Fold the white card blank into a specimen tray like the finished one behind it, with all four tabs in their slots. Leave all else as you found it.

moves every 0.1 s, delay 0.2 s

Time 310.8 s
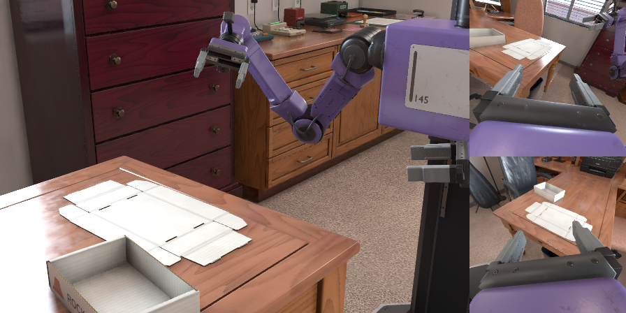C521 R493578601481536409404476511094e557623652 L587600514407515532532496595094e712558475

hold
B500500498
B500500492
B501500484
B502500474
R500500501 B502500466
L499500500 B502500457
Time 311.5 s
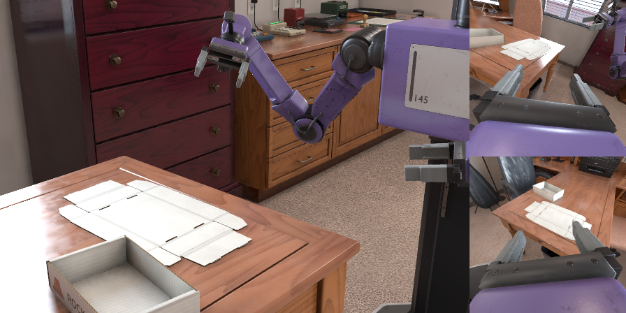C521 R493578604479536409404476512094e558623653 L586600515407515534534496594094e710558474

B502500450
R500500502 B503500443
B503500437
B504500431
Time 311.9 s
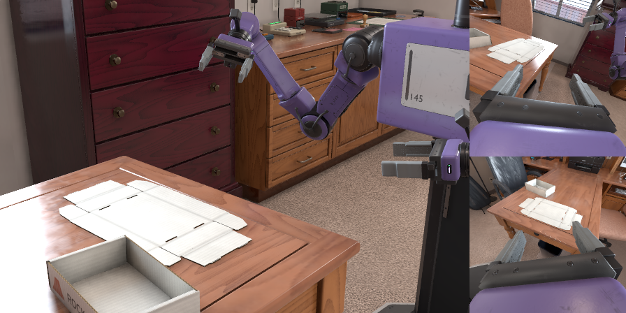C521 R495578620469536412406476523094e564623662 L577600521411515544544496590094e696558466

R500500501 L500500501 B504500425
L500500501 B504500420
B504500416
B505500413
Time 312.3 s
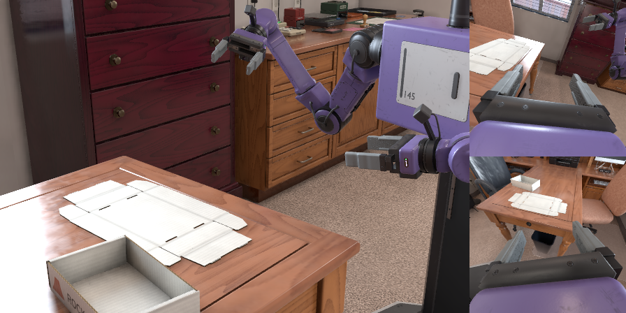C521 R501578646454536419412476540094e578623674 L564600533421515560560496580094e671558457

B505500410
R500500500 B505500408
B505500407
B505500408
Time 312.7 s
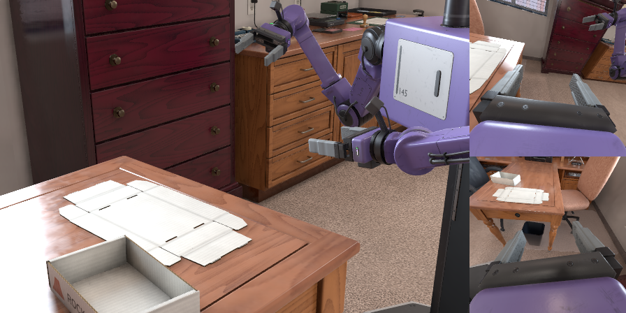C521 R516578676436536432423476559094e597623686 L551600552437515576577496564094e637558453

B505500409
L500500500 B505500410
B505500413
B504500416
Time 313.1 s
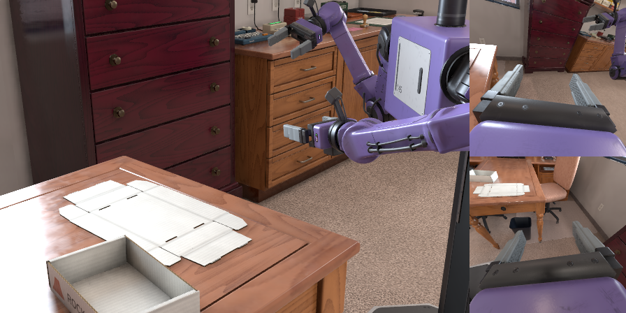C521 R540578704421536450441476577094e621623692 L542600575458515590590496543094e601558457

B504500421
B504500425
B504500431
B504500437
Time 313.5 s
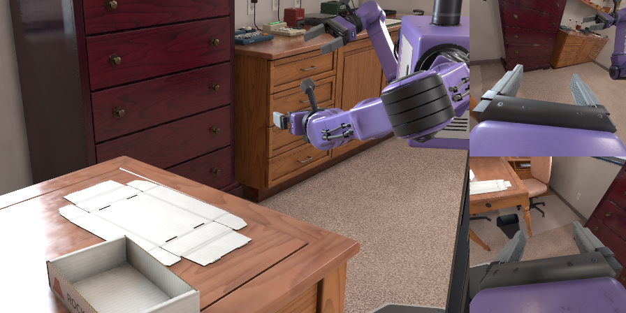C521 R568578723412536470460476588094e643623693 L540600597480515597598496521094e570558469

R499500499 B503500445
B503500452
B502500460
L500500499 B502500468
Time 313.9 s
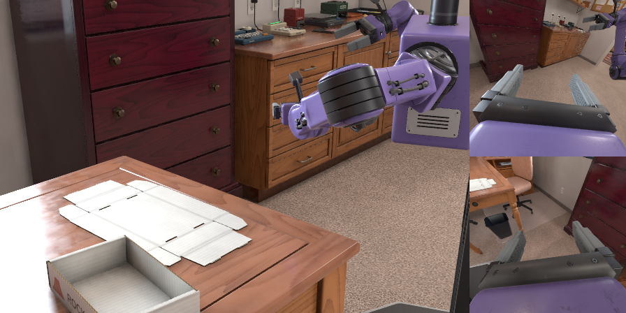C521 R591578733408536486476476594094e660623691 L542600614498515599600496503094e549558483

B501500476
B501500485
R498499499 L500499498
B506500499
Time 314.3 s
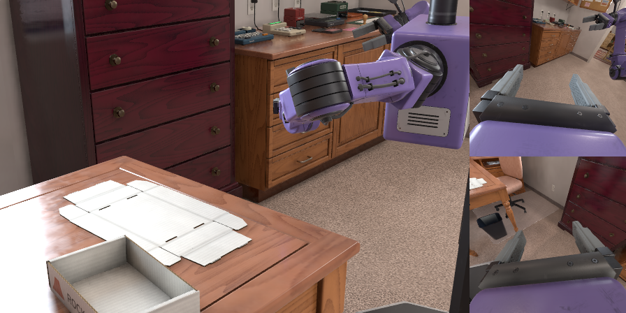C521 R604579737407536495485476596094e669623688 L544600623507515599600496494094e538558492

L499500499 B515500501
B528500500
R497502502 B539500499
B550500498
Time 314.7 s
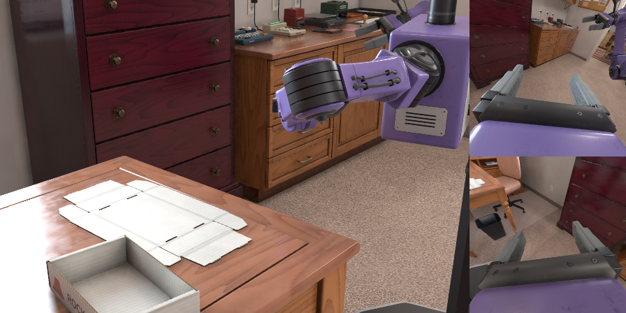C521 R604578737407536496486475596094e668623689 L543599624508515599600496493094e536558493

B558500498
B565500498
B569500499
B573500499
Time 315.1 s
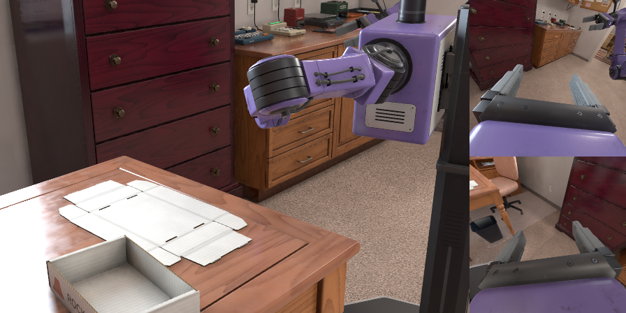C521 R587578746407536496486476596094e652623696 L526600633508515599600496493094e519558502

L500500500 B574500500
B573500500
B569500500
B564500500
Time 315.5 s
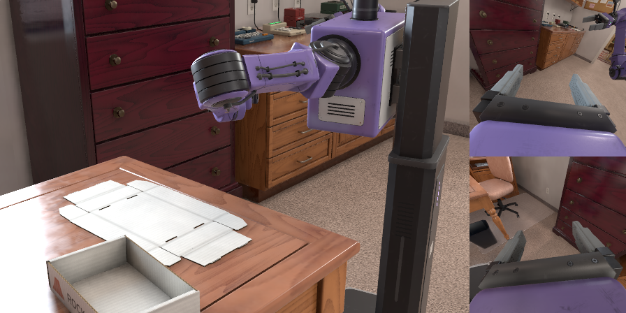C521 R562578758407536496487476596094e626623709 L500600645508515599600496492094e494558514

B558500500
B550500500
B540500500
B528500500
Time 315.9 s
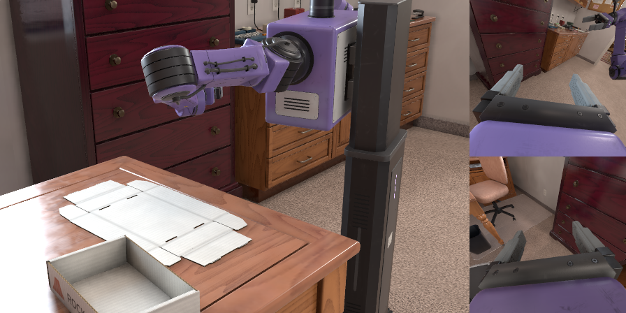C521 R538579770407536496486476596094e603623720 L477600657508515599600496492094e471558525

B516500500
B506500501
B501500507
B500500517
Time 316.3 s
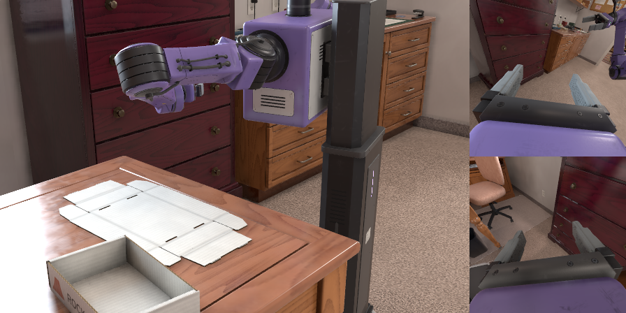C521 R527579776407536496487476596094e592623726 L465600663508515599600496492094e459558531

B501500528
R497500500 B502500537
B502500544
L499500499 B503500552
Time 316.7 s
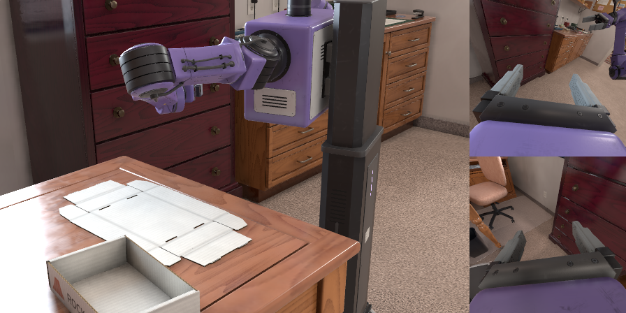C521 R522578774407536493483476596094e588623727 L465600659505515599600496496094e462558528

B503500559
B504500566
R499500499 B504500572
B505500578
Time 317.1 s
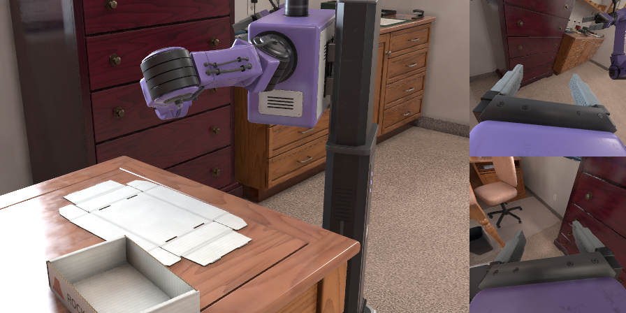C521 R501578769409536480470476592094e573623731 L460600647491515599599496509094e476558517

R499500499 B505500582
B505500586
B505500589
B505500591
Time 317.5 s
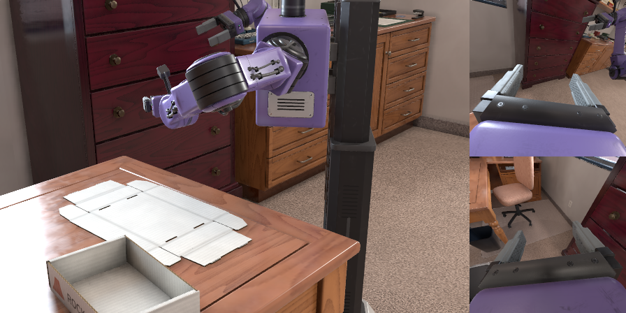C521 R471578755415536462452476584094e550623733 L456600628471515595595496530094e499558503

B505500591
B505500591
B505500590
B505500588
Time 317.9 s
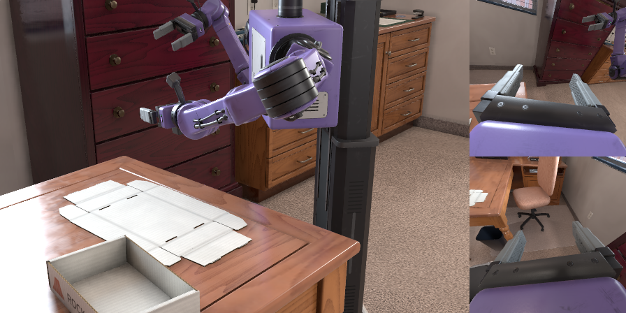C521 R441579732427536442433476570094e522623730 L458600604449515585585496552094e529558494

B505500585
B505500581
B505500575
B504500569
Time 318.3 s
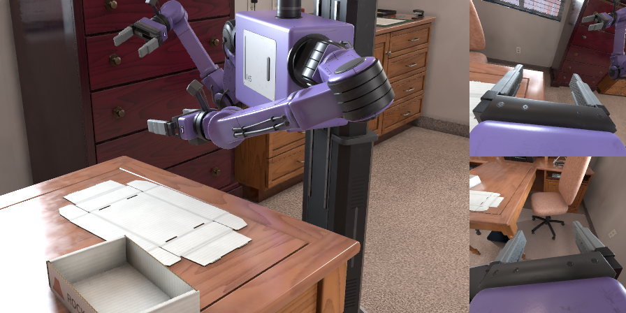C521 R417579702443536426418476552094e497623720 L464600582430515570570496571094e560558493

B504500563
R501500501 B503500556
B503500547
B502500539
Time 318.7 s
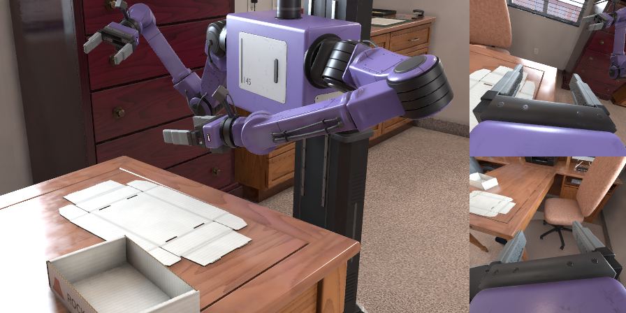C521 R404579674458536417409476535094e479623707 L474600566418515555555496583094e585558497

B502500530
R500500501 L500500501 B501500521
B501500511
R500499502
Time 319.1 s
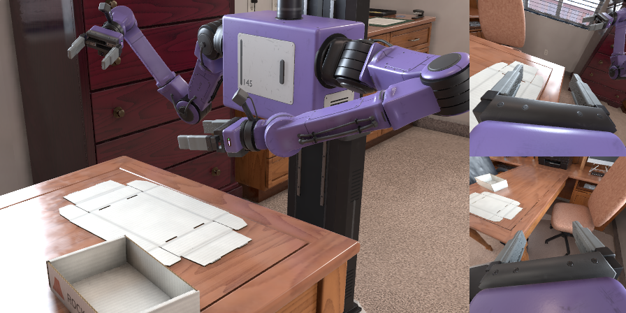C521 R399579657468536412406476524094e469623698 L480600557412515545545496589094e599558502

hold
hold
hold
hold
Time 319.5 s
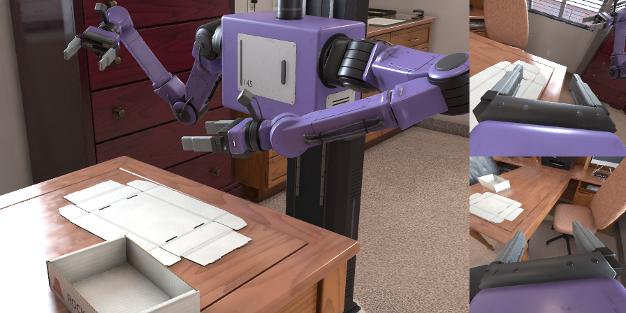C521 R398578654470536412406476522094e468623697 L482600556411515543543496590094e602558503

hold
L499501499
L497505495497500498500
L492512487493499496500
L486521475487499492500e490496496
L479530462481498489500e483496494
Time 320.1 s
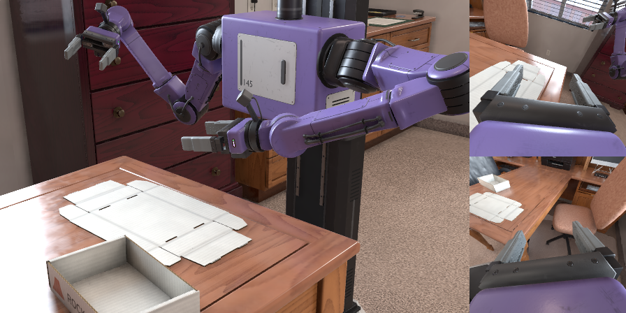C521 R398578654470536412406476522094e468623697 L481600556411515543543496590094e601558503

L474536448475498485500e477496494
L469537437471498482500e472495492
L466535427469498479500e465496492
L464528421469498477500e462497492
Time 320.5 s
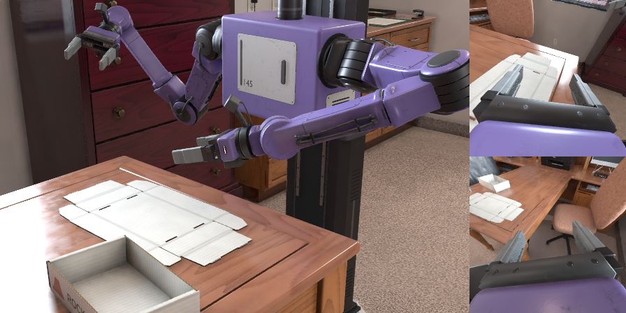C521 R398578654470536412406476522094e468623697 L476608547413530538542507590094e597557501

L463519419470498476500e456498493
L465510422473499475500e454500494
L467501430477500474500e451501496
L471493442483501474500e450504498
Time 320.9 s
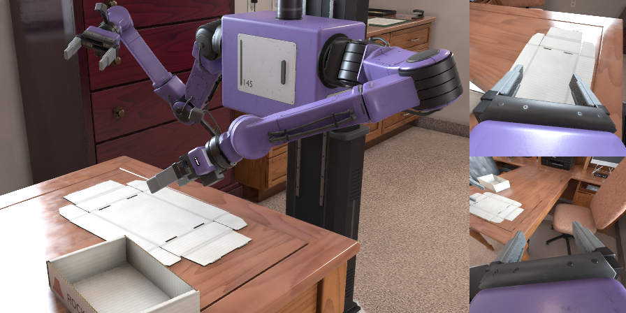C521 R398578654470536412406476522094e468623697 L466617525422558523545525586094e586556499

L475487456490502475500e448504501
L480483470496504477500e452506503
L484481483502505479500e455508505
L488480495507506482500e459509506
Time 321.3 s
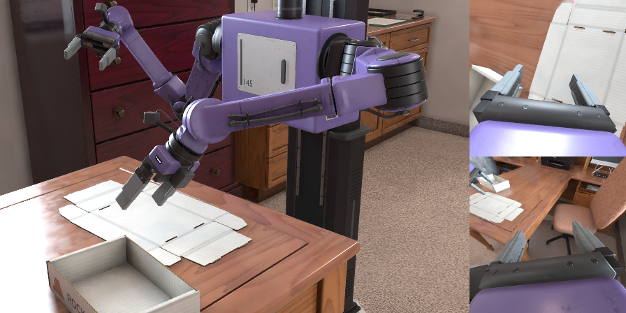C521 R398578654470536412406476522094e468623697 L457617506441580509553530580094e571557498

L492482504510505484500e464510507
Re500500500 L495483509511505487500e470510506
L497486510511505490500e476509506
L498489509509504493500e482507505
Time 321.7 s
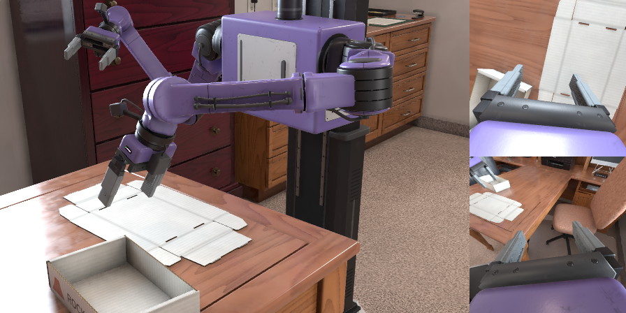C521 R398578654470536412406476522094e468623697 L452612502459590516562515577094e558559499

Re502499499 L499494506
L500497504
hold
L501499501501500500500
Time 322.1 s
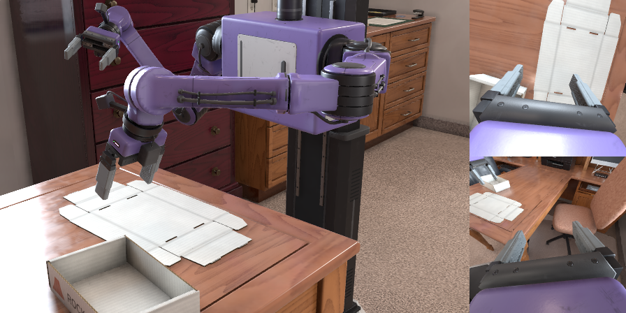C521 R398578654470536412406476522094e467624697 L451608505468591526566501575094e552561501

L500500500
hold
hold
hold
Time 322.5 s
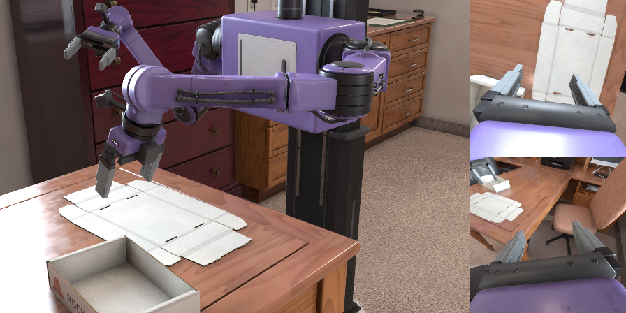C521 R398578654470536412406476522094e468623697 L451608505469591528566500575094e552561501

R500498501
R500496502499501502500
R499493503498501503500
R498489505497502505500
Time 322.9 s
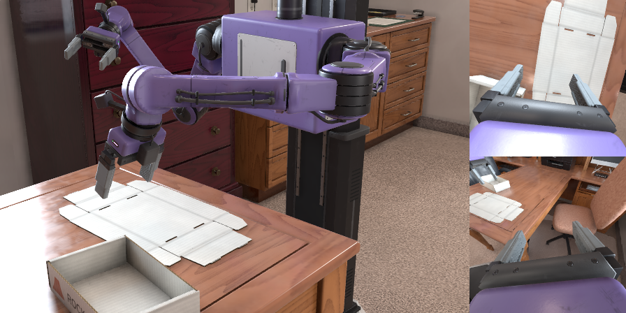C521 R398578654470536412406476522094e468623697 L451608505469591528566500575094e552561501

R498485507496503507500e493504489
R497482509495504509500e491506485
R497478511493505511500e489507480
R498475513492505512500e488506478
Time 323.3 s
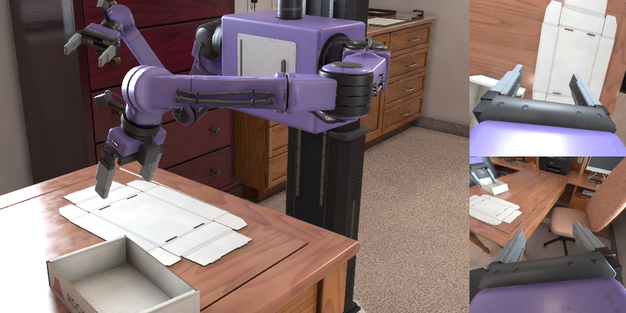C521 R398575656466532411407472525094e467624696 L451608505469591528566500575094e552561501

R498472516491506513500e487506476
R499470520490507515500e485505473
R500469523489509516500e483505470
R501468526488510517500e481504466
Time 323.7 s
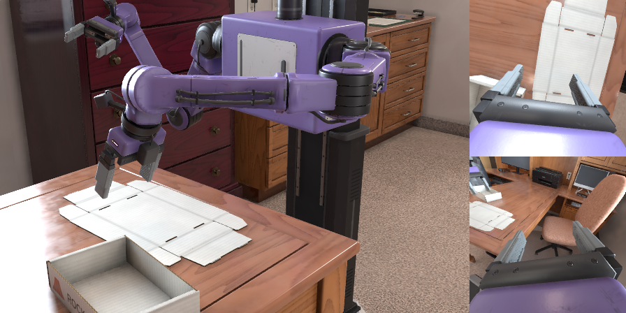C521 R397568660458520411413463533094e464626690 L451608505469591528566500575094e552561501

R503467528487511518500e479502462
R504468531485512519500e477499459
R506470534484513519500e476496455
R508472536482514519500e475493452
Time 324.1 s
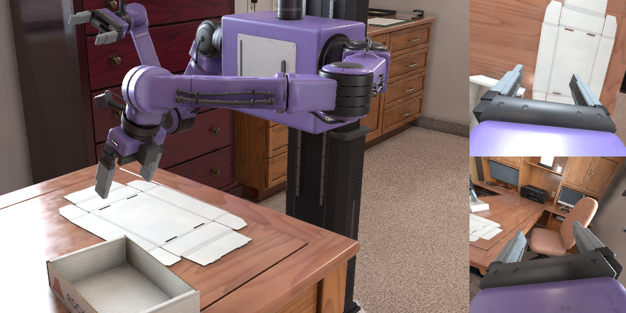C521 R397557669446498416427452548094e457627677 L451608505469591528566500575094e552561501

R509475538481514519500e473488450
R510479539480515518500e472483448
R511484540479515518500e472478446
R512489539478516517500e472472444
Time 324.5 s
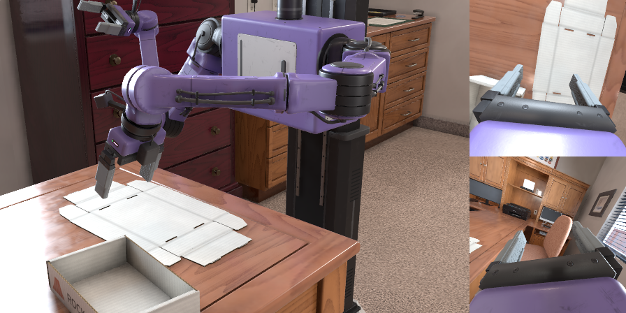C521 R399550678439475425442450565094e451625667 L451608505469591528566500575094e552561501

R512495538476516516500e472466443
R511500535474515515500e474460442
R510504532472513513500e475453443
R509508527470510513500e478446444
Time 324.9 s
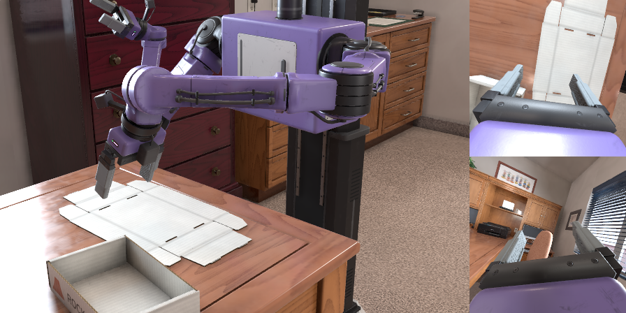C521 R403546690435448445463459583094e443618650 L451608505469591528566500575094e552561501

R508510523466505514500e480439447
R508511519461499516500e484433450
R508510515455490521500e488427454
R509510513450482527500e493422459
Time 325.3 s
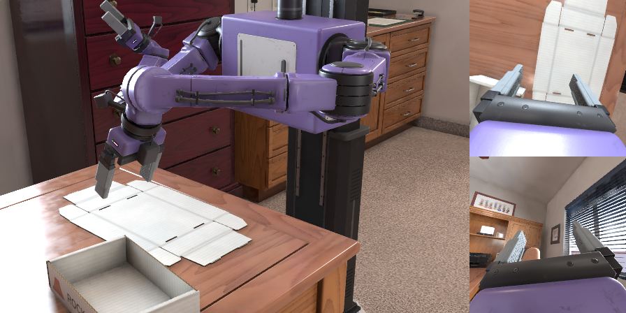C521 R406549699439426472476483596094e436604633 L451608505469591528566500575094e552561501

R510512511445474535500e498417465
R509518509443469542500e503413470
R505528505441466546500e508412478
R495543497440467544500e513410485
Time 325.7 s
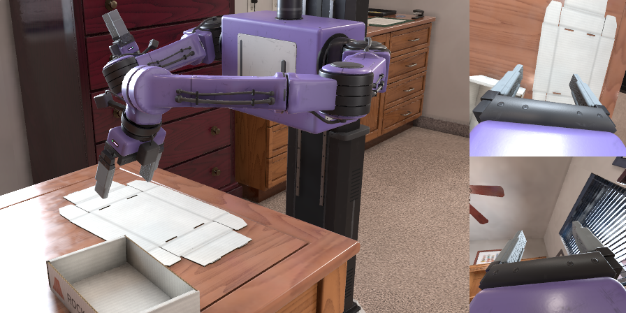C521 R409552703465407508458523588094e433581620 L451608505469591528566500575094e552561501

R481560483439469534500e516413494
R465574464442470517500e515421504
R453581443449469500500e512433512
R448580422456466488500e509445517
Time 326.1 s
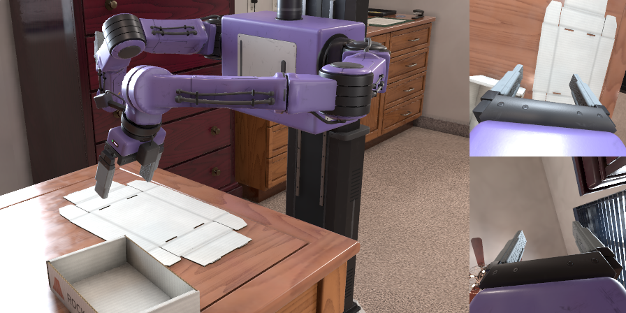C521 R407565702492419558420540545094e435555614 L451608505469591528566500575094e552561501

R449575403461463483500e506455520
R456566386462461483500e505462521
R466557372461461487500e503469521
R478548364458465492500e501477519
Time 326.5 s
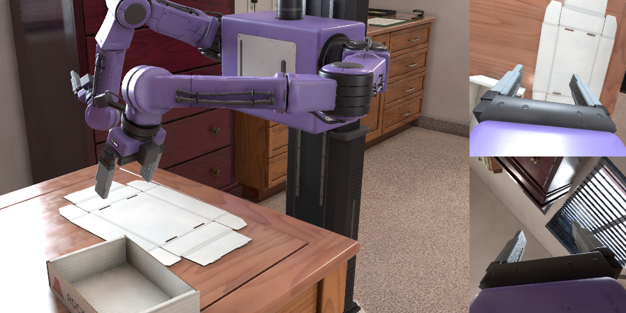C521 R392589680462455581418557493094e439537618 L451608505469591528566500575094e552561501

R491543362454472495500
R503539365449482496500
R514537370445491494500
R523532375443500491500
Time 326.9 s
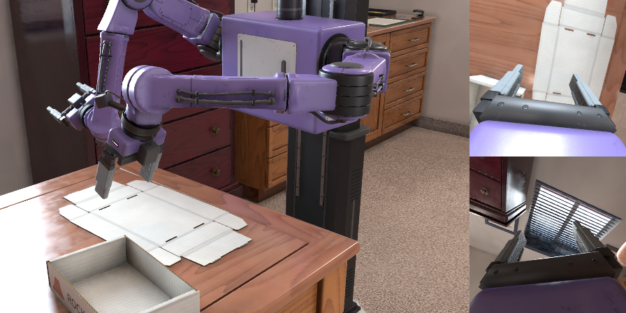C521 R386604640433495574434549443094e439529624 L451608505469591528566500575094e552561501

R529524380442507488500e486512509
R533513385442512485500e487513508
R534501390443516482500
R534488396444518480500
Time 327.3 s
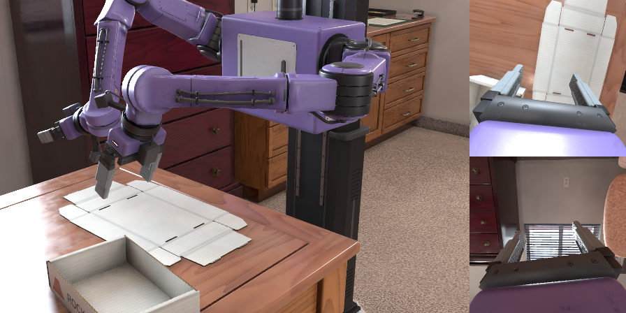C521 R392613602433541562437513424094e437530626 L451608505469591528566500575094e552561501

R532478403447519478500
R531471412451518476500
R531470422455516473500
R533474432460512471500
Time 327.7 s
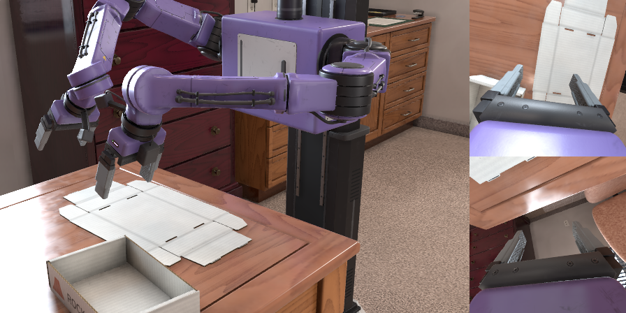C521 R403610571455581537424486437094e433534628 L451608505469591528566500575094e552561501

R537482442464506469500
R544494452469499468500
R551505461472491468500
R558514471475486470500e480543519
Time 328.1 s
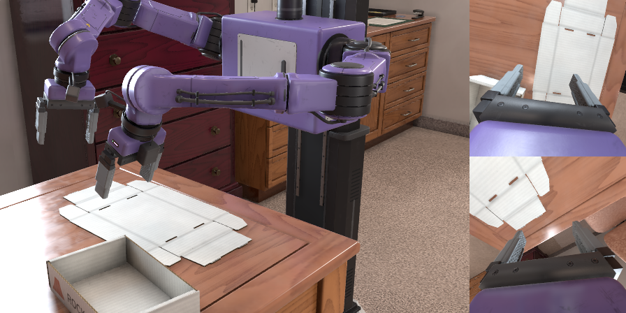C521 R413601550484599502413487453094e430538631 L451608505469591528566500575094e552561501

R561518480477483474500e481546521
R560518488480483478500e484544521
R557516494482483481500e487541521
R552513499484485484500 Le501501500
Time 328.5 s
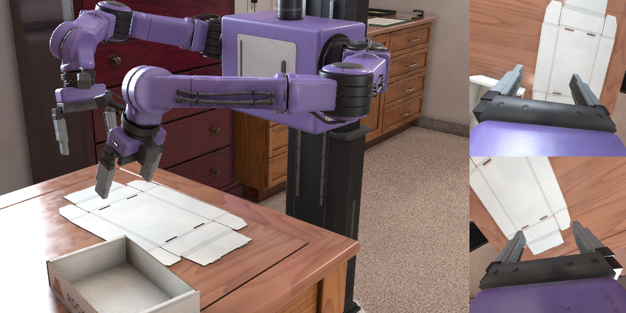C521 R430604540515596477417499444094e424549636 L451608505469591528566500575094e552561501

R547510501485486486500
R541506503487489488500
R534503503488491490500
R528501503490493492500
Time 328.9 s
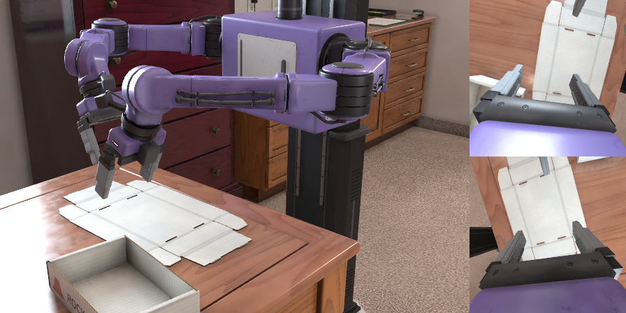C521 R445607539535587465427502432094e421560642 L451608505469591528566500575094e552561501

R522500503492494494500
R517499502494496495500
R511499502
hold
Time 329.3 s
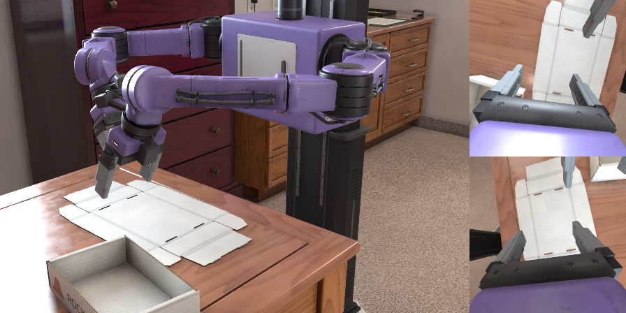C521 R454607540544580459432500426094e420566646 L451608505469591528566500575094e552561501

R502500501499499499500
hold
hold
hold
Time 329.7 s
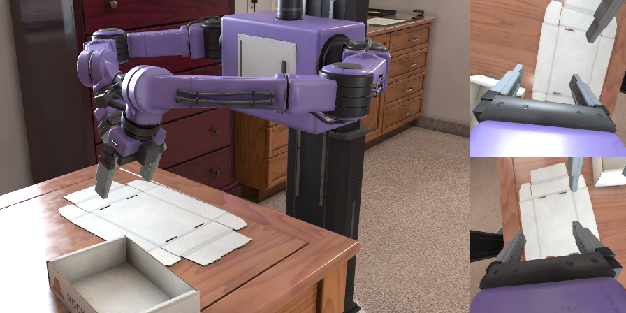C521 R456607541547578458433500425094e419567647 L451608505469591528566500575094e552561501

hold
R500510499500500500460 L497506495497500498460
R500520499500499500460 L493512491494500496460
R500535499500499500478 L489521486491501493460
R499545500 L485527485489501491460
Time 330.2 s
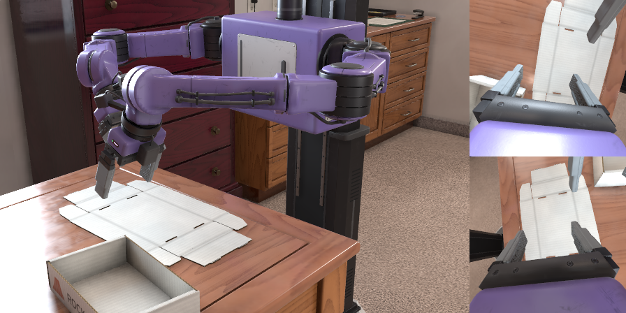C521 R456607540547578458434500425074e419568647 L451608505469591528566500575090e551561501

R499550500 L485533484487502489460
R500551501 L485536485485502488480
R500546500 L487538486483502488500
R500540501 L490538489483502488500
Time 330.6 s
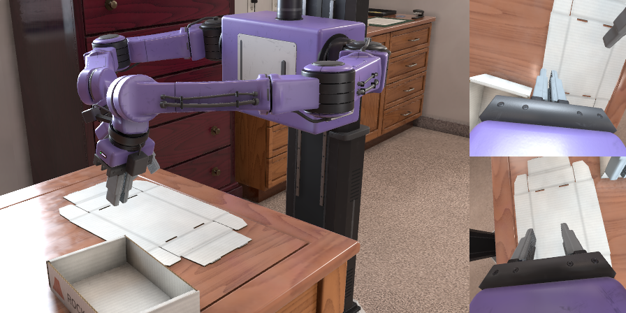C521 R456619540548578459434500425052e420572646 L447615501477595519567502574009e543561504

R500533500 L493534493484502489500
R500528500 L496529496487501491500
R500519500 L498519498491501494500
hold
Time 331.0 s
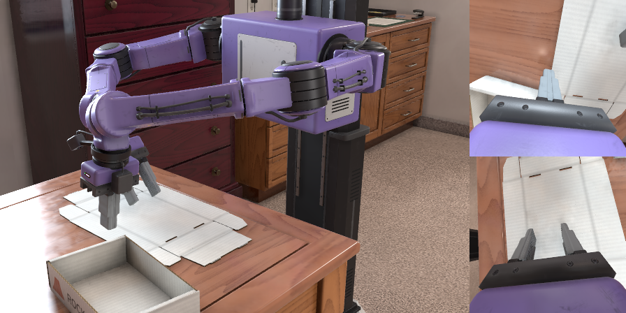C521 R456631540548577459434500425052e421578646 L444626497490599503569505572000e532562511

hold
L499503498499500499500
hold
hold
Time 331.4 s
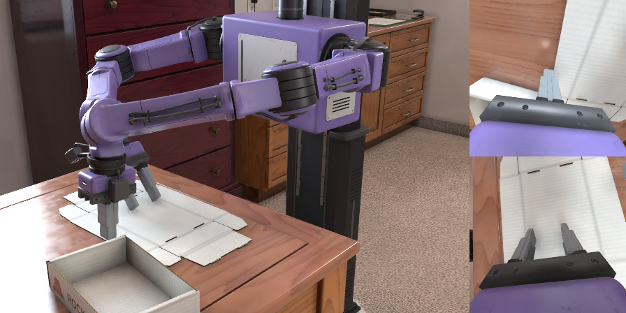C521 R456633540548577458434500425052e421579646 L444631497495600495570507571000e528563514

L499511500
L499519500
L500521501500501500500
L501515502
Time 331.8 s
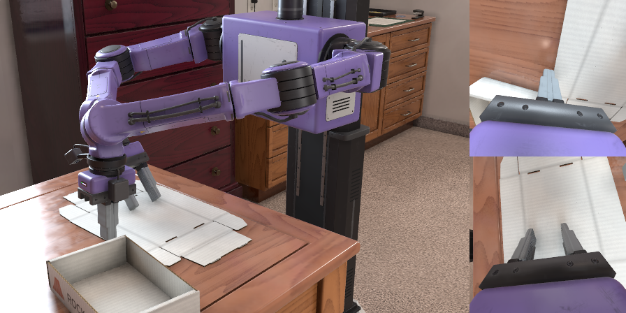C521 R456633540548577458434500425052e421579646 L444631497495600495570507571000e528563514

L502507503
R500512500 L504503505
R499512499 L505503506
L506502507502500500500
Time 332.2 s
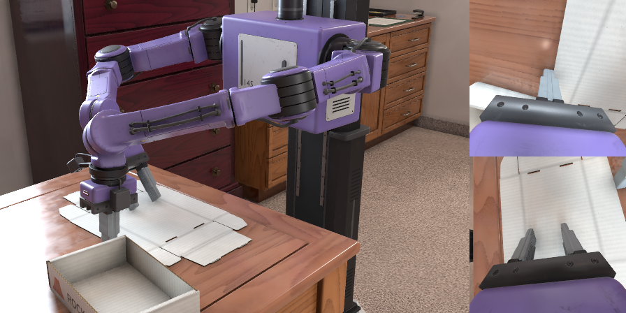C521 R456633540548577458434500425052e421579646 L444636497495600494570508571000e528566513

L505501507505501502500
L503502506508501505500
L500501501512501509500
R498512498 L499500500514500512500
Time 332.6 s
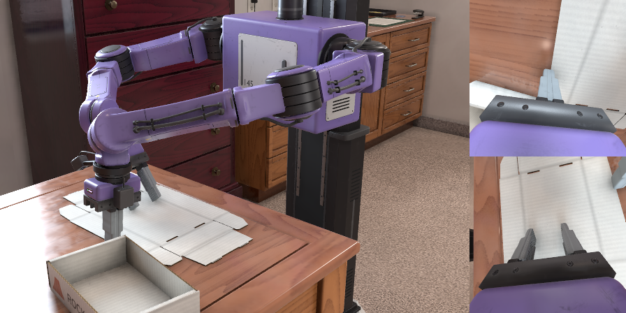C521 R456633540549577458435500424052e421579646 L446635499493600495570508571000e530565512

R498512497 L500499499512496511500
L501499499509491507500
L502497499508490502500
L502495500509493498500
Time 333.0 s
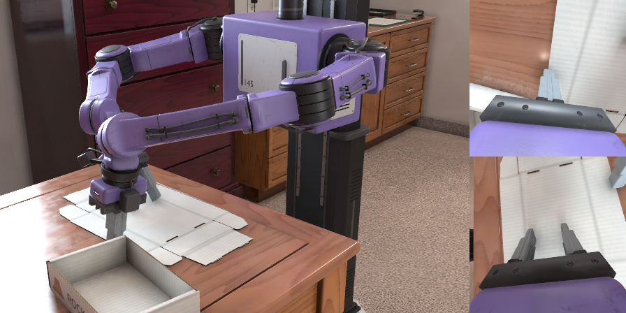C521 R456633540549577458435500424052e421579646 L446635499483598506570507571000e537567507

L502492501511497497500
L503489502512499497500
L505486504512501497500
L507485506511502498500
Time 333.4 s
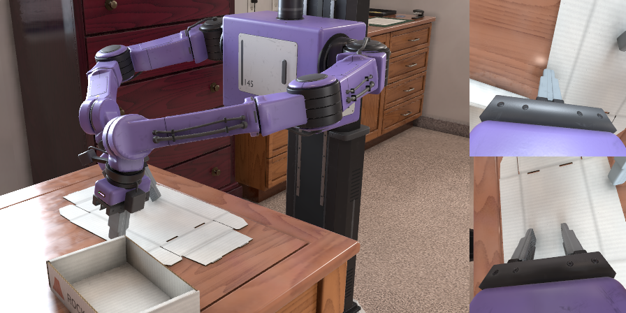C521 R456633540549577458435500424052e421579645 L447633500481597513563502577000e539568506

L511485508510503501500
R498512498 L514486509509503504500
R499512498 L517488511508502506500
R499512499 L520490514509500508500
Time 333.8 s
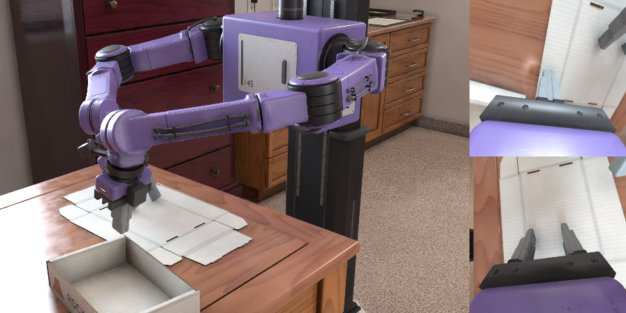C521 R456633540549577458435500424052e421579645 L449628502483595525564492576000e539567506

R500512499 L521494517509499509500
R500512500 L522498520510499510500
L521506521508499508500
L519514520e531516494
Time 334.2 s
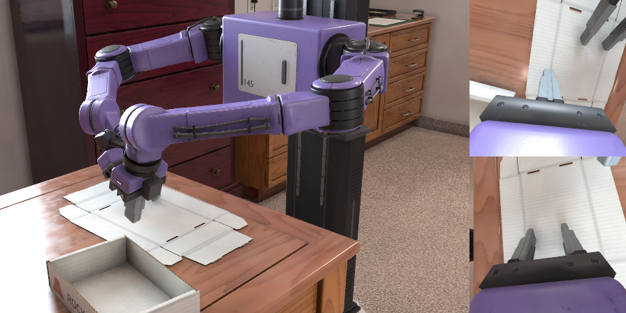C521 R456633540549577458435500424052e421579646 L455624506476592532566491575000e550568501

L516520518
L512524515
L508520510
L503511504
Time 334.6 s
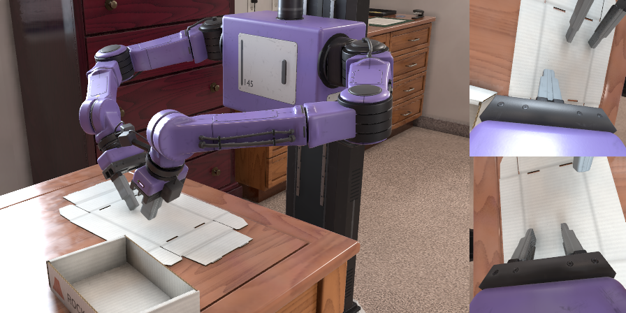C521 R456633540548577458435500424052e421579646 L461627513469587538566491575000e561572499

L496496496
L490482488
L485475483
R500510500 L484473483500500499500
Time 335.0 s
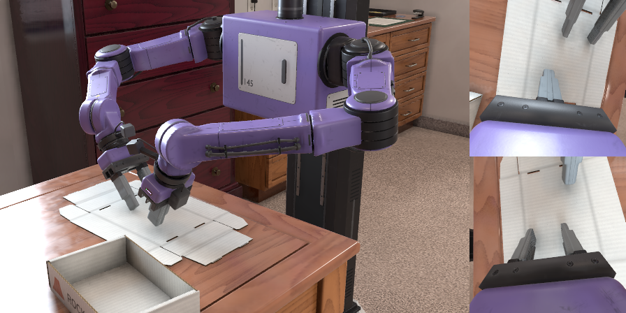C521 R456633540548577458435500424052e421579646 L463631515469587538566490575000e563574499

R501502500 L494469494498500498500
R498493497502501501500 L506465509497500496500
R486490483 L522472528494500494500
R473490468 L534486543492500492500
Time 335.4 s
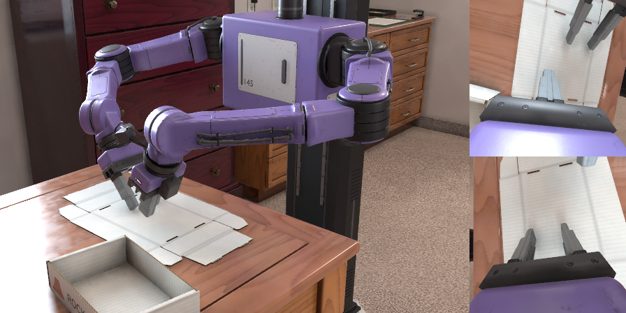C521 R456633540548577458435500424052e421579646 L459623511470587538566490575000e559570499

R473496468500501501500 L541503551490500490500
R481506478 L544516554489499488500
R491514490 L545522555488499486500e505496499
R496517497 L545524556487499485500
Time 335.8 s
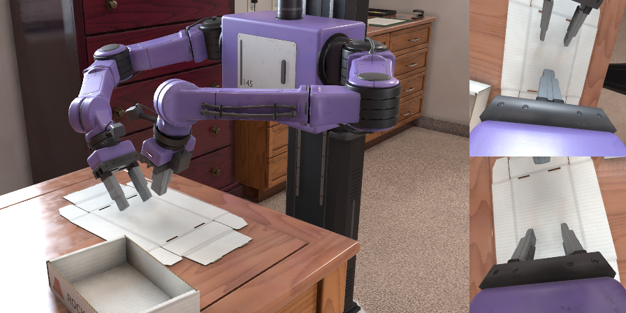C521 R450631534548578459434501425052e422577639 L467616521476592532565491575000e564565498

R498514500 L545522557486500484500
R499512500 L543521553485500484500
L534523541487500485500
L523525528489499488500
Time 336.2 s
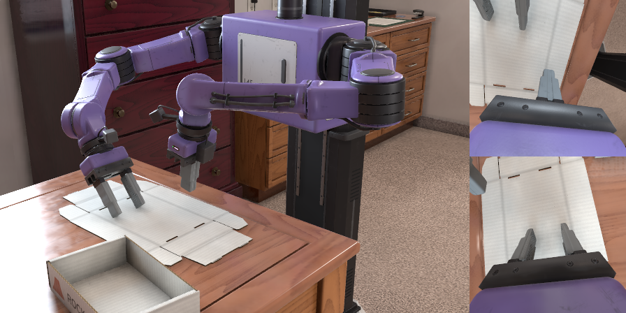C521 R448633531547577458434500425051e424579637 L480623537489598519563492577000e564563498

L512521515
hold
L502507502499500498500
hold
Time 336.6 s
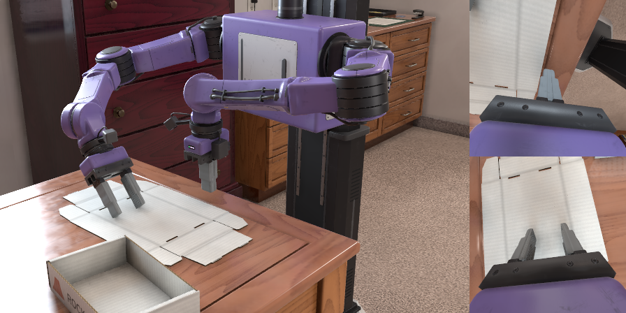C521 R448633531548577458434500425051e424579637 L489629548502600506561494579000e557562499

hold
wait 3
L497501498
L497501497
hold
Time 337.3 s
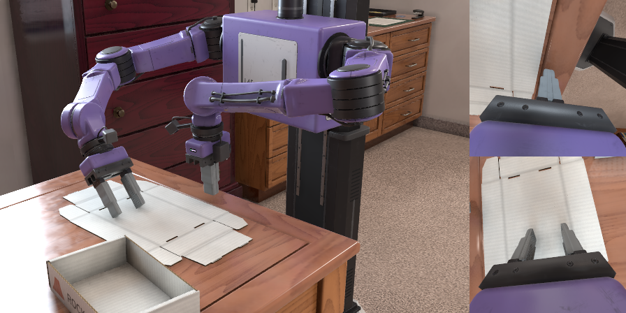C521 R448633531548577458434500425051e424579637 L490631549504600505561494579000e556562499

hold
L498501498
hold
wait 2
R500502500 L499493494502503507500
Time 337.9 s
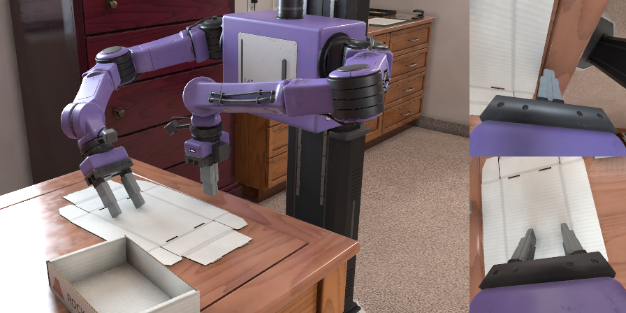C521 R448633531548577458434500425051e424579637 L490631549504600505561494579000e556562499

R502493504 L497485487504505514500
R515490518 L488480476508505520500
R529490533e490496532 L478479467512503522500
R529496533e492501531 L469482459515501522500
R520506524 L463485454516500520500
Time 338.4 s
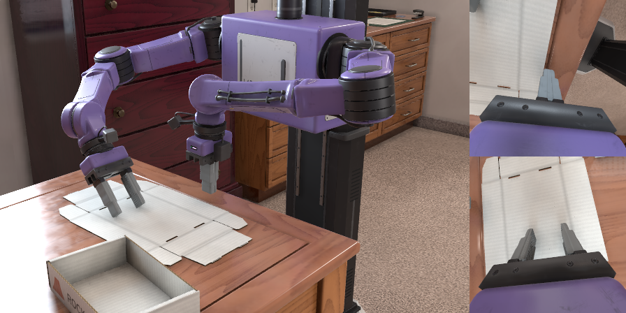C521 R449633532547578459434500425052e423578638 L489628546494599508565497576000e563562498

R509514510 L462491454513500516500
R503519503500499499500 L464496456510500512500
R501515501 L467498461507500509500
L468499464505500507500
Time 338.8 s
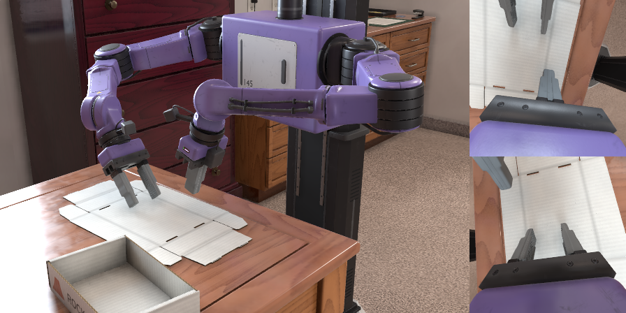C521 R456632540547578458434500425052e421579646 L479623534474594523566499575000e574566497

L468500464502500503500
R501512501 L468502464499500499500
L468502464497500497500
L467502464495500495500
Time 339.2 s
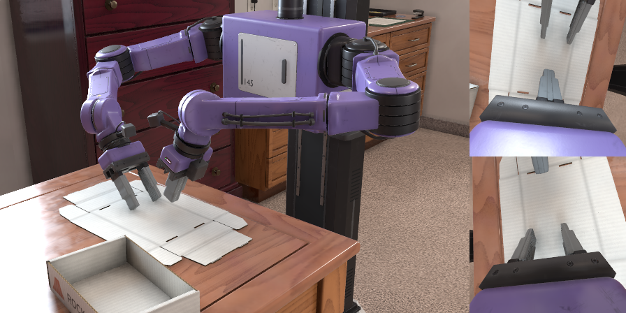C521 R456633540548577457434499425052e421580646 L469622522467590529566500575000e571568497

L464504460491500491500e448492510
L460507456487500486500e434490518
L458511454484499482500e424489528
L459514456483500481500e419488538
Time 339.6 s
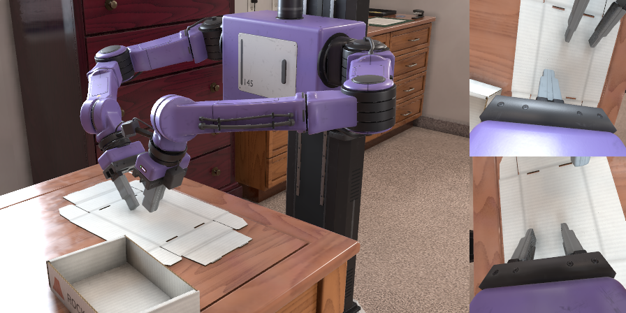C521 R456633540548577457434500425052e421580646 L460623512471592526566500575000e559566499

L467515468483501485500e433494535
L476514480484502489500e453497530
L483514490484504493500e470499522
L488516495486504495500
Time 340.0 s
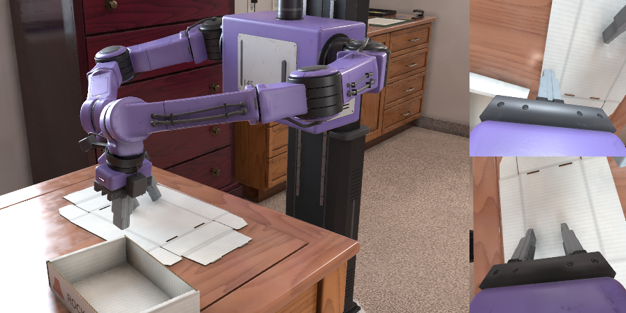C521 R456633540548577457434500425052e421580646 L448627499488599512566499575000e537563507

L491512497490504497500
hold
L497504499497501500500
hold
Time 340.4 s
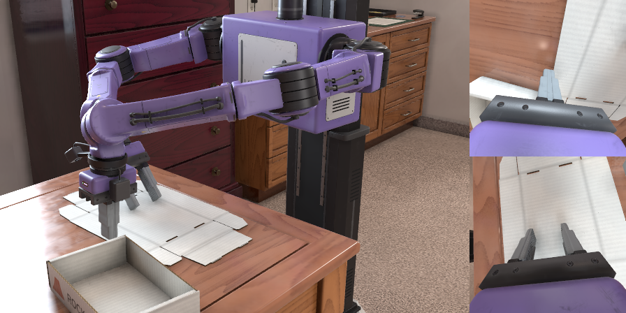C521 R456633540548577457434500425052e421580646 L444630497495600497569505572000e528564513

hold
hold
L499510499
L500519500
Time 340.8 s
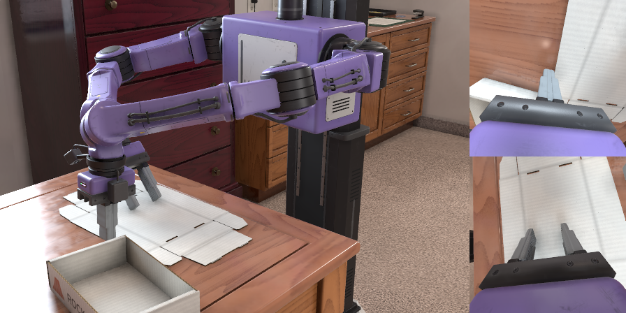C521 R456633540548577457434500425052e421580646 L444631497495600495570507571000e528564514

L501520501
L502515502
L503507504
R500512500 L506503506
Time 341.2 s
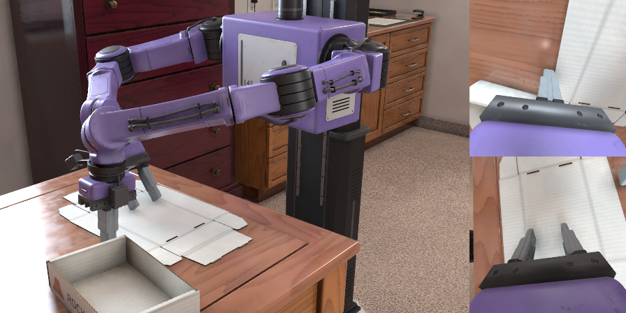C521 R456633540548577457434500425052e421580646 L444635497495600495570507571000e528565514

L506502507
R499512499 L506502508
L504500507504501502500
L503499506508501505500
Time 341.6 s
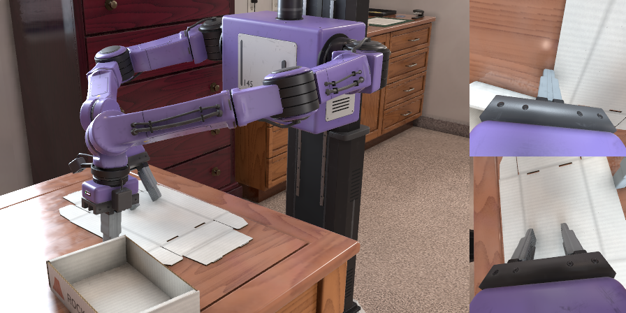C521 R456633540548577458434500424052e421580646 L445636498494600494570508571000e529565512

L501498505513502509500
R498512497 L501498505515501512500
R498512496 L502499505514497510500
L502499505511492507500
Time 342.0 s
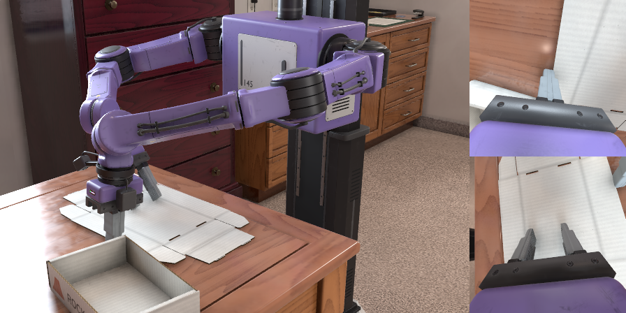C521 R456633541549577459435500424052e421580646 L446635498489599498569509571000e533566510

L503497505510491502500
L503494506511494498500
L504491508513497496500
L505487509514500496500
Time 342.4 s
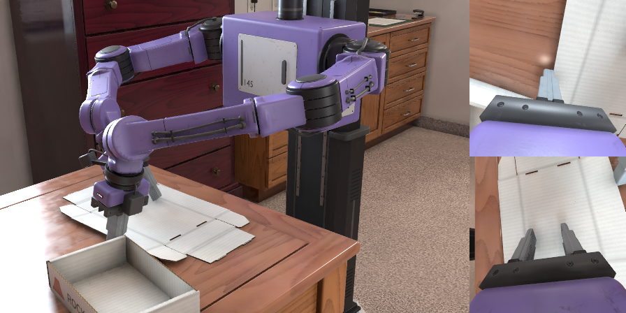C521 R456633541549577459435500424051e421580646 L446635498479598507564508576000e539568506

R497512496 L506484509514501497500
L507483511513503498500
L511483512511503501500
R498512497 L515485514510503503500
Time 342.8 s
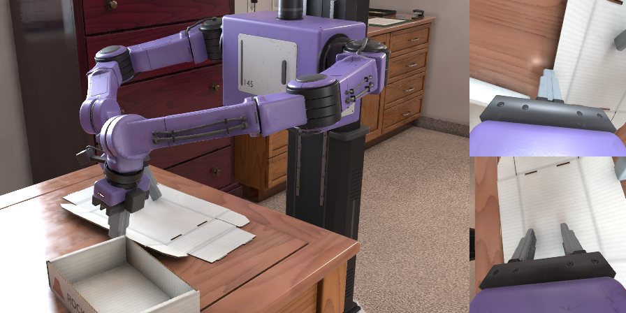C521 R456633541549577459435500424051e421580646 L448631499482597518563497578000e539568506

L519488516510502506500
R499512498 L522491517510501507500
L524496519510500508500
R499512499 L525500521510500508500
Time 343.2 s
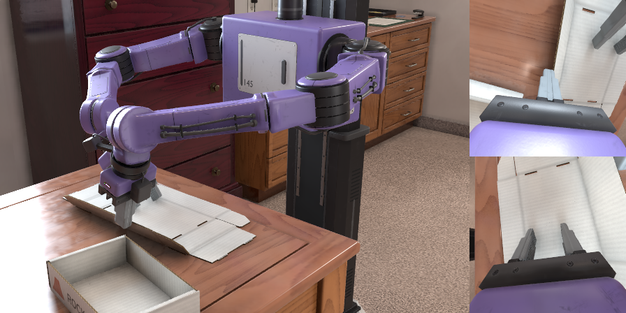C521 R456633541549577459435500424051e421580646 L451626503479594528565492576000e544567504

R500512499 L525507522508500507500
L523514521
L519521519
L516526516
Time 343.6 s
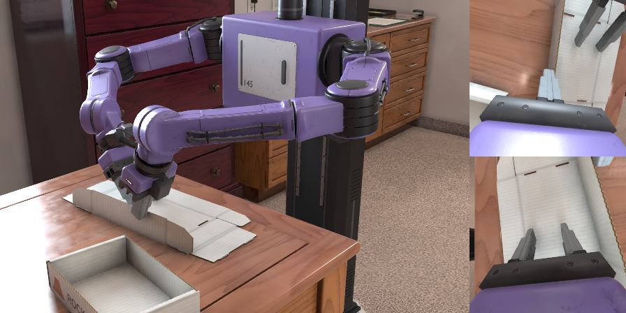C521 R456633541549577459435500424051e421580646 L457624509470589536565491575000e556570499

L511522510
L507516505
L501505499
L496494492
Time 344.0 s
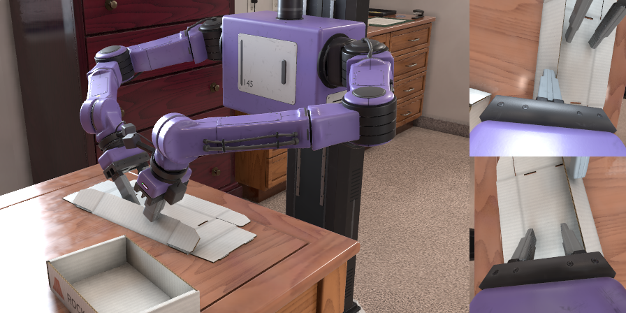C521 R456633541549577458435500424051e421580646 L462628514467587537565492575000e563572498

L490485486
R500511499 L487478483
R500502499 L495470494499500497500
R497493496 L507465510497500496500
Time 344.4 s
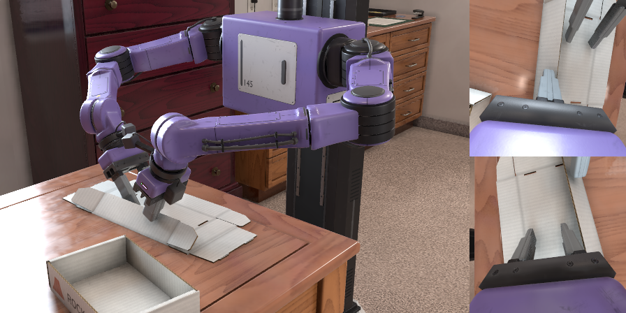C521 R456633541549577458435500424051e421580646 L461627513468587538565491575000e561572498

R485490481 L523472529494500493500
R472490467 L534485543492500491500e519486496
R472496468 L541503551490500489500
R481506478 L543515554489500488500
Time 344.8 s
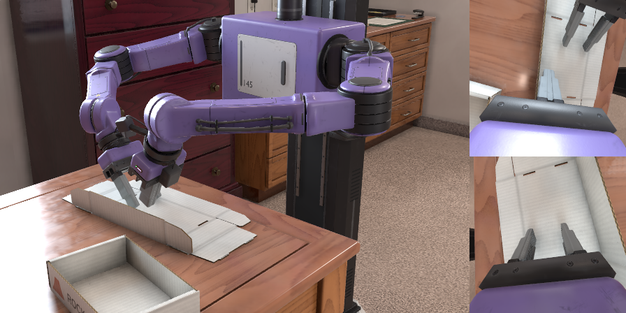C521 R455633540548578459435500424052e421579645 L461618513471589536565490575000e561566498

R491514490 L544522555488499486500
R497518497 L544523556487499485500
R499515500 L545522557486499484500
L543521554485500484500
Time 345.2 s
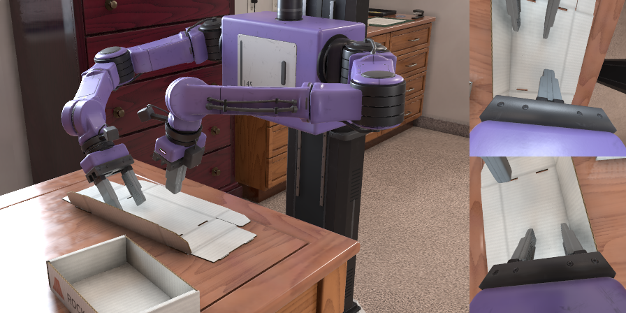C521 R448632532548578459435500424052e423579638 L473620529482595526564491577000e565564498

R499512500 L534523542487500485500
L523525528490500488500e475501505
L512521514494500492500
L506514506497500496500
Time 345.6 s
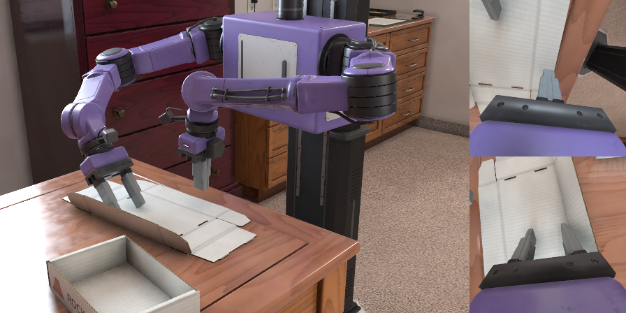C521 R448633531548577458434500424052e424580637 L486626545497599511562493578000e560561499

hold
hold
hold
hold
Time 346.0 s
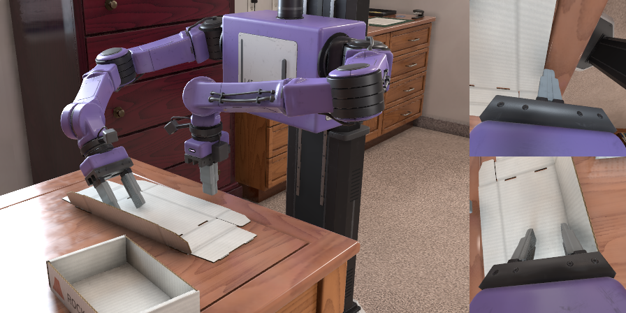C521 R448633531548577458434500424052e424580637 L490631549504600505561493579000e556562499

L498510504500497499500
L498518508500495499500
L497520507500494500500
L496515502500496500500
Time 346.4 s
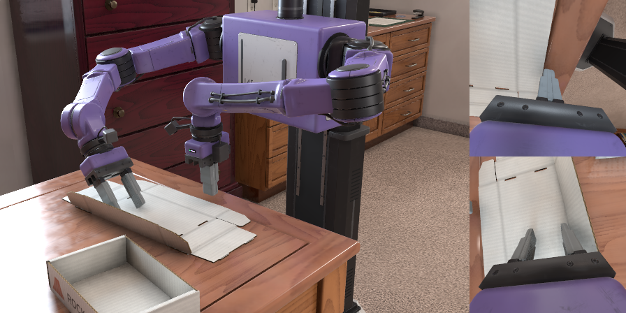C521 R448633531548577458434500424052e424580637 L490632550504600505560493579000e556562500

L495508497
R500512501 L494503494
L493502492
L493501492501500501500
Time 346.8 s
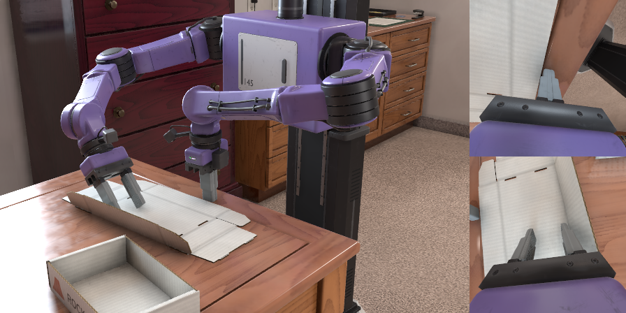C521 R448633531548577458434500424052e424580637 L489636551504600506557493582000e554565500

L494500493503500504500
L495499494505499508500
R501512502 L495498494508498513500
L495497495509499515500
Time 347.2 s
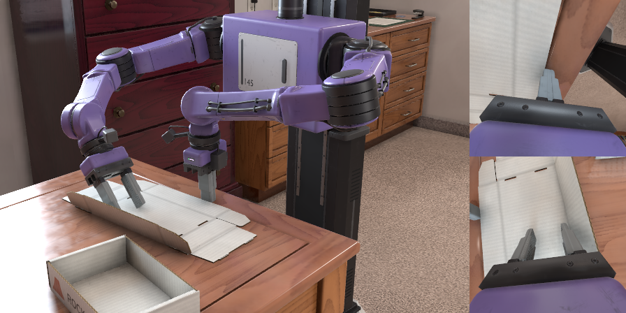C521 R448633532548577458434499425051e424580637 L488636550503600507557492582000e554565500

L496497495508504514500
R503512503 L496497494505509511500
L496495494501509510500
L495492493497507510500
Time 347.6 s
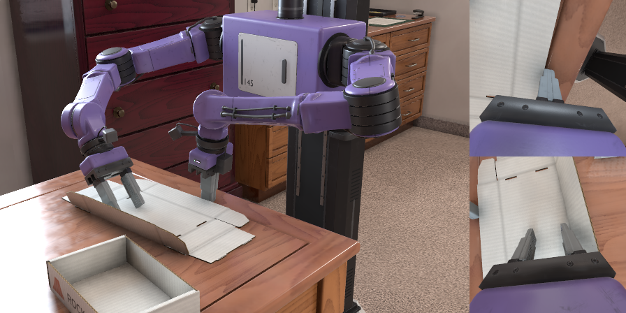C521 R448633532548577457434499425051e423580638 L488635550490598516559492580000e563568498

L494488492495503511500
L492485491494501512500
L491483489495499512500
L490481486496498512500
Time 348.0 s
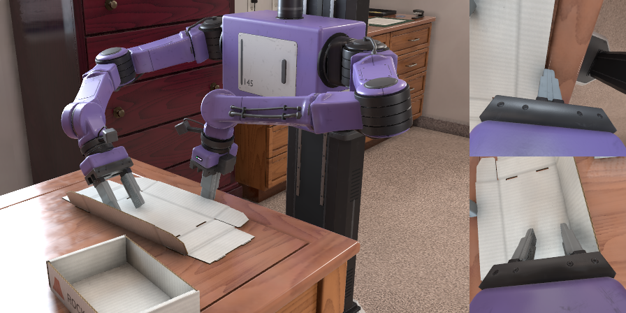C521 R448633532547577457434499425050e423580638 L488634549483597516565499576000e568568497

R503512502 L489481482499497511500
L487481479501497510500
R502513501 L486484475504498510500
R501512500 L484487472506499510500
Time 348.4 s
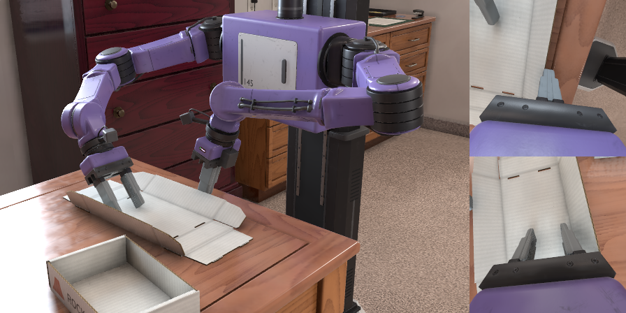C521 R448633532548577457434499425050e423580638 L486629546472595513563508577000e573566497

L482493469507500511500
L479498468508500511500e518513502
R500512500 L479507468506500509500e509513502
L480515470
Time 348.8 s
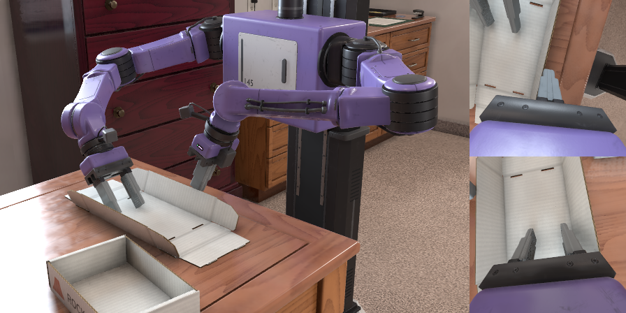C521 R448633532548577457434499425051e423580638 L482624540463591519562509578000e579566497

R501512499 L483522474
L486526478
R500512500 L490523485
L495515491
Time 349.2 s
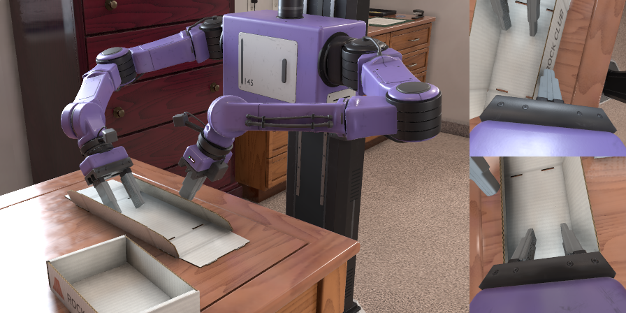C521 R448633532548577457434500425051e424580638 L477627532457587523562510578000e581570498

L501502499
L507491505
L512484511
L515477515
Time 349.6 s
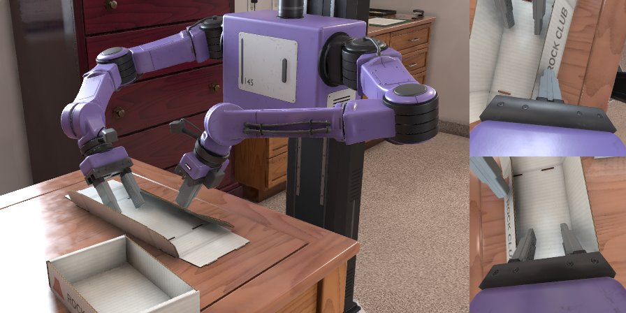C521 R448633532548577457434500425051e424580637 L475629531456587523562511578000e580571498

L518468511500500498500
L521461503501500496500
L532465494501500495500
L545476488502500493500
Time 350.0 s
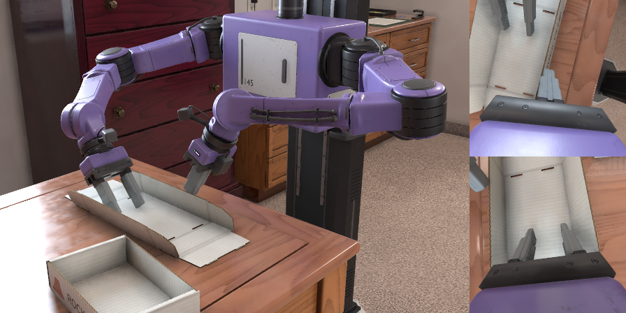C521 R448633532548577458434500425051e423580638 L480622535457587523561510578000e583568498

L555490485502500493500
L558501484502500492500
L550511486502500493500
L538517490502500494500
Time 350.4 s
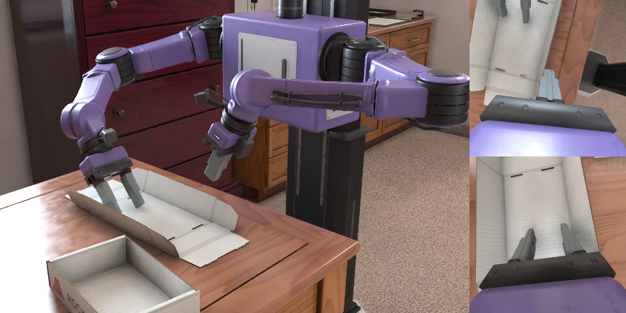C521 R448633532548577458434500425051e424580638 L493614532462590524562505579000e593564500

L523516494
L511511496
hold
L500503498
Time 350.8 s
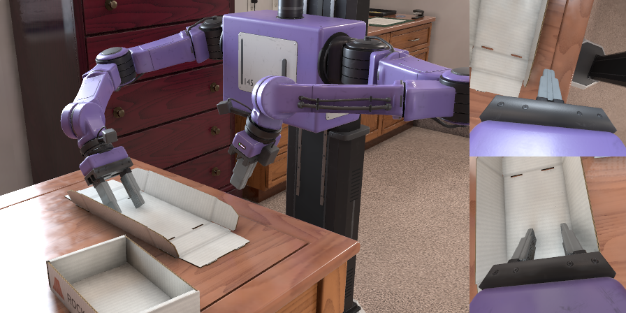C521 R448633532548577458434500425051e423579638 L505618529467591525562501579000e605564504

L499502499500500499500
hold
hold
L496501487500505500500
L494504478500509500500
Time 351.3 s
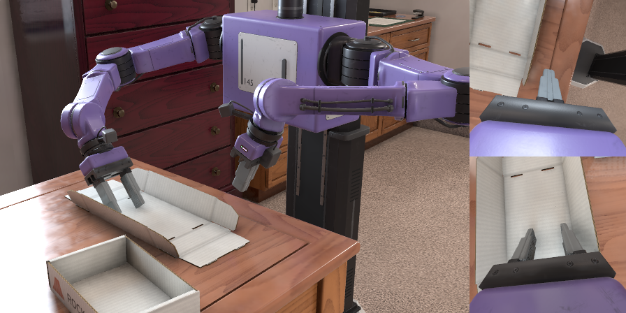C521 R448633532548577458434500425051e424579638 L506619529468591525562500579000e606565504

L494517477500510500500
L494532483
L492537484501503500500e490510496
L487533482501501501500e487510495
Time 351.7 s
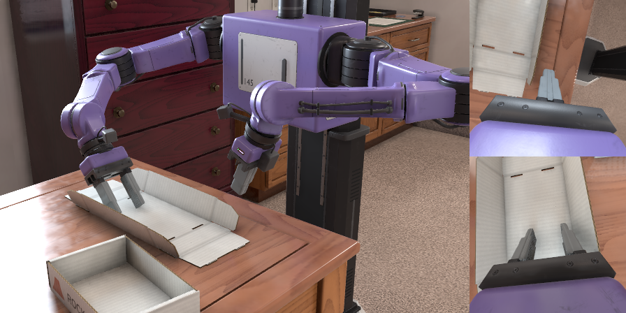C521 R448633532548577458434500425051e424579638 L505620525469591527567500575000e605565504

L479523478502500502500e481509493
L472515477502500502500e476509492
L466508481502500502500e472507491
L463505486502500502500e470506491
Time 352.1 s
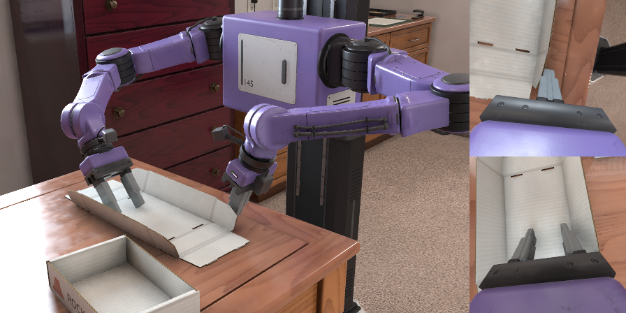C521 R448633532548577458434500425051e423580638 L502629520470591529569500572000e601567502

L461503494502499502500
L460502500502499503500
L460502511502499503500
L462504522502500503500
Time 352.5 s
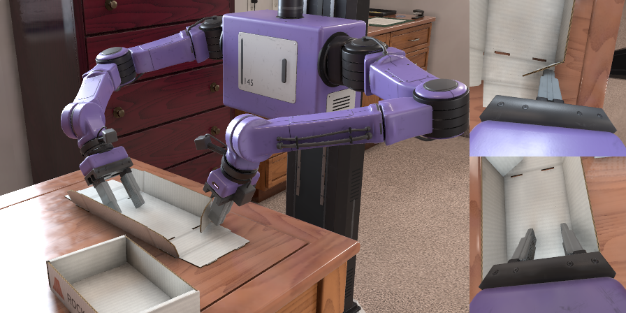C521 R448633532548577458434500425051e424579638 L492631516468589531569500572000e592569500

L472504535502500503500
L483503542502500502500
L493502534
L498498522
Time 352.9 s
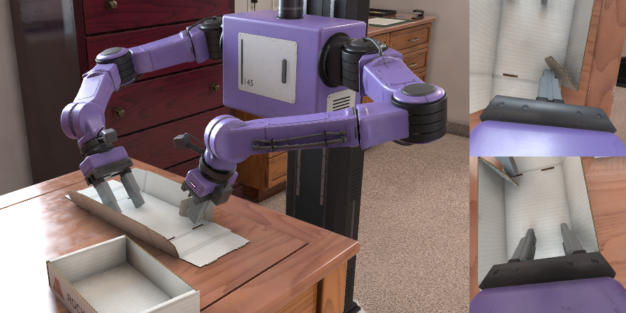C521 R448633532548577458434500425051e423580638 L481632521465588533569500573000e583571498

L499480508501499501500
L498460500501497500500
L495447487501493500500
L491447473500489500500
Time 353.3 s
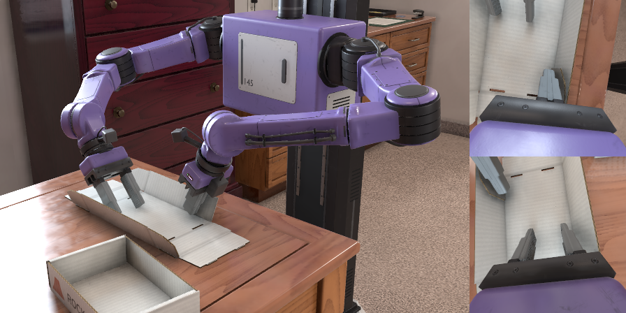C521 R448633532548577458434500425051e423580638 L480631529464587533569500573000e581571498

L485462455501485500500
L481480441500484500500
L478496431501483500500
L477505427500483500500
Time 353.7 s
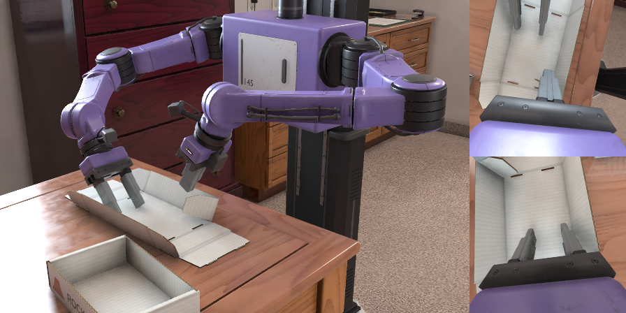C521 R448633532548577457434500425051e424580638 L478616524461587530562500579000e582566498

L477509425500483500500
L477511425500483500500e478505499
L478519430500483500500e479510500
L481527438500484500500
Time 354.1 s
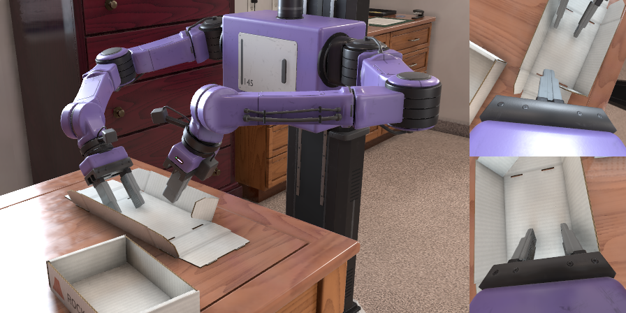C521 R448633532548577458434500425051e423580638 L472615504456587524547500588000e579565497

L487535456499487500500
L493538475499491500500
L504534494499491500500
L514528507499489500500
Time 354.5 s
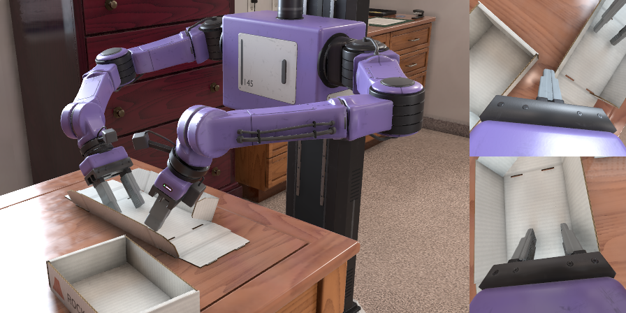C521 R448633532548577458434500425051e423580638 L466620485453587517532499595000e573568497

L519519519500487500500
L520514528500486500500
L514509534501486500500
L508507536501486500500
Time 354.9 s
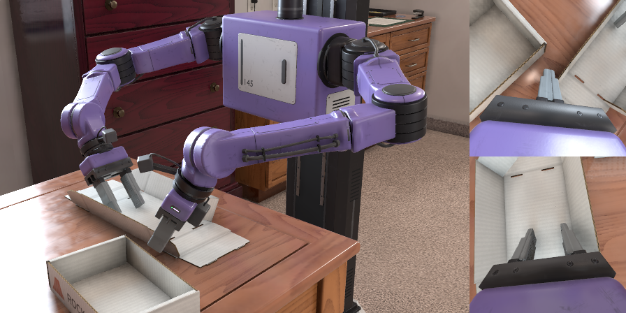C521 R448633532548577458434500425051e423580638 L469629484451587511522501598000e576571497

L500506536501486500500
L493505535500486500500
R501512499 L484506535500486500500
L477507533500486499500
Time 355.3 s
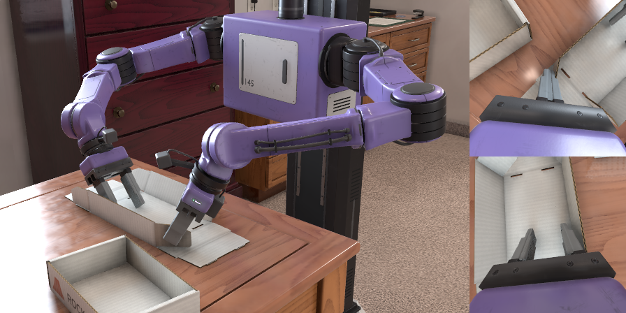C521 R448633532548577458434500425051e423580638 L474630494450587503507500600000e583570498

L468505528501486500500
L462504520501487500500e460506500
L468502512500490500500e467506501
L480500505
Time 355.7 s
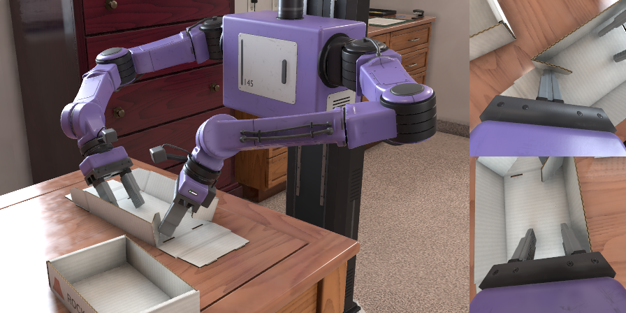C521 R448633532548577458434500425051e423580638 L468632504450587496493500600000e577571497

L491493501500497500500
L497484498
L498477498500500500500
R501508500 L498474499500503500500
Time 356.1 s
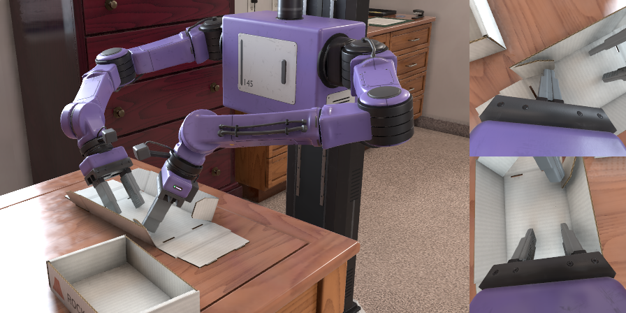C521 R448633532548577458434500425051e423580638 L461632508451587492484500599000e569572498

R501489500 L498472500500510499500
R501466501502500502500 L498472502500518499540
R501445506503500503500 L500473506500524498540
R502433515505501506460 L503475512500527499540
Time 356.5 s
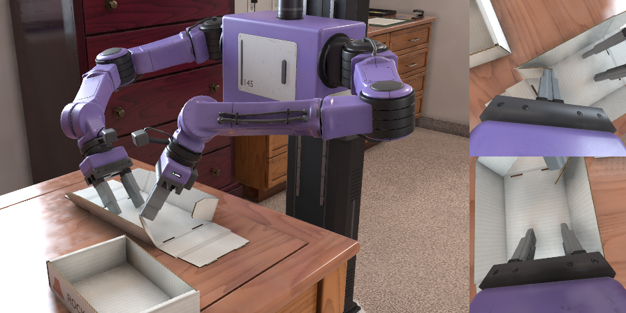C521 R448633532548577458434500425051e423580638 L461624508451587493486500599000e570569497

R504447535506501507460 L506481520500527499540
R506467554507501508463 L507489525500528499536
R506486569508501508500 L508498528500528498500
R507497577508501508500 L508504530499528498500
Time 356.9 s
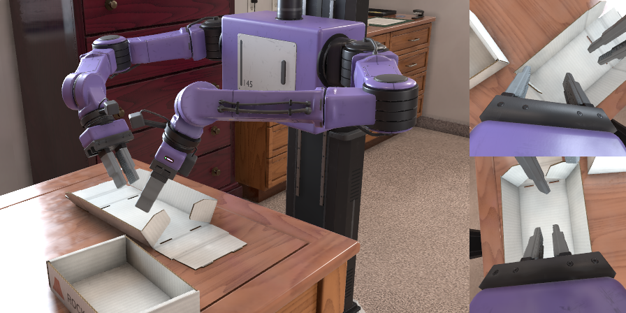C521 R448617535544581461434500425011e421570640 L461617510452587505511501599080e571565497

R508503580508501508500 L508511528499528498500
R509508578508502507500 L508517523500528499500
R507514564507501506500 L506523516500528499500
R505519547506501505500 L504527509500527499500
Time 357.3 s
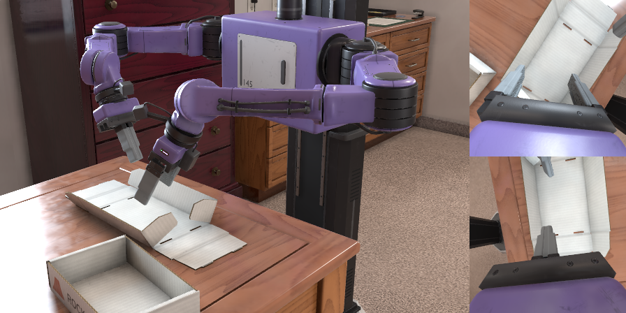C521 R450613556536587466432499426000e418564657 L463616518457588518539501592088e570565497

R503516528 L502529505500522499500
R502511514 L501530502500515499500
L501530501
L501530501e495516502
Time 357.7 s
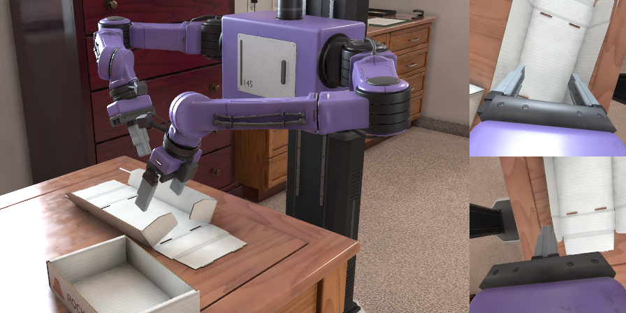C521 R452618572530591471431499427000e419563670 L465624523464589529563500578088e567567497

Re500502499 L501528500
L500525500500501500500
L500518499
hold
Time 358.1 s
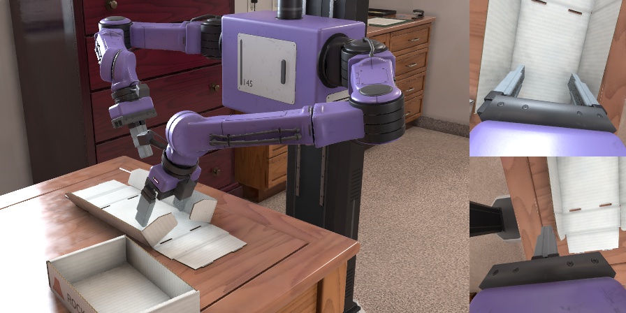C521 R452619574530591472431500427000e419563671 L465632523467589531568500573088e566571498

hold
hold
hold
hold
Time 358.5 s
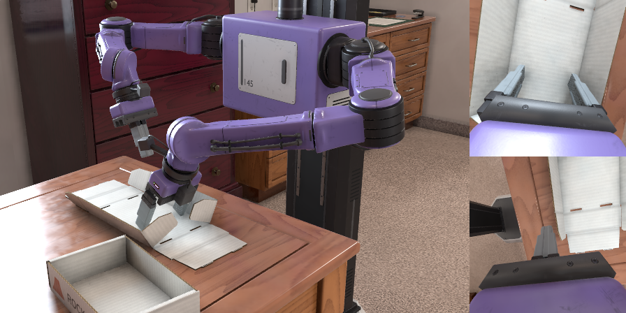C521 R452619574530591472431500427000e419563671 L465634523467589531569500573088e566573498

R498501497 L500512500
R497502496
hold
hold
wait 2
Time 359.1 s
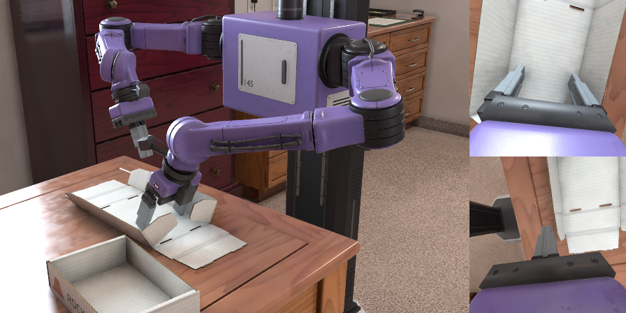C521 R452619574530591472431500427000e419564671 L465634523467589531569500573088e566573498

R501517499500502500500
R502532498500503500500
R496539494500503499500
R486533487499502498500
R479523478498501498500
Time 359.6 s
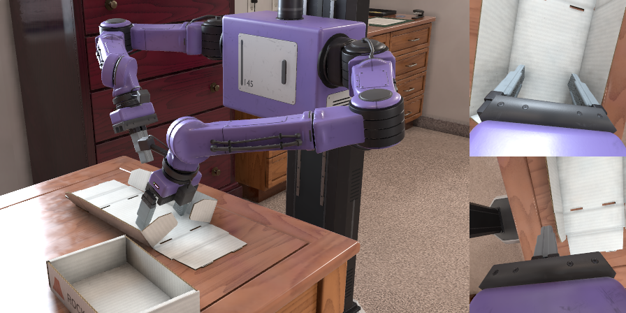C521 R452624573529591471430500428000e419565671 L465634523467589531569500573088e566573498

R478514471498500498500
R482509466498500498500
R487504463498500498500
R494503461498500498500
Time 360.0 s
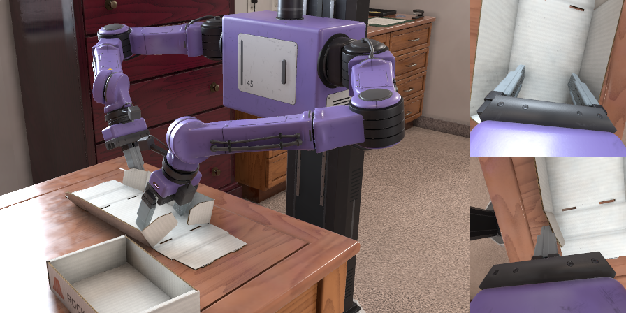C521 R447631568531590470429500429000e418568667 L465634523467589531569500573088e566573498

R500502459498501498500
R509503458497501498500
R520504460497500498500
R534504469497500498500e504511474
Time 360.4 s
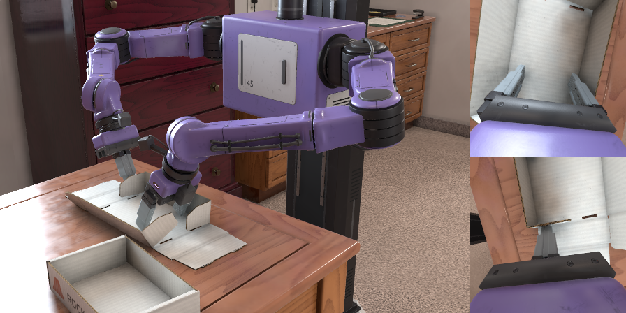C521 R446631557533589468429500429000e418569658 L465634523467589531569500573088e566573498

R542503481498500498500
R535502491498500498500
R522497497
R509478498499502499500
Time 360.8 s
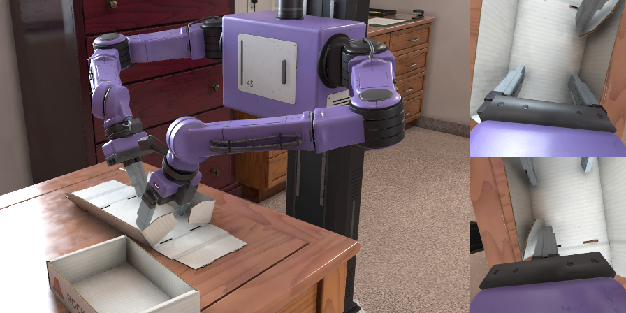C521 R455632548534587466429500429000e419572649 L465634523467589531569500573088e566573498

R500458498500503499500
R486446493500508499500
R471447488500511500500
R453463482500514500500
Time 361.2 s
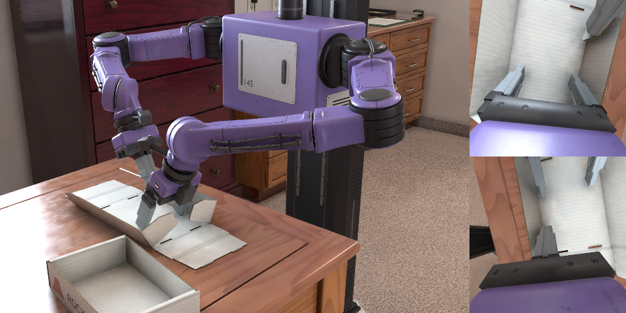C521 R459625548534587464428499431000e419571648 L465634523467589531569500573088e566573498

R439481477501516500500
R430497474501517500500
R426505473500517499500
R424508473500517500500
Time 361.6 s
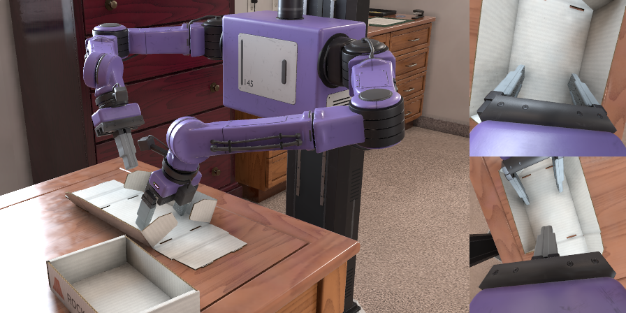C521 R446614543529587460419500441000e419565648 L465634523467589531569500573088e566573498

R424511473500517500500
R428519475500517500500
R437528478500516500500
R455536484500513501500
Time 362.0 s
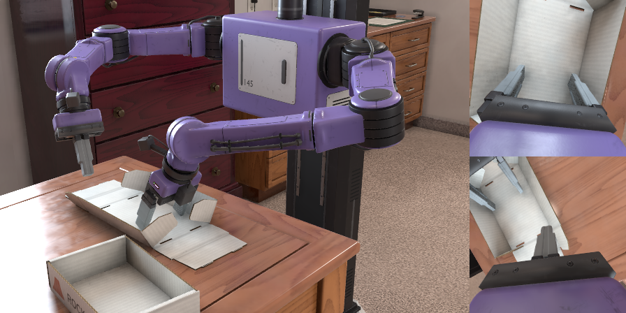C521 R424615535522587456410500456000e420565644 L465634523467589531569500573088e566573498

R474538492500509501500
R493534504500509501500
R506528515500510501500
R517520521500513500500
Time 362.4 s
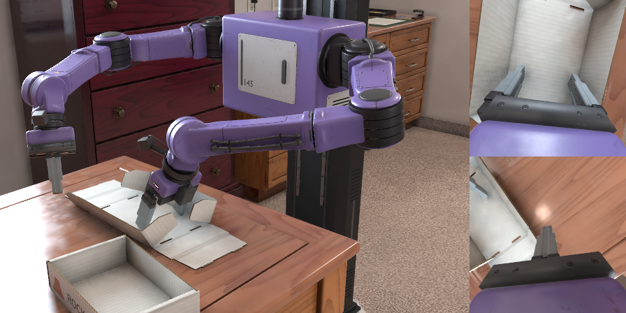C521 R411624531516587453405500468000e422569637 L465634523467589531569500573088e566573498

R526514522500514500500
R533509517500514500500
R536507510500514499500e497501517
R538506503500514499500
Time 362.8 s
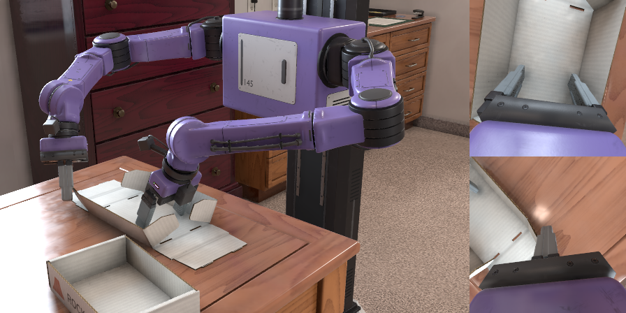C521 R415630537509587451402499481000e420571645 L465634523467589531569500573088e566573498

R538507495500514499500 L500512499
R538509486500514500500
R540510477500514500500 L500512500
R533507468500514500500
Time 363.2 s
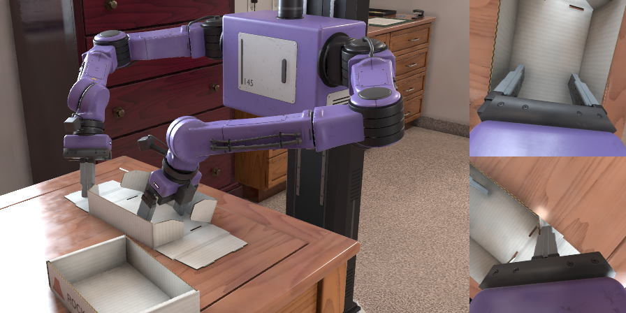C521 R426630540502587450400500495000e419570650 L465634523467589531568500573088e565573498

R525503462500514500500
R514502468 L500512500
R507498479500506500500
R502481490500504500500
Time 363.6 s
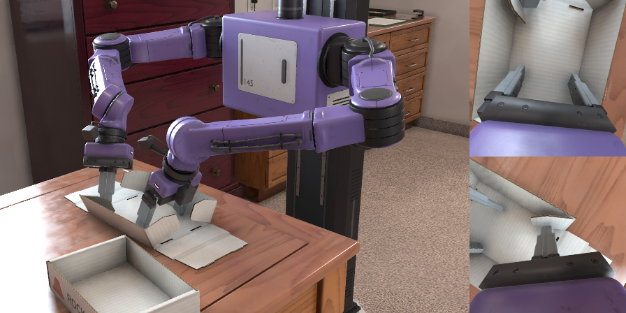C521 R436632531495587450400500510000e421571641 L465634523466589531568500573088e566573498

R499461497500504499500
R495447505500509499500
R489446514500514499500
R481460529500519500500
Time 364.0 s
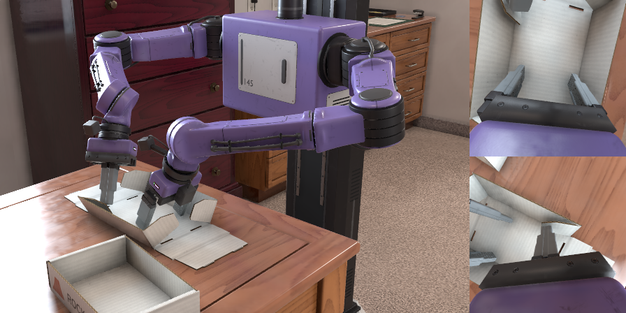C521 R437626528492587451401500515000e423568636 L465634523466589531568500573088e566573498

R473479542500521500500e491486536
R469502551501522500500e490497545
R467518555501522500500e491507548
R466527556501523500500e493510548
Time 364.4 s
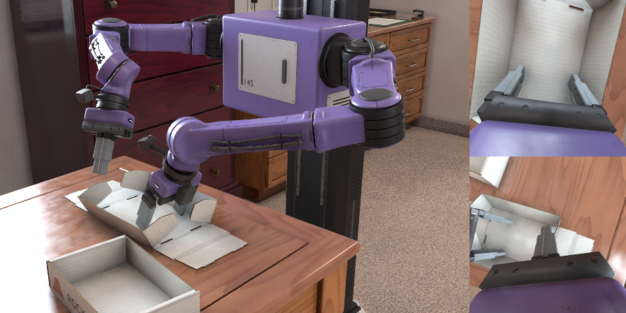C521 R432613536483586452405500533000e421561642 L465634523466589531568500573088e566573498

R467530556501523500500
R466528557500523500500
R467525556501522500500
R474525545501518499500
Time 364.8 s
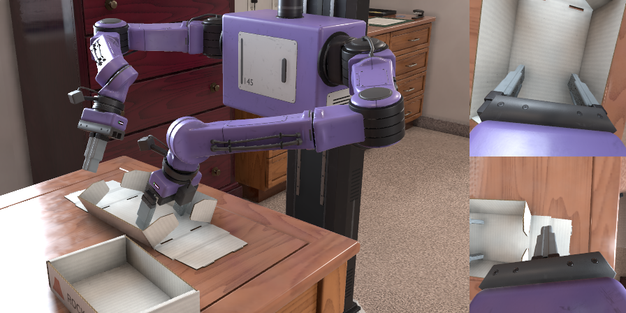C521 R422620553473586458416500554000e418563656 L465634523467589531568500573088e566572498

R482526530501514499500
R490522515501509500500
hold
R497507501
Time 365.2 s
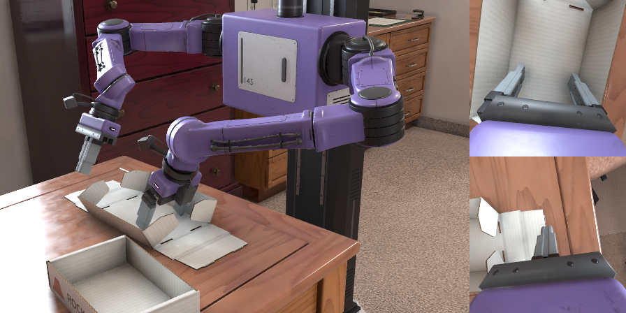C521 R415627567466587464427500569000e418565667 L465634523467589531568500573088e566572498

hold
hold
hold
R499511496500499499500
R499518494
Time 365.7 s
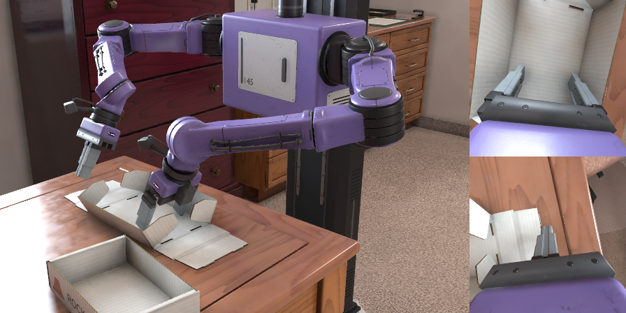C521 R414629568464587465429500571000e419566668 L465634523467589531568500573088e566572498

R500520493
R502515493500499500500
R503507493
R504503493
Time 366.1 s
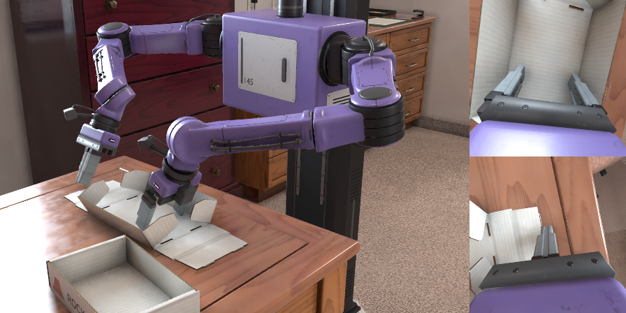C521 R414634567465587465429500570000e418567667 L465634523467589531568500573088e566572498

R504500494498500498500
R504498494497500496500
R504495494494500493500
R504491494491499491500
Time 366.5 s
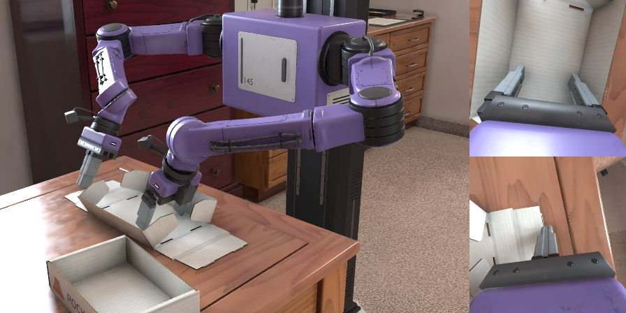C521 R415634566465587464429500570000e418568665 L465634523467589531568500573088e565572498

R505488493488499488500 L500512500
R506486492486499485500
R506483491484499484500
R508482490483499483500
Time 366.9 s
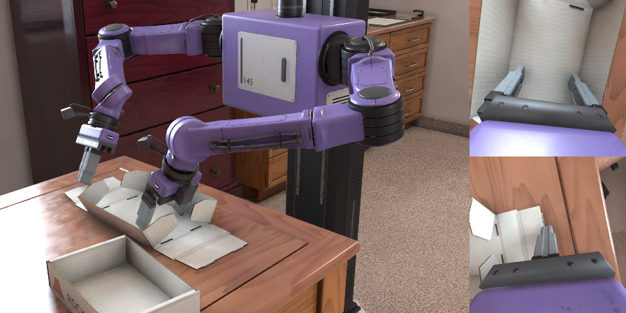C521 R415632565472586457430512570000e419568669 L465634523467589531568500573088e565572498

R509483488483499483500
R511487486483499483500
R513496485486500486500
R514505484489500489500 L500512500
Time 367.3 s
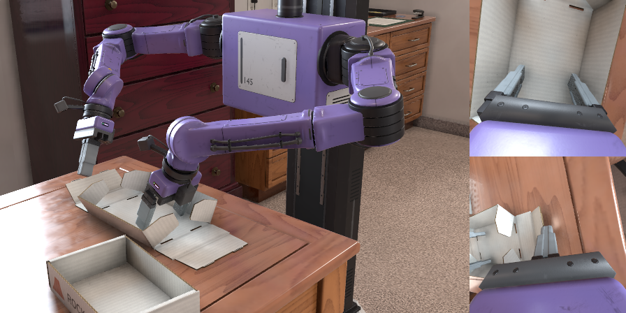C521 R417626564487582444433535566000e420569676 L465634523467589531568500573088e566572498

R515511483
R515514482
R512517485
R511521487
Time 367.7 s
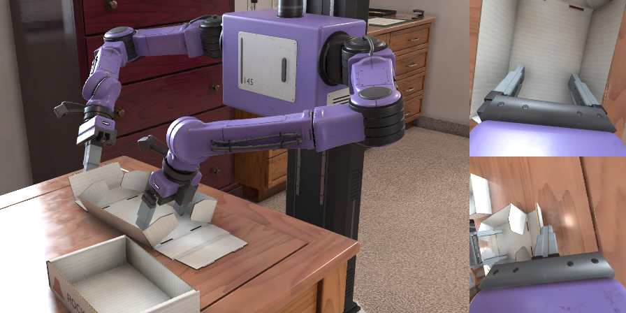C521 R421627559495576435437549561000e421572678 L465634523467589531568500573088e566572498

R511513487
R511503488
R512486486499500498500
R515476482498500497500
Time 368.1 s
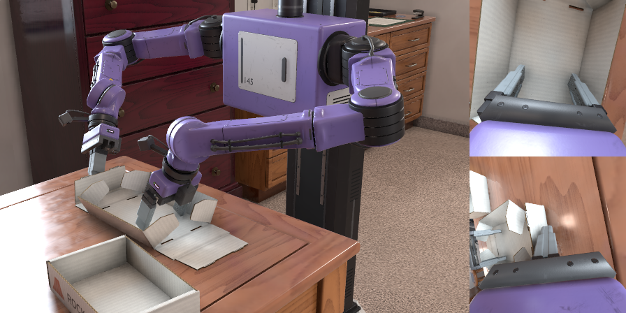C521 R424630557496575434438549561000e420574675 L465634523467589531568500573088e565572498

R522473475e497500481
R525475472e496498477
R512484485e498499490
R493498504500500500500 L500509500
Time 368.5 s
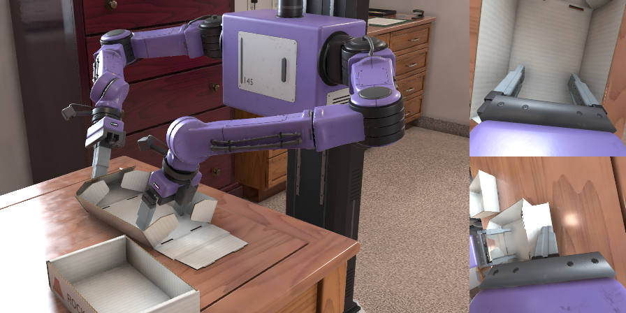C521 R429624552497575433439551560000e420573672 L465634523467589531568500573088e566572498

R475511521501500501500 L500493500
R466518531502500502500 L500474500499501499500
R466521531 L500455501496501496500
R472520527 L501440498493501493504
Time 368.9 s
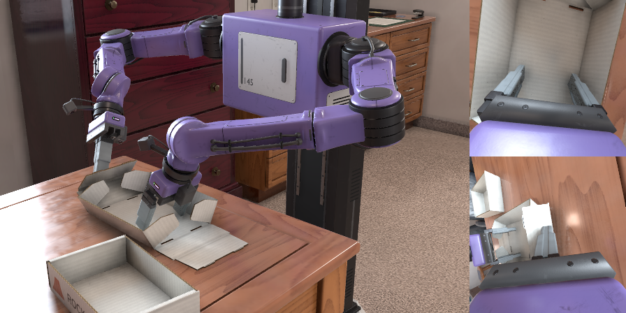C521 R428622553497575433439551560000e419572671 L465634523467589531568500573088e566572498

R482514520 L511445489490501490500
L521457477488501487500
L530476464487501486500
L536490458487501486500
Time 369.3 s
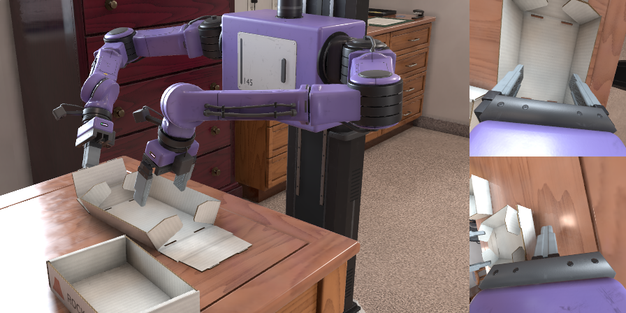C521 R420627561496575434438550561000e421572679 L466618521473593525569500572092e564564498

L533505462488501487500
L526514470490500489500
L516515482493500492500
hold
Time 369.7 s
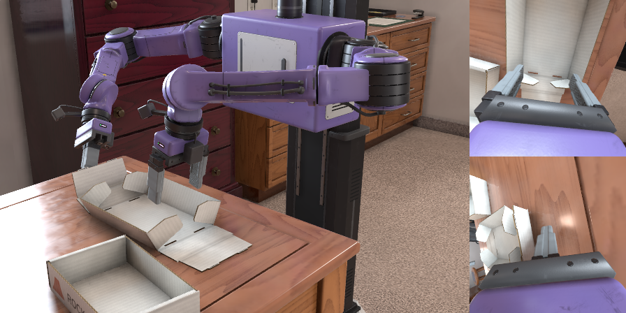C521 R419628561496575435438550561000e421572680 L476615510486598513570500572092e566556498

hold
hold
hold
hold
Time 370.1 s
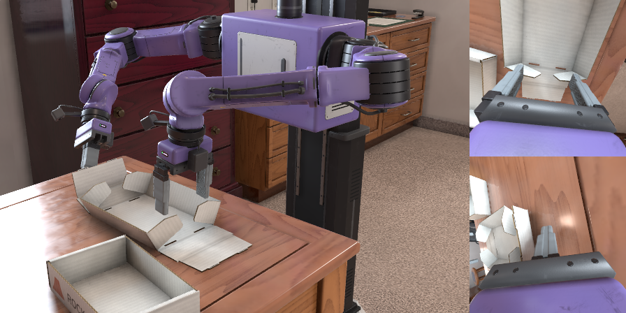C521 R419628561496575435438550561000e421572680 L479618507492599509570500572092e567555498

hold
hold
R501500501 L501500501
L502500501
R501500501
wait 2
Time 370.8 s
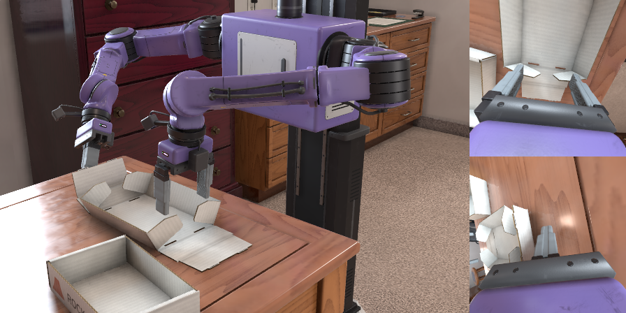C521 R419628561496575435438550561000e421572680 L479618507492599509570500572092e567555498

L504503497500499500500
L507506494
L508510493
L505513495500499500483
L502514499
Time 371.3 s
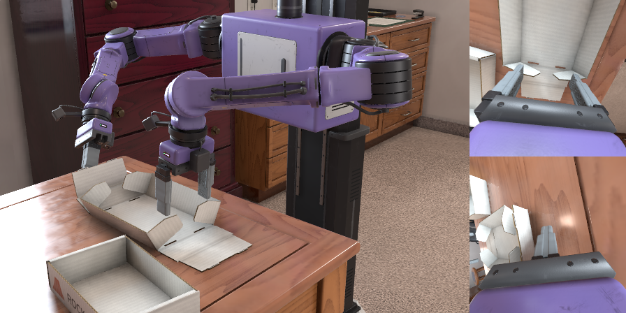C521 R419628562496575435438550561000e421572680 L480618506492599508569500572092e568556498

L499514503500500500472
L497515505500500500500
L495515506500500500491
L495516507
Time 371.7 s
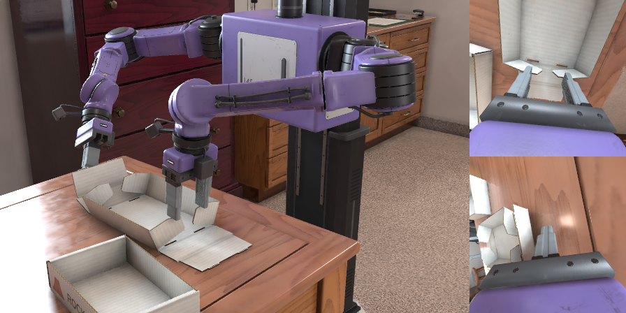C521 R419628562496575434438550561000e421572680 L481621505491599508569500573059e569557498

R501501497 L495514506
R509501487500499500500 L496515505
R519500475500498500500 L498515503500500499496
R523496470
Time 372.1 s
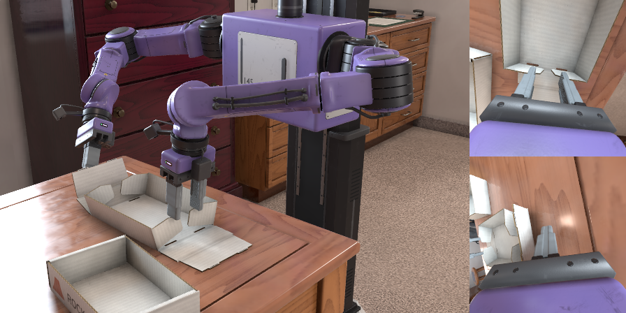C521 R419628562496575434438550561000e421572680 L479622507490599508569501573047e567557498

R523491472499499499500
R521487477499500498500 L501511500
R519484479498500498520
R519485480
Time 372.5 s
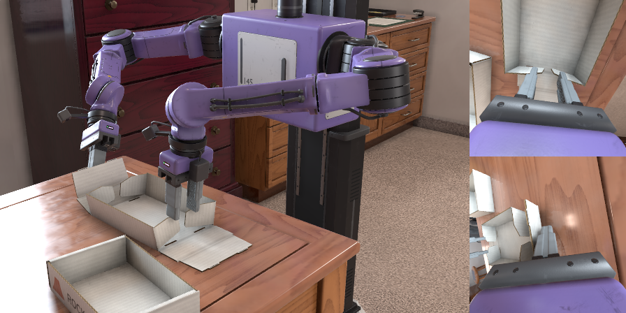C521 R425627555497575434437550560000e420573673 L478623508490599508569501573041e566558498

R519488480499499499529e498501484 L502511499
R517492481e499504482
R515496484e499503485
R511499488e499502490
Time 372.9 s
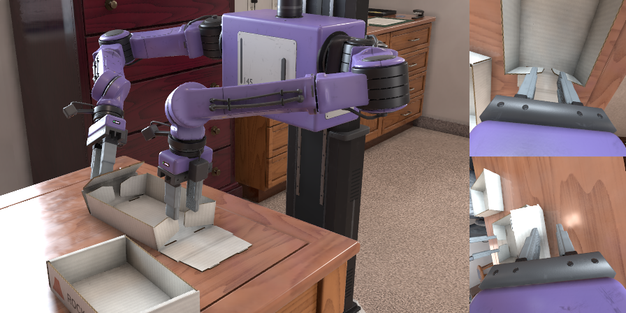C521 R431622550498574433438552559044e419572669 L478623508490599508569501573041e566558498

Re500502492
R502500496
hold
hold
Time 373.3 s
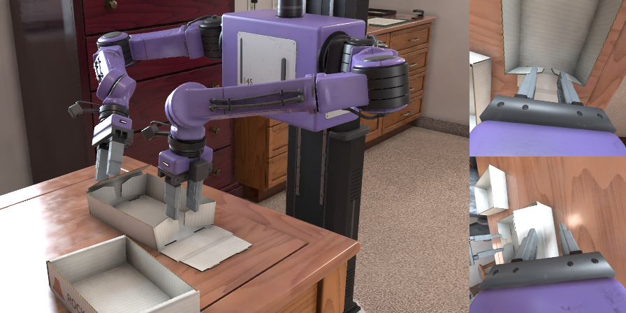C521 R434621546499574432438552558044e419573665 L478623508490599508569501573041e566558498

hold
hold
hold
R500502497
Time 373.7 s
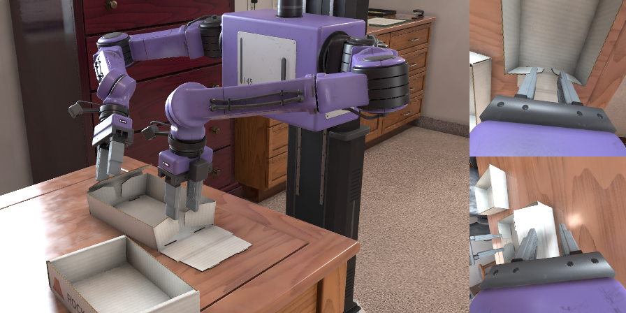C521 R434621546499574432438552558044e419573665 L478623508490599508569501573041e566558498

hold
hold
R499502497
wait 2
L502512499501500498497
L502513499501500498494
L502513499
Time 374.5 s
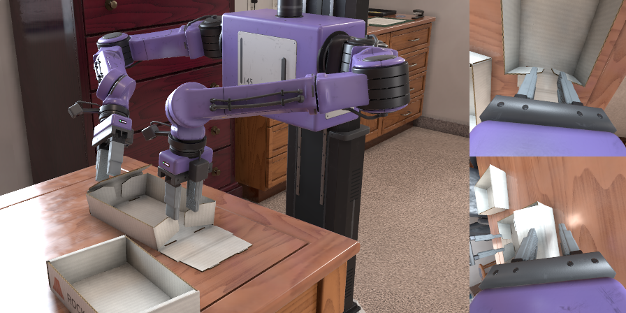C521 R434621546499574432438552558044e419574664 L478623508490599508569501573041e566558498

L502512499
L502513499
L502514499
hold
hold
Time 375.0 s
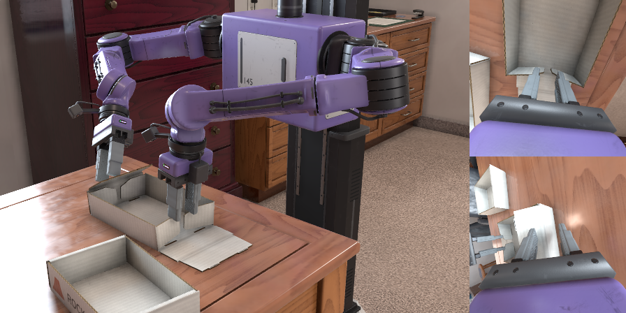C521 R434621546499574432438552558044e419574664 L478625508490599508569501573033e566558498

hold
R509499489502501501500
R516497481503501503500
R519499478507500506500
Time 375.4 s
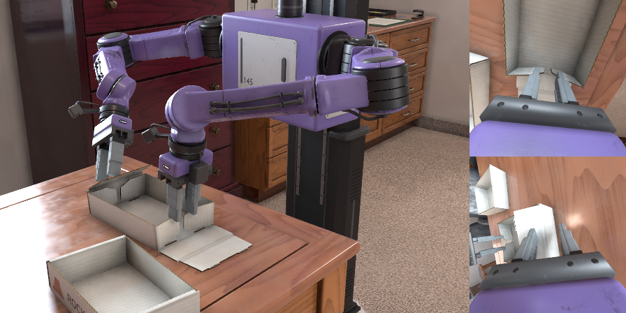C521 R434621546499574432438552558044e419574664 L478625508490599508569501573032e566558498

R516503480510500510497
R510508486514500514500
R505510491517500517500
R501509494518500519500
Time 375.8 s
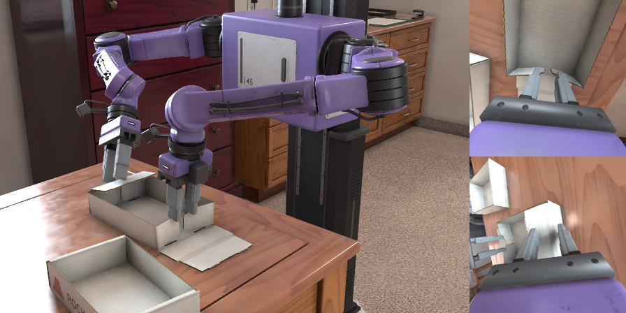C521 R439621541494578437435545562040e419572656 L478625508490599508569501573032e566558498

R499509495519500520494
R498509496520500521500
R499509497520500520495
R498509498519500520500
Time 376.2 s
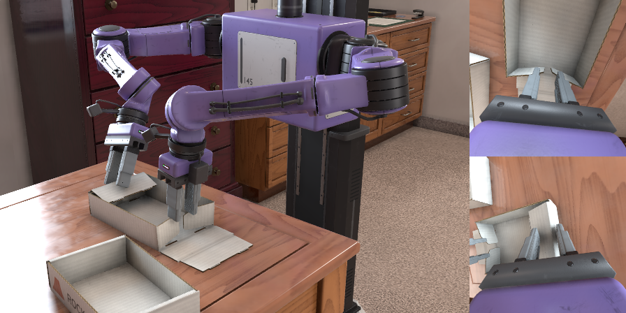C521 R440623539478585452429520567035e420566644 L478625508490599508569501573032e566558498

R497509499518500519497
R496509500518500518500
R496508500517500517500
R496506500513500513500
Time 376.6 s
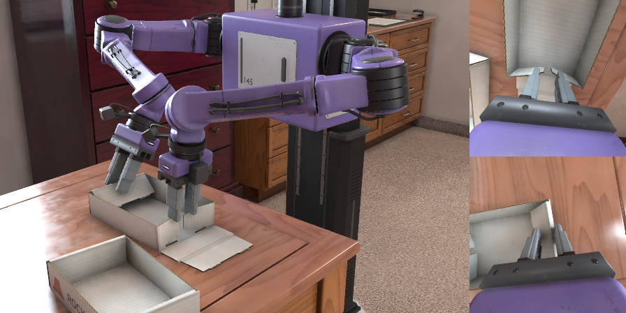C521 R440625540460586469428491569029e425558631 L478625508490599508569501573032e566558498

hold
hold
R498503499501500501497
R499503499501500500496
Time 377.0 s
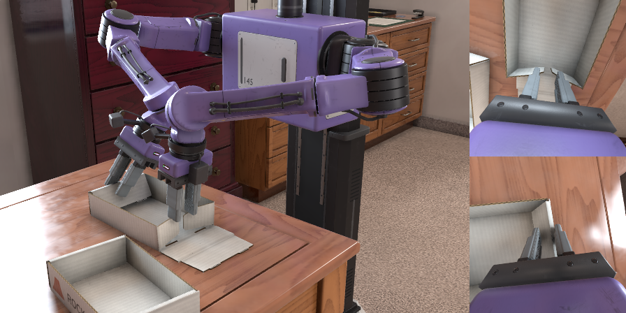C521 R439626540449583480430473566029e430553621 L478625508490599508569501573032e566558498

R499503498
hold
hold
hold
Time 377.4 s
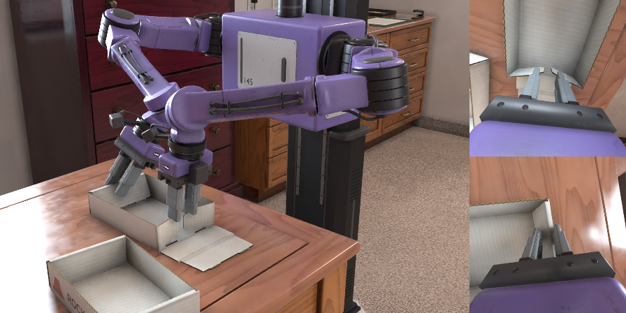C521 R439626540448583480430472566026e431553621 L478625508490599508569501573032e566558498

R499501498500500500503 L499501498500500500500
hold
L499502498
hold
hold
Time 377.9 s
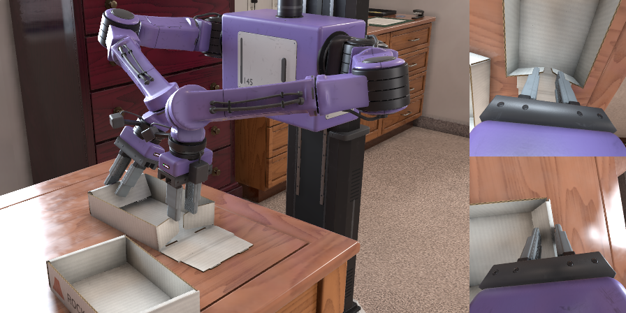C521 R439626540448583480430472566029e431553621 L478624508490599509568501573034e566558498

R499502500500500500497 L502512498500500498500
R499503500500500499509 L503518498
L503519498500501497497
hold
R500503499501501500497
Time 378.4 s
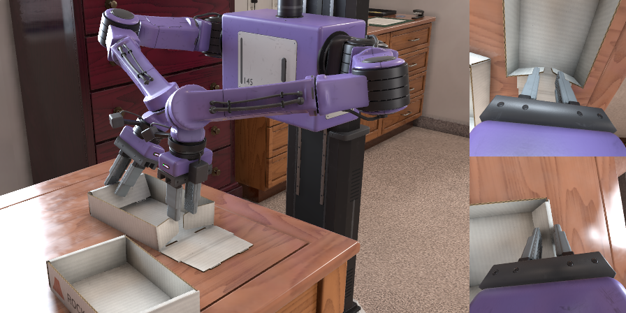C521 R439626540448583480430472566029e431553621 L478624508490599509569501573033e566558498

R500503499501501500496 L503513497500500498504
R500503499501500500490
hold
R500503499501500500507
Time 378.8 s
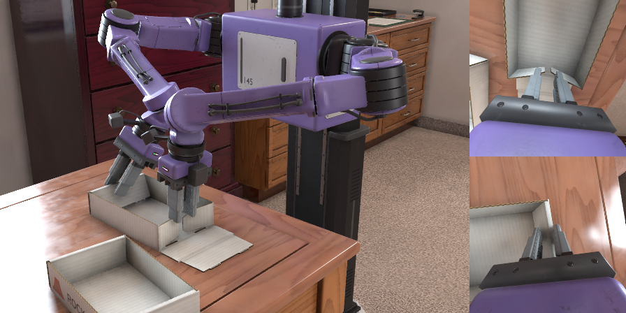C521 R439626540448583480430473566026e430553621 L478626508491599509569500572028e565558498

hold
R499503499
hold
hold
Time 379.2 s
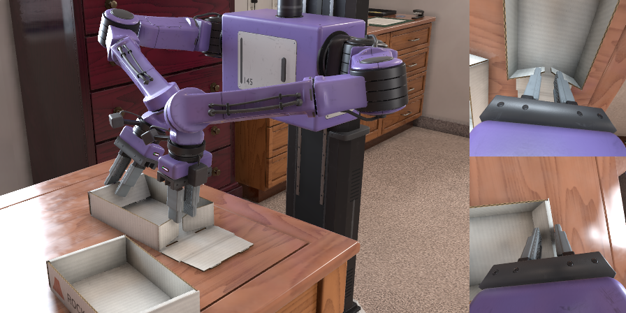C521 R439626540448583480430473566028e431553621 L478626508491599509569500572028e566559498

R498501500501500500496
R497500501501500500492
R496499502500500499500
R495499502499500498492
R494499502496500496500
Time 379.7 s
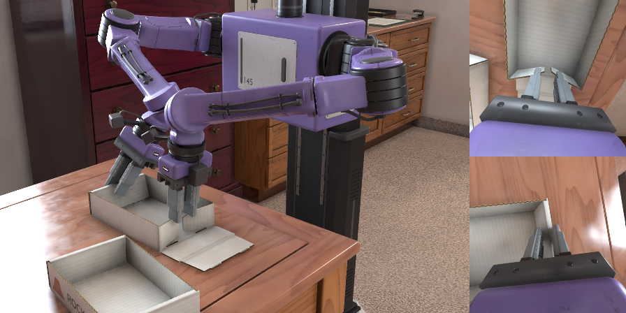C521 R439626541448583480430473566022e430553621 L478626508491599509569500572028e566559498

R495499502494500494493
R495499502492501491500
R496499501491501490495
R496500501490501489500
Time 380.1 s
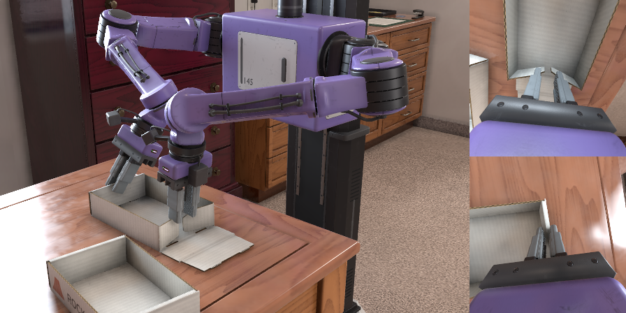C521 R438625541452585477429478567013e428554625 L478626508491599509569500572028e566559498

R495501501491501490500
R495501501494500493496
hold
R495500501499501499497
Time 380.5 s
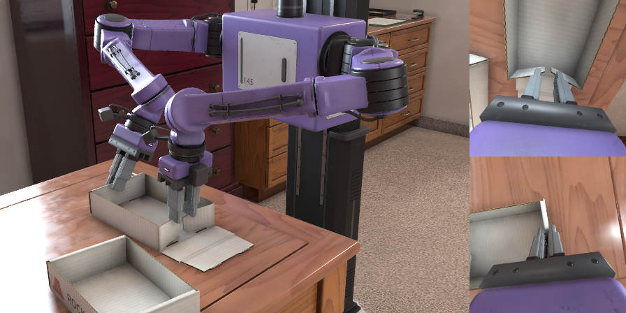C521 R438625541462587467427494568009e424558632 L478626508491599509569500572028e566559498

hold
hold
R495500501501501501500
R495501501
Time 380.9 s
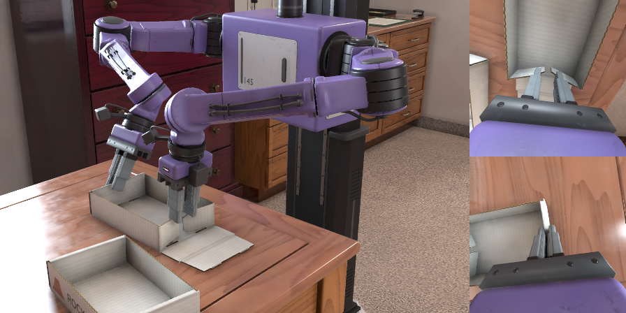C521 R438625541466587464427499568008e423559635 L478626508491599509569500572028e566559498

R496505500
R498511499
R498514499
R498517499 L502511497500500498508
R498520499 L502509497
R497521499 L502510497500500498500
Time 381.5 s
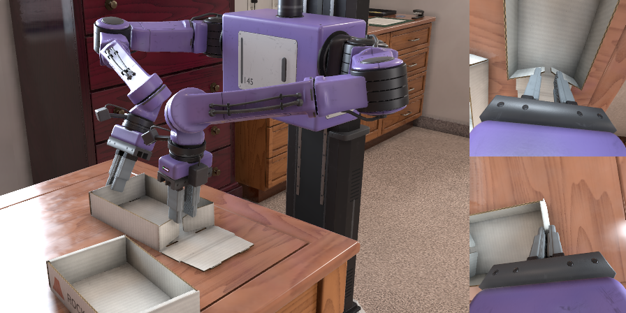C521 R438625541465587464427499568008e423559634 L478626508491599509569500572028e565559498

R497522499 L502507497
R498521499503500499508 L502504497
L502499497
L502495497
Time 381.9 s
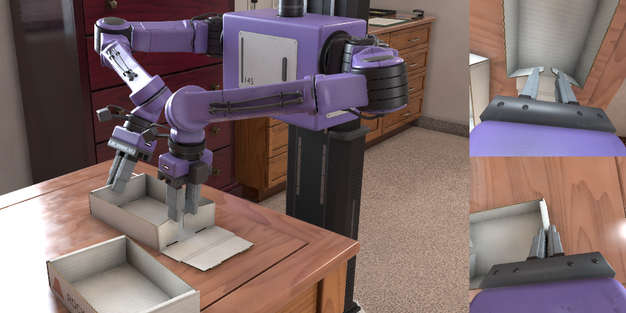C521 R438626541464586463427499568009e423560634 L478625508490599508569501572033e565558498

R497517499501501499508 L501494498
hold
hold
L497500498
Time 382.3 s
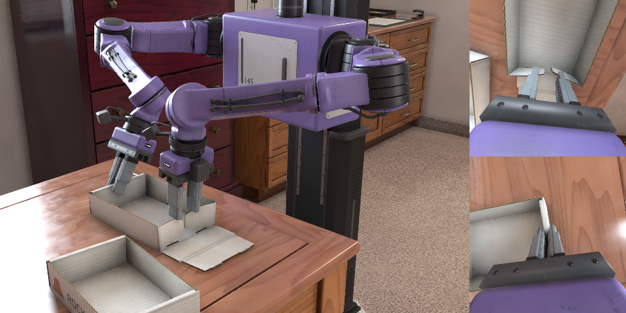C521 R439627541465587465427498568010e423560634 L479623508491599508569500573036e566557498

R497517499501500500500
hold
hold
hold
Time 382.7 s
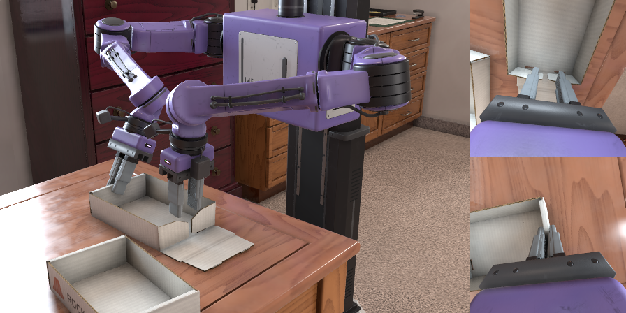C521 R439627541465587465427499569010e423560634 L479622508492599508569500572036e566557498

hold
hold
L496503497
L495504496
hold
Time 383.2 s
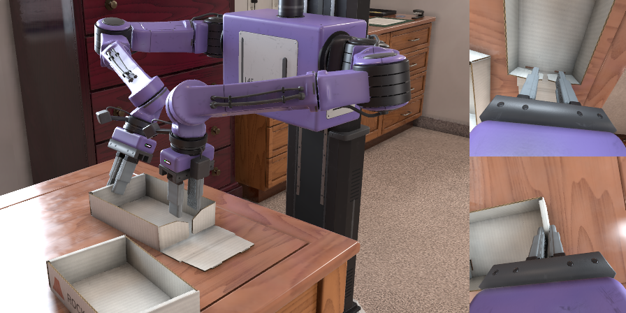C521 R439627541465587465427498569010e423560634 L479622508492599508569500572036e566557498

hold
hold
hold
R498509499 L497496498500497501500
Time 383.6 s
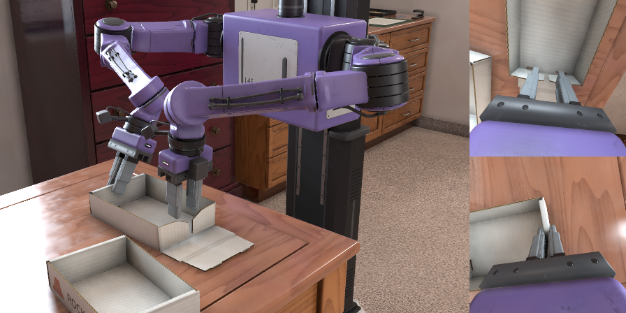C521 R439627541465587465427498569010e423560634 L478623508492599508569500572036e565557498

R499502499500500500514 L498490497500493502497
R498498499500500499500 L499485494500488503500
R497493499499500498505 L503483492500483504497
R498480500 L507484490500480505500
R499469502 L510486488500478506497
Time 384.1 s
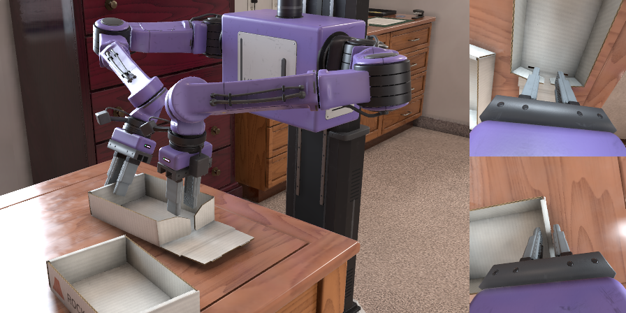C521 R438627541465587465427498569026e423560634 L478620506489599507564501577030e567556498

R496473506 L512490486500477507500
R493483509 L513493484500477507497
R493499508 L514497484500477507500
R495509506 L514499484500477507497
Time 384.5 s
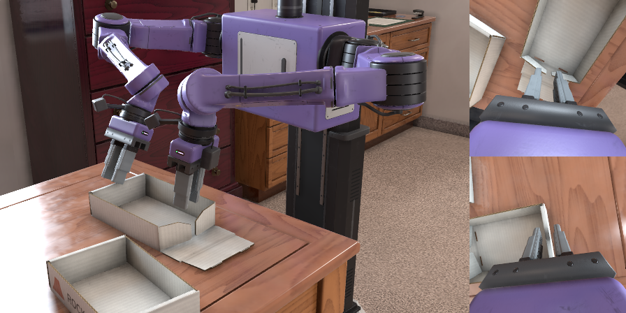C521 R437620541466587464427500569026e423557636 L481616503482598504545505589024e573556497

R497515503 L514503484500477506500
R499516501 L514507485500477506497
R500514500 L513511485500477506500
R499513501 L511514486500478506497
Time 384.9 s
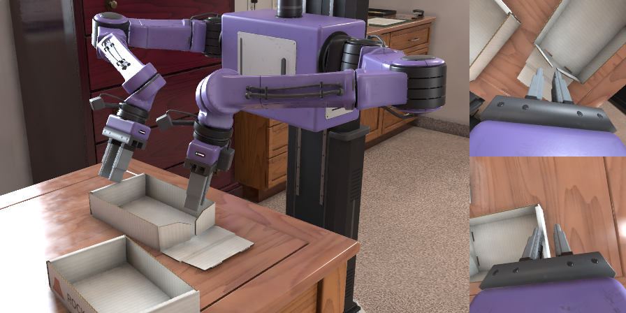C521 R436620543466587464427500568026e422557639 L485615498474597499522507597018e582557498

R499504501501497500500 L510515486500478506500
R500495500501494500510 L510515485500478507497
R505487496501487500500 L511515486500477507500
R511480490500481501500 L512513486500477507497
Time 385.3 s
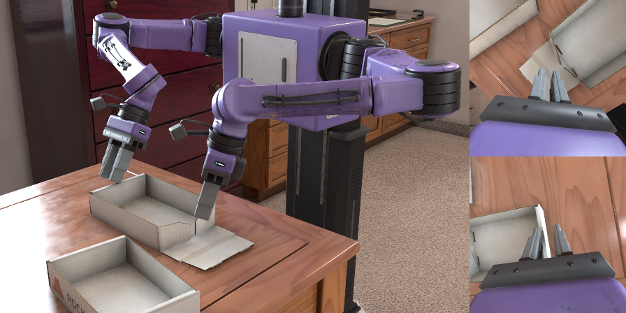C521 R436621543466586462427501568026e422557639 L489619494469595492498508600012e588560499

R518479485499477501500 L514509486499477507500
R523485481498475501500 L515507485499477506497
R525494478498474501500 L515505485500477506500
R526501477498473501500 L515504484500477506500
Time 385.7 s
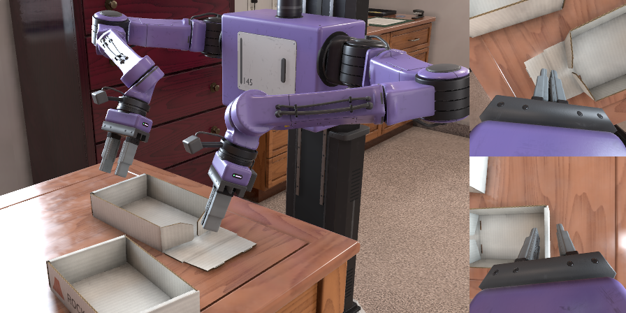C521 R439616541473586457416500553036e421556641 L492623490465592484474507596000e594562500

R526508478498473501500 L516504484500478507500
R524513480498474501500 L516506484500478507500
R520520485498474500500 L516509485500477507500
R513525490498474500500 L514512487500478506500
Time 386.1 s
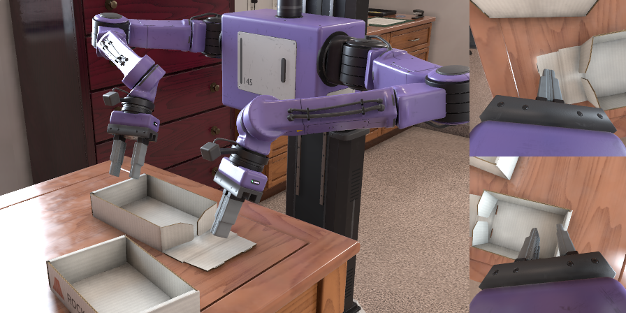C521 R447616534485585450404500528036e422557638 L497624485464590476452504587000e599563501

R507531495498478500500 L510515490500479505500
R504532498498482500500e498524504 L506516494499483504500e501503501
R502534500 L503513497499488503500e499506501
R501534501499494500500 L502508499e500505500
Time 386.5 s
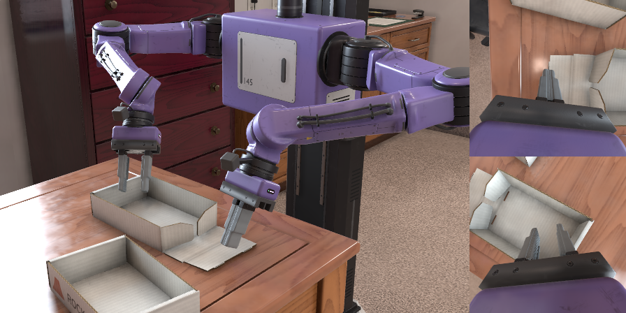C521 R451623531498584446400500503036e422562637 L501627481465588467433501574000e603564503

R500532501 L501504500e501506501
R500528500 Le501502500
R500519500
hold
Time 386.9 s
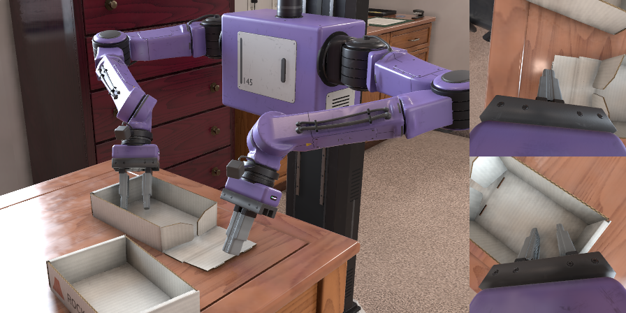C521 R451633531502584445400500496036e422568638 L502630481466587464427500569000e603566503

R500513501
hold
hold
hold
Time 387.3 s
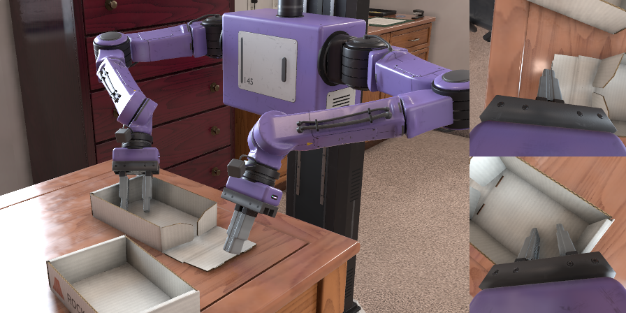C521 R451634530502583444400500496036e422570638 L502630481466587464427500569000e603566503

hold
hold
L500500499
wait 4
L502510499
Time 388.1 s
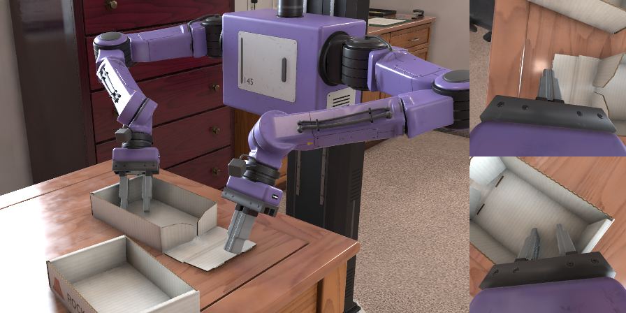C521 R451634530502583444400500496036e422570638 L502630481466587464427500569000e603566503

L504518499501499500500
L504520500
L501514500
L497507502
L494502503
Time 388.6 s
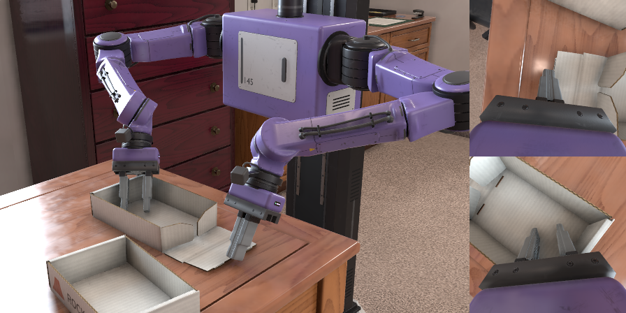C521 R451634530502583444400500496036e422570638 L503634481466587464427499568000e603566503

L494500504501500501500
L495498503503500503500
L496495502506500506500
L496492502509500509500
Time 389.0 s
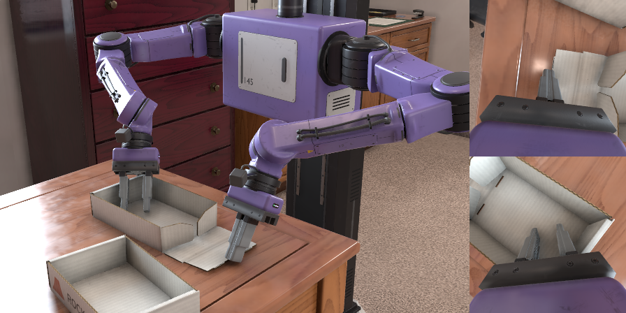C521 R451634530502583444400500496036e422570638 L503634482466587464427499568000e602567503

L495488503512501512500
L495486503514501514500
L494483504515501516500
L492481506516500517500
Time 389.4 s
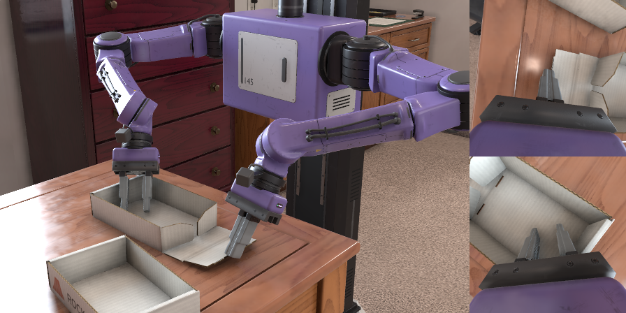C521 R451634530502583444400500496036e422570638 L502632482458586471427487567000e606566504

L489482508516500518500
L487485510516500517500
L485495512513500514500
L483505514510500511500
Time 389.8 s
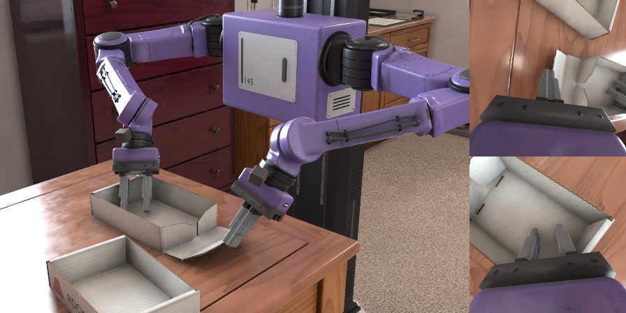C521 R451634530502583444400500496036e422570638 L501626484444581484431465564000e611566507

L482510515
L482512515504501504500
L484517513
L487521511
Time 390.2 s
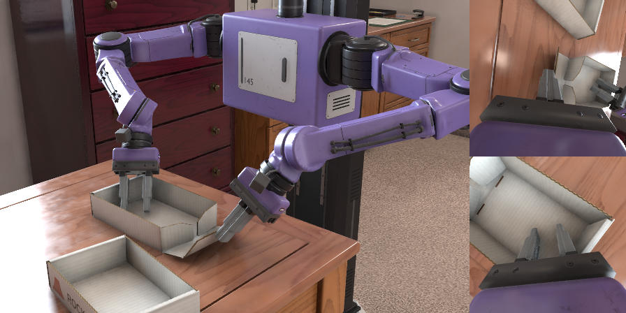C521 R451634530502583444400500496036e422570638 L497627488435576492436451559000e612566508

L488513510
L487502511
L483490516502501500500
L479480519503501501520
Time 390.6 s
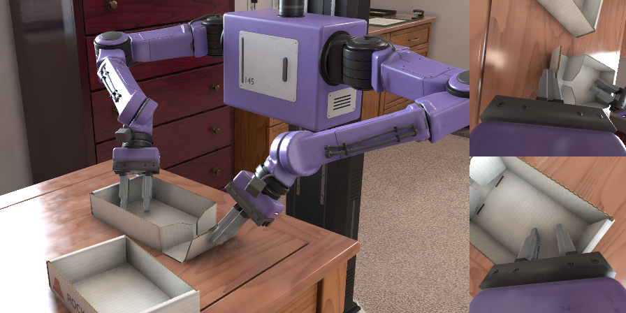C521 R451634531502583444400499496036e422570638 L494628490434574492437450559000e610566507

L479475516
L480480516502500502538
L481488515
L483494513
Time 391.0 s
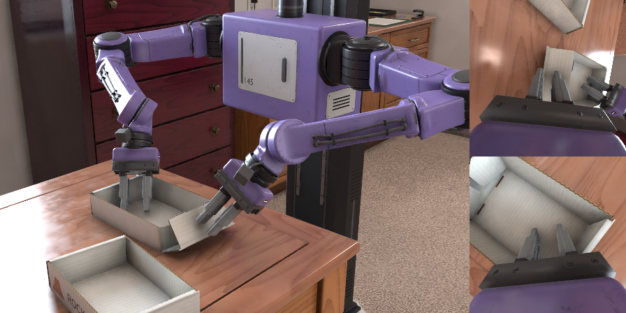C521 R451634531502583444400500496036e422570638 L489624495433574494437448558034e608566505

L488498509
hold
hold
hold
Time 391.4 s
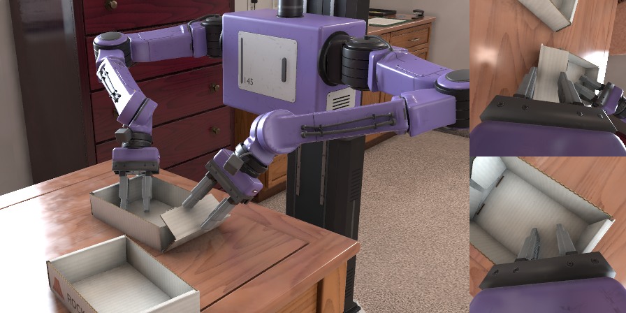C521 R451634531502583444400500496036e422570638 L485621499433574495438447558044e604566504

hold
L496504501504500504506
L495505502508500507503
L492503505507500507500
L490501507503500503500
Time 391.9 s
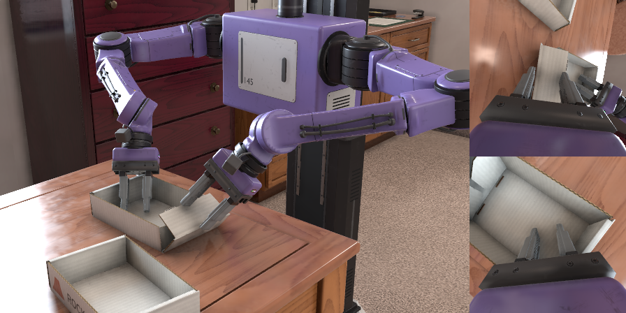C521 R451634531502583444400500496036e422570638 L484621499431573496439446557050e604566503

L489501507
hold
hold
hold
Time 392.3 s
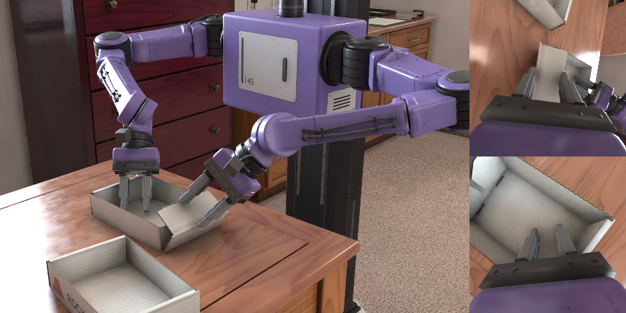C521 R451634531502583444400500496036e422570638 L483620501428570497441441555047e604566504

hold
L496507501
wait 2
L498502498500500500500
hold
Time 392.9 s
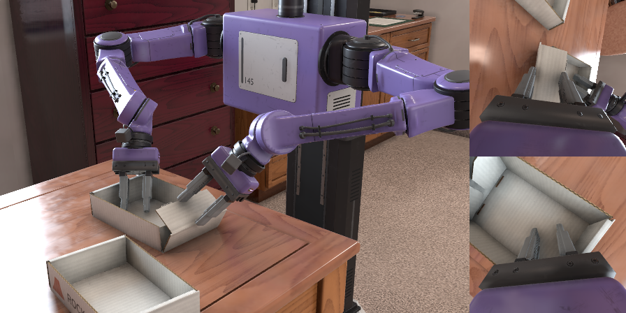C521 R451634531502583444400500496036e422570638 L482620501429570497441442556047e603566503

hold
hold
L498502499
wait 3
L499501499
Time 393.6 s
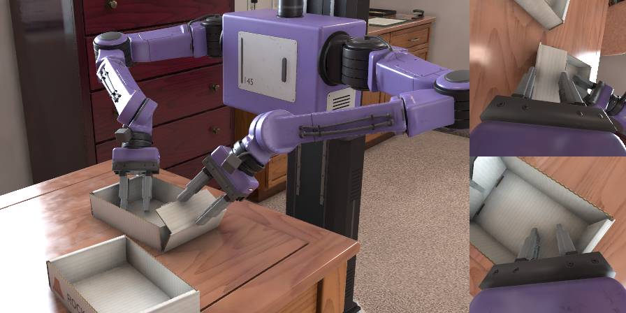C521 R451634531502583444400500496036e422570638 L482619501429570497441442556047e604566503

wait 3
L498502499500500500507
L497504500501500499500
L496507501
L496508501501501499500
hold
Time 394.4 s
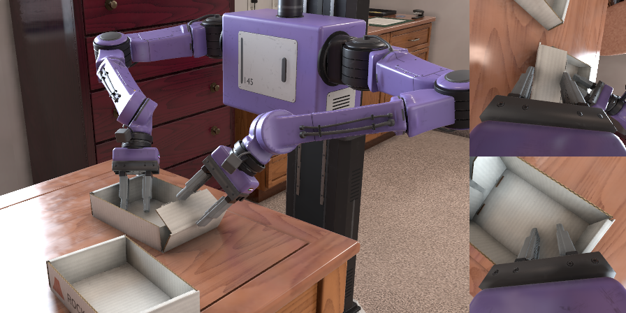C521 R451634531502583444400500496036e422570638 L482619501429570497441442556054e604566503

L494505502499501497500
L491503505496500495497
L488503508494500493500
L486503509492500492500
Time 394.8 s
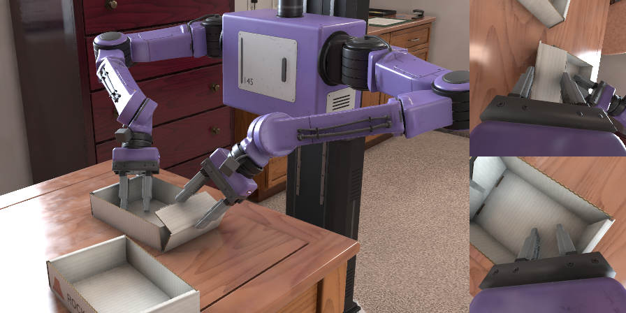C521 R451634531502583444400500496036e422570638 L482621502429571498441442556054e603566503

L489503507494500493500
hold
hold
hold
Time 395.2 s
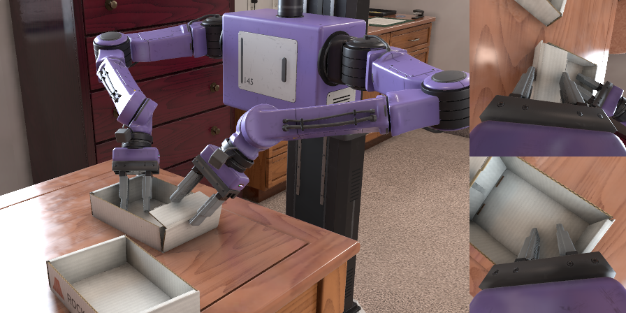C521 R451634531502583444400500496036e422570638 L479621505434575493437450559052e597565501

hold
L498502499500500500500
hold
hold
hold
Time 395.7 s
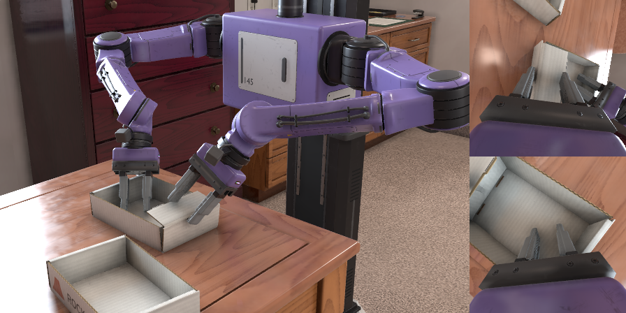C521 R451634531502583444400500496036e422570638 L478621505436576492436453560051e595565500

L497504499496500495494
L497506499492500491490
L497507498488500486500
L497507497486500484496
L497507496484500482500
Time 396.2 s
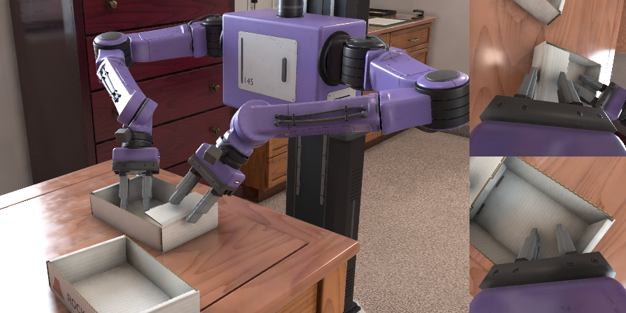C521 R451634531502583444400500496036e422570638 L478622505438578490434456561042e593565500

L497507496483500482497
L498507496482500481500
L499507496481500481495
L500508496482500480500
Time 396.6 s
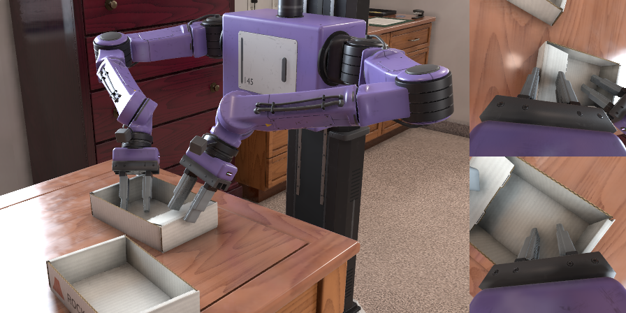C521 R451634531502583444400500496036e422570638 L478623505452585477429478567035e584562498

L500508495482500481500
L502508494483499481500
L502507494483500482500
L502506494488499486500
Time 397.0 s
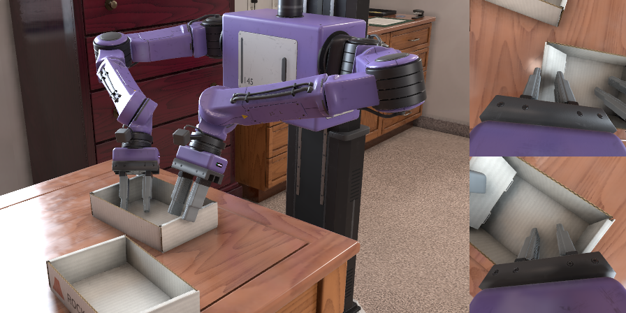C521 R451634531502583444400500496036e422570638 L478624505469587461427505568031e571556497

L501505496492500491497
hold
hold
hold
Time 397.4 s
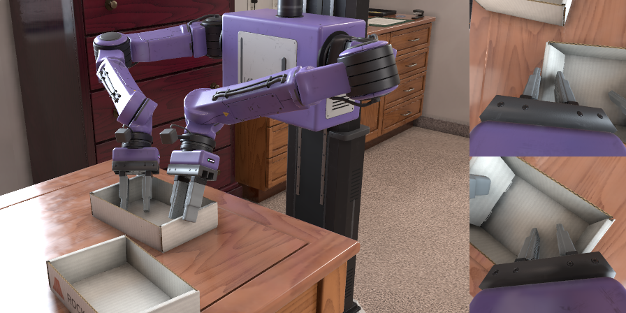C521 R451634531502582444400500496036e422570638 L478626504482584448429526566028e560552499

L500503497
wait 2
L500502496501500500496
L501501496501500500492
L502500495
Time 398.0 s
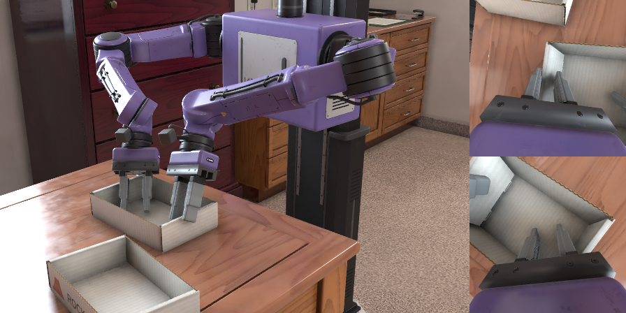C521 R451634531502583444400500496036e422570638 L478626504483583447430527566028e559551500

L502499495502500501492
L503499494504500504500
L503499494506500506500
L502499495508500509500
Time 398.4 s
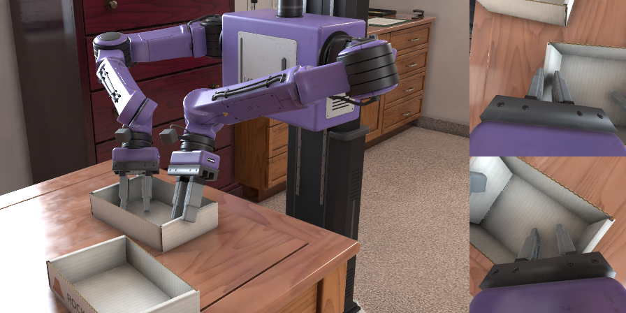C521 R451634531502583444400500496036e422570638 L479625503482584449429525566021e560552499

L502499495509500510492
L501500496510500511500e531515496
L501500496509500510500
L501500496507500507493
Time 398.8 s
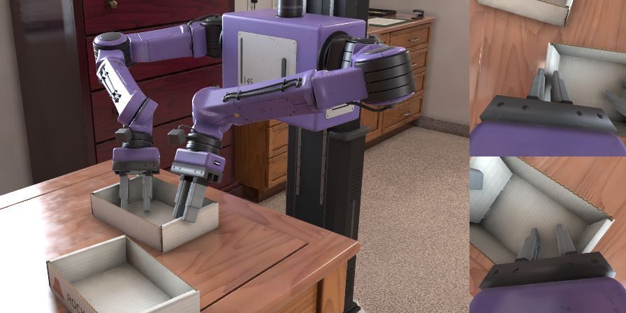C521 R451634530502583444400500496035e422570638 L479625503474586456427512568017e568554498

L501501496504500503493
L501501496501500501500
hold
hold
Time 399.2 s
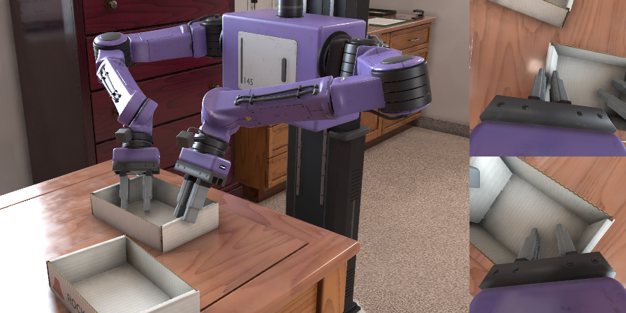C521 R451634530502583444400500496035e422570638 L479625503467587463427501568014e575558497

hold
L499503498494500493510
L498504499489500487515
L497506500484501482500
L496508501482501481500
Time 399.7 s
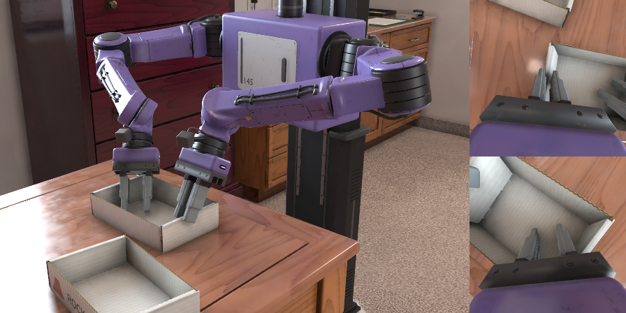C521 R451634530502583444400500496035e422570638 L479625503468587462426503568014e575558497

L497509501486501485500
L497505499
L499503498496500495500
hold
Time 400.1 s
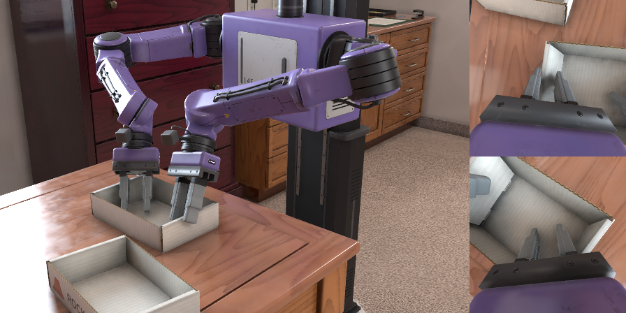C521 R451634530502583444400500496035e422570638 L478626503483584448429526566029e561553499

hold
hold
L499502498500500500500
hold
hold
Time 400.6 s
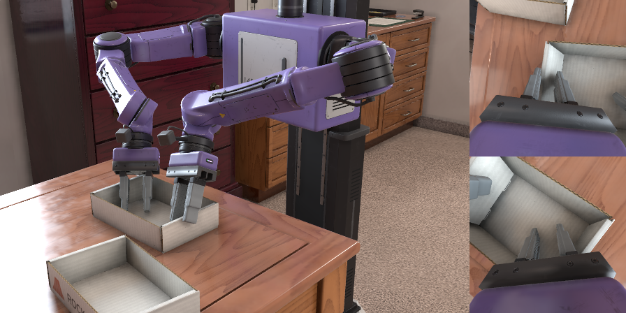C521 R451634530502583444400500496035e422570638 L479626503485583446430529565029e558552500

hold
L500501497499500499497
L501501497499500498492
L501500496
L502500496499500498492
L502500496500500499500
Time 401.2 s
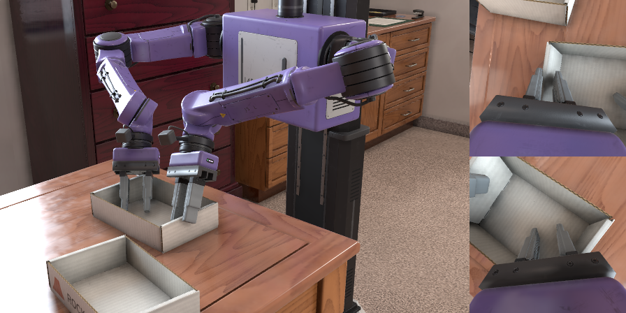C521 R451634530502583444400500496035e422570638 L479626503485583446430529565024e558552500

L503499495501500501500
L502499495504500504500
L502499495506500507492
L502499496509500509500
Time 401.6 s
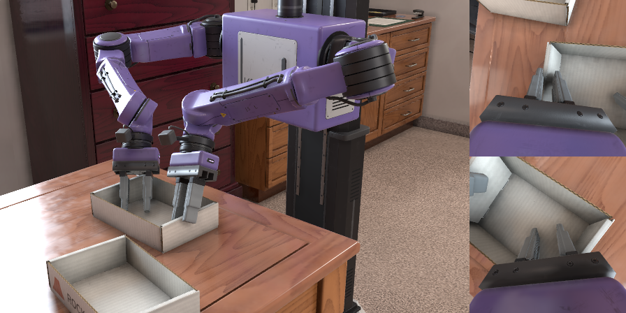C521 R451634530502583444400500496035e422570638 L479626503484583447430529565022e559552499

L502499496510500511492
L501499496511500512500
L501500497511500511494
L501500497508500508500
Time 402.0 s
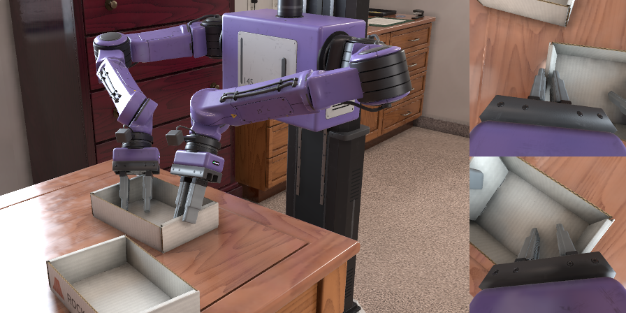C521 R451634530502583444400500496035e422570638 L479625503476586454428516567013e567555498

L500500497504500504496
hold
L500500497500500500497
L500500497500500500497
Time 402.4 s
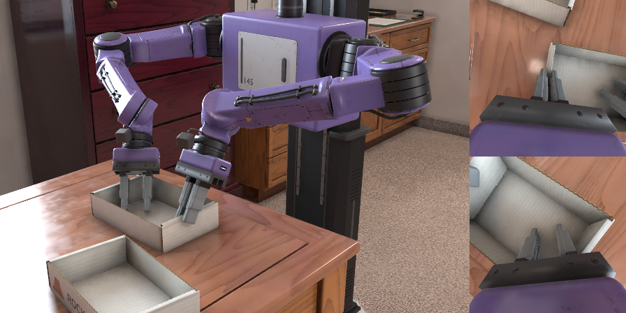C521 R452634530502583444400500496035e422570638 L480625502467587463427502568008e575558497

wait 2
L500505497
L500510498
L500514498
L500518498
L500520498
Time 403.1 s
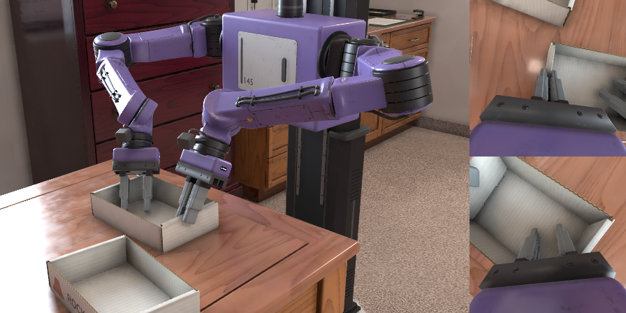C521 R452634530502583444400500496035e422570638 L480625502467587463427501568008e575558497

L500522498500500498508
hold
R499513501 L499519498502500498508
hold
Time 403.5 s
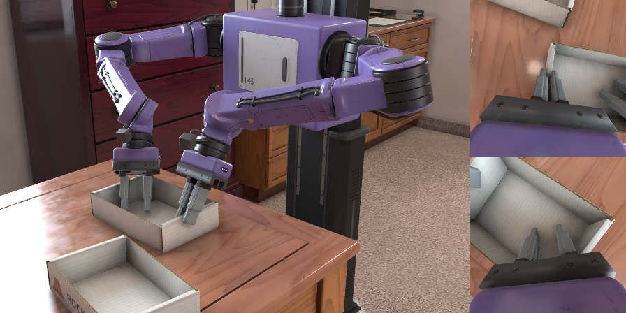C521 R452634530502582443400500496035e422570638 L480626503466586461427501568010e575558497

hold
hold
hold
hold
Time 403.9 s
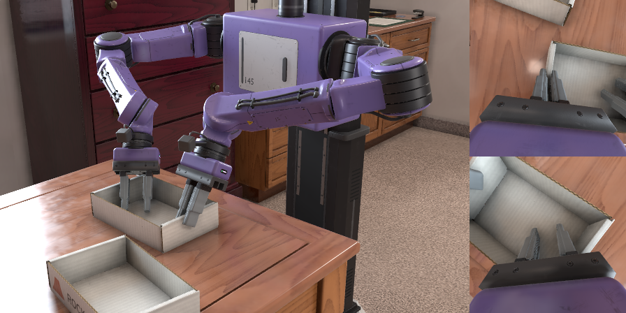C521 R452634530502582443400500496035e422570638 L480627503466586462427501568010e574559497

L499515497
L499509498
R499513500 L500502498500500500514
L500498498501500500500
L500493497502500501516
R499513501 L499479497
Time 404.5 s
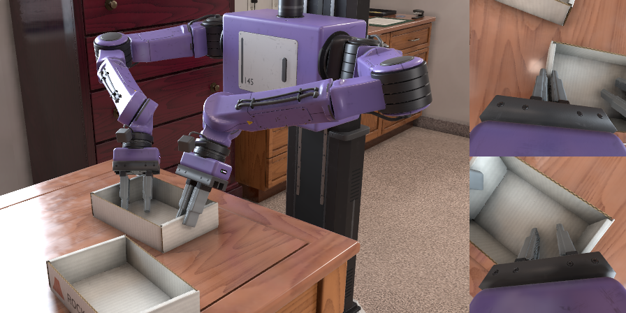C521 R452634530502582443400500496035e422570638 L480627503467587463427501568023e574559497

L501471497
L504474495
L508485492
L507499492
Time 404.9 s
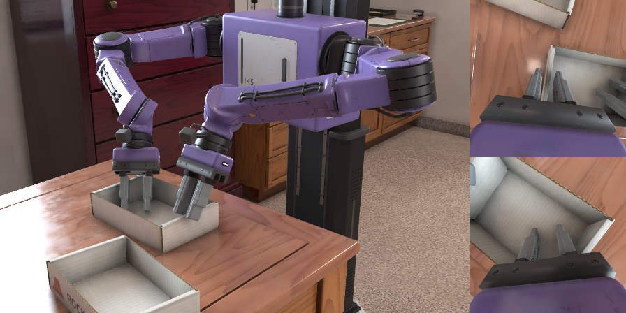C521 R452634530502583444400500496035e422570638 L480621502466587464427499568026e577557497

L505510494
L501516496
L499518498
L499514499
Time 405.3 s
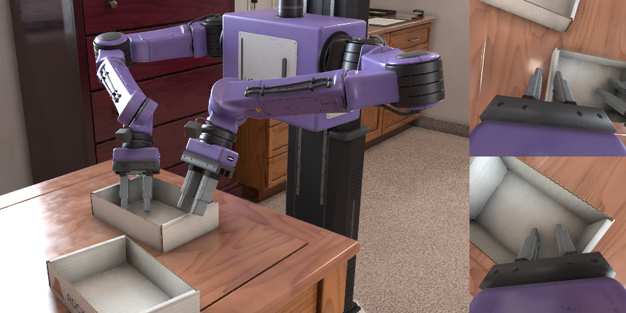C521 R452634530502583444400500496035e422570638 L483620500465587464427499568026e580556498

L499514498
hold
hold
hold
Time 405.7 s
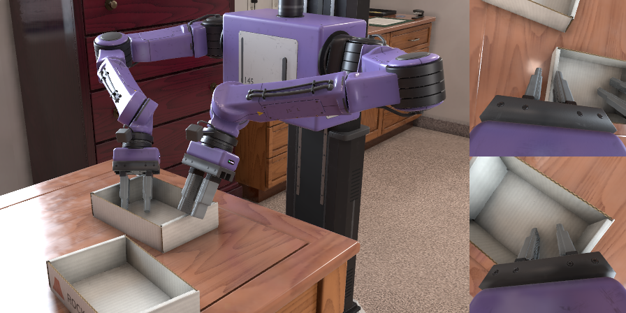C521 R452634530502582443400500496035e422570638 L482621501464586463427498568026e581557498

hold
R502495499 L499499498
R504477497 L501484498501500497534e501494501
R504456497 L507466498e511491502
R503436499501500500514 L516448500500500499540e522487504
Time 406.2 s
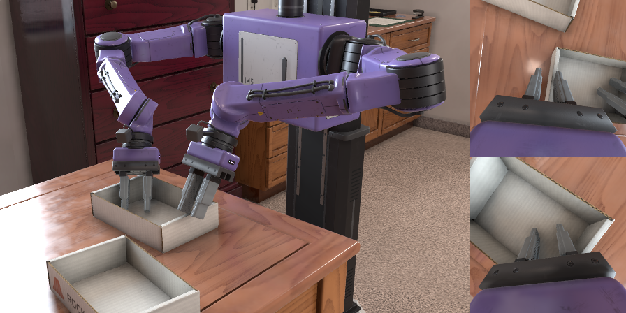C521 R452633530502583444400500496035e422570638 L482621500464586464427498568026e581557498

R501429510 L529441507499500500520e531484507
R499430521500500500531 L536444511e536486509
R496440535 L529461510
R494451544 L518478507
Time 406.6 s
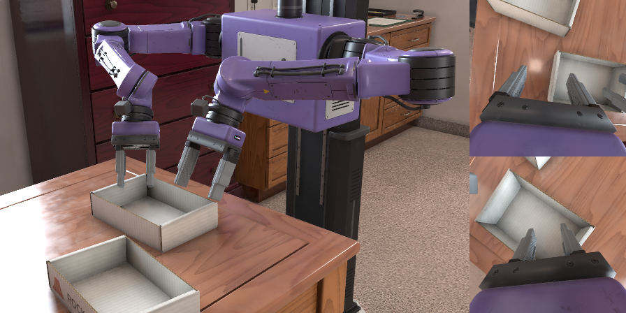C521 R452616531502584445400500496064e422562638 L487607501465587464427499568080e586554499

R495468538
R497482525
hold
hold
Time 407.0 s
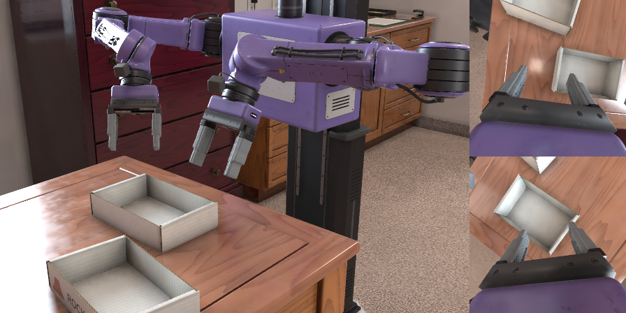C521 R451602542502583445400500496080e420554650 L493599503466587464427499568080e593552501

hold
hold
hold
L500500500
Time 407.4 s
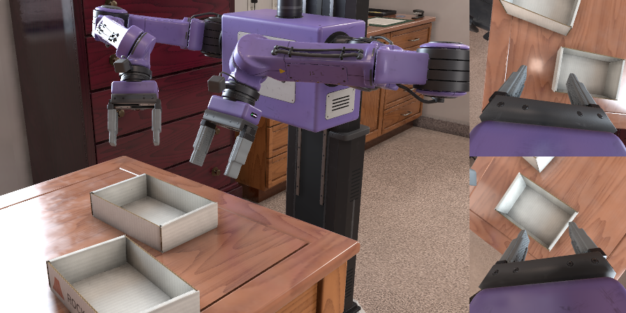C521 R451601544502584445400500496080e419553652 L493599503466587464427499568080e593551501

R500501501 L500500500
R500500502 L501499501
hold
R499500502
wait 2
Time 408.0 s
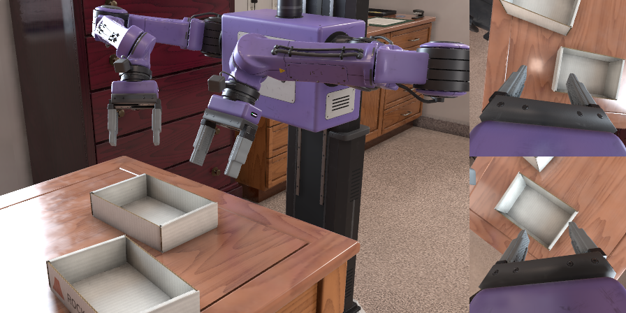C521 R451601544502584445400500496080e419553653 L493599503466587464427500568080e593551501

hold
hold
hold
hold
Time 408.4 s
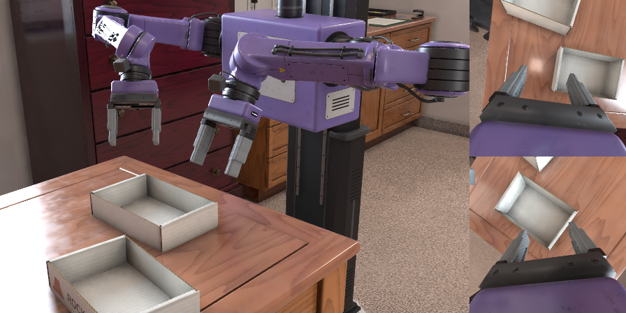C521 R450601544502584445400500496080e419553653 L493599503466587464427500568080e593551501

hold
hold
hold
hold
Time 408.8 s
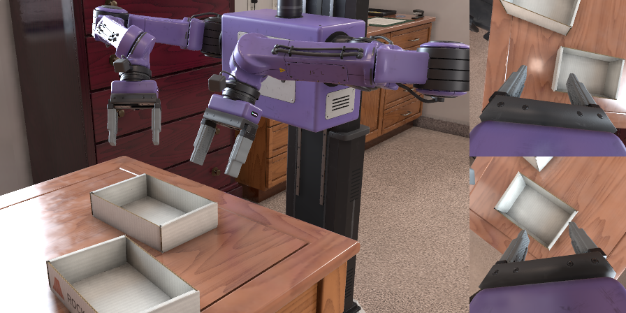C521 R450601544502584445400500496080e419553653 L493599503466587464427500568080e593551501

done
